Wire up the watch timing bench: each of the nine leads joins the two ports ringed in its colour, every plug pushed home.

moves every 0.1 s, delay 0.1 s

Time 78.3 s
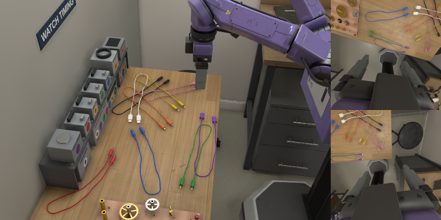C543 R542654565500600500505500600094e617630586 L529660458500600500505500600094e604626426

hold
L506499498500502501500
L515497496500506502500
L531494492501511504500
L548491488501518506500
L564489485502523508500e553486436
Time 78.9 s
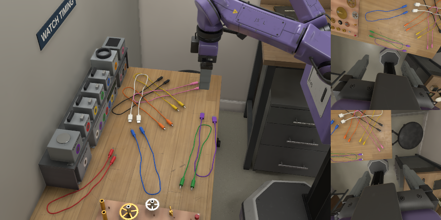C543 R542655565500600500505500600094e617630586 L536659456497600500514500599094e611621419

L574488483503527509500e548502420
L578487483504529509500e537521410
L579486482504530509500e525537412
L577485482505529509500e517545422
L575486482505527509500e512549435
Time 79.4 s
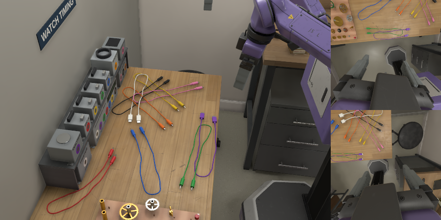C543 R542654565500600500505500600094e617630586 L568653450485598510553500585094e627628388

L568487484505524507500e508545449
L559489486504521506500e505539463
L544492489503516503500e502529475
L530495492502512502500e501520484
L518497495e499513491
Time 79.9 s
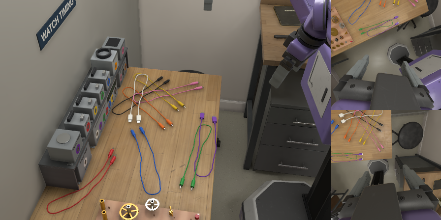C543 R542654565500600500505500600094e617630586 L587650446481596519571501570094e629642372

L510498498501504500500e497508495
L506499499e497505498
hold
hold
hold
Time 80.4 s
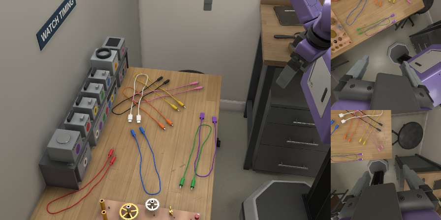C543 R542654565500600500505500600094e617630586 L590649445481596520574500568094e629644371

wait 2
R500501502500498501500
R498503504500495502500
R496506507501492503500
R494510511501488504500
R492514513501484506500
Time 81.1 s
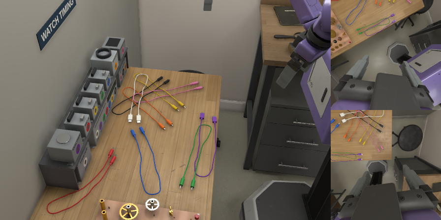C543 R541656567497600501498499600094e618631588 L590649445481596520574500568094e629644371

R490516515501480508500e509509520
R489518515501476511500e511510523
R487519514501472513500e514513525
R485521512501469516500e515517528
R483521509501466519500e516521531
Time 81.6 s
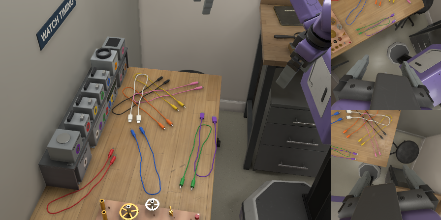C543 R536664573481598498462494592094e621636597 L590649445481596520574500568094e629644371

R482520504501463523500e519524533
R482517498502461526500e521527534
R484512491502460530500e523531534
R486506483501460534500e525535534
R487497478504459539500e526537532
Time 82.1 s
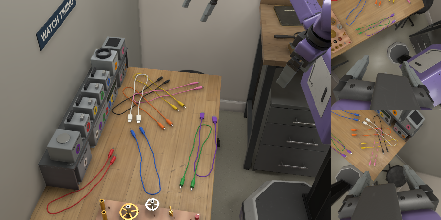C543 R529670570451585482426471561094e629646610 L590649445481596520574500568094e629644371

R481479479517458548500
R476458481532458558500
R475437479547459567500
R477418476562462572500
R483404472576467575500
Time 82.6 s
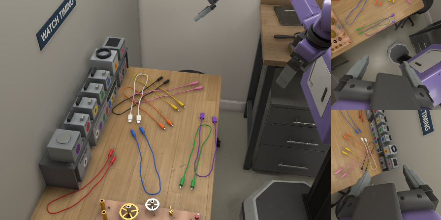C543 R521654563415545474453412500094e636656618 L590649445481596520574500568094e629644371

R493404471581474576500e502503501
R506415468581478575500e502509504
R522433464580481574500e504515506
R536452458579482573500e507517508
R548474452579483572500
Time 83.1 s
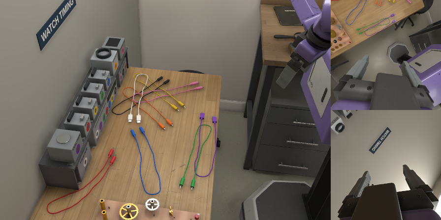C543 R523623551411483458545465418094e638659619 L590649445481596520574500568094e629644371

R556496447578484570500
R559519448577484568500
R560541452576484567500
R557559460574482565500
R552575471571481561500
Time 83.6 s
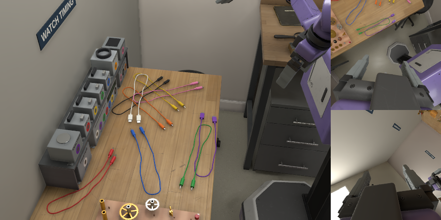C543 R546629532447480417533585459094e641666622 L590649445481596520574500568094e629644371

R545585483568479557500
R538592496566478553500
R530593509563478548500
R523591520560477543500
R516585530556477537500
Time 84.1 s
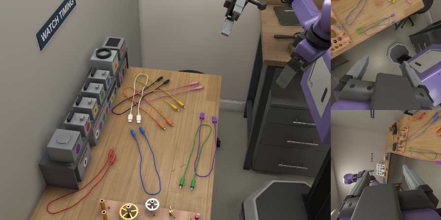C543 R562666531472535411458579545094e645671624 L590649445481596520574500568094e629644371

R511577537553478532500
R507568542548479527500
R504558544544481522500
R501548543539483518500
R500539540534486514500
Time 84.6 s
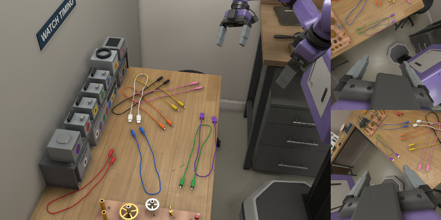C543 R565689545474570434426529560094e647675624 L590649445481596520574500568094e629644371

R499530535528488511500
R499522529523491508500
R499515522517493506500
R500509515511496503500
R500505508
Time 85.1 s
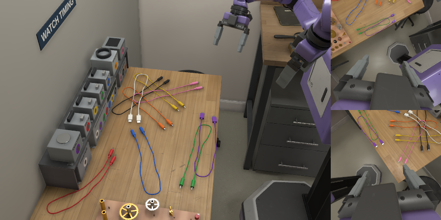C543 R564698556471584454416502555094e648676625 L590649445481596520574500568094e629644371

hold
hold
hold
B501500501
B507500504
B519500510
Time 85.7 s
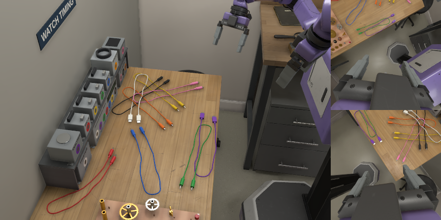C543 R564698556472585455416500554094e646676625 L590649445481596520574500568094e628644371

B532500517
B544501524
B554501529
R497501499500499500500 B562502533
L499500499 B566502534
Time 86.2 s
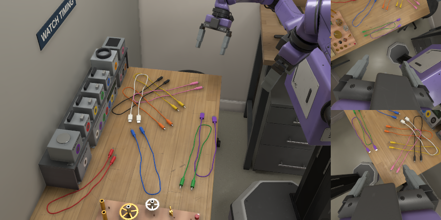C543 R539698549475585453412500548094e612676622 L573649440480596519568500573094e615644368

B567502536
B566502534
B563502533
B556502530
B547501525
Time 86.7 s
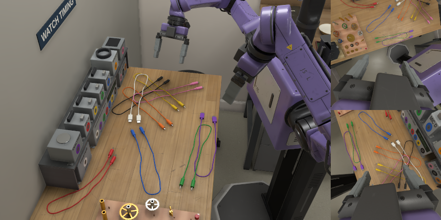C543 R499699532481585450407500536094e563676614 L546649428478596516559500581094e598644362

B536501519
R504498501 B524501512
B511500505
B503500492
B499500476
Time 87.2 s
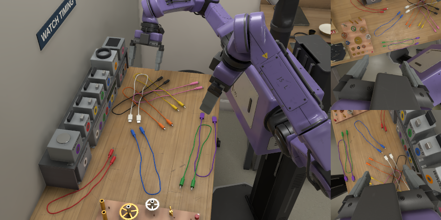C543 R483699523484585450405500531094e548676610 L535650422477596515555500584094e591644360

R502499502 B499500458
R499501502500501500500 L498500502 B500500443
R499501502 B501500434
B500500431
L500500501500501500500 B500500434
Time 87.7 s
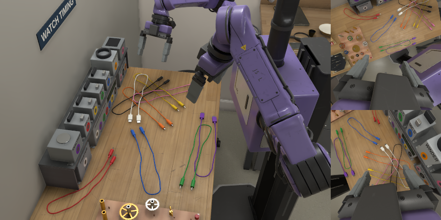C543 R494699547474585454414500550094e574676618 L524649437480596519570500571094e567644364

R502499500 B500500442
B500500454
R499500499 B500500471
L500500498
R499500498 L501500498500499500500
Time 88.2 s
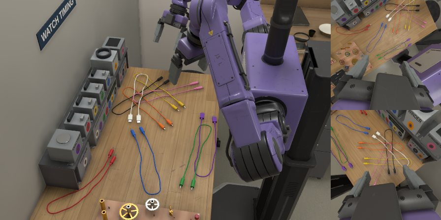C543 R504698561467585458422500562094e593677621 L518649448484596522580500560094e550644370

hold
hold
L500500500
hold
hold
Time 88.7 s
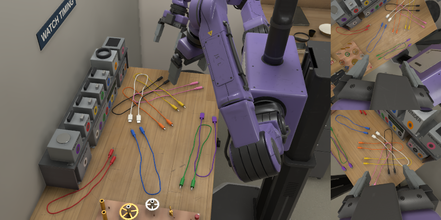C543 R503699561467585458421500562094e593676621 L519649447483596522580500561094e551644370

hold
R495504492501497500460
R489509483501494499460
R480517468502489498460
R471524455503485498470
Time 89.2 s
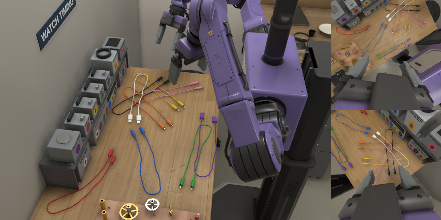C543 R502700558469585458419500559053e589671620 L519649448483596522580500561094e551644370

R465529444504481497500
R460533438505479498500
R459534435505478498500e418467460
R458535434505478499500e417481454
R458535433505477499500e419493448
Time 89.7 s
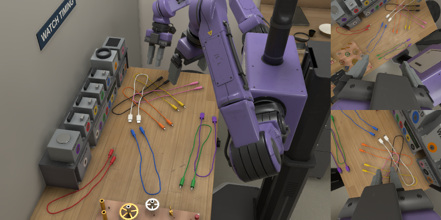C543 R486713534485589458406500534026e561655608 L518649447483596522580500561094e551644370

R458535433505477499500e423502443
R460536436505479500500e430511441
R463536441504481500500
R470537452503484501500
R478536464502488501500
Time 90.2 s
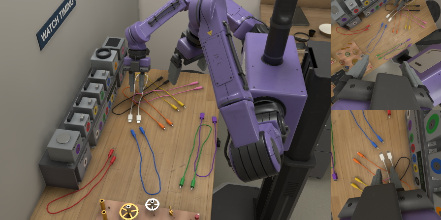C543 R473725512497592461400501508026e535658585 L518649447483596522580500561094e551644370

R487530478501492501500
R493523489
R497515496
hold
R499504500
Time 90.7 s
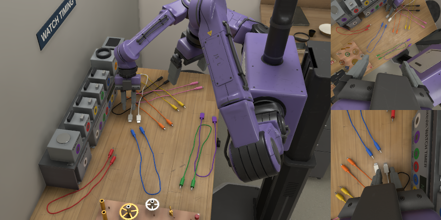C543 R468735505501593463400500499026e529663579 L518649447483596522580500561094e551644370

hold
hold
R500500500
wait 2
R500507499
R501515499
R501522499499500500500
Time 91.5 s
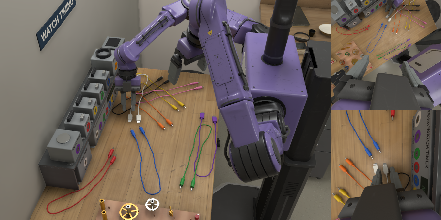C543 R468737505500593463400500499026e529664578 L519649447483596522580500561094e551644370

R501523500
R500521500
R500517500
R500511500
hold
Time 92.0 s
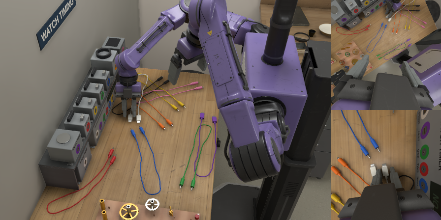C543 R468745504500592462400500499026e528667578 L518649447483596522580500561094e551644370

hold
R500501500500500500475
hold
hold
hold
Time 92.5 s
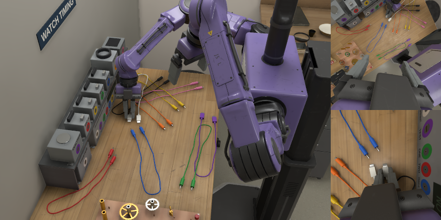C543 R468745504500592462400500499016e528667578 L519649447483596522580500561094e551644370

hold
hold
Re500509504
Re500519508
Re500529511
Re501535512
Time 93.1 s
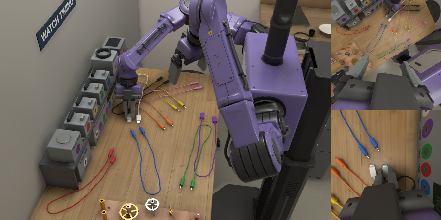C543 R468745504500592462400500499016e528672580 L519649447483596522580500561094e551644370

Re501540511
R500501500e502541508 Le500498500
R500498500e503534507
R500489501
R499477499500502500500
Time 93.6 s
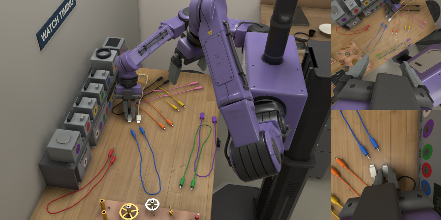C543 R468745504500592462400500499016e528685583 L518649447483596522580500561094e551644370

R498460495500506500500
R498454488500514500500
R496462479500526500500e498470493
R495476472500537500500e496473488
R493489468500545500500e494474482
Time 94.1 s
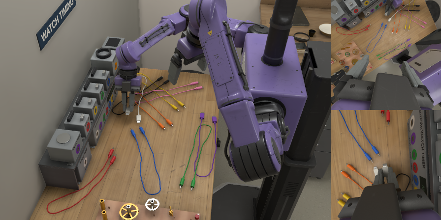C543 R467732500494592462401500516016e528676582 L519649447483596522580500561094e551644370

R492495466499548501500e493472476
R492497466499549501500e492470469
R493498466499550501500e492468461
R493498467499550501500e492468452
R493498467499550501500e494468444
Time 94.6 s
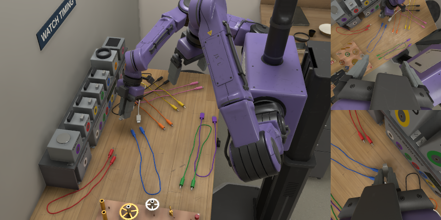C543 R465730487472592474431500572016e525664569 L518649447483596522580500561094e551644370

R494498468499550501500e496472438
R493499469500549501500e499478433
R491502471500548502500e499491432
R486507475500543502500e499503436
R479514482500533502500e497517448
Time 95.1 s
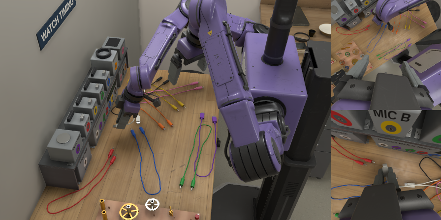C543 R462730475461592497490499599016e524657544 L519649447483596522580500561094e551644370

R474518490499522501500
R477518497499512501500
R482513500
R489508501500502500500
R494504501500501500500
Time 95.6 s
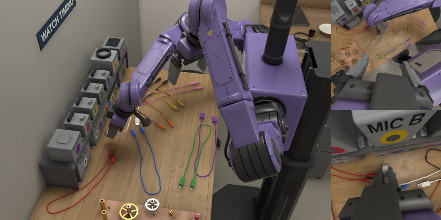C543 R454736472460591506515500599016e523665534 L518649447483596522580500561094e551644370

hold
hold
hold
hold
R496501501
R493501502500500501500
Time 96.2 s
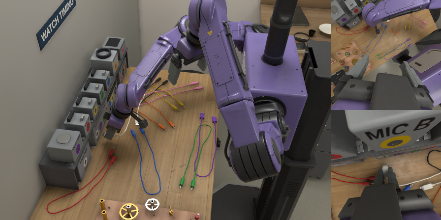C543 R452737472460591507516500599016e523665533 L518649447483596522580500561094e551644370

R489501503
R488501503500500502500
R487500503
R488500502
R487500502
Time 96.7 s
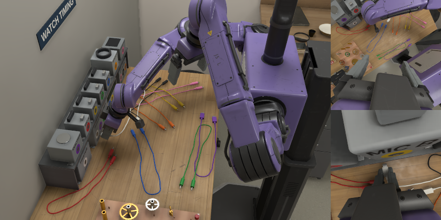C543 R448737473459591507516500599016e523668532 L518649447483596522580500561094e551644370

R487500502500500501500
R486501502
R485501503500500502500
R486501503
hold
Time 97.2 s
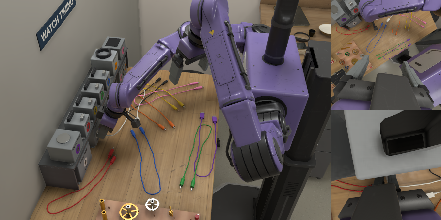C543 R445737473459591507516500599016e523670529 L520649447483596522580500561094e551644370

hold
hold
hold
R495501502
R500501501500500501500
R501501501e499497507
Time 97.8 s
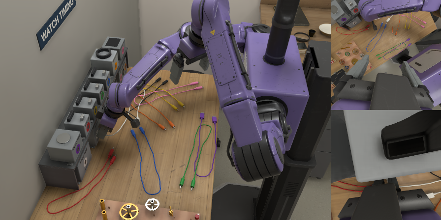C543 R445737473459591507516500599016e523670530 L519649447483596522580500561094e551644370

hold
hold
R501500501
hold
hold
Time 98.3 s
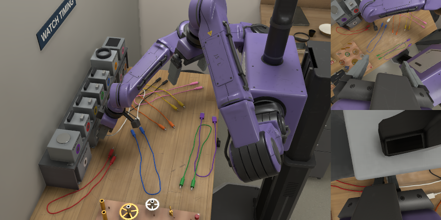C543 R445737473458591507515500599016e523669531 L518649447483596522580500561094e551644370

R501500501500500499512
hold
hold
hold
R501499499
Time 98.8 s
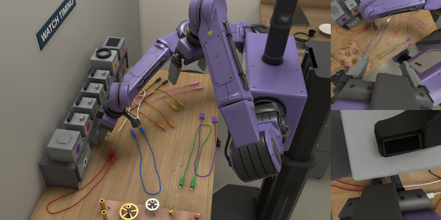C543 R446737473459591506516500599028e523670531 L519649447483596522580500561094e551644370

R505493498
R511485498500501500500
R520477500500507500500
R527474504500516500497
R532480509500528500500
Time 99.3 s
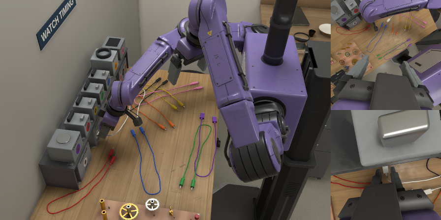C543 R449732473459591508519500598026e524663533 L518649447483596522580500561094e551644370

R535490513500537499500e510477491
R536498515500544499500e509484487
R536503517500547499500
R535504516500546499500
R533506515500543499500
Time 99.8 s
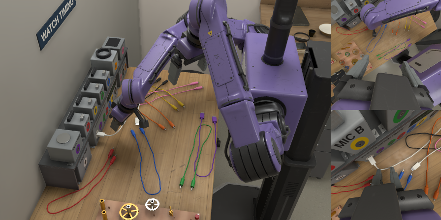C543 R463729478468591526564501577025e528656529 L518649447483596522580500561094e551644370

R529509512500537499500e503499492
R524513510500530500500e498506498
R516515507500521500500e495510500
R509515505500513500500
R505510502
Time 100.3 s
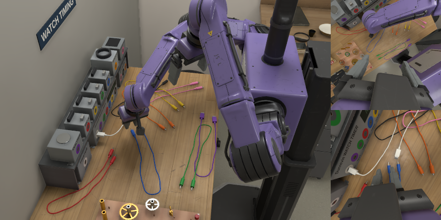C543 R472733482482591537591501543025e528657527 L518649447483596522580500561094e551644370

R503507501
hold
hold
hold
hold
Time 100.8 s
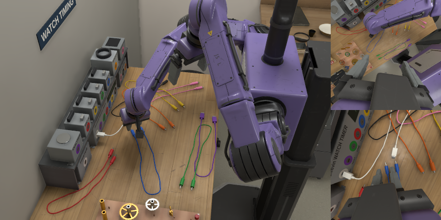C543 R473736483484591537592500539025e528657527 L518649447483596522580500561094e551644370

R501508500
R501515499501500499500
R501522500
R500523500501499500500
R500521500
R500517500
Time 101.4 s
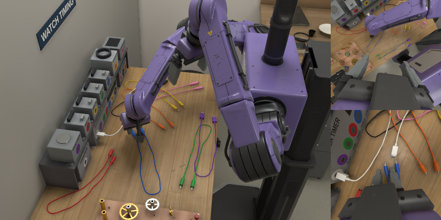C543 R473742483484591538592499539025e527661525 L518649447483596522580500561094e551644370

R501511500e497508500
hold
hold
R500502500500500500475
hold
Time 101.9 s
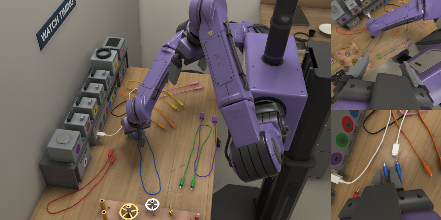C543 R473745482483591538592500540024e526662525 L519649447483596522580500561094e551644370

hold
hold
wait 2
R500491500
R500478502500499499500
R498461508500493499500
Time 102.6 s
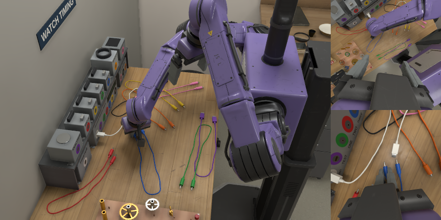C543 R473744482484591538592500540011e527661525 L518649447483596522580500561094e551644370

R497452516500485500500e505467529
R495459529500473500500e502467549
R494473539500462500500e501474567
R493487546500454499500e501484580
R492494549499451499500e504495586
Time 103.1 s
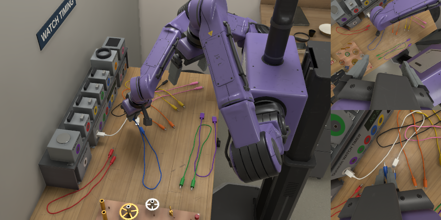C543 R471730493471591530572500570011e527650544 L519649447483596522580500561094e551644370

R490499548499451500500e507506586
R487504546500454500500e509517580
R480511538500463500500
R473518530501474500500
R474519519500485500500
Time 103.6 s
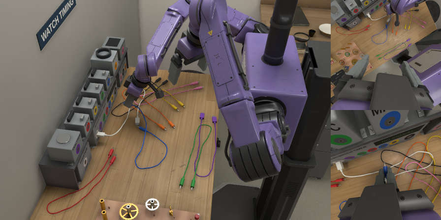C543 R465732510461592509523500597011e529656572 L519649448483596522580500561094e551644370

R479515510
R487510505
R493506502
R496503501500499500500
hold
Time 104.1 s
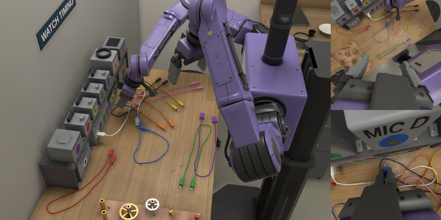C543 R459736512460591507516500599011e528660573 L519649447483596522580500561094e551644370

hold
R500500500
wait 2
R497500501500500501500
R493500501
R490501502
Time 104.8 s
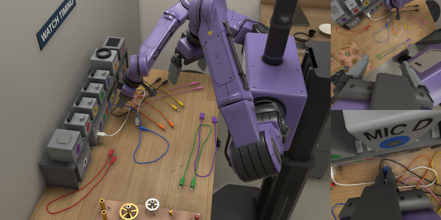C543 R458737512460591506516500599011e528660573 L519649447483596522580500561094e551644370

R489500502e497507499
R488500502
R487500502500500501500
R487500502
R487500502501500502500
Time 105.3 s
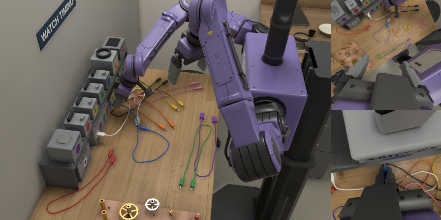C543 R454737513460591506516500599011e526662572 L519649447483596522580500561094e551644370

R487500503
R486500503
R487500503500500503500
hold
R490499502500500503500
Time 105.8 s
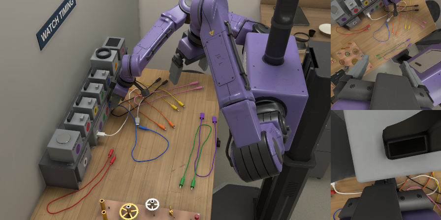C543 R452737513459591507515499599011e526663571 L519649447483596522580500561094e551644370

hold
hold
hold
R496499501500500502500
R501499500500500501500
R502499500
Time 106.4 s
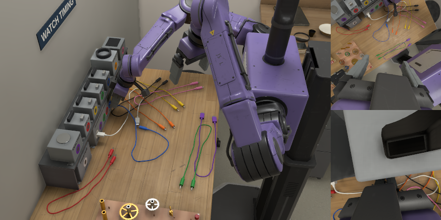C543 R452737513459591507515500599011e526663571 L519649447483596522580500561094e551644370

hold
hold
R501499500500500500500
hold
hold
R502499500500500500512 L501500500500500500460
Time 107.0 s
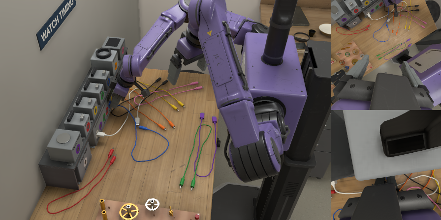C543 R452737513459591507515500599011e526662571 L518649447483596522580500561094e551644370

L501500500500500500460
L501500500500500500460
L500500500500500500471
hold
hold
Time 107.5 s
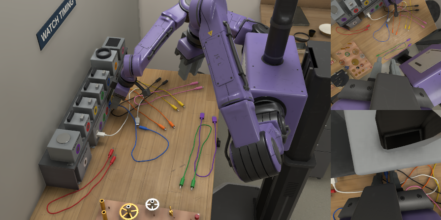C543 R453737513459591507515500599023e526662572 L518649447483596522580500561025e551644370

R500499500
R505491499e502498503
R511481498
R522468500500498499500
R532457503500495499505 L501500502
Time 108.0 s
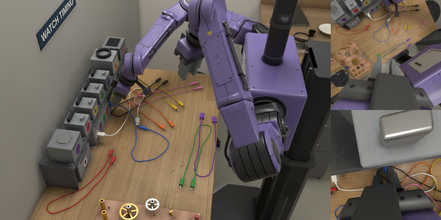C543 R456731513459591506514500599023e528660573 L518650447483596522580500561025e551644370

R543448510500490498500e529473534 L500504509500503501500e492501502
R551442516500486497540e537475543 L498510519501506501500e483503506
R557439521500484497540e543478547 L494520535502511501500e474503511
R559438523500482496537e547481546 L490528550503515501500e468502517
R560438523500482496500e549485543 L487535562503518502500e463501524
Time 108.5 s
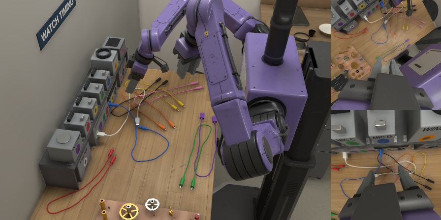C543 R474711519461592500498500600094e541650589 L517654456485596525585500553025e544645373

R560437523501481496500e550489539 L486539568504521502500e459501530
R560437523501481496500e550492535 L486541572505522502500e456503535
R561437524501481496500e549494530 L486542573505523502500e455506539
R561437524501481495500e548496526 L487542573505523502500e455510543
R561437524501481495500e546497521 L487542573505523501500e456514547
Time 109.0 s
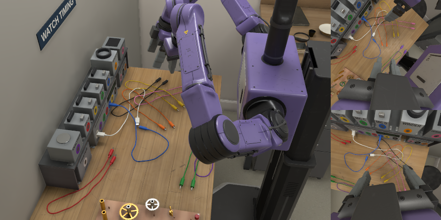C543 R499684529467594490471500596094e561647603 L510671485492594533597500524025e527646386

R561437523502481496500e543497517 L487542573506523501500e457518551
R560437523502481496500e540497513 L487542574506522501500e460522554
R559439522502482496500e537496510 L487543574506522501500e463526557
R556442522502483496500e533496506 L487543573506522500500e466529560
R549449519502485497500 L487543573506523500500e471533562
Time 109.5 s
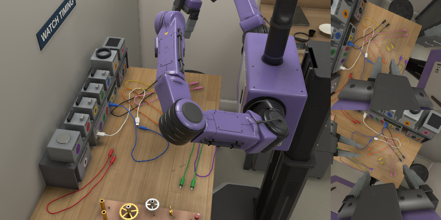C543 R521660538474595485449499586094e576646609 L505688514503591540600499494025e512654407

R541457516501487497500 L487542573506523500500e477535564
R531468512501490498500 L487543572505522500500e483537567
R522478508501493498500 L487543572505522500500e490538569
R513487505 L487543572505522499500e497540573
L487543571505522499500e505540575
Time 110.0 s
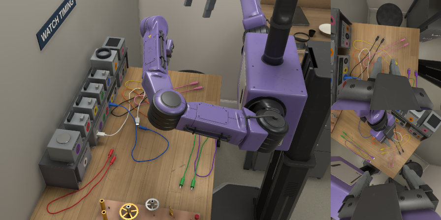C543 R532650542477596484440499580094e583644609 L500702539516589543594499467025e505668434

R502498501500499500500 L488545567505521499500e513537574
L489547561504519499500e521536573
Re497502501 L491551548504515499500
L494552536503511500500
L496552522
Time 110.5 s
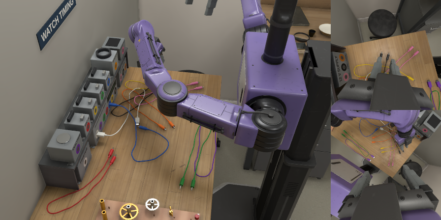C543 R532649543477596484440499580094e583644609 L496723562529586542583499444025e511682460

L497547512501503501500
R500499499 L498536505
L498526502
L499515501
L500509500
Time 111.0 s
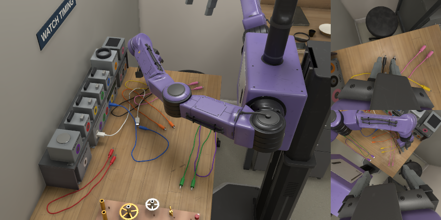C543 R532649543477596484440499580094e582644609 L495735564530586542582500442025e514688465

hold
hold
hold
hold
L499507499498501501500
L499514499496501502500
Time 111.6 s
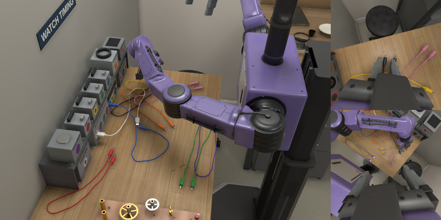C543 R532649543477596484440499580094e582644609 L495736564529586542582500443025e514689465

L499521499496501503500
L499522499
L499520499
L500516499499500501500
L500511499
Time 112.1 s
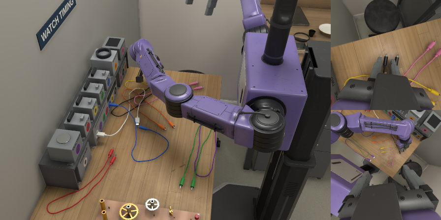C543 R532649543477596484440499580094e582644609 L495743564527588538581500442025e515691467

hold
L500502500
L500500500500500500475
hold
hold
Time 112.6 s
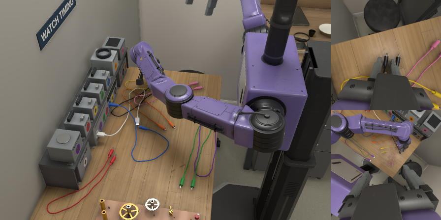C543 R532649543477596484440499580094e582644609 L495745564527589538581500442011e516691467

hold
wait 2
L500490500
L500478499500499500500
L498462497500494500500e491484489
L495454494500487500500
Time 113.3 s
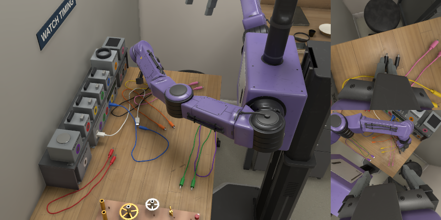C543 R532649543477596484440499580094e582644609 L495740564526589538582500443011e514689466

L490460489501475500500
L485473484501464499500
L481487479502456499500e478478452
L480495476502452499500e483475454
L479498475502450499500e489471461
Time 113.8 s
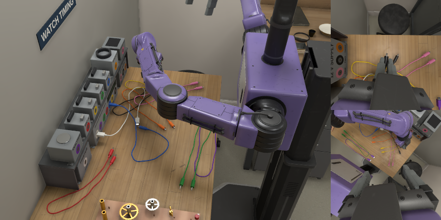C543 R532649543477596484440499580094e582645609 L489730558507588547599501485011e507680451

L479499475502450499500e495465471
L479500474502450499500e500462480
L479500473501450500500e504462488
L479500472501450500500e508462496
L479499471501450501500e511463503
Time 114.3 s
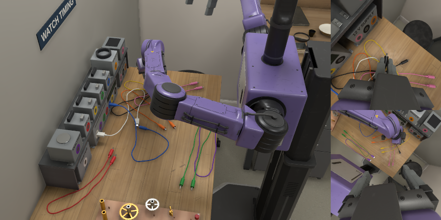C543 R532649543477596484440499580094e582644609 L482729549478587544590500544011e506666443

L479499471501449501500e514465509
L479499470501449501500e515470514
L477502472501451501500e515477519
L474506475501455501500e513487522
L469513482500465502500e508501522
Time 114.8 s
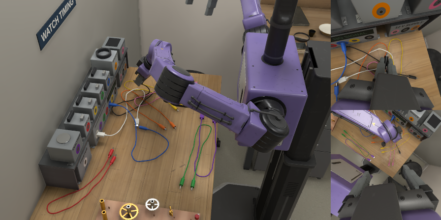C543 R532649543477596484440499580094e582644609 L474730538455586522543500590011e512655448

L467518489500476501500
L472518495500486501500
L479514499
L488509500
L494505501
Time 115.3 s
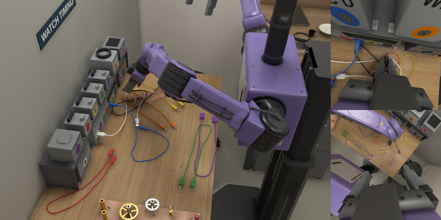C543 R532649543477596484440499580094e582644609 L463736534449586508516500599011e512659454

L497502500
L498501500
hold
hold
hold
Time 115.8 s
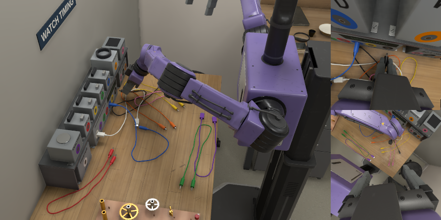C543 R532649543477596484440499580094e582644609 L462737534449586508516500599011e512660454

hold
L496501500
L492501501
L489502502500499500500
L487501502
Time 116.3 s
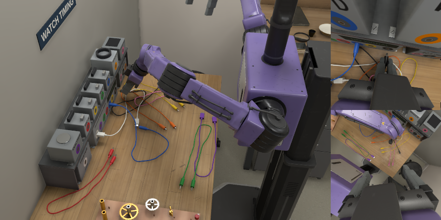C543 R532649543477596484440499580094e582644609 L460737534449586508516500599011e512661454

L486501502
L485500502
L486500502501500501500
L484500502501500502500
L485500502
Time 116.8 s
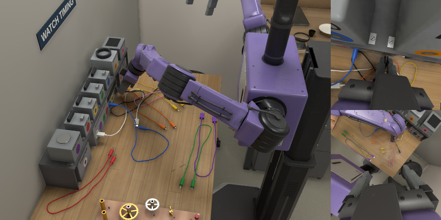C543 R533649542477596484440499580094e582644609 L457737535450586508515500599011e512664456

hold
hold
hold
hold
hold
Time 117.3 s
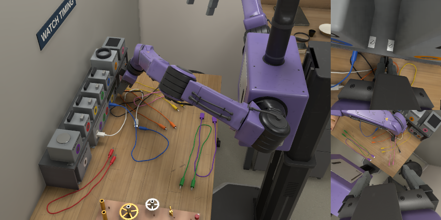C543 R533649542477596484440499580094e582644609 L456737535450586508515500599011e512664456

hold
L496500500e498500497
L501500499500500501500
L502500499
hold
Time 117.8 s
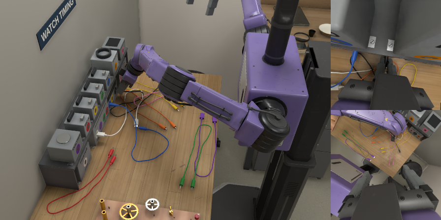C543 R532649543477596484440499580094e582644609 L456737535449586508516500599011e511664455

hold
hold
hold
hold
R498504500500494500460 L502500499500500500512
R496509500500487500460 L502498499
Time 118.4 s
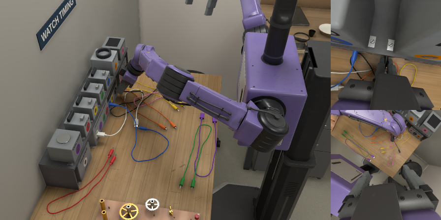C543 R532649543477596483439499579094e582645609 L456737535449586508516500599015e511664455

R493517501499476500460 L506492499
R490523502499467501461 L510483498
R487529503498459501500 L518471493500501499500
R487532504498454501500e484528510 L524462484500503499505e502468473
R486534504498451501500 L530454470500507497500
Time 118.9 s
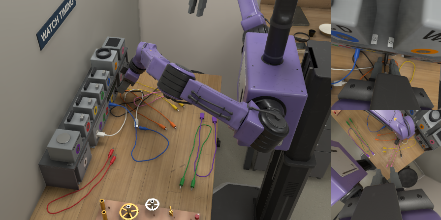C543 R528657544485596475415500552026e578652613 L459732534449586508516500599028e512657452

R487534503498450501500 L533451457499510496540
R486534504498450500500 L535449448499513495540e505462431
R487534505498450500500 L537449444498514495537e509468427
R487534506498450500500 L537449443498514495500e512475425
R487534507498450500500 L537449443497514495500e517480427
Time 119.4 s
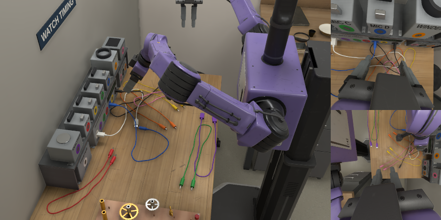C543 R523670545504595469401500488026e571661614 L472713517455588515530499595094e515643426

R487534507498451500500 L537449443497514495500e520485429
R486535507498451499500 L537449442497515495500e524490431
R486535508498451499500 L537449442497515495500e527495433
R486535508498450499500 L537449442497515495500e530499437
R486534509499450499500e475505489 L537449442497514495500e532502441
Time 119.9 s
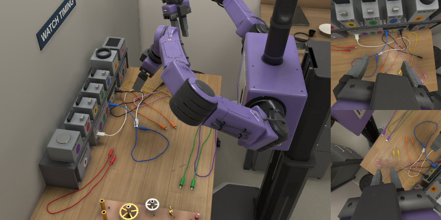C543 R518684548525594476430500429026e561665612 L487693495463591520548500588094e524639399

R486534510499450499500e478498488 L537449442497514495500e533505446
R485534510500450498500e480493487 L537449442496514495500e534507451
R484534511500450498500e481492486 L538449441496515496500e534508456
R484534511500450498500e481493486 L538449442496515496500e535509461
R483534511500451498500e482495487 L537449442496515496500e534509466
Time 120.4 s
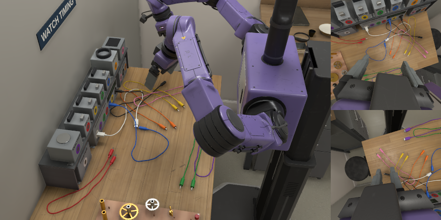C543 R512697552537593497490500400026e553664607 L501673473472593523564500577094e538642380

R483535511500451499500e483498487 L535451444496514496500e531508472
R482535512500451499500e484501489 L533454448496513496500e527507478
R481536511500451499500e485506491 L529460455496512497500e519507484
R481539511501453499500e486512493 L524467462497510497500e513506489
R484545509501460499500e488518496 L517475472497507498500
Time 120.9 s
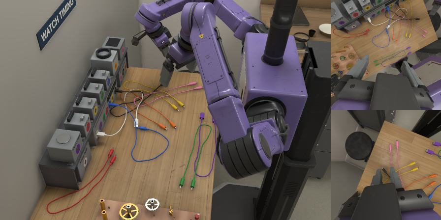C543 R505711556533592521553500415026e547665602 L514655453480595523576500565094e548645371

R487551507501469499500e490526499 L512483480498505498500
R492552504500479499500 L507490489
R495549503500488500500 L503495494
R498538501
R499527500 L500499499
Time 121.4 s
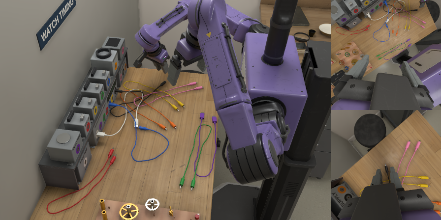C543 R501730558525591533579500439026e544675602 L518650447484596522580500560094e550645370

R500516500
R501509500
hold
R500501500500499500500
R500500500
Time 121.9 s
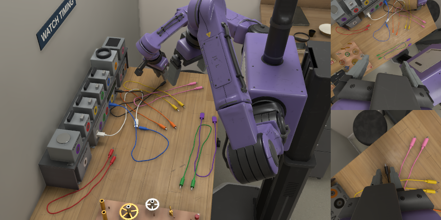C543 R501736558524591533580500440026e543678602 L518649447484596522580499560094e550645370

hold
hold
R500508500498500501500
R499516500497500502500
R499522500496500503500
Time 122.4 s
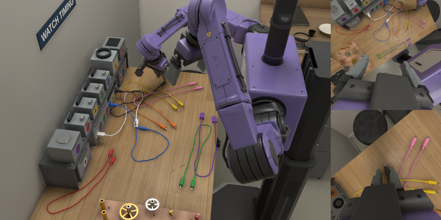C543 R501737558524592532580500441026e544679603 L518649447484596522580499560094e550645370

R499524500
R500521500
R500517500
R500511500
hold
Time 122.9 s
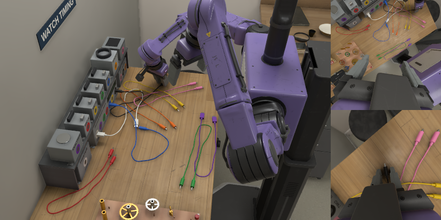C543 R500745558522593530580500441026e545685604 L518649447484596522580499560094e550645370

hold
R500501500500500500475
hold
hold
hold
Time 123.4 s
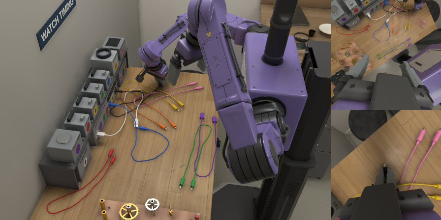C543 R500745558522593530580500441011e545685604 L518649447484596522580500560094e550645370

hold
hold
R501491500e502497502
R501479500e502492503
R501462500
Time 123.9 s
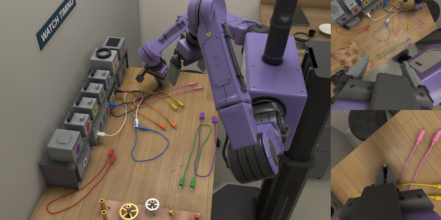C543 R500744558522593529580500441011e545684604 L518649447484596522580499560094e550645370

R502449500500503500500
R502443499500510500500
R501444500500520500500
R500458500500531499500
R499474500500540499500
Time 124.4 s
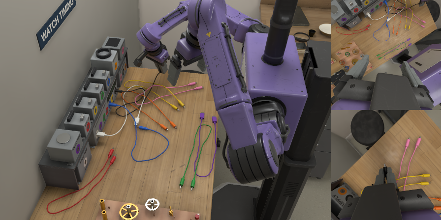C543 R501724558526593525570500428011e546671603 L518649447484596522580500560094e550645370

R498489499500546499500e503487499
R497498499500549499500
R496502498500549499500
R496503498500549499500
R495503498500549500500
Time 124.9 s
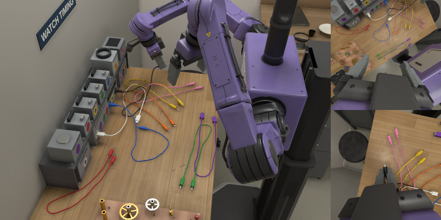C543 R500722558537593504513500401011e548667604 L518649447484596522580499560094e550645370

R494504499500550499500
R493504499500550499500
R491503499500550499500e515504511
R489503500500549500500
R488503500500549500500
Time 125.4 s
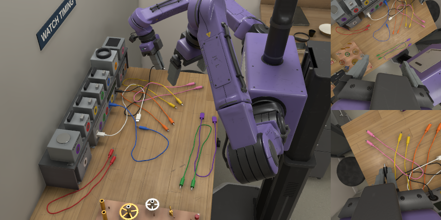C543 R497723557533592480448500414011e553667607 L518649447484596522580499560094e550645370

R488503500500549500500
R487504501499550500500
R487503501499550500500
R487504502499550500500e522505512
R487503502499549500500e521506511
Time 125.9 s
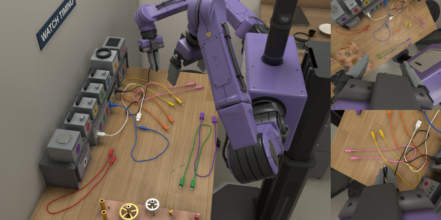C543 R492725557513592464406500465011e561668612 L518649447484596522580499560094e550645370

R486504503499549499500
R486504504499550500500
R486503505499550500500
R486503505499550500500
R487503505499549500500
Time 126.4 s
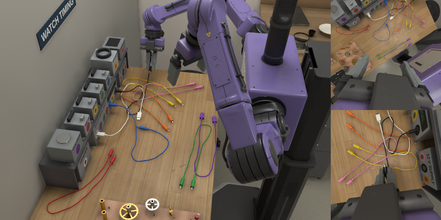C543 R486726559487592462405500532011e569669616 L518649447484596522580499560094e550645370

R487503506500549500500e510499503
R487503507500550500500e507499502
R488503507500550500500
R488503508499550501500
R489504508500550501500
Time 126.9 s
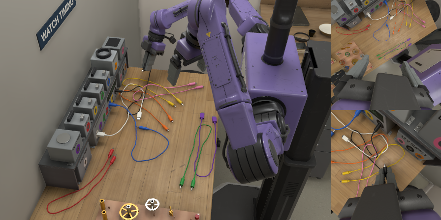C543 R481728561467592478445500584011e571668616 L518649447484596522580500560094e550645370

R489504508500550501500
R486507509500548501500
R482510509500544501500e474483485
R475516510500534501500
R471521509500524500500
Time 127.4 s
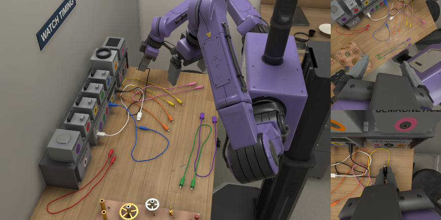C543 R474732565459591503507500600011e564661612 L518649447484596522580500560094e550645370

R474519507499514500500
R481514504
R488508502
R494505501
hold
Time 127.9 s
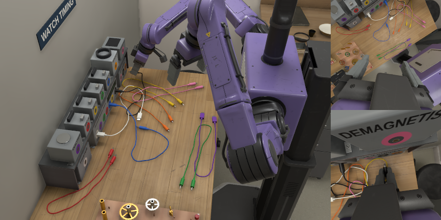C543 R468737566460591506516501599011e556661608 L518649447484596522580500560094e550645370

hold
R499500500
hold
hold
R500500500
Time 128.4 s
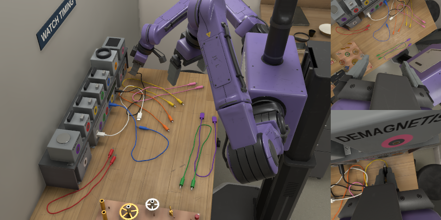C543 R467737566460591506515501599011e556661608 L518649447484596522580500560094e550645370

hold
hold
R497501500501500500500
R493501501
R490501501501501500500
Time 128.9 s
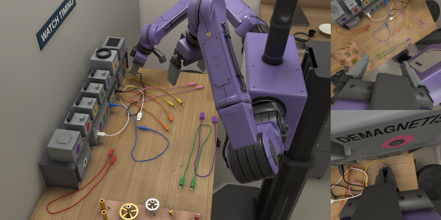C543 R467737566460591506515500599011e555661607 L518649447484596522580500560094e550645370

R488501502
R487500502
R487500502
R487500502
R487500502e492504496
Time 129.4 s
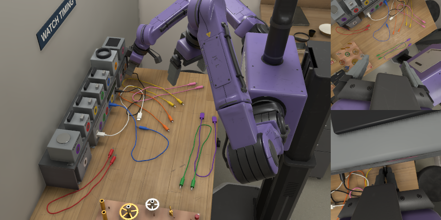C543 R462737567460592507516500599011e552661605 L518649447484596522580500560094e550645370

R486500503500500502500
R485500503
R487500503501500503500
R490500502
hold
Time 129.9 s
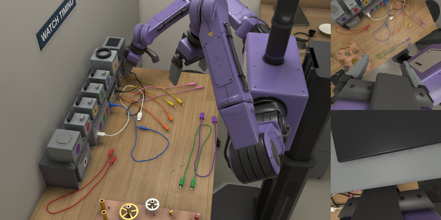C543 R460737567460592507516499599011e550662604 L519649447483596522580500560094e550645370

hold
R490500501
hold
R491500501 L496501500500500500500
R496500501500500502500
R501500500500500501500 L496501500
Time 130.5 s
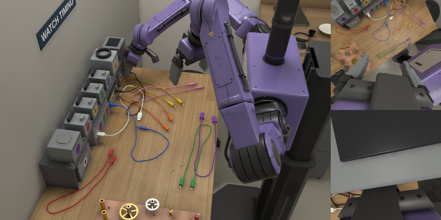C543 R460737567461592507516499599011e550661604 L519649447483596522580500560094e550645370

hold
R501500499
R501500499
L500500500
hold
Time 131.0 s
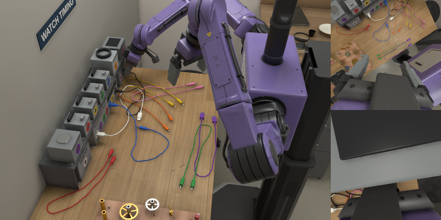C543 R460737567460591508517499599011e551661604 L518649447483596522580500560094e550645370

hold
R501500499499500500512 L494507501500502500460
R502498499 L486515503501505501460
R506491499 L473529506502509502460
R511482499500499500500 L461541509504512502472
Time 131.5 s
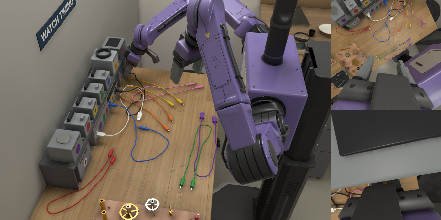C543 R461737567460591507517500599023e551661605 L516652447484596523581500558043e548647369

R520469501500497501500 L452551511505515503500
R528458504501493502505e536496519 L447556512506517503500
R537447511501486504500e553505528 L446558513506518504500
R543442518501479506540 L445559514506518503500
R546440522500475507540 L445560514506518503500e478529503
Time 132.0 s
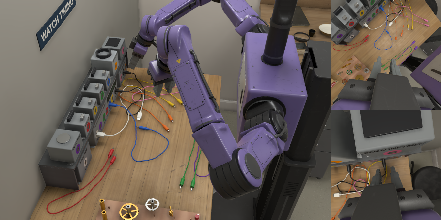C543 R470723569457590504508499600042e567661613 L497672451487594532592499540026e540659368

R545443523499474507537 L444560514507518503500e477529505
R540449520499477506500 L444561513507518503500
R533457516499480505500 L443561512507517503500
R525468511500485504500 L443561512507517502500
R518478508500490503500 L444561512507517502500
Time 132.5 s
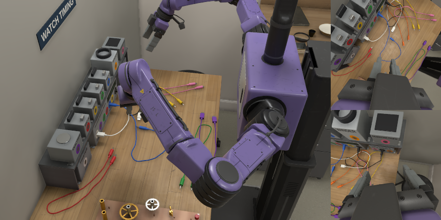C543 R485703577450586489478500597094e588672620 L476695456493590543599499517026e530669371

R510488505500494502500 L449562512506516501500e472524522
R505494503 L455562510505514501500e474527522
L465560508504511501500e479526519
L475557506503508501500e484525515
L484553504502505501500
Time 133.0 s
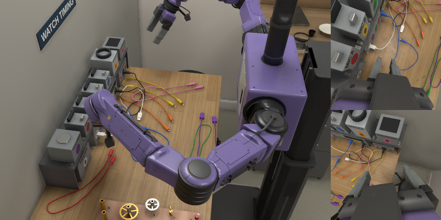C543 R489698579449584485471499596094e591675621 L457721460503587550600499496026e520678379

L491547502
L495536501
L498525500
L499515500
L500508500
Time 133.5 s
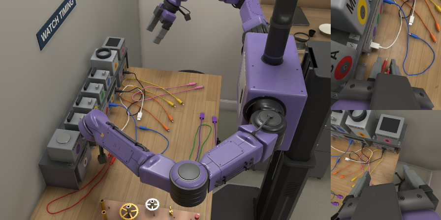C543 R489698579449584485471499596094e591675621 L455734461504586551600500493026e518683381

hold
hold
hold
hold
L501508502496504500496
L503516504492507501500
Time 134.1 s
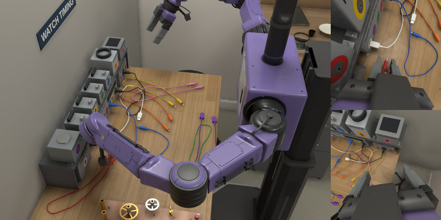C543 R489698579449584485471499596094e591675621 L455736461503586551600500494026e518683381

L503524505491508501500
L502527503493506501500
L501523498
L500517492e501508499
L499509488499500500500e503506496
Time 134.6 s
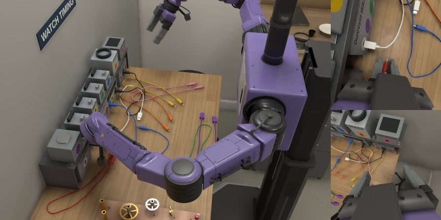C543 R489698579449584485471499596094e591675621 L455744462507590543599500485022e516685384

L498504487
L498502490
hold
L499501496
L499501497499500500478
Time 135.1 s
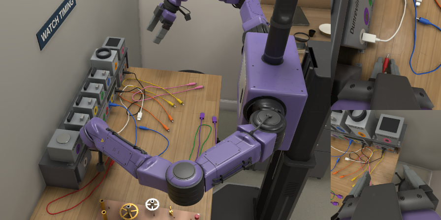C543 R489698579449584485471499596094e591675621 L455746459507590542599500485022e517686383

hold
hold
L500501500500500500500
hold
hold
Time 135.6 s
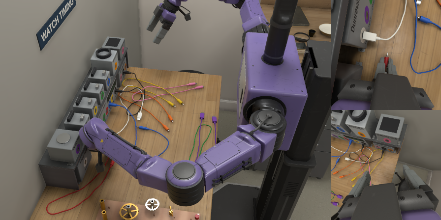C543 R489698579449584485471499596094e591675621 L455746458506591542599500485011e517686383

hold
L501490499
L503478500500499500500
L505461507500493500500
L508452515500485500500
L511460528500473500500e503481497
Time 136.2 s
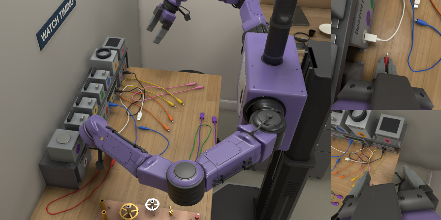C543 R489698579449585485471499596094e591675621 L455739459505591542599500489011e518681382

L512474539500462500500e502483499
L513488547501455500500e497484506
L512494550501451500500e491480516
L513497550501450500500e486476526
L513498550501449500500e483471536
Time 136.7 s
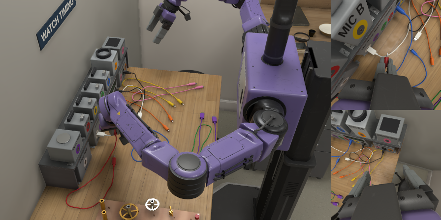C543 R489698579449585485471499596094e591675621 L460730474483591538592500540011e516674385

L514498549501449500500e481469546
L513499548501449500500e481467557
L511501547501450500500e483468566
L506504544501452500500e486473571
L495511537501461501500e489485566
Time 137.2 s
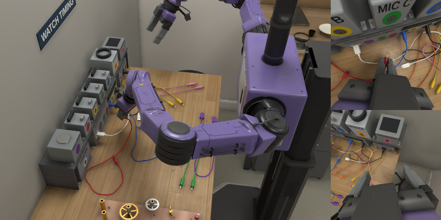C543 R489698579449585485471499596094e591675621 L464730493463591519546500589011e508662407

L484518529501472501500e491499554
L480518519501483501500e493508537
L482515510
L488510504
L493506501
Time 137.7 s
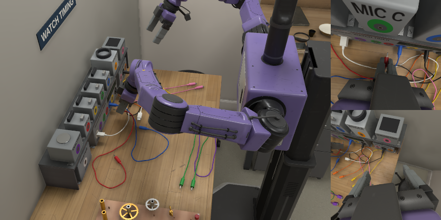C543 R489698579449585485471499596094e591675621 L459736503458591507516500599011e506663422

hold
hold
hold
hold
L500500500
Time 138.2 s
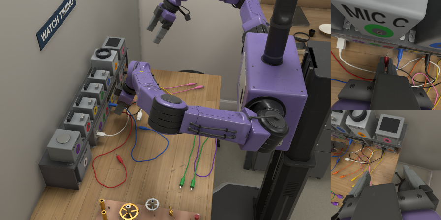C543 R489698579449584485471499596094e591675621 L457737503458590507516500599011e505663422

hold
hold
hold
hold
hold
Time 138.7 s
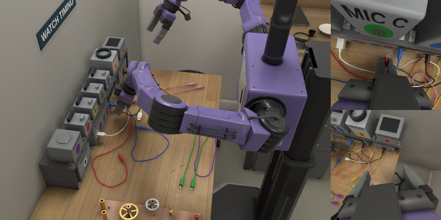C543 R489698579449584485471499596094e591675621 L457737503458590507516500599011e505663422

hold
hold
hold
hold
hold
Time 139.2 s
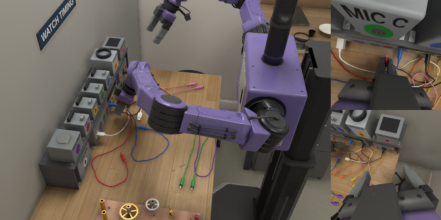C543 R489698579449584485471499596094e591675621 L457737503458590507516500599011e505663422

hold
hold
hold
hold
hold
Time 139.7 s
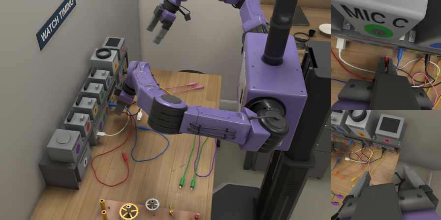C543 R489698579449584485471499596094e591675621 L457737503458590507516500599011e505663422

hold
hold
hold
hold
hold
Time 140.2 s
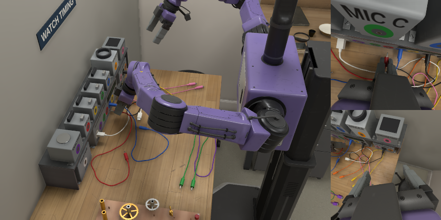C543 R489698579449584485471499596094e591675621 L457737503458590507516500599011e505663422

L497500500499499499500
L493501501499498499500
L490501502499497499500
L488502502
L487501502
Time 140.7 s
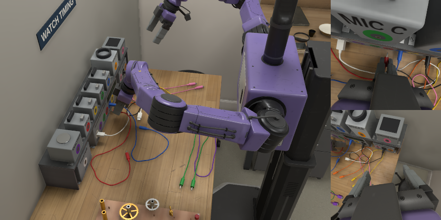C543 R489698579449584485471499596094e591675621 L455737503459591505514500599011e505664424

L487500502
L487499502
L485500502
L485500502500500502500
L486500502
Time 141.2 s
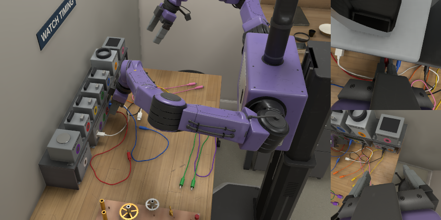C543 R489698579449584485471499596094e591675621 L451737504459591505513500599011e505665427

L487500502e499505502
L490500501
hold
R497502501500500499500
hold
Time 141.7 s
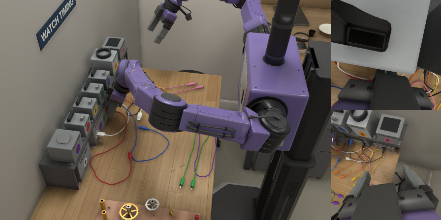C543 R490698579448584485471499596094e591675621 L450737504459591505513501599011e504666427

hold
L495500500501499502500
L500500499501499501500
L501500499
hold
hold
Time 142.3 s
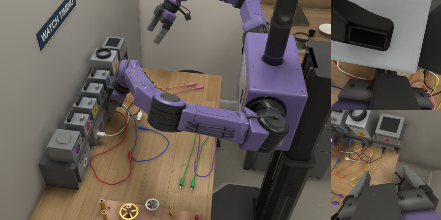C543 R489698579449585485471499596094e590675621 L450737504459591505513500599011e504666426

hold
hold
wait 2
R502503494500495500460 L501500499500500500512
R505506488500488499460 L502498499
R510511478501479498460 L506491499
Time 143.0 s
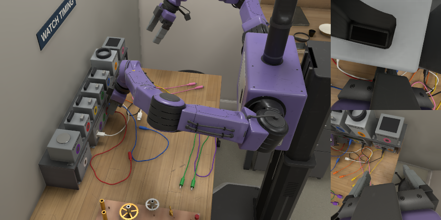C543 R489699578450585483467499594056e591675621 L451737504458591505513500599023e505665426

R515515470501471498470 L512481497
R518519464501465497500 L521467492500502499500e506481483
R521521461502461497500 L529456485499505498505e510474472
R522522459502458497500 L538446475499510498500e514473457
R523522458502457498500 L543441465499513497540e519472446
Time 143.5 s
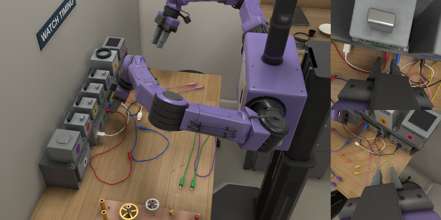C543 R496706565465587466429499570026e589674620 L458725500460591507517500599028e507658419

R523522458502457498500 L547438459499516497540e524475439
R523522459503458498500 L549438455499518496537e529478439
R523522460503458499500 L550438455498518496500e532483441
R523523462503457499500 L550437455498518496500e535486444
R523523462503457499500 L550437455498518496500e536490449
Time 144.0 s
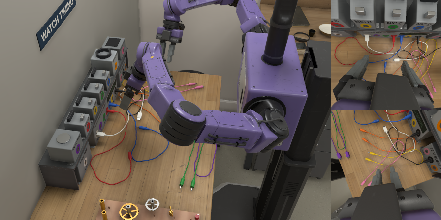C543 R504714550488589457403499526026e581669619 L475703486465593514536500593094e518650395

R523523463503457500500 L550437455498519496500e538492453
R522523464503458500500 L550437454497519496500e538494457
R521523465503460501500 L550437454497519496500e538495462
R519525468503463501500 L550437454497519496500e537496467
R517526472502467501500 L549438455497519496500e536497471
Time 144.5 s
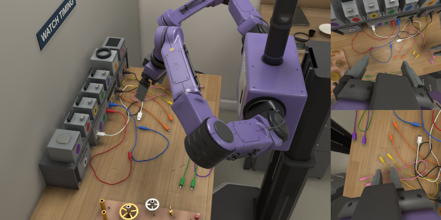C543 R514724535514591462406500465026e566664614 L496676467474594519560500580094e533647379

R514528478502474501500 L548439456497518497500e534496476
R510527484501481501500 L546442458497517497500e532495481
R506523491501488501500 L541448463498515498500e527495486
R503518495 L535456468498513498500
R502511498500497500500 L526467476498510498500
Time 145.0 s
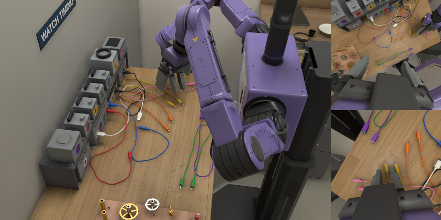C543 R518733529522592469419500442026e557664609 L512657453480596522575500567094e545646371

R500507499 L518477483498507498500
R500503500 L510487491
L505493496
L502497499500501500500
hold
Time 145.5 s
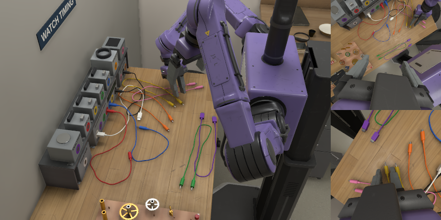C543 R518736529523592469419500441026e556665609 L518649447484596522580500561094e549645370

hold
hold
R500508500499501500500
R500515501499501499500
R500522501498501499500e497512501
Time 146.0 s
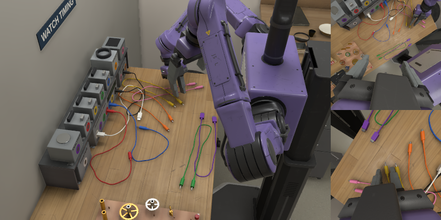C543 R518737529523592468419500441026e556666609 L518649447484596522580500560094e549645370

R500523501e497514502
R500521500
R500517500
hold
hold
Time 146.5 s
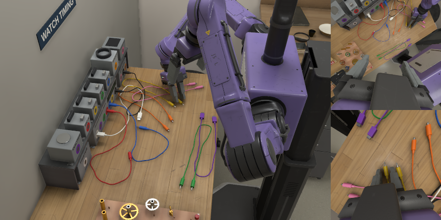C543 R518745529524591467419500442026e555670609 L518649447484596522580500560094e549645370

R500502500
R500501500500500500474
hold
hold
R500501500
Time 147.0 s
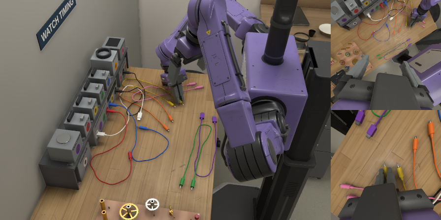C543 R518745529524591467419500442010e555670609 L518649447483596522580500560094e549645370

hold
hold
hold
R500490500
R499478500500501500500
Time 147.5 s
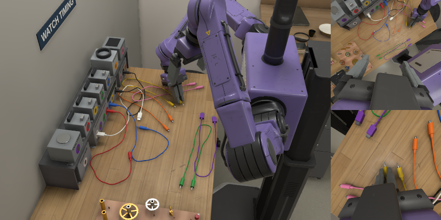C543 R518745529523591467419500442010e555670610 L518649447484596522580500560094e549645370

R495462498500507500500
R490453497500514500500
R481460494500526499500
R473474492500537499500e507487500
R466488491500546499500e503492499
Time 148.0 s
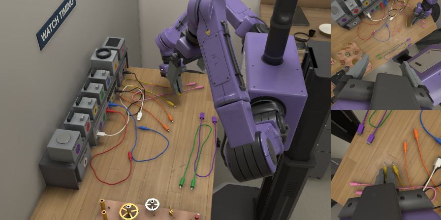C543 R513731527516591463408500461010e558663610 L518649447483596522580500560094e549645370

R463495491500549500500e500490496
R462498492500551501500e498486494
R462498492500551501500e495481490
R462499493500551501500 L500500499
R462499493500551501500
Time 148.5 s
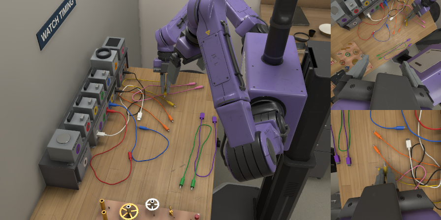C543 R500730524492592461402500521010e557658607 L518649447484596522580500560094e549645370

R462499495500551501500
R463499495500552501500e483463465
R463498496500552501500
R464499496500552501500
R464498497500551501500
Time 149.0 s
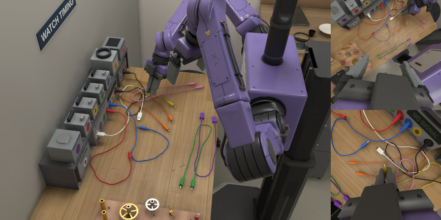C543 R486730522468592475438500578010e551644593 L518649447484596522580500560094e549645370

R465499497500551501500e479467438
R463502498500549501500
R462506499500545501500
R460513501499535501500
R461518503499525501500
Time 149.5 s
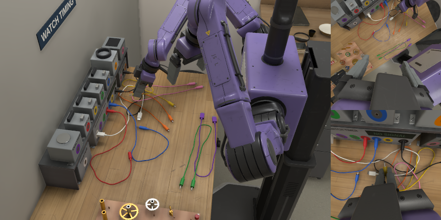C543 R470731521460591502503499600010e542635569 L518649447483596522580500560094e549645370

R468517503
R478514504500507500500e484515490
R487509502
R493506502
hold
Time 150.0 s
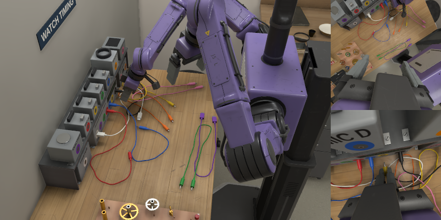C543 R461736522460591507516500599010e536640564 L518649447484596522580500560094e549645370

hold
hold
hold
R497500500
R493500500
R490501501
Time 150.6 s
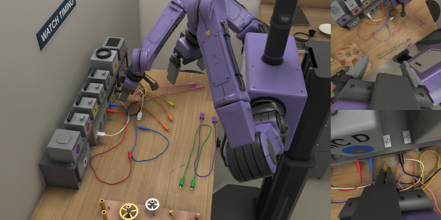C543 R460737522460591507516500599010e535640564 L518649447484596522580500560094e549645370

R488501501
R488501502
R488500502
R487500502500500501500
R485500503
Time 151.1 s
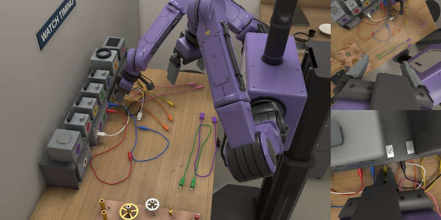C543 R456737522460592507516500599010e533643563 L518649447483596522580500560094e549645370

R485500503500500502500
R485500502
R486500502500501503500
R488500502
hold
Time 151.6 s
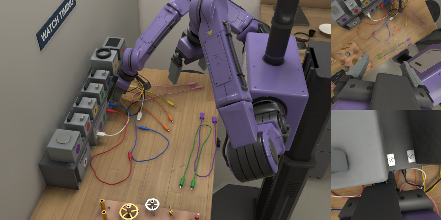C543 R453737523460592507516500599010e532645563 L519649447483596522580500560094e549645370

hold
hold
R496500501500500502500e501500503
R501500500500500501500
R502500500
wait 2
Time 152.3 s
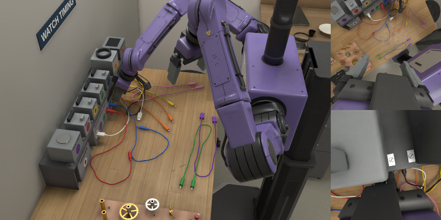C543 R453737523460591507516500599010e533644564 L518649447484596522580500560094e549645370

hold
hold
hold
R501500500500500500512 L501500500500500500460
L501500500500500500460
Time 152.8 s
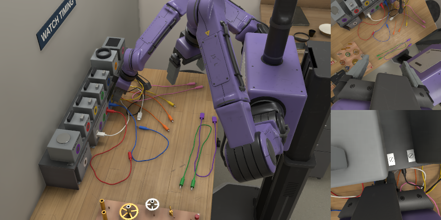C543 R453737523459591507516500599012e533644564 L518649447484596522580500560086e549645370

L501500500500500500460
L500500500500500500478
hold
hold
R503495499
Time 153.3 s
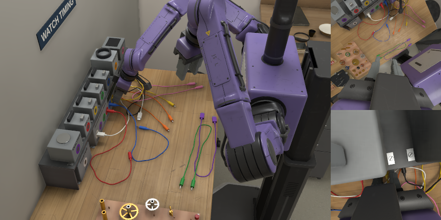C543 R454737523459591507516500599022e533644564 L518649447484596522580500560033e549645370

R508488498
R515476498500499500500 L499503503500497500500
R522466500500497499500 L495509508500492500500
R530454504500492499506e530476527 L489519516500483500500
R537446509499486497500 L481530526500473500500
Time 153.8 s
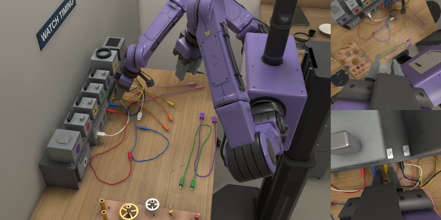C543 R458730522459591506514500599022e538638567 L517650448483596521577500564033e548645371

R543440513499480497540 L475540535500465500500
R546437516499476496540 L471546540500460501500e481484524
R548436517500475496536 L470549542500457501500e478481531
R548435518501474496500 L469550542500455501500e477478538
R548435517501474496500 L469552542501455501500e477476545
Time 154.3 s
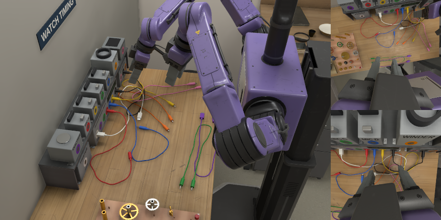C543 R475706528463593495487500599093e557632587 L507666462475596510539501592033e541638381

R548435518501474496500 L469552542501455501500e478476552
R549436518501474496500 L470552542501455502500e478477559
R549436518501474496500e536514530 L470552542500455502500e479480565
R549435518502474497500e528518527 L471552542500454502500e480484571
R549435519502474497500e520519523 L471551542500454501500e481490575
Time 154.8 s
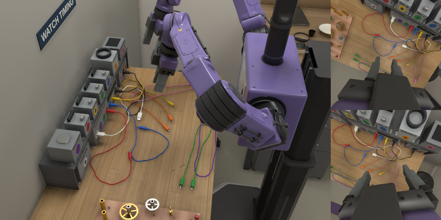C543 R493681535470594485455500589094e572637601 L495686478473596493479501598033e532629403

R547437519502475497500e515516518 L471552542500454501500e482497578
R545440519502476497500e511511512 L471551542501455501500e483506579
R541446517502478497500e508506507 L472553542500456502500e485514579
R535454514502482497500e505503503 L473554540500457502500e491518580
R527464511502486498500e503500501 L477556536500462502500
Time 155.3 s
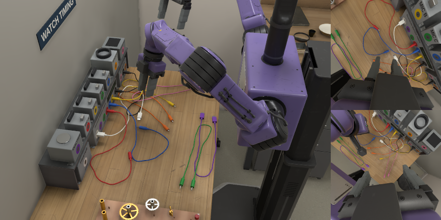C543 R512656542480596479428500569094e577641606 L483709495483596477423502564033e525631434

R519474508502489499500 L481558530501469502500
R512483505501493499500 L487557522501478501500
L491555513501486501500
L495546507
L498535503
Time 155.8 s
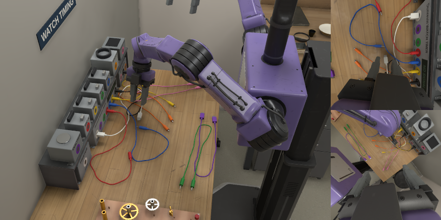C543 R517649545483596478421500562094e578641606 L478728503490595472408501538033e521642452

R501499500 L499522501
L500513500e495507500
L500507500
hold
hold
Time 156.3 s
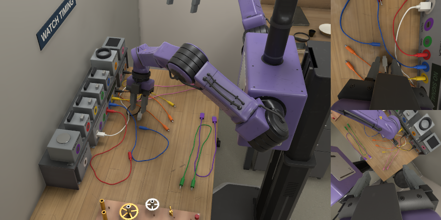C543 R517649545483596478421500562094e578640606 L477736504490596473407501537033e519645453

hold
hold
L500507500500499500497
L500515500
L500522500
L500524501
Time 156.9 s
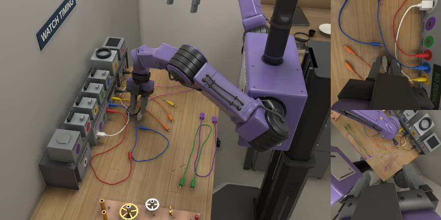C543 R517649545483596478421500562094e578640606 L477740504490596472407500536030e519647454

L501520503
L502515506
L504509509
L504504510
hold
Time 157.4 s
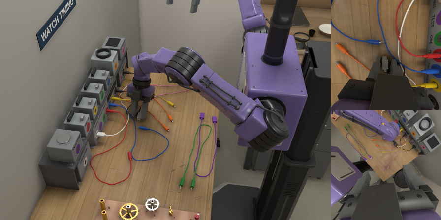C543 R517649545483596478421500562094e578640606 L478745505490596472407500536030e518650457

hold
hold
L501501501501500500470
hold
hold
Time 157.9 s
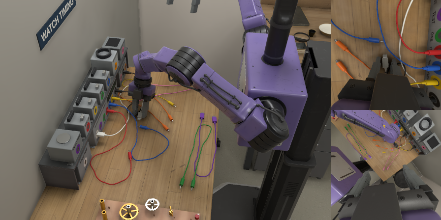C543 R517649545483596478421500562094e578640606 L478745507489596473407499536016e519650458

hold
hold
hold
hold
hold
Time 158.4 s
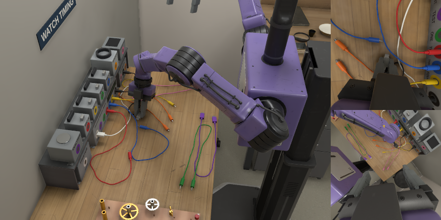C543 R517649545483596478421500562094e578640606 L478745507489596473407499536016e519650458

hold
hold
hold
L501492500e499498496
L500480499500501499500e501492493
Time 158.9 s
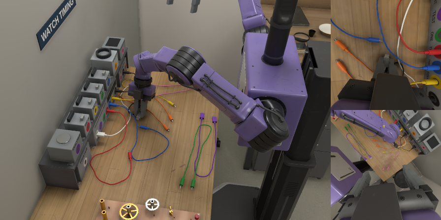C543 R517649545483596478421500562094e578641606 L478745507489596473407499536016e519650458

L498464493499504500500e504481485
L495454483499509500500e505473476
L490460466498518501500e503470461
L484472449498527501500e499473446
L480486436497534502500e496479435
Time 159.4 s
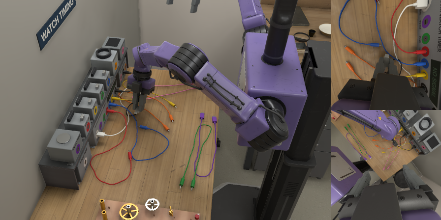C543 R517649545483596478421500562094e578641606 L476731499484595474414499550016e520641447

L478494431497538502500e496485427
L478497430497539502500e498492422
L478498430497540502500e501499418
L479499430498539503500e505506414
L479500430498540503500e510514411
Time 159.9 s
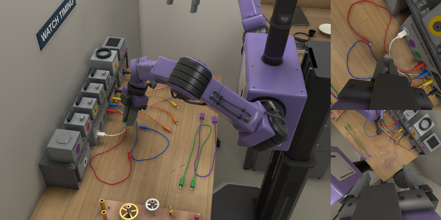C543 R517649545483596478421500562094e578641606 L468730474471594482446500584016e520638416

L480500431499540504500e517522409
L479500432499539504500e522532411
L476503436499537504500e524538420
L472507443499533504500e521541435
L469514458499526503500e510535461
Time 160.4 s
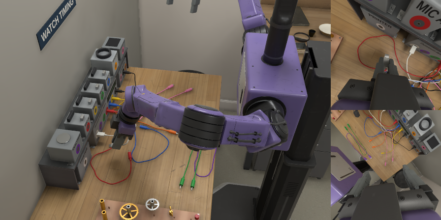C543 R517649545483596478421500562094e578641606 L460730448461592499495499600016e527649383

L467519473499518502500e499527482
L472518487
L480514495
L488508499
L494505500
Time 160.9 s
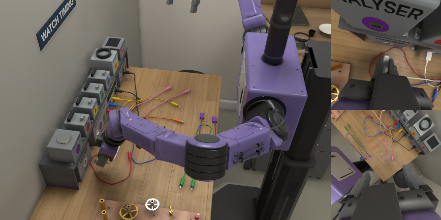C543 R517649545483596478421500562094e578640606 L449736439460592506515500599016e526656380

hold
L498501500
hold
hold
hold
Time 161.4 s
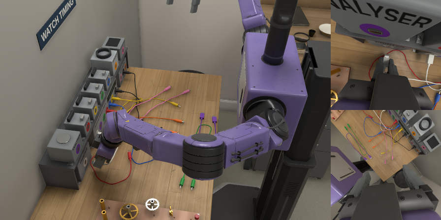C543 R517649545483596478421500562094e578640606 L448737439460591506515500599016e526656380

hold
L497500500500501500500
L493501501
L489501502
L488501502
L487500502500500501500
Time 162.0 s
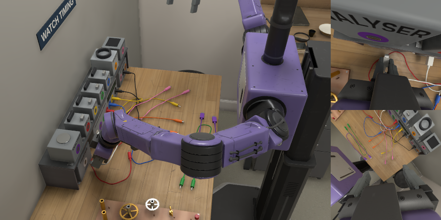C543 R517649545483596478421500562094e578640606 L445737440460591507516500599016e524657382

L487500502
L486500502
L486500502500500501500
L486500502500500502500
L484500502
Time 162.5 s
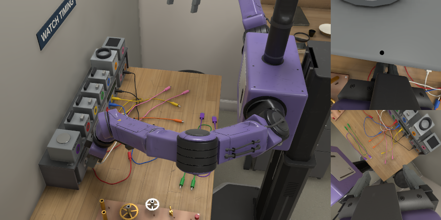C543 R518649545483596478421500562094e578640606 L441737440460592506516500599016e522657385

L485500502500500503500
hold
hold
hold
L496500500500500502500
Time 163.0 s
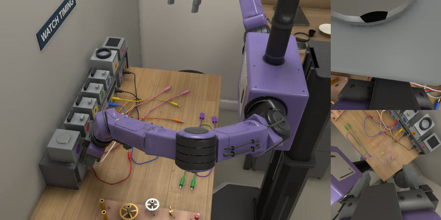C543 R518649544483596478421500562094e578640606 L440737440460592506515500599016e521657386

L501500499e504503493
L502500499500500501500e505502493
hold
hold
hold
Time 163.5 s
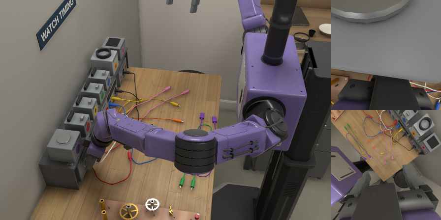C543 R517649545483596478421500562094e578641606 L440737440459591506515500599016e521657385

R500500500
hold
L502500500500500500512
hold
R501500500 L501499500
hold
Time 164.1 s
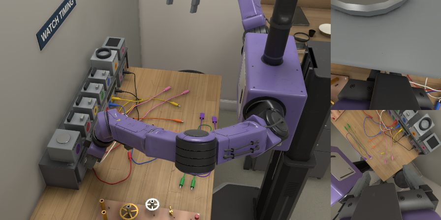C543 R517649545483596478421500562094e578641605 L441737440459591506515501599028e522657384

L500499500
L505492499
L511484499500502500500
L523477502500507499500
L534475508500514498511
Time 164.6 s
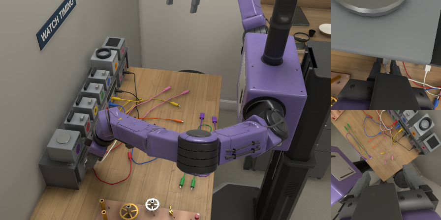C543 R517649545483596478421500562094e578641606 L443733440459591507517501598028e524656382

L546482517499525496500
L552492524498534495500e516507479
L554501528497539494500e510512483
L552507528497539494500e506511488
L545511524497535495500e502509493
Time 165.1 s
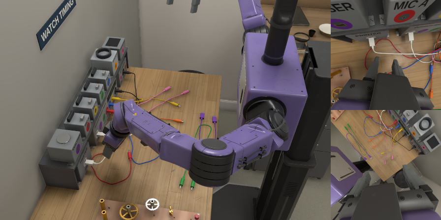C543 R517649545483596478421500562094e578641606 L462730449470594519555501584039e530658375

L537515519498528497500
L525516513498519498500
L515515508499511499500
L507511504
L503507501500503499500
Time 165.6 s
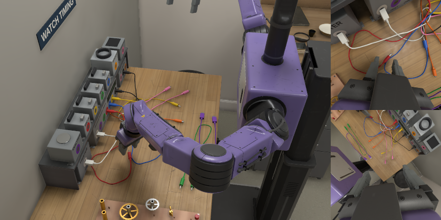C543 R517649545483596478421500562094e578640606 L472735454479595523575501566039e529660375

hold
hold
L500500500
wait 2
L500498501500506500483
L500497501500512500500
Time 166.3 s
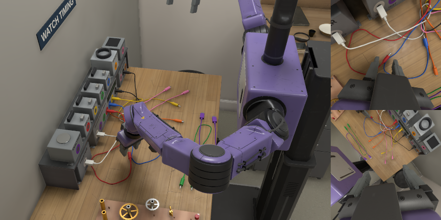C543 R517649545483596478421500562094e578640606 L472736454480595524576500565039e529660375

L499494501500523500500
L499493500500530500500
L499495500500533500500
L499498500500531500500e496510500
L500503501500523500500
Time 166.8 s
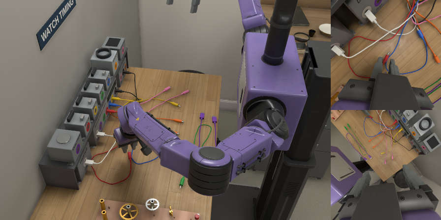C543 R517649545483596478421500562094e578640606 L472734454490595529594500533022e529663374

L500506501500515500500
L500506501500508500500
L500505500500504500500
L500503500500502500500
hold
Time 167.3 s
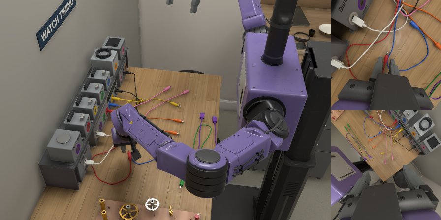C543 R517649545483596478421500562094e578641606 L472736455494595531598500520022e527665375

hold
hold
L501507499
L501515499
L501522499
L500523499
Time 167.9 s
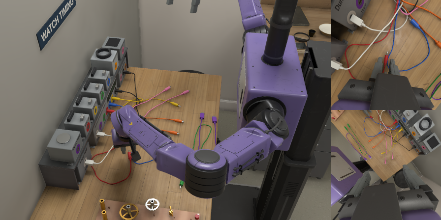C543 R517649545483596478421500562094e578641606 L472739454494595530598500520022e527666375

L500521499
L500517500
hold
hold
hold
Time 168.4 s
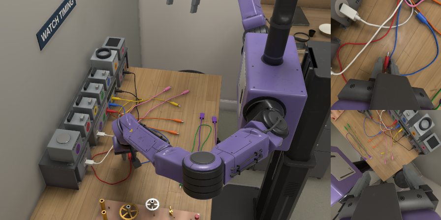C543 R517649545483596478421500562094e578641606 L472745454494595531598500520021e526667376

L500503500499500500479
hold
hold
hold
hold
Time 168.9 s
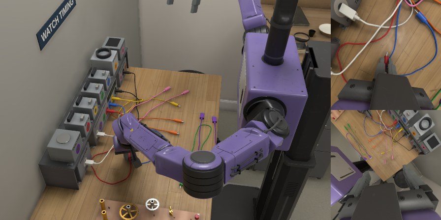C543 R517649545483596478421500562094e578641606 L472745454494595530598500520011e526667376

L500503499
hold
hold
L500493499
L499482499e504497497
L499464500500496500500e508491495
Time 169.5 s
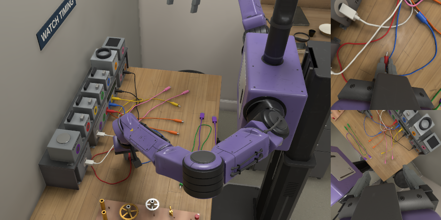C543 R517649545483596478421500562094e578641606 L472744454494595530598500520011e526666375

L499450501500490500500
L498447502500478500500
L497454501500467500500
L495463501500458500500
L494469500500453500500e507474507
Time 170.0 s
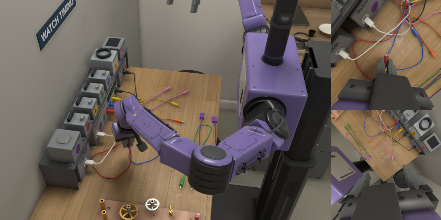C543 R517649545483596478421500562094e578641606 L471726454485595527588501548011e530659375

L494472500500451500500
L494472500500451500500
L492473500500452500500
L488475501500454500500e500466527
L477480503500461500500
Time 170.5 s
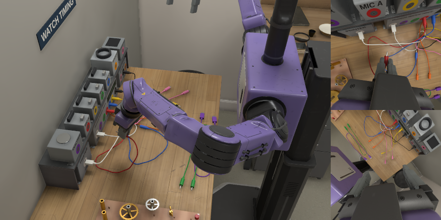C543 R517649545483596478421500562094e578640606 L468715454472595512541501591011e532646381

L466486505500471500500
L460492506500482500500
L460497506
L469500505
L477501504501499501500e488506510
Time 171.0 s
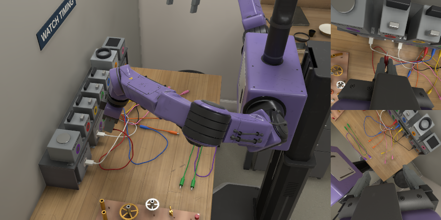C543 R517649545483596478421500562094e578640606 L454712456471595504516501599011e526641393

L486500503
L492500501
L496500501
hold
L499500500
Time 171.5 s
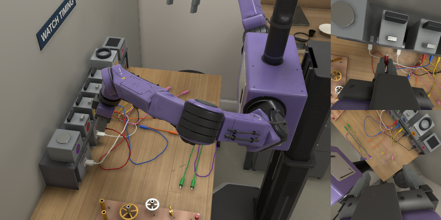C543 R517649545483596478421500562094e578640606 L451712457470595505516500599011e524643394

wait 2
L497501500
L494502501500501500500
L490502502
L489502503
L488501503
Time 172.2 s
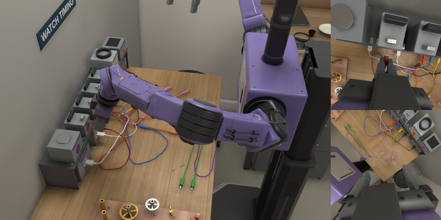C543 R517649545483596478421500562094e578640606 L449713457470595505516500599011e522644396

L488500502
L487500502
L486500502500500501500
L484500503500500502500
L485500503501500503500
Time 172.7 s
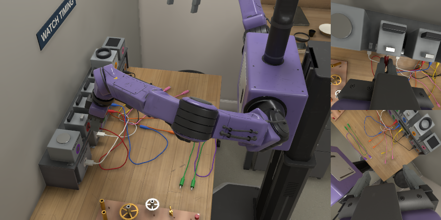C543 R518649544483596478421500562094e578640606 L445713458471596505517500599011e520644399

L485500502
L486500502
hold
hold
L496500500500500502500
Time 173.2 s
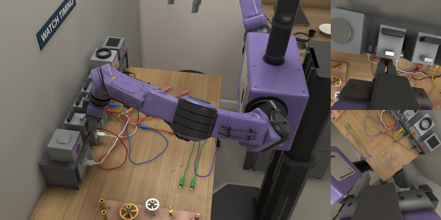C543 R518649544483596478421500562094e578640606 L444713458471595505517500599011e519645399

L501500500500500501500e503500494
L502500500
hold
hold
hold
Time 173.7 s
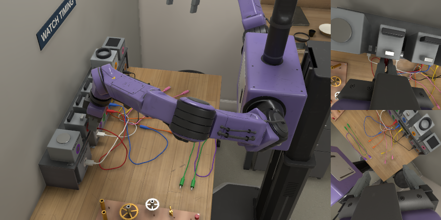C543 R517649545483596478421500562094e578640606 L444713458470595505516500599011e520645398

L501500500500501500512
hold
hold
hold
L501498500
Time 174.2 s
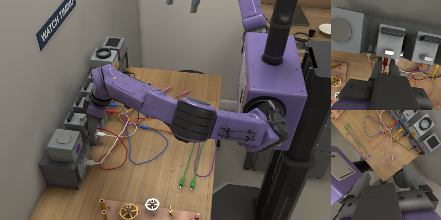C543 R517649545483596478421500562094e578640606 L444713458470595505517500599023e520645398

L505491499
L512483498
L523476496
L535474495500500500507
L549481495500502500500e527488474
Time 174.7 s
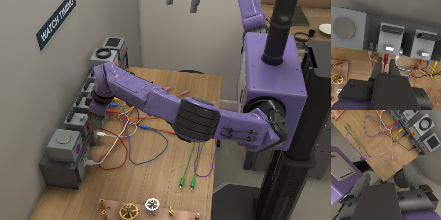C543 R517649545483596478421500562094e578640606 L449707457470595505517500599024e524641395

L560491499500506500500e528493470
L567504509500514500500e524500471
L569512522500523500500e517504477
L569519533500531500500e508507484
L567521540500536500500e500508491
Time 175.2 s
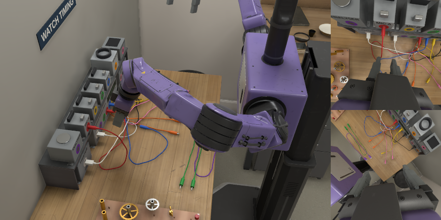C543 R517649545483596478421500562094e578641606 L471706460470595510532500595030e533641385

L566523543500538500500e494508497
L566523544501539500500e490508503
L566524544501539500500e486507509
L567524544501540499500e483506515
L567524544501540500500e479505521
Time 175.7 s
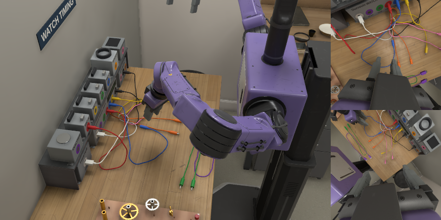C543 R517649545483596478421500562094e578641606 L496715477477595523574501568030e530643386

L567523544501540500500e477504527
L567523544501540500500e474505534
L567523543502539499500
L565523541502538499500
L562524538502536499500
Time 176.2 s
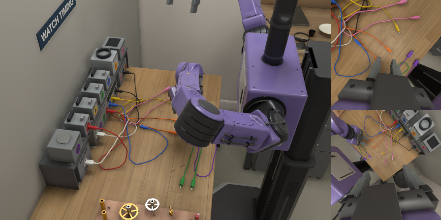C543 R517649545483596478421500562094e578641606 L521724494492594532598501522030e520644399

L553525533501531499500e475512546
L543525526501525499500
L529522518501516499500
L517519510501510499500
L508513505
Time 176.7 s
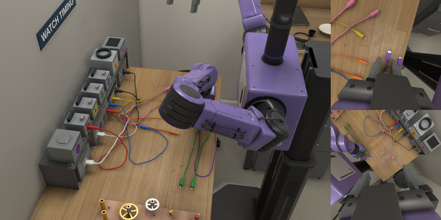C543 R517649545483596478421500562094e578640606 L539733505505594533599500487030e513648414

L504508502
hold
hold
hold
hold
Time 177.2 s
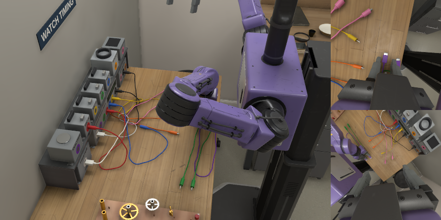C543 R517649545483596478421500562094e578641606 L540736506506594534599499484030e512649416

L500508500502500500500
L499515500503501500500
L499522500503501500500
L499523500e493514505
L500521500502500501500e494511506
L501517500e495510506
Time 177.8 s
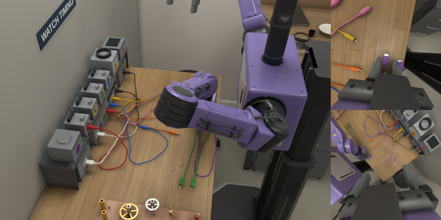C543 R517649545483596478421500562094e578641606 L540742506507593536599500483030e510653417

L501511500
L500506500500500500500
hold
L500502500500500500470
hold
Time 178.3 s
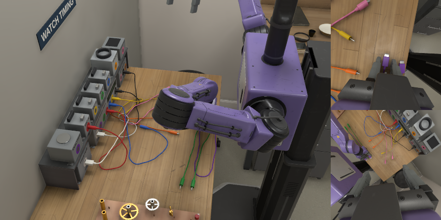C543 R517649545483596478421500562094e578641606 L540746506506593537599500483030e509654418

hold
L498502501
hold
hold
L498492501
L497481501500499500500
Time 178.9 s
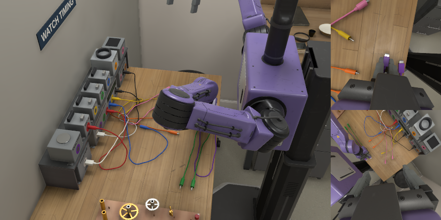C543 R517649545483596478421500562094e578641606 L540745506506593537599500483016e509654417

L492465499500496500500e511483483
L486455496500491500500e515480474
L469459491500481500500
L453471486501472500500
L439485483501464500500e516488471
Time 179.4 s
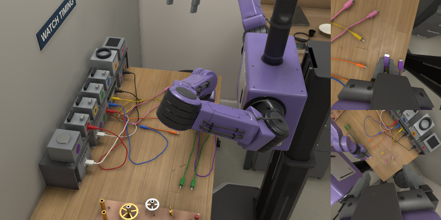C543 R517649545483596478421500562094e578641606 L534733505501593538600501495016e515647408

L433493480501461500500e514491476
L430497479501459500500e512491482
L430498478501458501500e510490488
L430498478501458501500e509490495
L429498477501458501500e507490500
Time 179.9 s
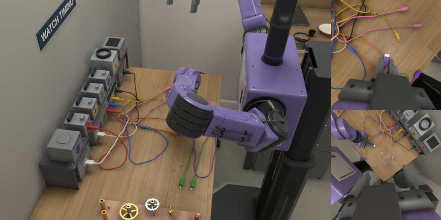C543 R517649545483596478421500562094e578640606 L509730497482592535589500546016e519644401

L429498477501458501500e505491505
L429498477501458501500e502491510
L430498476500458502500e500492515
L431499477500459502500e497494520
L433504480500463502500
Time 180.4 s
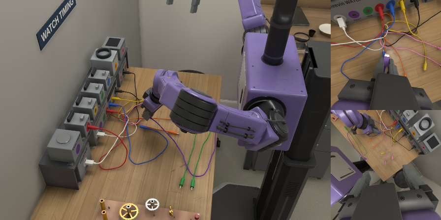C543 R517649545483596478421500562094e578641606 L479729487464591519546500589016e520641404

L437509484500469501500
L444515491500478501500
L454517496500486501500e484515520
L467516499
L478512501500497501500
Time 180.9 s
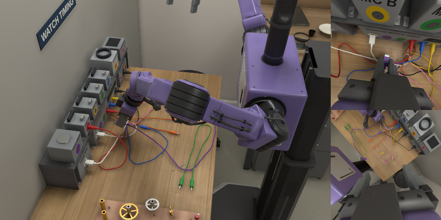C543 R517649545483596478421500562094e578640606 L459733482460591507517500599016e515644413

L488508501
L493505501
L497503501
hold
hold
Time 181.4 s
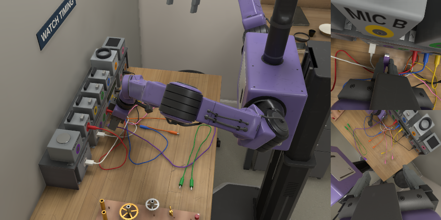C543 R517649545483596478421500562094e578640606 L454736483459591507516500599016e513646414

hold
hold
hold
hold
hold
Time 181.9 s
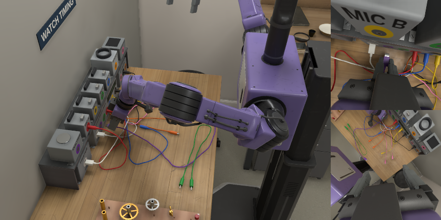C543 R517649545483596478421500562094e578640606 L454736483459591507516500599016e513646414

hold
L497500500
L493501501
L490502502500499499500
L489502502
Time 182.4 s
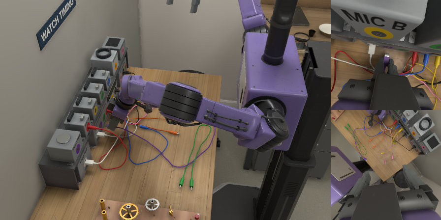C543 R517649545483596478421500562094e578640606 L453737483459591507516500599016e513647415

L488501502
L488501502
L487500502
L487500502500500501500
L486499502
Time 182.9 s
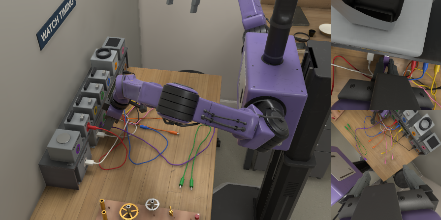C543 R517649545483596478421500562094e578640606 L449737483460592506515500599016e511649417

L486499502501500503500
L487499502
hold
hold
hold
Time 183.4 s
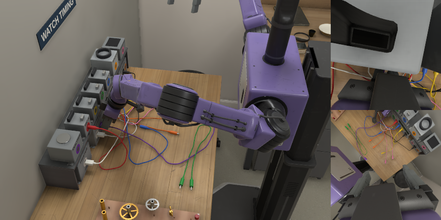C543 R518649544483596478421500562094e578640606 L447737484460592506515500599016e511650418

hold
L496499500500500502500e500501497
L500499500500500501500
L501499500
L501499500
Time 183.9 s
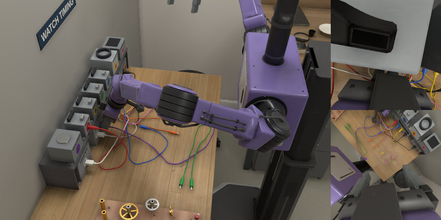C543 R517649545483596478421500562094e578640606 L447737484460592506515500599016e511650417

L501499500
hold
L501499500
hold
L501499500500500500512
hold
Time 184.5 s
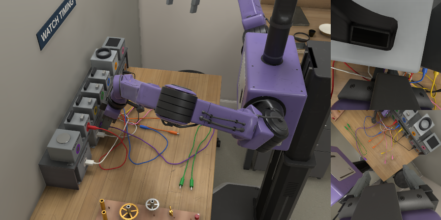C543 R517649545483596478421500562094e578640606 L447737484460591506515500599016e511650417

hold
hold
L501499500
L504493499
L510486499
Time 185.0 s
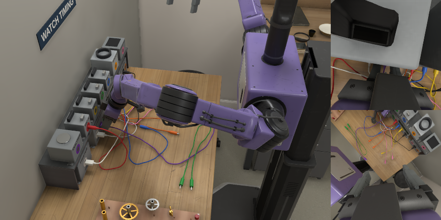C543 R517649545483596478421500562094e578640606 L448737484460591506515500599028e511650417

L521478499500501500500
L533475501500503500495
L549481506500506501500e517477487
L561490511500509501500e517479490
L566500514500510501500e515482495
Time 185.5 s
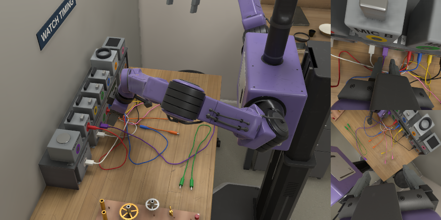C543 R517649545483596478421500562094e578640606 L459729484459591508519500598023e517642413

L563506515500510500500e512484501
L554512513500509500500e508489505
L543515510500507500500e504493508
L529516506e500498507
L517514504
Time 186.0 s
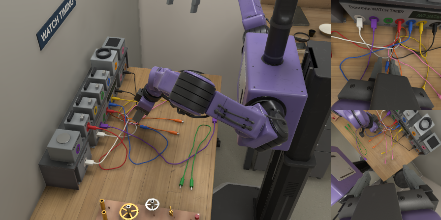C543 R517649545483596478421500562094e578641606 L481733490459590513531500595023e520637414

L508510502
L503506501500501500500
L501503500
hold
hold
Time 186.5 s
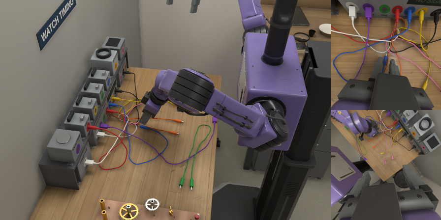C543 R517649545483596478421500562094e578641606 L483736491460590513532500595023e519638415

hold
L500508500500501499500
L499516500500502499500
L499522500
L500524499500502500500
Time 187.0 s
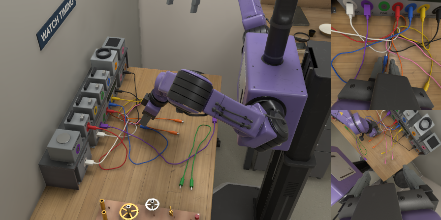C543 R517649545483596478421500562094e578641606 L483740491460591514533500594023e518639416

L500521500
L501518499
L500511500
hold
hold
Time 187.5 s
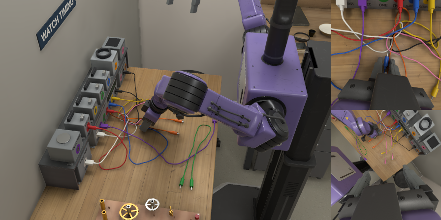C543 R517649545483596478421500562094e578640606 L483745490460591515534500594022e516642418

L500503500500500499477
hold
hold
hold
hold
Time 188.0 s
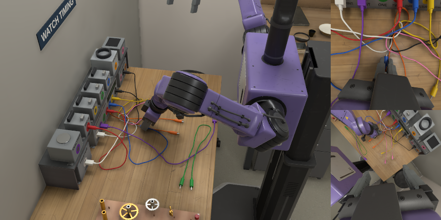C543 R517649545483596478421500562094e578641606 L483745491461591515534499594011e516642418

hold
hold
L500503498
L505501496e500501496
L511497494
L512483494
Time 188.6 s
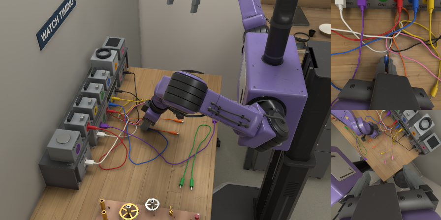C543 R517649545483596478421500562094e578641606 L484745490460591515534499594011e516642417

L509466498
L501450510500498500500e518479493
L495442522500495500500e516480504
L488442538500491500500e511483523
L482446551500489500500e507488540
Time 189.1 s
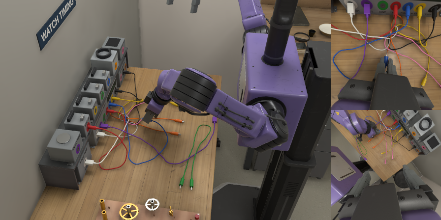C543 R517649544483596478421500562094e578641606 L485730493460591514531500595011e522635417

L476453557500488500500e503494549
L471460556500489500500e499502551
L465470546500492500500e495509543
L461480535501494501500e491515534
L459489522
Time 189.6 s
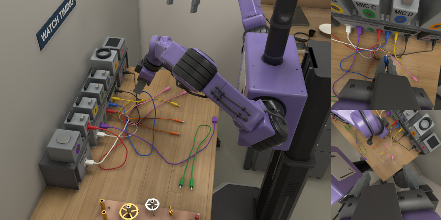C543 R517649545483596478421500562094e578640606 L474713513459591507518500598011e521635435

L461496514
L468499507
L477501504
L486501502
L492501501500500500500
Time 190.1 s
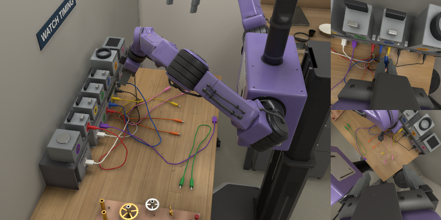C543 R517649545483596478421500562094e578641606 L462712518459591507516500599011e518641440

L495500500
hold
hold
hold
hold
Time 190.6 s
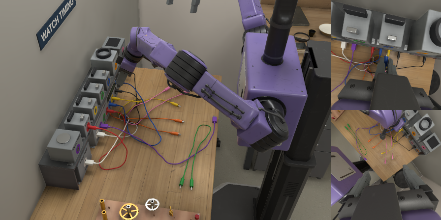C543 R517649545483596478421500562094e578641606 L460712518459591507516500599011e517641440

L497500501
L494501501500501500500
L490502502499502500500
L489502502
L488501502
L488500502
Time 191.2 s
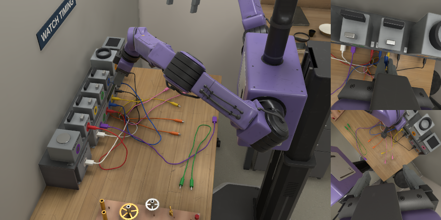C543 R517649545483596478421500562094e578641606 L457712518459591507517500599011e516643442

L487500502
L487500502501500501500
L485500502501500502500
L485500502501500503500e496507502
L486500502
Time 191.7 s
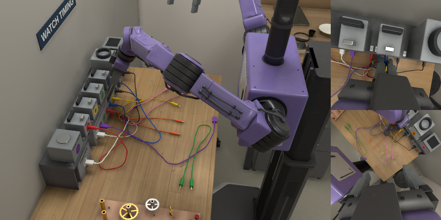C543 R518649544483596478421500562094e578641606 L454713519459591507517500598011e515646443

hold
hold
hold
hold
L496500500500500502500
L501500499500500501500
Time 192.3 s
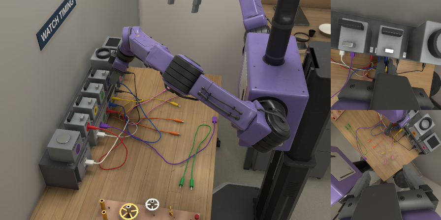C543 R518649544483596478421500562094e578641606 L453713519459591507517500598011e515647443

L502500499
hold
hold
hold
hold
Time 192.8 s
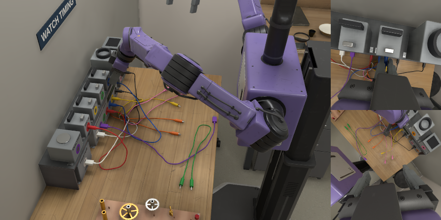C543 R517649545483596478421500562094e578641606 L453713519458591507517500598011e515645442

R500504499500494500460 L501499499500500499512
R499510499500486500460 L502498499
R498520499499474501460 L507491499
R496528499498464501471 L512483498500500500540
R494535499498456501500 L523476497500500500540
R495538499498452500500 L535473494500500500540e514475484
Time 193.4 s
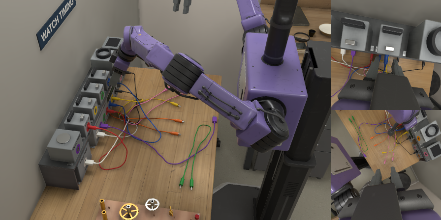C543 R516657544491596473405500532025e575646608 L456709518459591507517500598063e517642441

R495540499498450500500 L548476488500502500531e517471475
R496540499497449500500e477523505 L556479479500505499500e519470465
R495540500497448500500e476522503 L554474466499511498500e518474449
R495540501497448499500e475521500 L547466455499517497500e517481434
R495540502498448499500 L538457445498522496500e515491423
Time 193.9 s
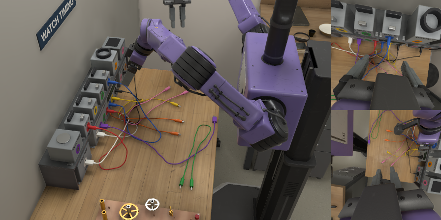C543 R514672545512595470407500464025e566654610 L475698510460591511526500596094e524632426

R494540501498449499500 L532452439498526496500e516500419
R494540502498449499500 L529450437498527495500e518508421
R494541503498449498500 L528449436497528496500e520513427
R494541504499448498500 L528449437497528496500e522516434
R494541505499448498500 L528449436496528496500e524517441
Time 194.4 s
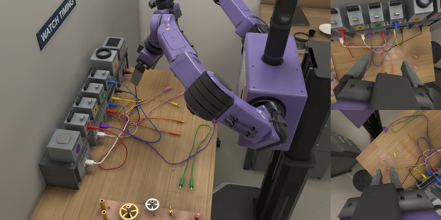C543 R512687545529594481445500417025e556661607 L486681489469593520555500584094e531634396

R493540505499448498500e477506487 L527449436496528496500e525517449
R492540505499449498500e480501486 L527449435496528496500e525517457
R491540505500449498500e482497486 L526450438496527497500e524515464
R491540506500449498500e483499486 L525453441496526497500
R491542506500449498500e483502487 L522459448496523498500
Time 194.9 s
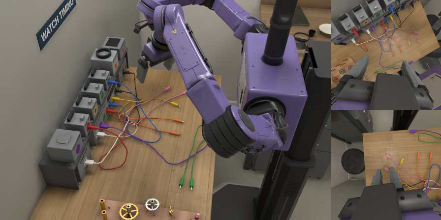C543 R509703547537593505511500401025e547662602 L497662465482595525581500558094e541640379

R490544506501451498500e484509490 L518466457497519498500
R491550505501458498500e485517493 L514474468497514499500
R493555504501466499500e487527497 L509482477498510499500
R495555502500477499500 L505490486
R497551502500486500500
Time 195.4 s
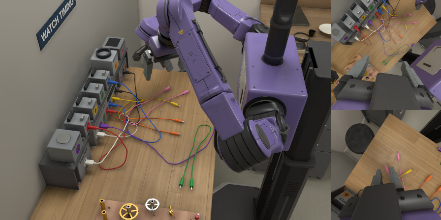C543 R505723549530591528567500425025e542669599 L504650450489596526592500539094e546641374

R498540501 L501498498
R499529500
R500517500
R501509500
R500504500
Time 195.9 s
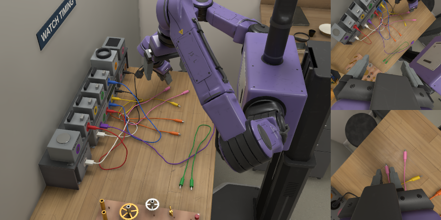C543 R505735549529591529571500429025e540677599 L504649449490596525593500538094e546641374

hold
hold
hold
R500508500
R500516499499500500500
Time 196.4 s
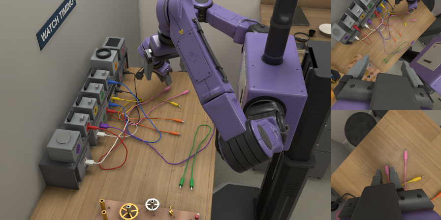C543 R505736549528591529571500429025e540677599 L504649449489596525593500538094e546641374

R500523499
R500524499
R500521500
R500517500
R500511500
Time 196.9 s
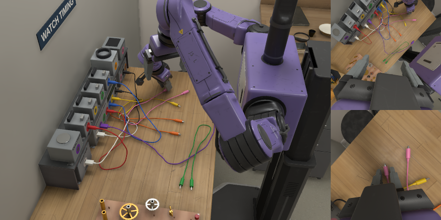C543 R505744549529591529571500429025e540683599 L504649449490596525593500538094e546641374

hold
hold
R500501500500500500475
hold
hold
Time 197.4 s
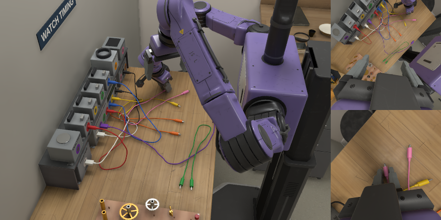C543 R504745549528592529571500429010e540683599 L504649449489596525593500538094e546641374

hold
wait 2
R501491499e501499502
R501479499
R500461500500501500500
R500448500500503500500
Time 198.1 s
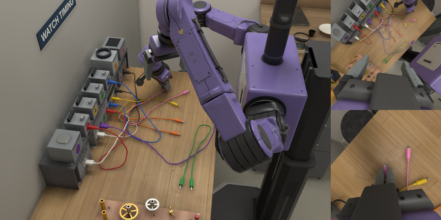C543 R505741549528592528571500429010e540681599 L504649449490596525593500538094e546641374

R499443498500512500500
R498446495500522500500
R497462493500534499500
R495480491500542499500e502483497
R494495490500547499500
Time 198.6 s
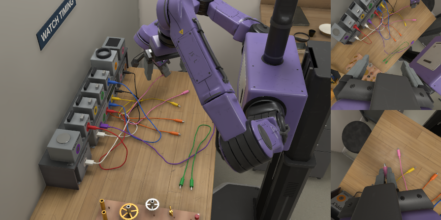C543 R504723547536592518546500411010e541667598 L504649449489596525593500538094e546641374

R493503489500549500500
R492507489500550500500
R492508489500551500500
R491508489500551500500
R490508489500551500500e513506513
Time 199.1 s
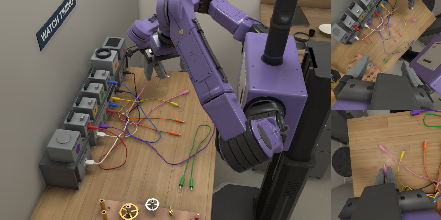C543 R501725543540591492481500402010e544667600 L504649449490596525593500538094e546641375

R489508490500551500500
R488508491500551500500
R488507493500551500500
R487505496499551500500
R486503500499551500500e522504516
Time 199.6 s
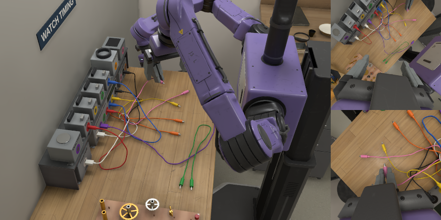C543 R497728539526591469423500437010e550668606 L504649449490596525593500538094e546641375

R484502503499550500500
R484501506500550500500
R483501509500550500500
R483501510500551500500
R483500511500551500500
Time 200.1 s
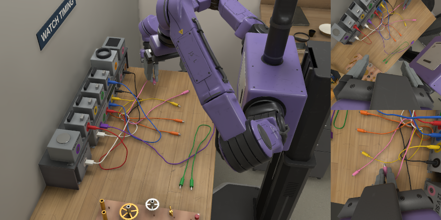C543 R490729541500591459400500500010e559668611 L504649449490596525593500538094e546641375

R483500512500551500500e517497507
R483500513500551500500e514495505
R484501513500551500500e510494503
R484500514500551500500e506490500
R485500514500551500500e502487497
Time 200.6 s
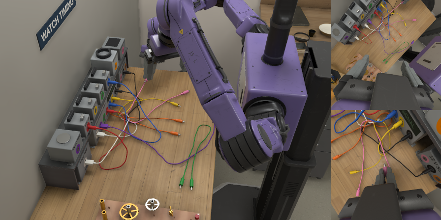C543 R483729547472591471427500569010e564666613 L504649449490596525593500538094e546641375

R485500515500551500500e497485494
R486500515500551500500
R486501516500551500500
R483503516500549500500
R480507516500546500500e476481480
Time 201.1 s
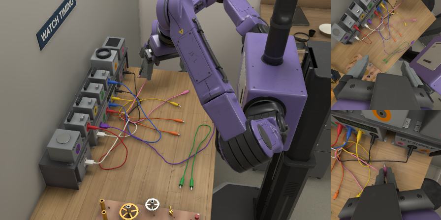C543 R477729553460592494486500599010e561659609 L504649449489596525593500538094e546641375

R474514514500536500500
R470519512500525500500
R473519509500514500500
R480515505
R488509503500503501500
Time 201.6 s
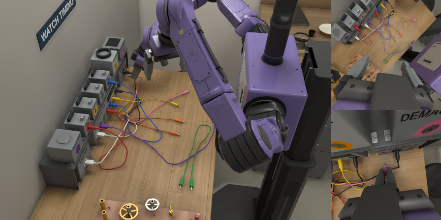C543 R468735556461592506514500599010e551656602 L504649449490596525593500538094e546641374

R493505501
hold
hold
hold
hold
hold
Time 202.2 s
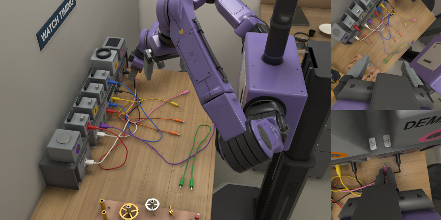C543 R466737556460591506515500599010e550656601 L504649449490596525593500538094e546641374

R497500501
R493500502500501500500
R490501502
R488501502
R488501502
R488500502
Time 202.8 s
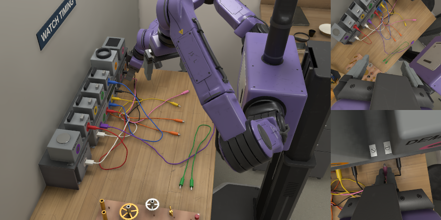C543 R462737557460591506516500599010e548657600 L504649449489596525593500538094e546641374

R488500502
R487500503
R486500503500500501500
R485500503500500502500e494505497
R486500503e496505498
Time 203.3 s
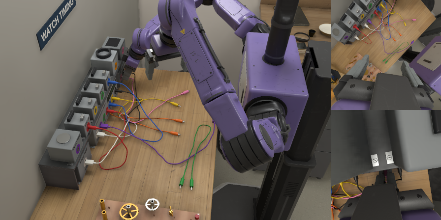C543 R459737558461592506516500599010e545657598 L505649449489596525593500538094e546641374

hold
hold
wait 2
R496500501500501502500
R501500500500501501500
R502500500
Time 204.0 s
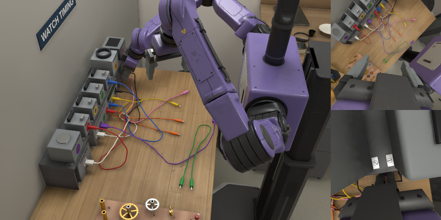C543 R459737558461592506516500599010e546658598 L505649449489596525593500538094e546641375

hold
hold
hold
hold
hold
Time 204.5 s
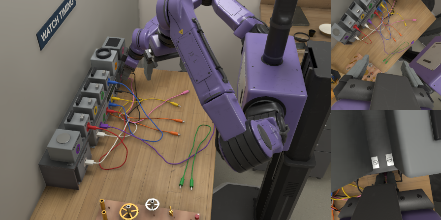C543 R459737558460591506517500599010e546658598 L504649449490596525593500538094e546641375

R501500500500500500512
hold
hold
hold
R503495499
R508487498
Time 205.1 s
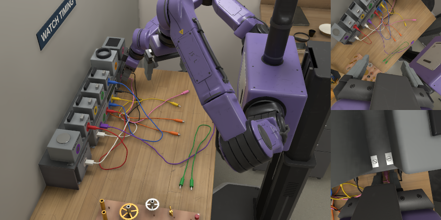C543 R459737558460591506517500599022e546657599 L504649449489596525593500538094e546641375

R515478493500495500500
R522473484500486500500e518494512
R526477474500474500503e519500515
R527485464500463500500e515508515
R526494458500455500500e510513513
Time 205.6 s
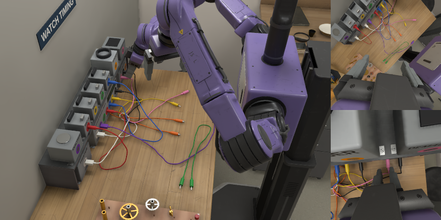C543 R466729553459591500501500600025e552656603 L504649449489596525593500538094e546641375

R525498454500451500500e505515510
R525500453500450500500e500516507
R526500453500449500500
R527501453499449500500
R527501454499449500500
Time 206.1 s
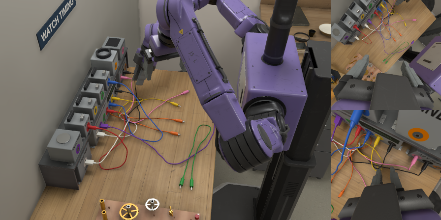C543 R476728535468592476440500580025e553661605 L504649449489596525593500538094e546641374

R528501454499449500500e485514494
R528501455499449500500e481513490
R529501456499448500500e478514487
R529500456499449500500e475512483
R529500457499449500500e472511478
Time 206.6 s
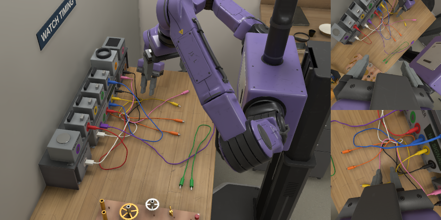C543 R487729518491592461403500524025e545666601 L504649449490596525593500538094e546641375

R529501458499449501500e470511474
R529501459499449500500e470509471
R528501459499449500500e468509465
R528501460500449500500e468508460
R528501460500449500500e469507456
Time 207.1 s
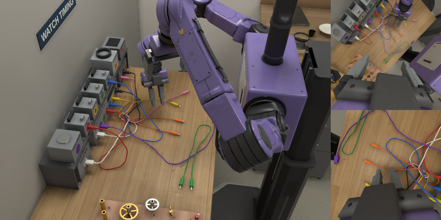C543 R499729502518591463410500456025e534670589 L504649449489596525593500538094e546641375

R527501462499450501500e471507453
R527502463499452500500e474507452
R523504467499456500500e478508454
R520509472500462500500e482510458
R514512479500472500500 L500500500
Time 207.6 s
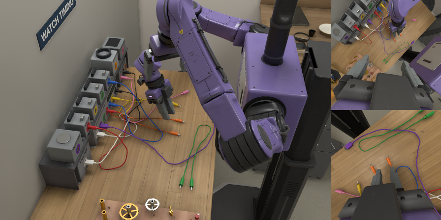C543 R509730487537591482455500411025e524672571 L504649449489596525593500538094e546641375

R510514487500482500500
R505513493
R503509498500496500500
R501506499499498500500
hold
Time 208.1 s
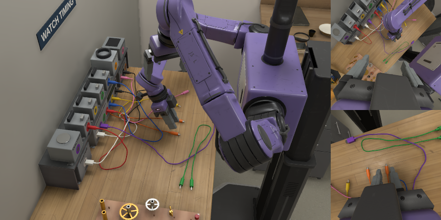C543 R512735483540591490475500403025e522675566 L504649449490596525593500538094e546641374

hold
hold
hold
R499507501501503501500
R498515501501505501500
R498523501501506501500
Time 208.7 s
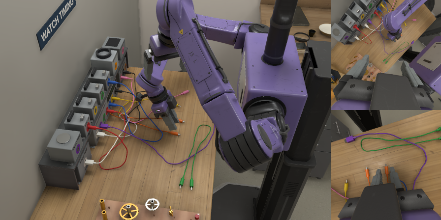C543 R512736483539591490475500403025e522676566 L504649449490596525593500538094e546641374

R498525500500505500500
R499523500
R500518500
R500511500
hold
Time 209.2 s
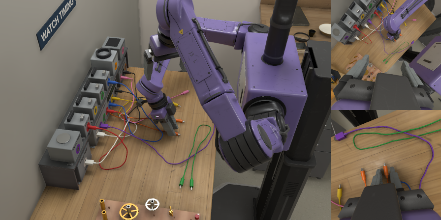C543 R511745483539591488470500405025e522680566 L504649449490596525593500538094e546641374

hold
R500500500500500500475
hold
hold
hold
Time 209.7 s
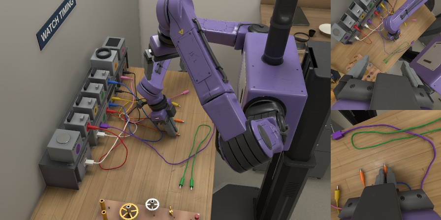C543 R511745483539591488470500405010e522680566 L504649449490596525593500538094e546641374

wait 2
R500490500e501499503
R500479501
R500463501500501500500
R500452503500503500500
R498446509500510500500
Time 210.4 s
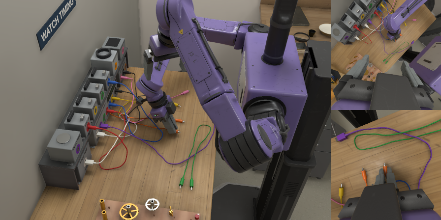C543 R511739483538592488469500405010e522676567 L504649449490596525593500538094e546641374

R495448518500519500500e514471527
R490462529500530500500
R487479538500538500500
R484492543500543499500
R483500546500546499500
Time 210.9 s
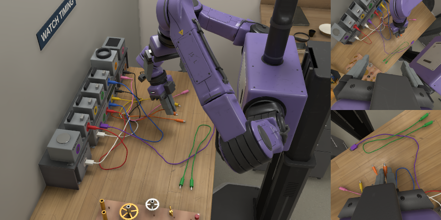C543 R507723494530592474435500424010e530667582 L504649449490596525593500538094e546641374

R482502547500547500500e538498552
R482504548500547500500e540500548
R482504548500547500500e542502545
R482504549500547500500
R482503549500547500500
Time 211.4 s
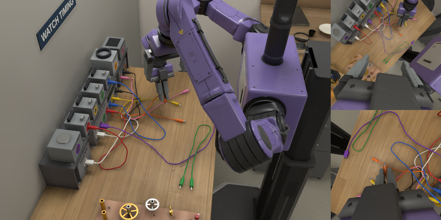C543 R501724510511591461404500471010e545667601 L504649449490596525593500538094e546641374

R482503550500547500500
R481503550500547500500
R481503551500547500500e538504523
R481504552500547500500
R482504553500547500500
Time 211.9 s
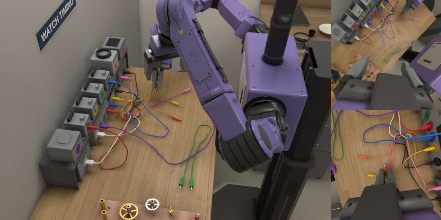C543 R493725530486591462406500534010e560667612 L504649449490596525593500538094e546641374

R482504553500548500500
R483503553501548500500
R483503554501548500500
R484504555501547500500
R484504555500547500500e513503505
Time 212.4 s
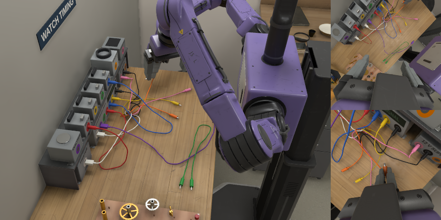C543 R486727550466591478445500583010e570667616 L504649449490596525593500538094e546641375

R484505555500547500500e507503503
R481507552500545500500
R477512549500541500500
R473516538500531500500
R470520528501521500500
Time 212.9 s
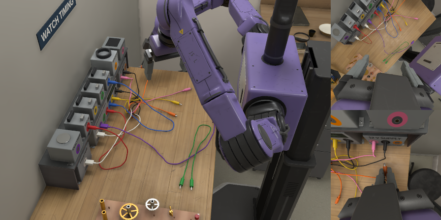C543 R477730572460591502506500600010e569667616 L504649449489596525593500538094e546641374

R474518517
R481514509501505501500
R489508504500502501500
R494505502
hold
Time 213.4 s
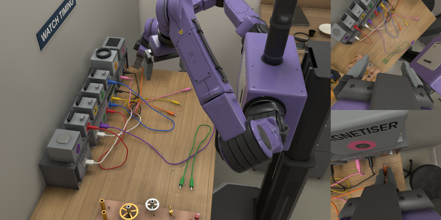C543 R470736576460591507516500599010e563667613 L504649449489596525593500538094e546641374

hold
hold
hold
hold
R497501500
R493501501
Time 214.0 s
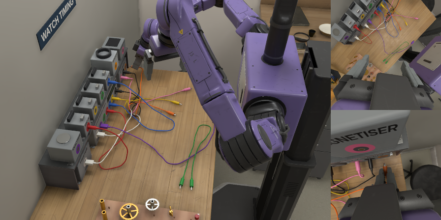C543 R469736576459591507516500599010e563667613 L504649449489596525593500538094e546641374

R490502501
R488502501
R488502501
R487501501
R487500502
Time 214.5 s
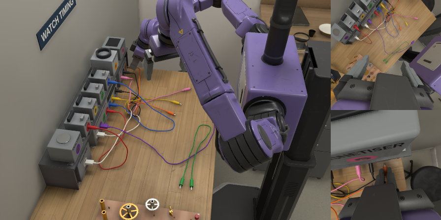C543 R465737577460591507516500599010e559666611 L504649449489596525593500538094e546641374

R487500502
R486500503500501501500
R485500503500500502500e493504497
hold
R490500502
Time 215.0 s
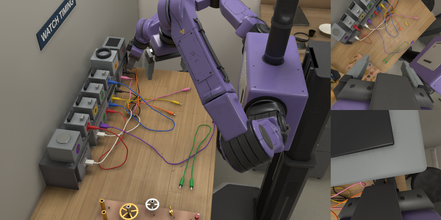C543 R462737577461592507516500599010e556666609 L504649449489596525593500538094e546641375

R490500502
hold
hold
hold
R496500500
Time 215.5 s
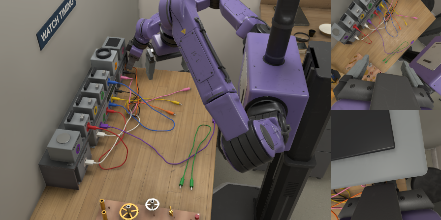C543 R462737577461592506516500599010e556667609 L505649449489596525593501538094e546641375

R501500499500500501500
R502500500
hold
hold
R501500499
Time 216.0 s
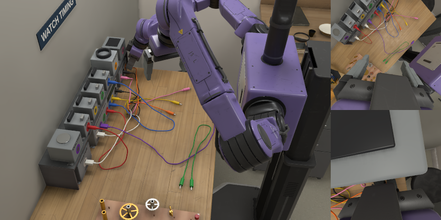C543 R462737577460591507516500599010e557667610 L504649449490596525592500538094e546641374

R501500499500500500500
hold
hold
hold
hold
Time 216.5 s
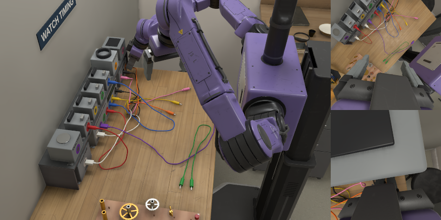C543 R462737577460591507516500599010e557667610 L504649449490596525593500538094e546641374

hold
hold
hold
hold
hold
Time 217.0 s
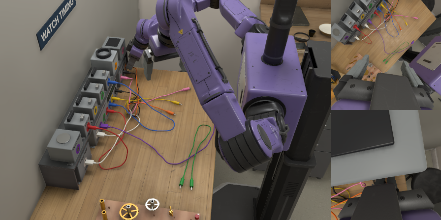C543 R462737577459591507516500599010e557667610 L504649449490596525593500538094e546641375

hold
hold
hold
hold
R502500499500500500512
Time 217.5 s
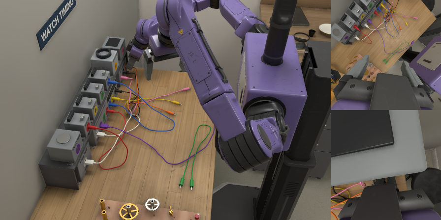C543 R462737577459591507516500599010e557667610 L504649449490596525593500538094e546641375

hold
R501499500
R503494500
R508487499
R515479491500498499500
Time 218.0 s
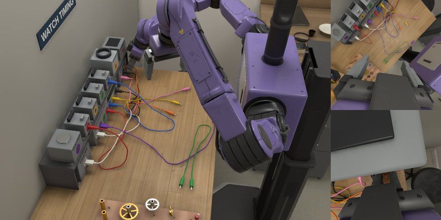C543 R463736577459591507516500599022e558666611 L504649449490596525593500538094e546641375

R523474478500494499500
R527476460500488499500
R529485441500482500500e504493500
R529494428500478500500e494496496
R529499421500476500500
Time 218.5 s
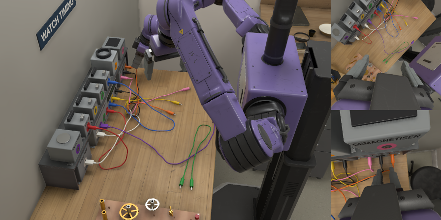C543 R473728562459591500500500600022e561663611 L504649449490596525593500538094e546641375

R530501419500475499500
R530501418500474499500
R531501417499473500500e473490479
R531502417499473500500e470491476
R531502418499474500500e467492472
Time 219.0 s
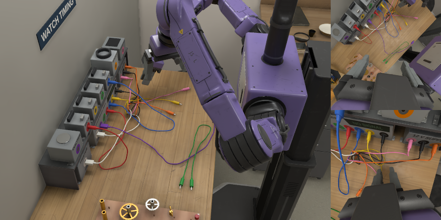C543 R484728533461591488470499595022e553659604 L504649449490596525593500538094e546641375

R530502418499474500500e465491467
R531501418500474500500e463492462
R531501417499474500500e463494457
R531501417499474499500e463496453
R531501418499474499500e464499449
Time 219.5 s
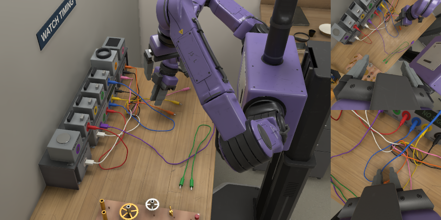C543 R496729502467591476439499579022e539656589 L504649449490596525593500538094e546641375

R531501418499474499500e466501446
R532501418499474500500e468505442
R531501418499474500500e471508439
R532501417499474500500e475511437
R532501418499473500500e479514435
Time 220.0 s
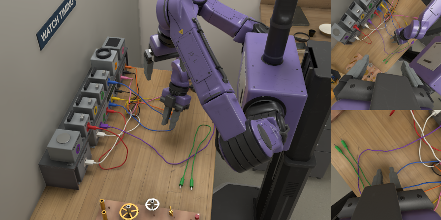C543 R508729470478592467416500554022e527657567 L504649449490596525593500538094e546641374

R532501418499473500500e483517433
R531501420499474500500e488519434
R529502424499476500500e493520434
R526505433499479500500e497522442
R522509444499482500500e500521450
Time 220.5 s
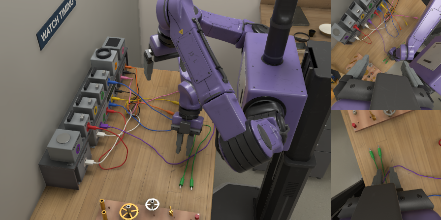C543 R521730440491592462402500522022e522664541 L504649449490596525593500538094e546641375

R516512459499487500500e501519464
R509513475499492500500e501515476
R504511487e500511488
R501508494
R500505498
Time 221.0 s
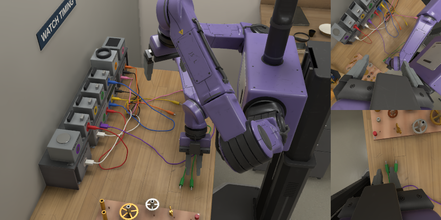C543 R526735427497592460400500508022e523669531 L504649449489596525593500538094e546641375

hold
hold
hold
R500501500
R500507500
R499515500499500500500
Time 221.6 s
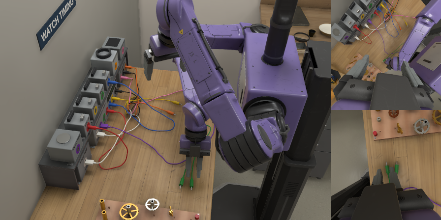C543 R526736426497592460400500508022e523670531 L504649449490596525593500538094e546641375

R499521500
R499523500
R500521500
R500517500e499510498
R500511500
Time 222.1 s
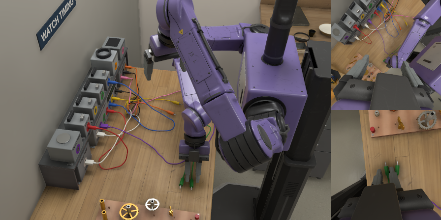C543 R526743426497591459400500508022e522673530 L504649449490596525593500538094e546641375

hold
hold
R500501500500500500478
hold
hold
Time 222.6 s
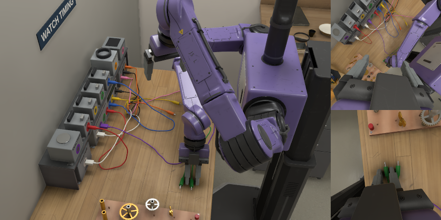C543 R526745426497591459400500508011e522674530 L504649449489596525593500538094e546641375

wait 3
R501490500
R500479501
R494462506500504500500e501480510
R486454515500510500500e502472516
R473460529500521500500e502469527
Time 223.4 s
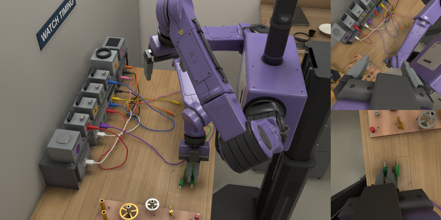C543 R525739427496591459400500509011e522669532 L504649449490596525593500538094e546641375

R461473542500530500500e503467534
R452487551500537500500e504470537
R447494556500540500500e507470535
R446498558500542500500e508474531
R446498559501542500500e509477528
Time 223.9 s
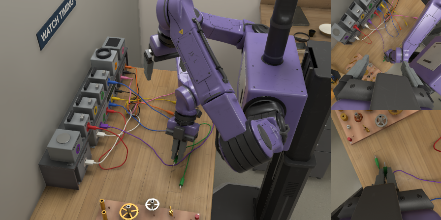C543 R509730443480591464413501549011e524657546 L504649449489596525593500538094e546641374

R446499559501542500500
R447499560501543500500
R447499560500543500500e510482516
R447498560500543500500e509485513
R448498561500542500500e507489510
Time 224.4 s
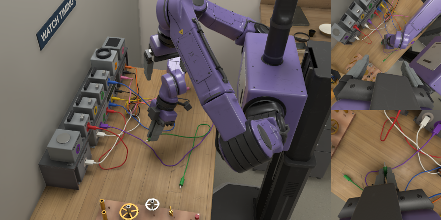C543 R488730466464591481454501589011e528650554 L504649449490596525593500538094e546641375

R448499560501541500500e505492505
R448503556501538501500e501498501
R449508549501533501500e497505497
R452514538500525501500e492513495
R458518527500516500500e490518494
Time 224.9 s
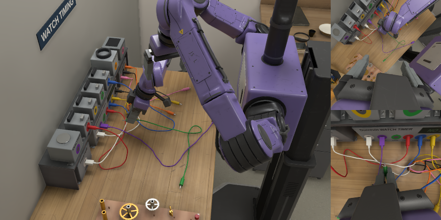C543 R467731488459591501504500600011e528650555 L504649449489596525593500538094e546641375

R468517517500509500500e491518494
R478513509
R487508504
R493505501
hold
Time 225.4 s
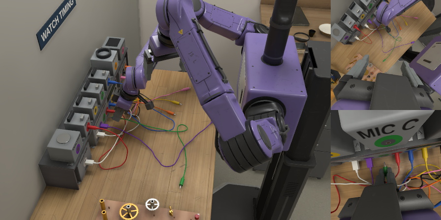C543 R456736493460591506515500599011e525655553 L504649449490596525593500538094e546641375

hold
hold
hold
R497500501
R494501502
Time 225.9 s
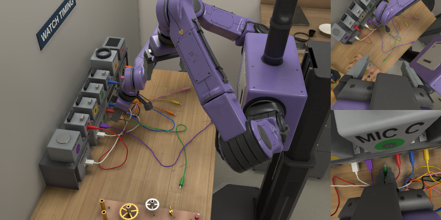C543 R456737493460591506515500599011e525656552 L504649449490596525593500538094e546641375

R490501503
R489501503
R488501503
R488500503
R487500503500500501500
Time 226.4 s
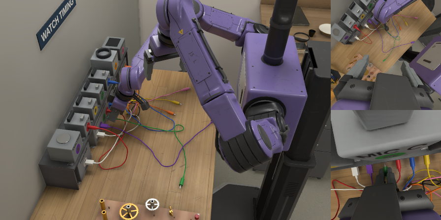C543 R452737494460591506515500599011e524658552 L504649449490596525593500538094e546641375

R487500503
R486500503500500502500
R486500503
R487500503
R490500502
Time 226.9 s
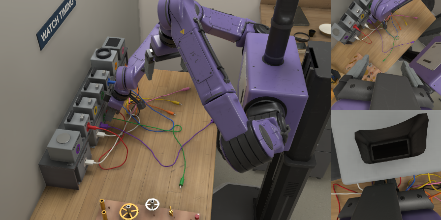C543 R449737495460591506515500599011e523660550 L504649449489596525593500538094e546641375

hold
hold
hold
R496500501e500500503
R501500500500501501500
R502500500
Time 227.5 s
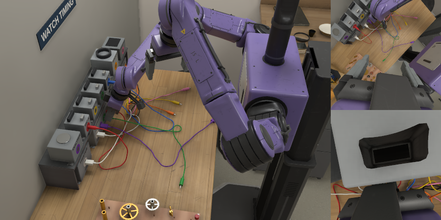C543 R449737495460591506515500599011e523660551 L504649449489596525593500538094e546641375

hold
hold
hold
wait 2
R501500500500500500512 L505507506500504500460
R502498500 L511515512500507500460
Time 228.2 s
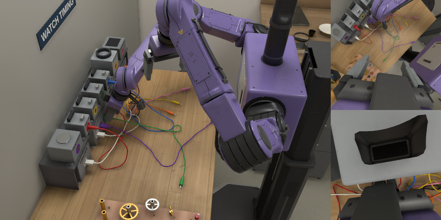C543 R449737495459591506515500599019e523659551 L504650449490596525593500537086e546641375

R506491499 L520528521500513500460
R511482499 L527537529501518500474
R521470501500498499500 L533546535501522500500
R530460506500496499505e516470523 L537551538501524500500
R540451515500492498500e523465538 L539553540501525500500
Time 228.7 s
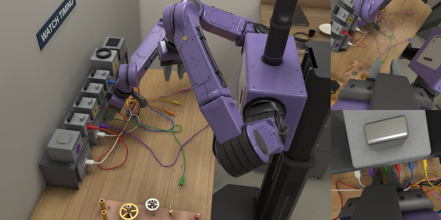C543 R453731495459591506514500599028e526653554 L512662459495596527598500519029e543645374

R548447524500488498540e530465550 L540554541501526500500
R553445530500485497540e536468558 L540554542501526500500
R555444533500484497537e541474560 L540555542501526500500e472504519
R556443534500483496500e544480558 L540555541501526499500
R556443534501483496500e547485555 L540555541501526499500
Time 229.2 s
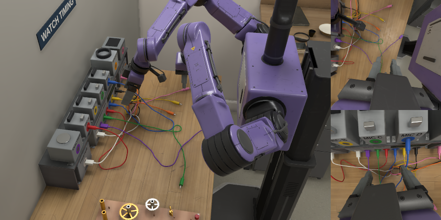C543 R471711504461592499498500600094e540641576 L527683475504596528599500485029e534647379

R557443534501483496500e549490552 L539555540502526499500
R557444534501484496500e550494548 L539555540502526499500
R557444535501484496500e551498544 L538555539502525499500
R557444535501483496500e550502540 L537555537501524499500
R557443535501483497500e549505536 L533555533501521500500
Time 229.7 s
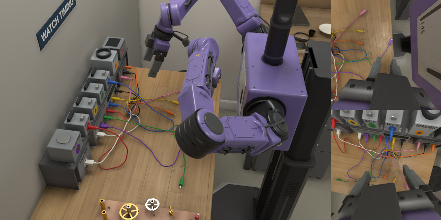C543 R495687519467594491474500597094e559638595 L543706492515595525586500449029e520648395

R557443535501483497500e548507531 L528555528501518500500
R557443535502483497500e545508526 L522554521501514500500
R556444534502483496500 L516551515501510500500
R555446533502484496500e535509517 L510547509501507500500
R551449531502485497500e527510514 L505541505
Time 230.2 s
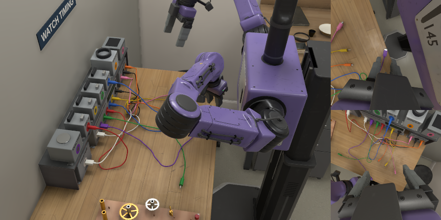C543 R514667532472595486455500589094e576642606 L551725500520595523576500435029e510654412

R545455527502486497500e517511511 L502531502
R537462523502488498500e512508507 L501522501
R527472517501491498500 L500513500
R519480512501494499500 L500507500
R511488507 L500503500
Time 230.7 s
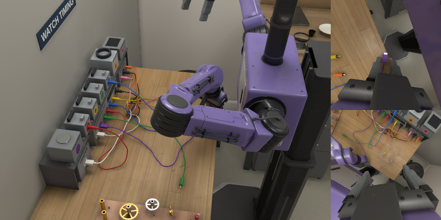C543 R530651542477596483441500581094e582645609 L552736501521595523574500433029e508658415

hold
R502498502
hold
hold
L499508500
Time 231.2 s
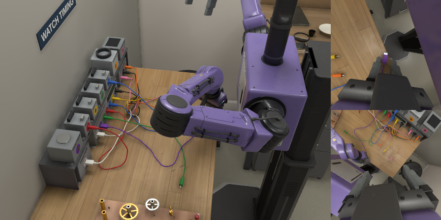C543 R532649543477596483440500580094e583644609 L552736501520595523574500433029e508658415

L499516501500499500500
L499522501
L499524501
L499521500500499500500e495512505
L500517500
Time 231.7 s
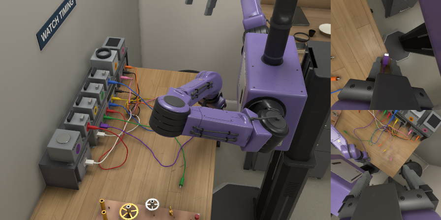C543 R532649543477596483440500580094e583644609 L551744502520595523575500434029e506661418

hold
L500505500
L500502500
L500501500500500500471
hold
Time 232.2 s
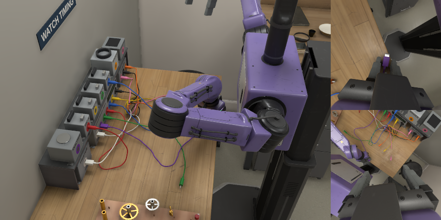C543 R532649543477596483440500580094e583644609 L551746501520595523575500434016e506663418

hold
hold
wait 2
L499491501
L498479500500499500500
L493462496500496500500e509481481
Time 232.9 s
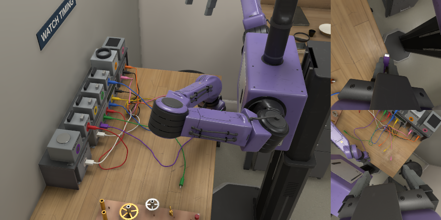C543 R532649543477596483440500580094e583644609 L551744502520595523575500434016e506662418

L486452489500490500500e514478466
L473455478500480500500
L459465468500471499500
L448476460500464499500
L442483456499460499500
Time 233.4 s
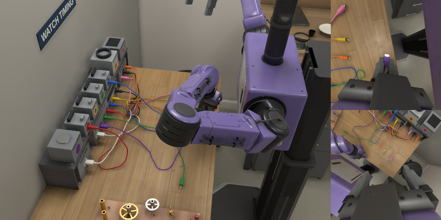C543 R532649543477596483440500580094e583644609 L538728491512595529592500461016e514655399

L440486454499458500500e538504435
L440487453499457500500
L439487452499457500500
L439487452499457500500
L438488451499457500500
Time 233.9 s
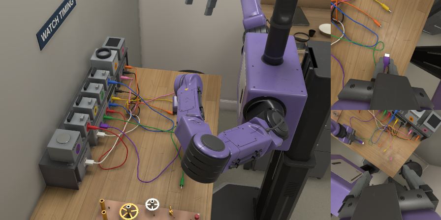C543 R532649543477596483440500580094e583644609 L515723473496595530599499516016e530657376

L438488451500457501500e530514471
L439488450500457501500e526514476
L438488450499457500500e520512481
L439487449499457500500
L439488449499457500500
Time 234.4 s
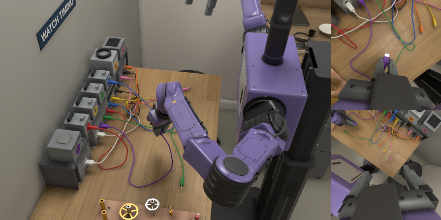C543 R532649543477596483440500580094e583644609 L494718456481595525578499563016e540662366

L439487449499457500500
L439488449499457501500
L438488452499460501500
L438490457499463501500
L439493469499471501500e482488516
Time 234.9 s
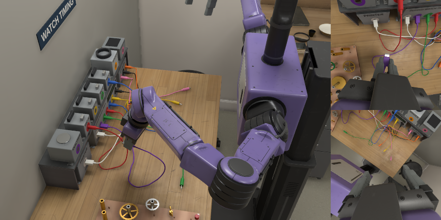C543 R532649543477596483440500580094e583644609 L471714437472595511534499594016e540660367

L442496480499479501500
L447499492
L454501499500494501500
L465502502
L475502503
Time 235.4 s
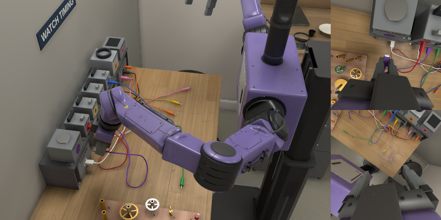C543 R532649543477596483440500580094e583644609 L451713432470595505516500599016e531656375

L484501502
L491501501
L495500501
hold
hold
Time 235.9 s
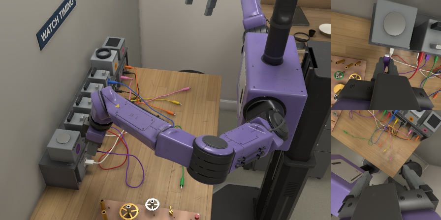C543 R532649543477596483440500580094e583644609 L447713433469595505516500599016e529655377

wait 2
L497500500
L493500500
L490500501500499500500
L488500502
L488500502
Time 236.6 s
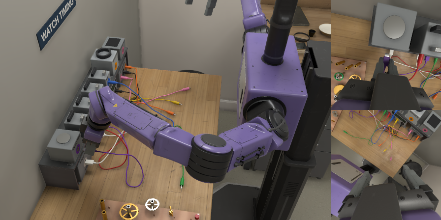C543 R532649543477596483440500580094e583644609 L445713433469595505515500599016e527655379

L487500502500500501500
L487500502
L487500502
L487500502500500502500e493504506
L485500502
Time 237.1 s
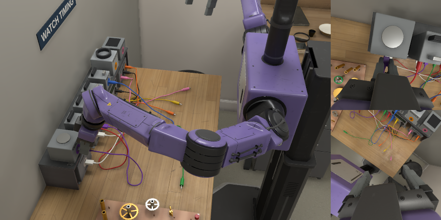C543 R532649543477596483440499580094e583644609 L441713434470595505515500599016e525655382

L486500502
L488500501
hold
hold
R495501501500500499500
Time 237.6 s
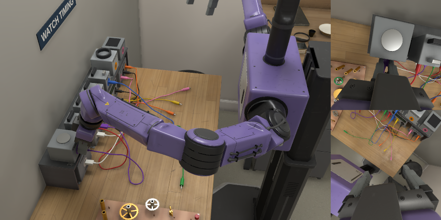C543 R533649543477596483440499580094e583644609 L440713434470595504515500599016e524656383

hold
hold
L496500500
L500500499501500501500
L501500499
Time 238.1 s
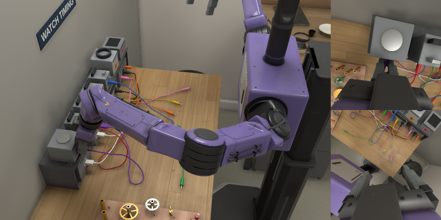C543 R532649543478596484440500580094e583644609 L440713434470595505515500599016e524656383

hold
L501500500500500501500
hold
R500500499 L501500500
hold
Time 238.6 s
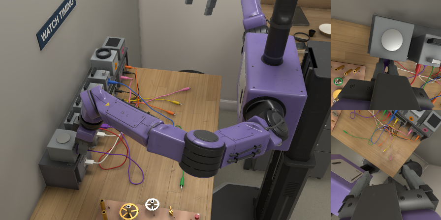C543 R532649543478596484440500580094e583644609 L440713434469595505515500599016e525655382

R500501499500499500460 L501499499500500500512
R498507496500494500460
R495515492500488500460 L502498499
R490528486499477500471 L505492500
R485540481499468501500 L511484499500500500540
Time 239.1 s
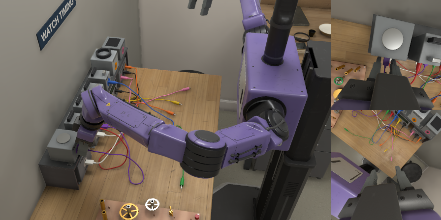C543 R530653541480596481432500573026e581646610 L441713433469595505515500599028e525655381

R482549477499460501500 L521477497500500500540
R481554474499456501500e468524505 L533474495500500500537
R482556473499454501500 L547476494500502499500e528499474
R482557472499453501500 L557478495500505499500e533505469
R481557472499453500500 L561472500500512499500e533507471
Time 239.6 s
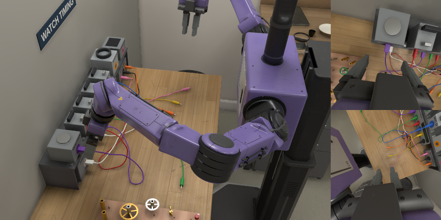C543 R522676530495596472402500518025e569654611 L456703432469595506518500598094e534654374

R481558473499452500500 L560462507500520499500e530504478
R480558473498452500500 L556450514499526498500e524498486
R480558474498452500500 L553443519499531498500
R480558475498453500500 L551439521499533498500
R480558476499453500500 L550438521499534498500
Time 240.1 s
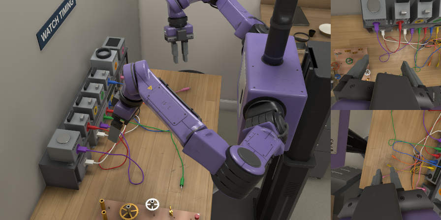C543 R516696521512595472408501461025e551664605 L475686437473595515547500588094e544653368

R481559476499455500500e456533473 L550437521499535498500
R482561478499457501500e459537471 L549437521499535498500e506479509
R485562482499465501500e468539475 L548439521499533498500e500481511
R488562487499473501500e477539480 L545443519498531499500e499482513
R492558492500483500500e486536487 L540451517499527499500
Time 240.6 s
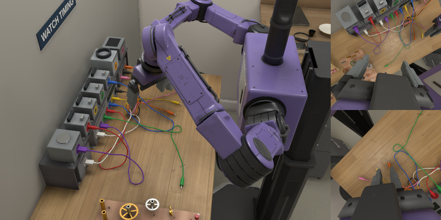C543 R509721512525595482443500418025e537677595 L495660446484596523583500556094e546646371

R496553495500490500500 L533459514499523499500
R498541498 L525469510499517499500
R499529499500498501500 L517478507499512499500
R499517500 L510487504500507500500
R500509500 L505494502500504500500
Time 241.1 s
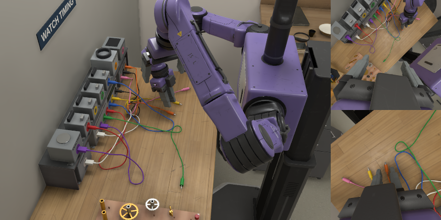C543 R508735511526595484448500414025e535686593 L503649449489596525592500539094e547640375

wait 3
R500500500
hold
hold
R500508500
R500516501
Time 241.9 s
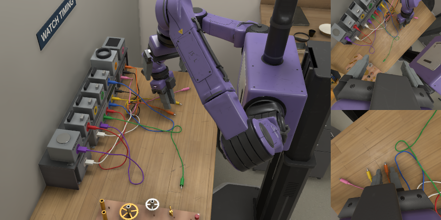C543 R508736511526595484448500415025e535687593 L503649449490596525593500538094e547640375

R500523501
R500524501e501515499
R501521500e501514499
R501517500e501512499
R500511500
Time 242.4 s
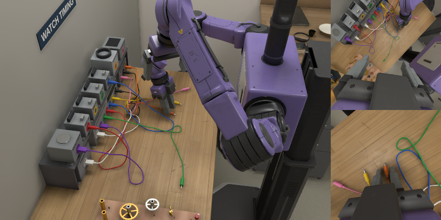C543 R508744511526595484448500415025e535692593 L503649449490596525593500538094e547640375

R500506500
hold
R500501500500500500475
hold
hold
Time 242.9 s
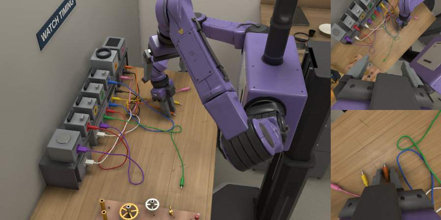C543 R508746512526595484448500415011e536693593 L503649449490596525593500538094e547640375

hold
hold
hold
R500491500
R500479500
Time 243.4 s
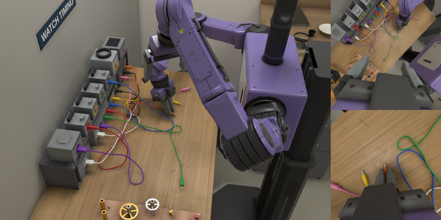C543 R508746512526595484448500415010e535693593 L503649449490596525593500538094e547640375

R499462500500502500500
R498450501500505500500e499471502
R495447504500515499500e504471506 L501499500
R492452508500526499500e510474512
R488464512500537499500e515479516
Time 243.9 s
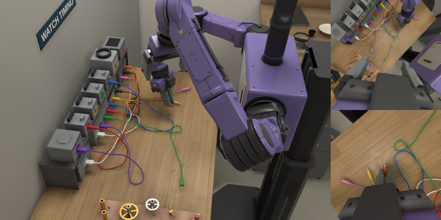C543 R507731512525595482441500419010e536683595 L503649449490596525593500538094e547640375

R486477514500544500500e519484519
R484486516500548500500e522488521
R483490516500549500500e522491520
R482491517500550500500e521489517
R482491517500550500500e520489515
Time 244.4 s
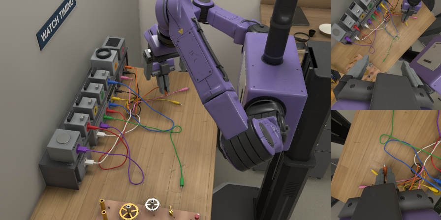C543 R501722518510595471406500466010e544678603 L503649449490596525593500538094e547640375

R482491518500550500500e519488513
R482491518500550500500e517489511
R483492519500549500500e515489509
R483491519500550500500e513488507
R483491520500550500500e511486505
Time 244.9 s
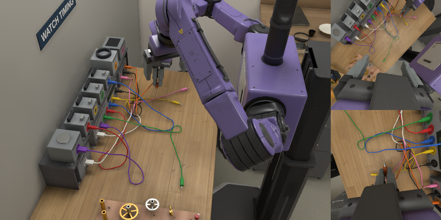C543 R494719524490595471405500532010e551673607 L503649449490596525593500538094e547640375

R483491520501550500500e508485503
R483491521501550500500e505484500
R484491521501550500500e503483498
R484491522500550500500e501482496
R484491522500550500500e499481494
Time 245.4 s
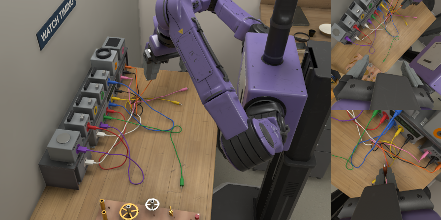C543 R488715532474595484446500584010e553667607 L503649449490596525593500538094e547640375

R482492522500549500500e495481491
R478493522500546500500e491481487
R470495520500538500500e486485484
R461497518500528500500e482491483
R458499514500517500500e480497483
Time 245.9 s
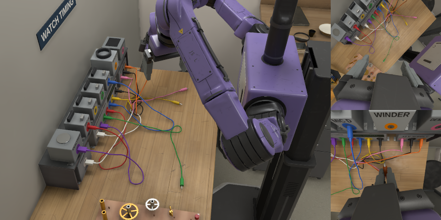C543 R479713540470595501504500600010e549661603 L503649449490596525593500538094e547640375

R460500510e481500484
R468501507e485502488
R477501504e489503491
R486500502
R492500502501500501500
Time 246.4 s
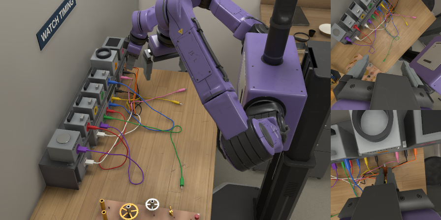C543 R465713544470595504515500599010e543661598 L503649449490596525593500538094e547640375

R496500501
hold
R499500500500500500500
hold
hold
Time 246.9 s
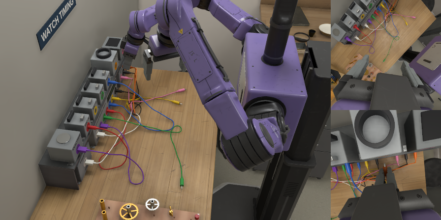C543 R464713544470595505515500599010e543661597 L503649449490596525593500538094e547640375

hold
hold
hold
hold
hold
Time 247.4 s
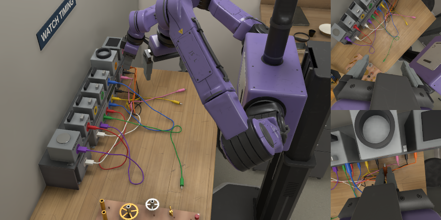C543 R464713544470595505515500599010e543661597 L503649449490596525593500538094e547640375

hold
hold
hold
hold
R497500501
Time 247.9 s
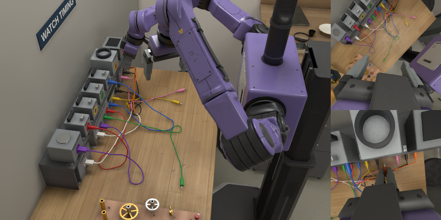C543 R464713544470595505515500599010e543661597 L503649449490596525593500538094e547640375

R494501502
R490501502
R489501503500500501500
R488501503
R488500502
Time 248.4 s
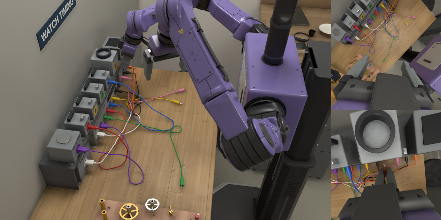C543 R461713545470595505515500599010e542662596 L503649449490596525593500538094e547640375

R487500502
R487500502500500501500
R486500503500500502500
R485501503
hold
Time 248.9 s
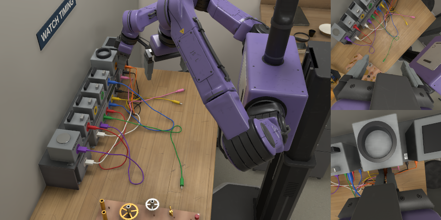C543 R457713545469595505515500599010e540662594 L504649449490596525593500538094e547640375

hold
hold
hold
hold
R496501502e501503503
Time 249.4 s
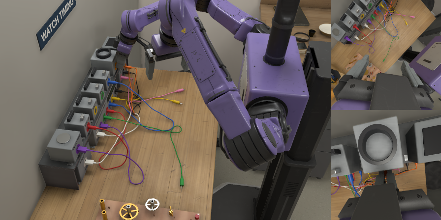C543 R457713545470595505515500599010e539662594 L505649449489596525593500538094e547640375

R501501501500500501500e503502505
R502501500e503502505
hold
hold
hold
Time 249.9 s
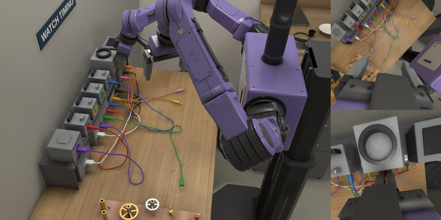C543 R457713545469595505515500599010e540662595 L503649449490596525593500538094e547640375

hold
L500500500
hold
hold
hold
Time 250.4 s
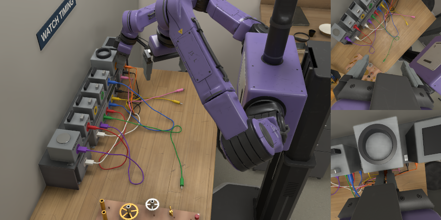C543 R457713545468595505515500599010e540662595 L503649449490596525593500538094e547640375

R502500500
hold
hold
hold
hold
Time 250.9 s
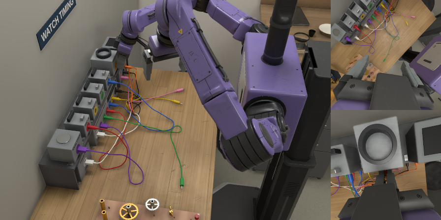C543 R457713545468595505515500599010e540662595 L503649449490596525593500538094e547640375

hold
hold
hold
hold
hold
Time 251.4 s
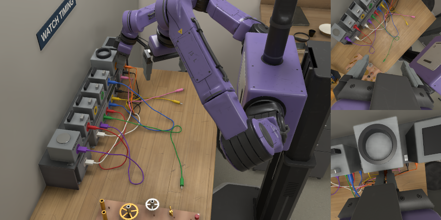C543 R457713545468595505515500599010e540662595 L503649449490596525593500538094e547640375

hold
hold
R502500500500500499512
hold
hold
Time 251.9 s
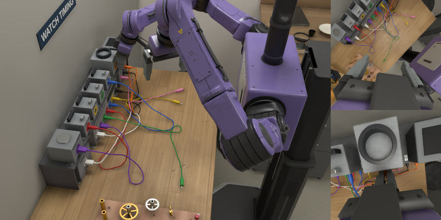C543 R457713545469595505515500599022e540662595 L503649449490596525593500538094e547640375

hold
R501498500
R506490499
R513482498
R525475496
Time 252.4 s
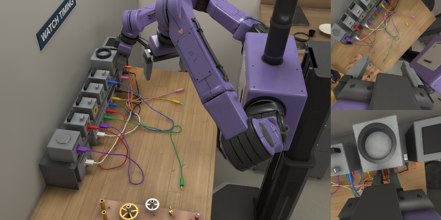C543 R458712545469595505515500599022e541661595 L503649449490596525593500538094e547640375

R537475494500499500503e520488513
R550482491500495500500e526492519
R556492491500488500500e529500524
R550501492500476499500e528510526
R540508494500465499500
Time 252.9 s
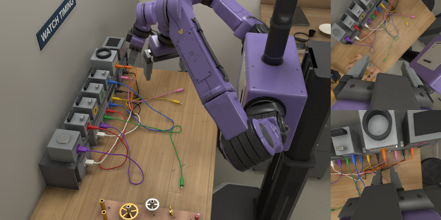C543 R474705543468595502508500600025e551659603 L503649449490596525593500538094e547640375

R529512496500456499500
R522513497500452499500
R519512498500450500500e516526517
R519512498500450500500
R519512498500450500500
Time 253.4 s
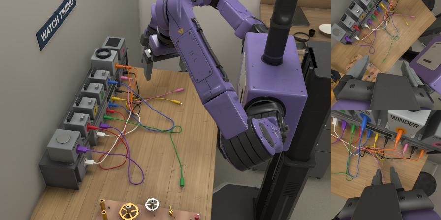C543 R486709541474595483446500584025e558668611 L503649449490596525593500538094e547640375

R519512499500450500500
R519512499499450500500
R520512500499450500500e505515505
R520512500500450500500e501515503
R521512501500450500500
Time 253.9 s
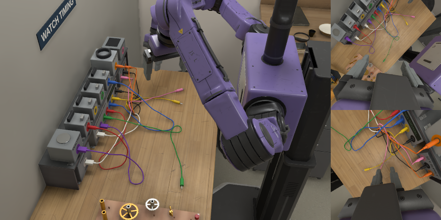C543 R493714541490595470405500532025e560674613 L503649449490596525593500538094e547640375

R521512501500450500500
R521512502500450500500
R520513502500450500500
R520513503500450500500e492509497
R520512503500450500500e489509495
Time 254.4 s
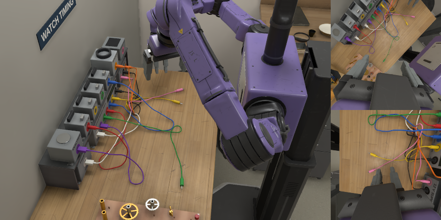C543 R501719542511595471406500466025e558677612 L503649449490596525593500538094e547640375

R520512504500450500500
R520512504500450500500
R519512505500451500500
R519512505500451500500
R518512505500450500500e490509495
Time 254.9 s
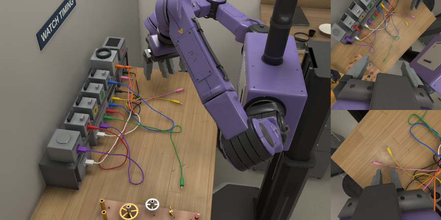C543 R508723543525595482442500418025e554680610 L503649449490596525593500538094e547640375

R518512505500450500500
R517512505499451500500
R516512505500453500500
R515514505500457500500
R512517505500463500500
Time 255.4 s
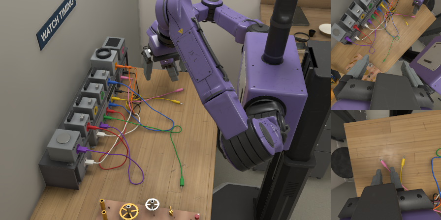C543 R515728545531595501505500400025e552683609 L503649449490596525593500538094e547640375

R509519504500470500500
R506518502500480500500e499515499
R504515501500489500500
R502511500500495500500
hold
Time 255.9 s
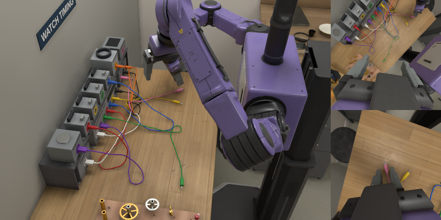C543 R518735547529595511537500407025e551687608 L503649449490596525593500538094e547640375

R500503500
hold
hold
R500508501
R499516501
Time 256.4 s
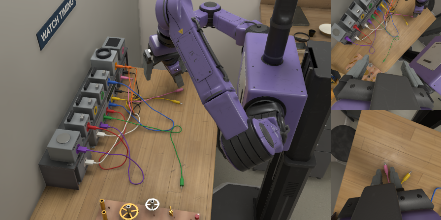C543 R518736547529595512538500408025e551688608 L503649449490596525593500538094e547640375

R499523501500499500500
R499524501
R499521500
R500517500
R500511500
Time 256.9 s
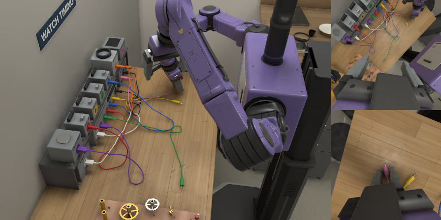C543 R518745547529595512539500408025e551693608 L503649449490596525593500538094e547640375

R500506500
hold
R500501500500500500475
hold
hold
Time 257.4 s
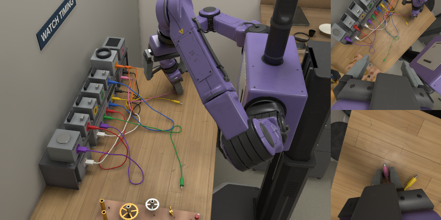C543 R518746547528595512539500408010e552694608 L503649449490596525593500538094e547640375

hold
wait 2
R500490499
R500478499
R499460500500501500500e497478500
R499447500500504500500e498469502
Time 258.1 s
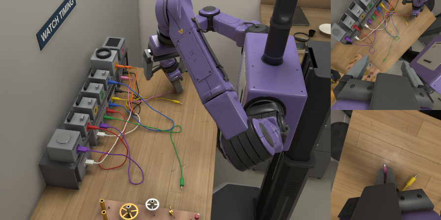C543 R517742547528595512539500408010e551690608 L503649449490596525593500538094e547640375

R496441500500513500500e499465500
R493443499500523500500
R488457499500534500500
R485473499500543499500
R482488499500548499500
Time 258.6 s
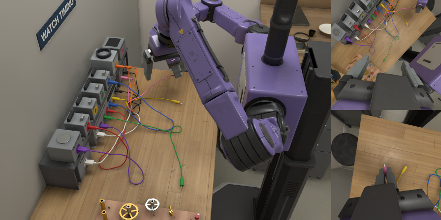C543 R515722547530595504515500401010e552678609 L503649449490596525593500538094e547640375

R481495499500551500500e507498504
R480498499500551500500
R479499499500552500500
R479499499500552500500
R478499499500552500500
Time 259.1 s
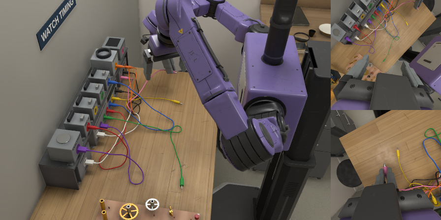C543 R508720546527595484449500414010e555677611 L503649449490596525593500538094e547640375

R478499500500552500500e513500507
R477499501500552500500e513501507
R477499502500552500500e512500506
R478498503500552500500e512500506
R480497506500552500500
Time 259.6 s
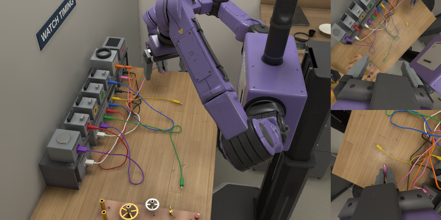C543 R498720546508595470403501475010e560677613 L503649449490596525593500538094e547640375

R482496509500552501500
R484495514500552501500
R487494518500552500500
R488492522500552500500
R490492524500551500500e516497505
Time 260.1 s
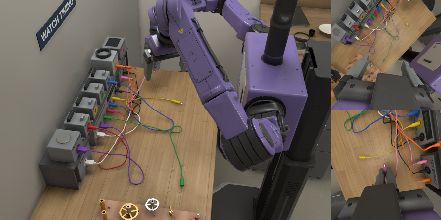C543 R492718550489595471407500537010e566675616 L503649449490596525593500538094e547640375

R491492525500551500500e514497504
R492492526500552500500e513498504
R492491527500552500500e508497502
R492491527500552500500e505495501
R491491527500551500500
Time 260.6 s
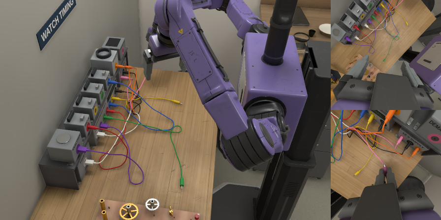C543 R488715560473595485452500588010e571674617 L503649449490596525593500538094e547640375

R488492527500550500500
R477494525501542500500
R467497522500533500500
R460499517501521500500
R459500513
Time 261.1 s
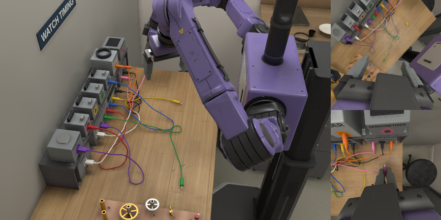C543 R481713570469595503509500600010e565670615 L504649449490596525593500538094e547640375

R466501508
R475501505e483501492
R485500503
R491500501
hold
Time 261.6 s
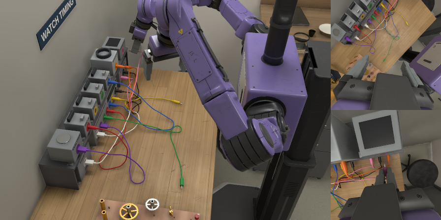C543 R469713573469595505515499599010e558669611 L503649449490596525593500538094e547640375

R498500500
hold
R500500500499500500500
hold
hold
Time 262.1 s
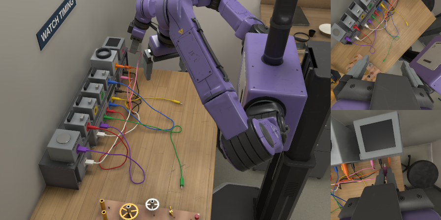C543 R468713573469595505515500599010e558669611 L503649449490596525593500538094e547640375

hold
R496500501500501500500
R493500501
R490501502
R489501502500501500500
R488501502
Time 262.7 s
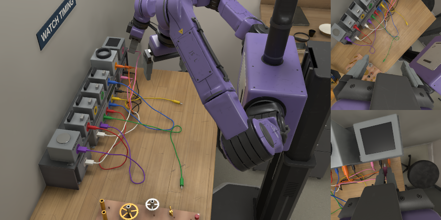C543 R466713573470595505516500599010e556669610 L503649449490596525593500538094e547640375

R488500502
R487500502
R487500502
R486500503500500502500
R485501503
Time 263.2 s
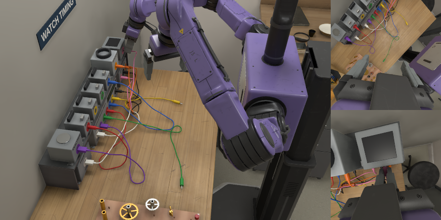C543 R462713574470595505517500599010e553668608 L504649449490596525593500538094e547640375

R486501503501500503500
hold
hold
R489500502
hold
hold
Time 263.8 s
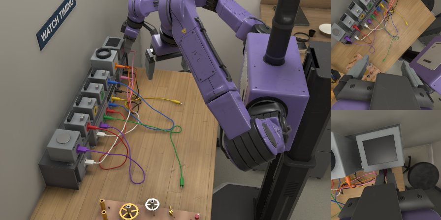C543 R462713574470595505516500599010e552668607 L505649449489596525593500538094e547640375

R495500501500501502500
R500500500500501501500
R501500500
R501500500
hold
hold
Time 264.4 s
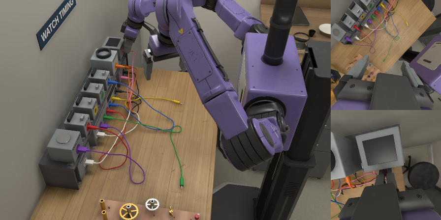C543 R462713574470595505517500599010e553668608 L503649449490596525593500538094e547640375

hold
hold
hold
R501500500500500500512
hold
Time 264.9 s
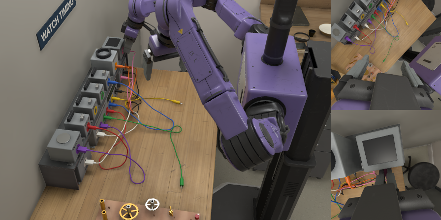C543 R462713574469595505517500599022e554668608 L503649449490596525593500538094e547640375

R501500500
hold
R502496499e501501501
R507488498e504498502
R517479497e510496505
R528474495e518495509
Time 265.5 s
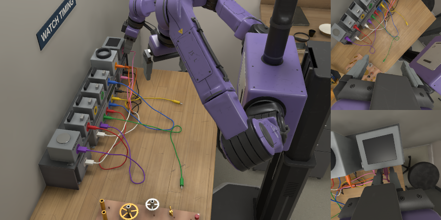C543 R463712574469595505517500599022e555668609 L503649449490596525593500538094e547640375

R541476492500498500503
R553485488500494499500
R555496483500485499500
R547506478500472499500
R535512473499461499500
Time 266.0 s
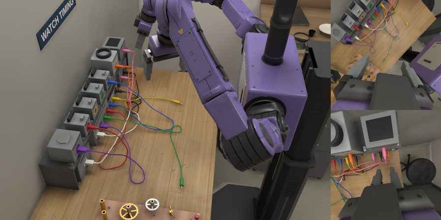C543 R480705570469595503508500600025e567668615 L503649449490596525593500538094e547640375

R526515471499454499500
R521516470500451499500e509515506
R519516471500451500500e503514503
R518516471500450500500
R518515472499451500500
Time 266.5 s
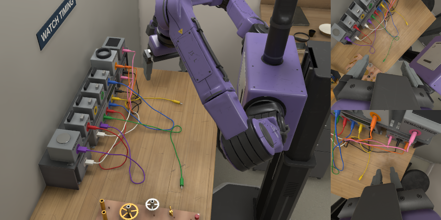C543 R490711559474595485450500586025e570673617 L503649449490596525593500538094e547640375

R519515472499450500500
R520515472500450500500
R520515473500450500500
R520515473500450500500e485508496
R520515474499450500500
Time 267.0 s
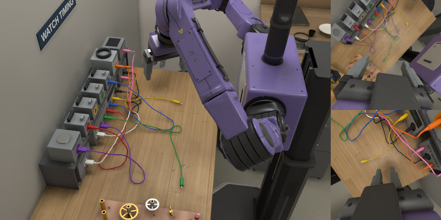C543 R497717548489595472407500536025e567675616 L503649449490596525593500538094e547640375

R520516475499450500500
R520516475499450500500
R520516476500451500500
R520515476500451501500e474508488
R519515476500451501500
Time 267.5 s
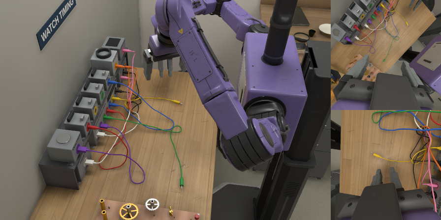C543 R505723538509595471404500470025e559677613 L503649449490596525593500538094e547640375

R519515477499451500500
R518516479500453500500
R516517481500458500500
R513520484500465500500
R510520488500474500500e485513490
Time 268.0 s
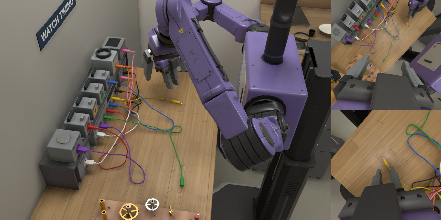C543 R512729530524595482440500420025e548680606 L503649449490596525593500538094e547640374

R506519493500484500500
R503515497500491500500
R501510499
hold
hold
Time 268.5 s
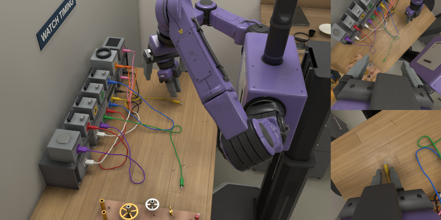C543 R514735528528595487457500410025e546684604 L503649449490596525593500538094e547640375

hold
hold
R501508500499500500500
R501516501499499500500
R501523501
R500525501
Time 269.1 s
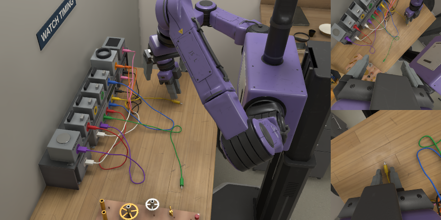C543 R514738528528595487458500409025e546686605 L503649449490596525593500538094e547640375

R500522501
R500518500
R500511500
hold
hold
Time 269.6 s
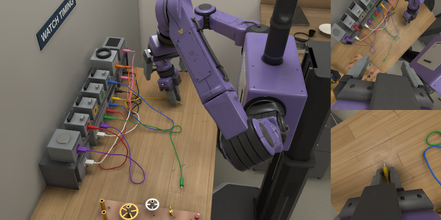C543 R514746528528595487458500409025e546689605 L503649449490596525593500538094e547640375

R500501500500500500475
hold
hold
hold
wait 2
R500490499
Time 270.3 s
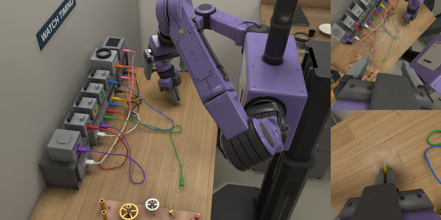C543 R514746528528595487458500409010e546689605 L504649449490596525593500538094e547640375

R500478499e500491501
R499460498500502500500e498483499
R497448496500506500500e498476498
R491446488500517499500e495474496
R485453479500528499500
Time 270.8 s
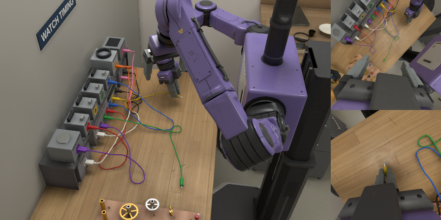C543 R513730526526595484450500414010e546682604 L503649449490596525593500538094e547640375

R479467471500539499500
R475478467500546500500
R473486465500550500500e490487490
R472490465499551500500e489489488
R472491465499551500500e488487486
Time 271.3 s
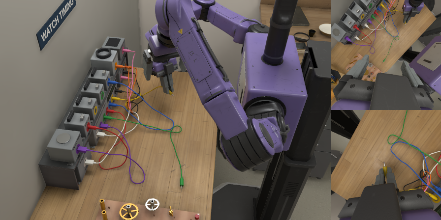C543 R504722515515595473412500453010e541675600 L503649449490596525593500538094e547640375

R471492465500551500500e486483482
R471492466500552501500e486480480
R471491466500552501500e485477476
R471492467500552501500e485474473
R471491467500551501500e485470468
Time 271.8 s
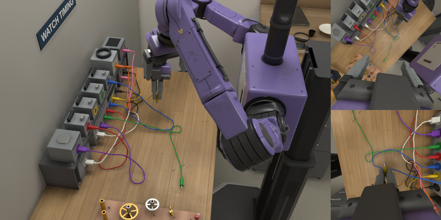C543 R492719500492595471404500527010e536667592 L503649449490596525593500538094e547640375

R471492468500551500500e485468462
R472492469500551500500e487466458
R472491469500552500500e488466452
R472491470500552501500e490466447
R473491470500552501500e493467441
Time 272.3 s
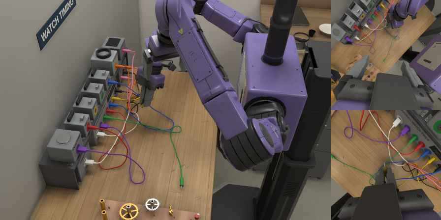C543 R483716489477595481437501578010e531654575 L503649449490596525593500538094e547640375

R473491470500552501500e496470437
R472491471500551501500e497477433
R469492473500548501500
R463494480500540501500
R456496488500530501500
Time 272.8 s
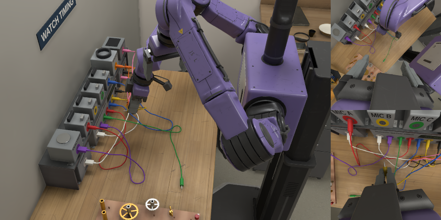C543 R471713478470595500499500600010e529646550 L503649449490596525593500538094e547640375

R454499496500519501500
R456501502e490523474
R465501504
R475501504
R485501503
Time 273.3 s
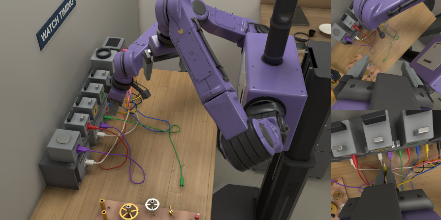C543 R456712477470595505515500599010e527653538 L503649449490596525593500538094e547640375

R491500502
hold
hold
R499501500
hold
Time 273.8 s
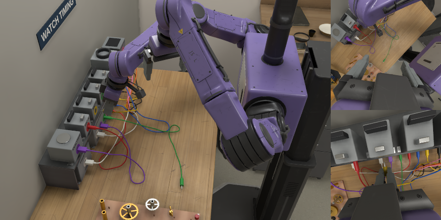C543 R454712477469595505515500599010e526654537 L503649449490596525593500538094e547640375

hold
hold
R497500501499501500500
R494501502
R490502502
R489502502
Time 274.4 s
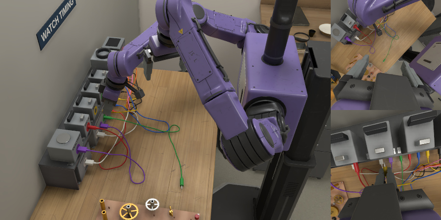C543 R452713478470595504516501599010e526655537 L503649449490596525593500538094e547640375

R488501502
R487500503
R487500503
R485500503
R485501503501500501500
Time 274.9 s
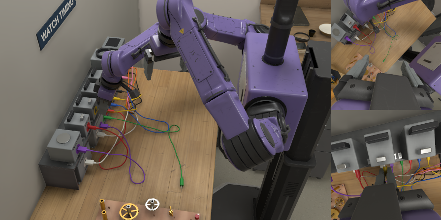C543 R448713478470595504516501599010e525659533 L504649449490596525593500538094e547640375

R485501503501501502500
R486501503
hold
hold
hold
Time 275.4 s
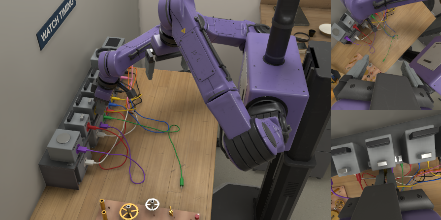C543 R447713478470595505516500599010e525661531 L505649449489596525593500538094e547640375

hold
R496501501499500501500
R501501500
R502501500
R502501500500500500500
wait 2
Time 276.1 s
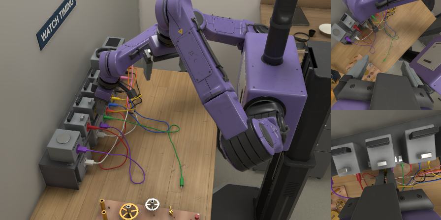C543 R447713478469595504516501599010e525659533 L503649449490596525593500538094e547640375

hold
R501500500500500499512 L494500495
R502499500 L486500490
R506491499 L475500481
R512483498 L466500474
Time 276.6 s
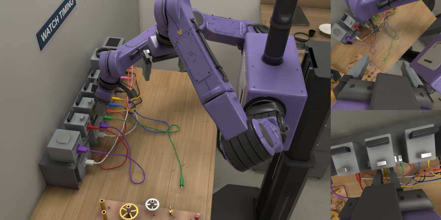C543 R447713479470595505516500599022e525658533 L501649448490596525593500538094e546641375

R524476496e507477515 L464500472
R537474493500499500503e510471520 L467501474
R551481488500496500500e512468524 L475500480
R561492482500491500500e513470524 L482500486
R563505473500480500500e509480520
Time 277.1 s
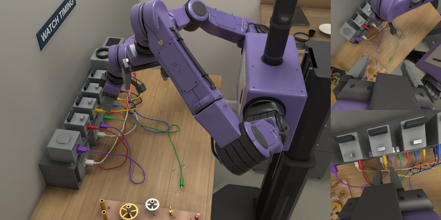C543 R461705475469595504513500599025e529648540 L488649437490596525593499538094e544643374

R559515464500469500500e503493515 L495500496
R554521458500460499500e496506509
R550524454500456499500e492514504
R548525453500454499500e489520500
R548525453500453500500e488524496
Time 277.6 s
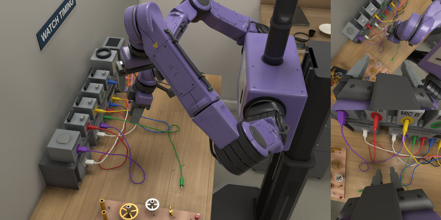C543 R483712460471595489465500594025e528649543 L487649436490596525593500538094e544643375

R548524453499452500500e487527492
R548524453499452500500e488530488
R548525453499453500500e489532483
R548525454499453500500e491533479
R547525455499455500500e493535475
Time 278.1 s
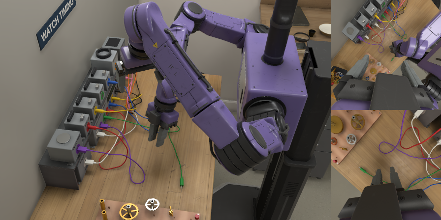C543 R499721444482595475419500559025e524660538 L487649436490596525593500538094e544643375

R545524458499457500500e495535473
R539525464500463500500e498532474
R532526472500470500500e499530477
R522524481500479500500
R513519489499488500500
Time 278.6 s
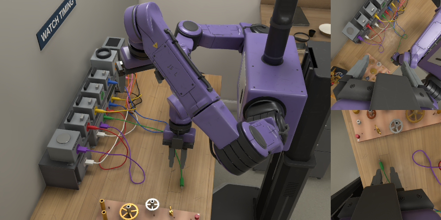C543 R515731429497595470401500511025e523672529 L487649436490596525593500538094e544643375

R505513495
R502508498499498500500
hold
hold
hold
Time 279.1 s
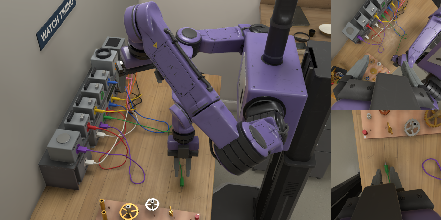C543 R517735427499595469400500503025e523675528 L487649436490596525593500538094e544643375

hold
R500508501500499500500
R500516501
R499523501501498500500
R499525501
R499522500
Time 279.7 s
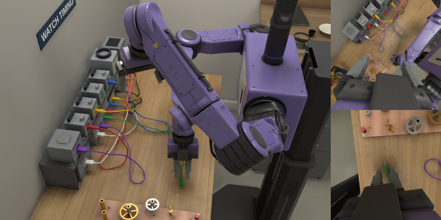C543 R517740427500595469400500502025e523677527 L487649436490596525593500538094e544643375

R500518501e500510500
R501511500e499508500
hold
hold
R500502500500500500475
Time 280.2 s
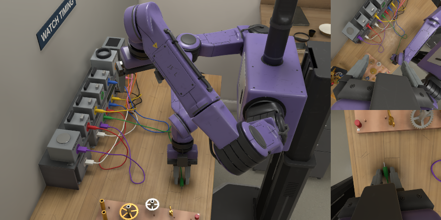C543 R517746427500595470400500501025e523680527 L487649436490596525593500538094e544642374

hold
R501501500500500500500
hold
hold
hold
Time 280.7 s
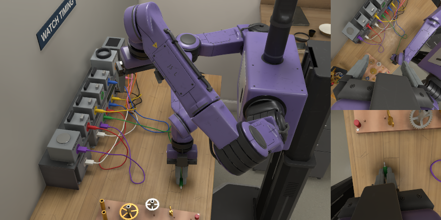C543 R517746427499595469400500501011e523680527 L487649436490596525593500538094e544643374

R501491500
R501480501500501500500
R497462505500504500500e500480508
R492452512500509500500e500472514
R483453526500519500500e499467526
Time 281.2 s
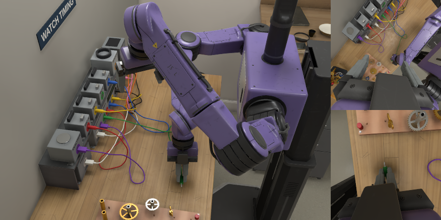C543 R517739428499595469400500503011e522675529 L487649436490596525593500538094e544643374

R474461540500529500500e500463535
R468472551500537500500e501464542
R464478556500541500500e504465543 L500500501
R463482559500543500500e507466541
R462483560501544499500e510467537
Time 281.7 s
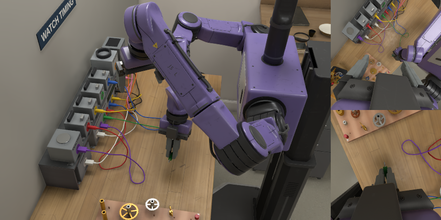C543 R506726444486595472410500543010e523661544 L487649436490596525593500538094e544643375

R463484561501544499500e513468534
R463484561501544499500e515470530
R463484561501544500500e516472527
R463483561500544500500e516474524
R464483562500543500500e516476521
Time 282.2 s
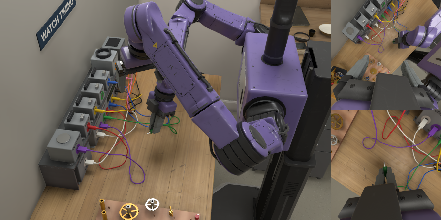C543 R489719470473595486455500589010e528650556 L487649436490596525593500538094e544643375

R464483561500543500500e515479518
R462484558501540500500e513483512
R459486553501536500500e508489507
R456490543501528500500e502498501
R454494533500520500500e496505497
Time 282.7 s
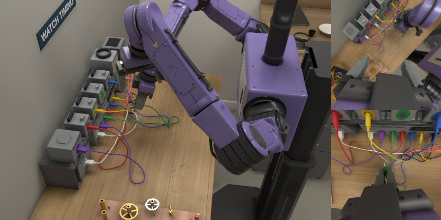C543 R476713490470595501502500600010e532644561 L487649436490596525593500538094e544643375

R456498522e492511493
R460500514500505501500e490513491
R469501508e491513492
R477501505
R486501502
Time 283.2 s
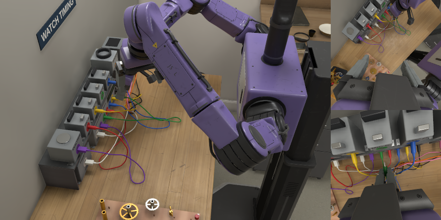C543 R460713497470595505515500599010e529648558 L487649436490596525593500538094e544643375

R492500501
R496500501
hold
hold
hold
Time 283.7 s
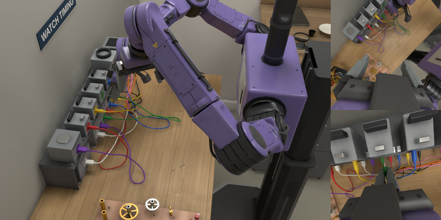C543 R457713498470595505515500599010e529649558 L487649436490596525593500538094e544643375

R496500501500501500500
R493501501
R490501502
R488502501500501500500
R487501502
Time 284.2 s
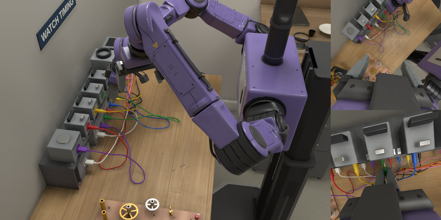C543 R454713498470595505516500599010e528650556 L487649436490596525593500538094e544643375

R487500502
R487500503
R486500503
R485500503501500502500
R485500503
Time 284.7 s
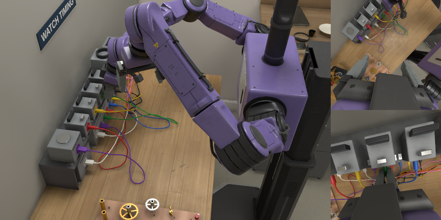C543 R451713498471595505516500599010e526653553 L488649436490596525593500538094e544643375

R486500503
R488500503
hold
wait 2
R495500502
R500500501499500501500e501498507
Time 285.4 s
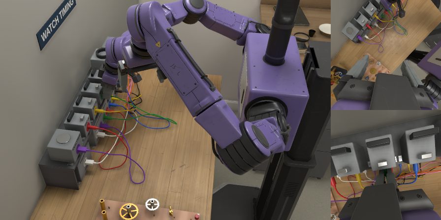C543 R450713499471595506516499599010e526653552 L488649436489596525593500538094e544643375

R501500501e501498507
Re500499505
R501500500
hold
hold
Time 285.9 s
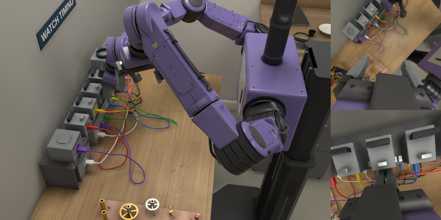C543 R450713499470595505516500599010e526653554 L487649436490596525593500538094e544643375

hold
hold
hold
R502500500
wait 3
R502500500500500499512
hold
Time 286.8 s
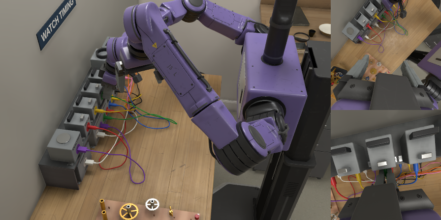C543 R450713499470595505516500599021e526652554 L487649436490596525593500538094e544643375

hold
hold
R503495500
R508487499
R518478497
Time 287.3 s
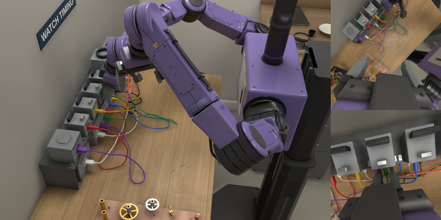C543 R451712499470595505516500599022e527652555 L487649436490596525593500538094e544643375

R531473494e513478510
R545474494500500500540e518473517
R557478497501498500540e523471525
R564477505501494500540e529471535
R566469517500489499533e535474546
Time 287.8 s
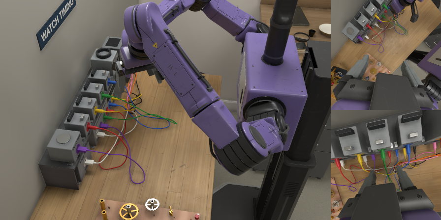C543 R467703497469595505514500599071e534642562 L487649436490596525593500538094e544643375

R565460529500484499500e540479556
R562453538500480498500e544486561
R560450542500479498500e547492560
R559449544500478498500e549498557
R559448544501478498500e551503553
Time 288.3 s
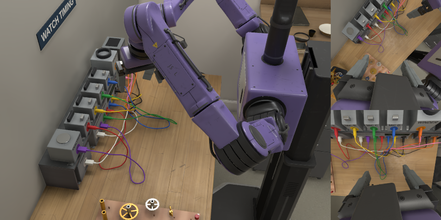C543 R491686511470595497490500599094e550636585 L487649437490596525593500538094e544643375

R559448544501478498500e551507548
R559448544501478498500e550510543
R559448545501478498500
R558449544501478498500
R556451542501479499500
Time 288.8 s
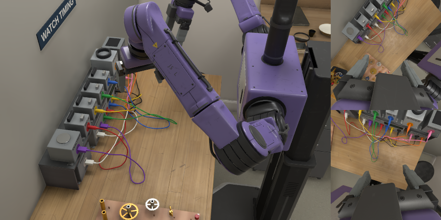C543 R515663530474596488459500591094e570639602 L487649436490596525593500538094e544643375

R551455538501480499500
R544461533501483499500e529511515
R534469526501486499500e518509510
R525477519501490499500e509508507
R515486513
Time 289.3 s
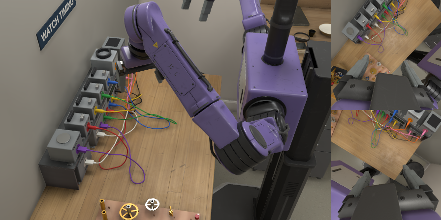C543 R530650541477596484442499581094e581644608 L487649437490596525593500538094e544643375

R508492507500497499500
hold
R501498501500499499500
hold
R500500500
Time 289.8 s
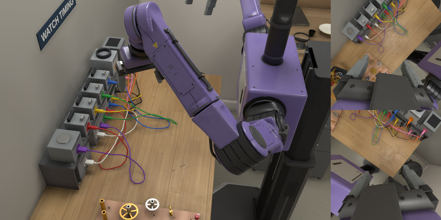C543 R532649543478596484440500580094e581644609 L487649436490596525593500538094e544643375

hold
hold
hold
hold
hold
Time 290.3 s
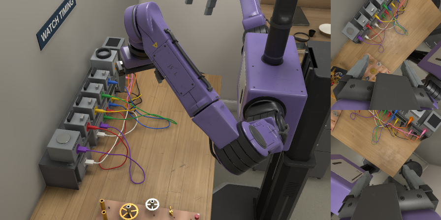C543 R532649543478596484440500580094e581644609 L487649436490596525593500538094e544643375

hold
hold
hold
hold
hold
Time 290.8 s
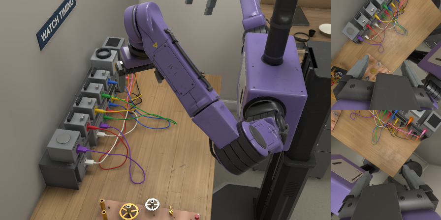C543 R532649542478596484440500580094e581644609 L487649436490596525593500538094e544643375

done
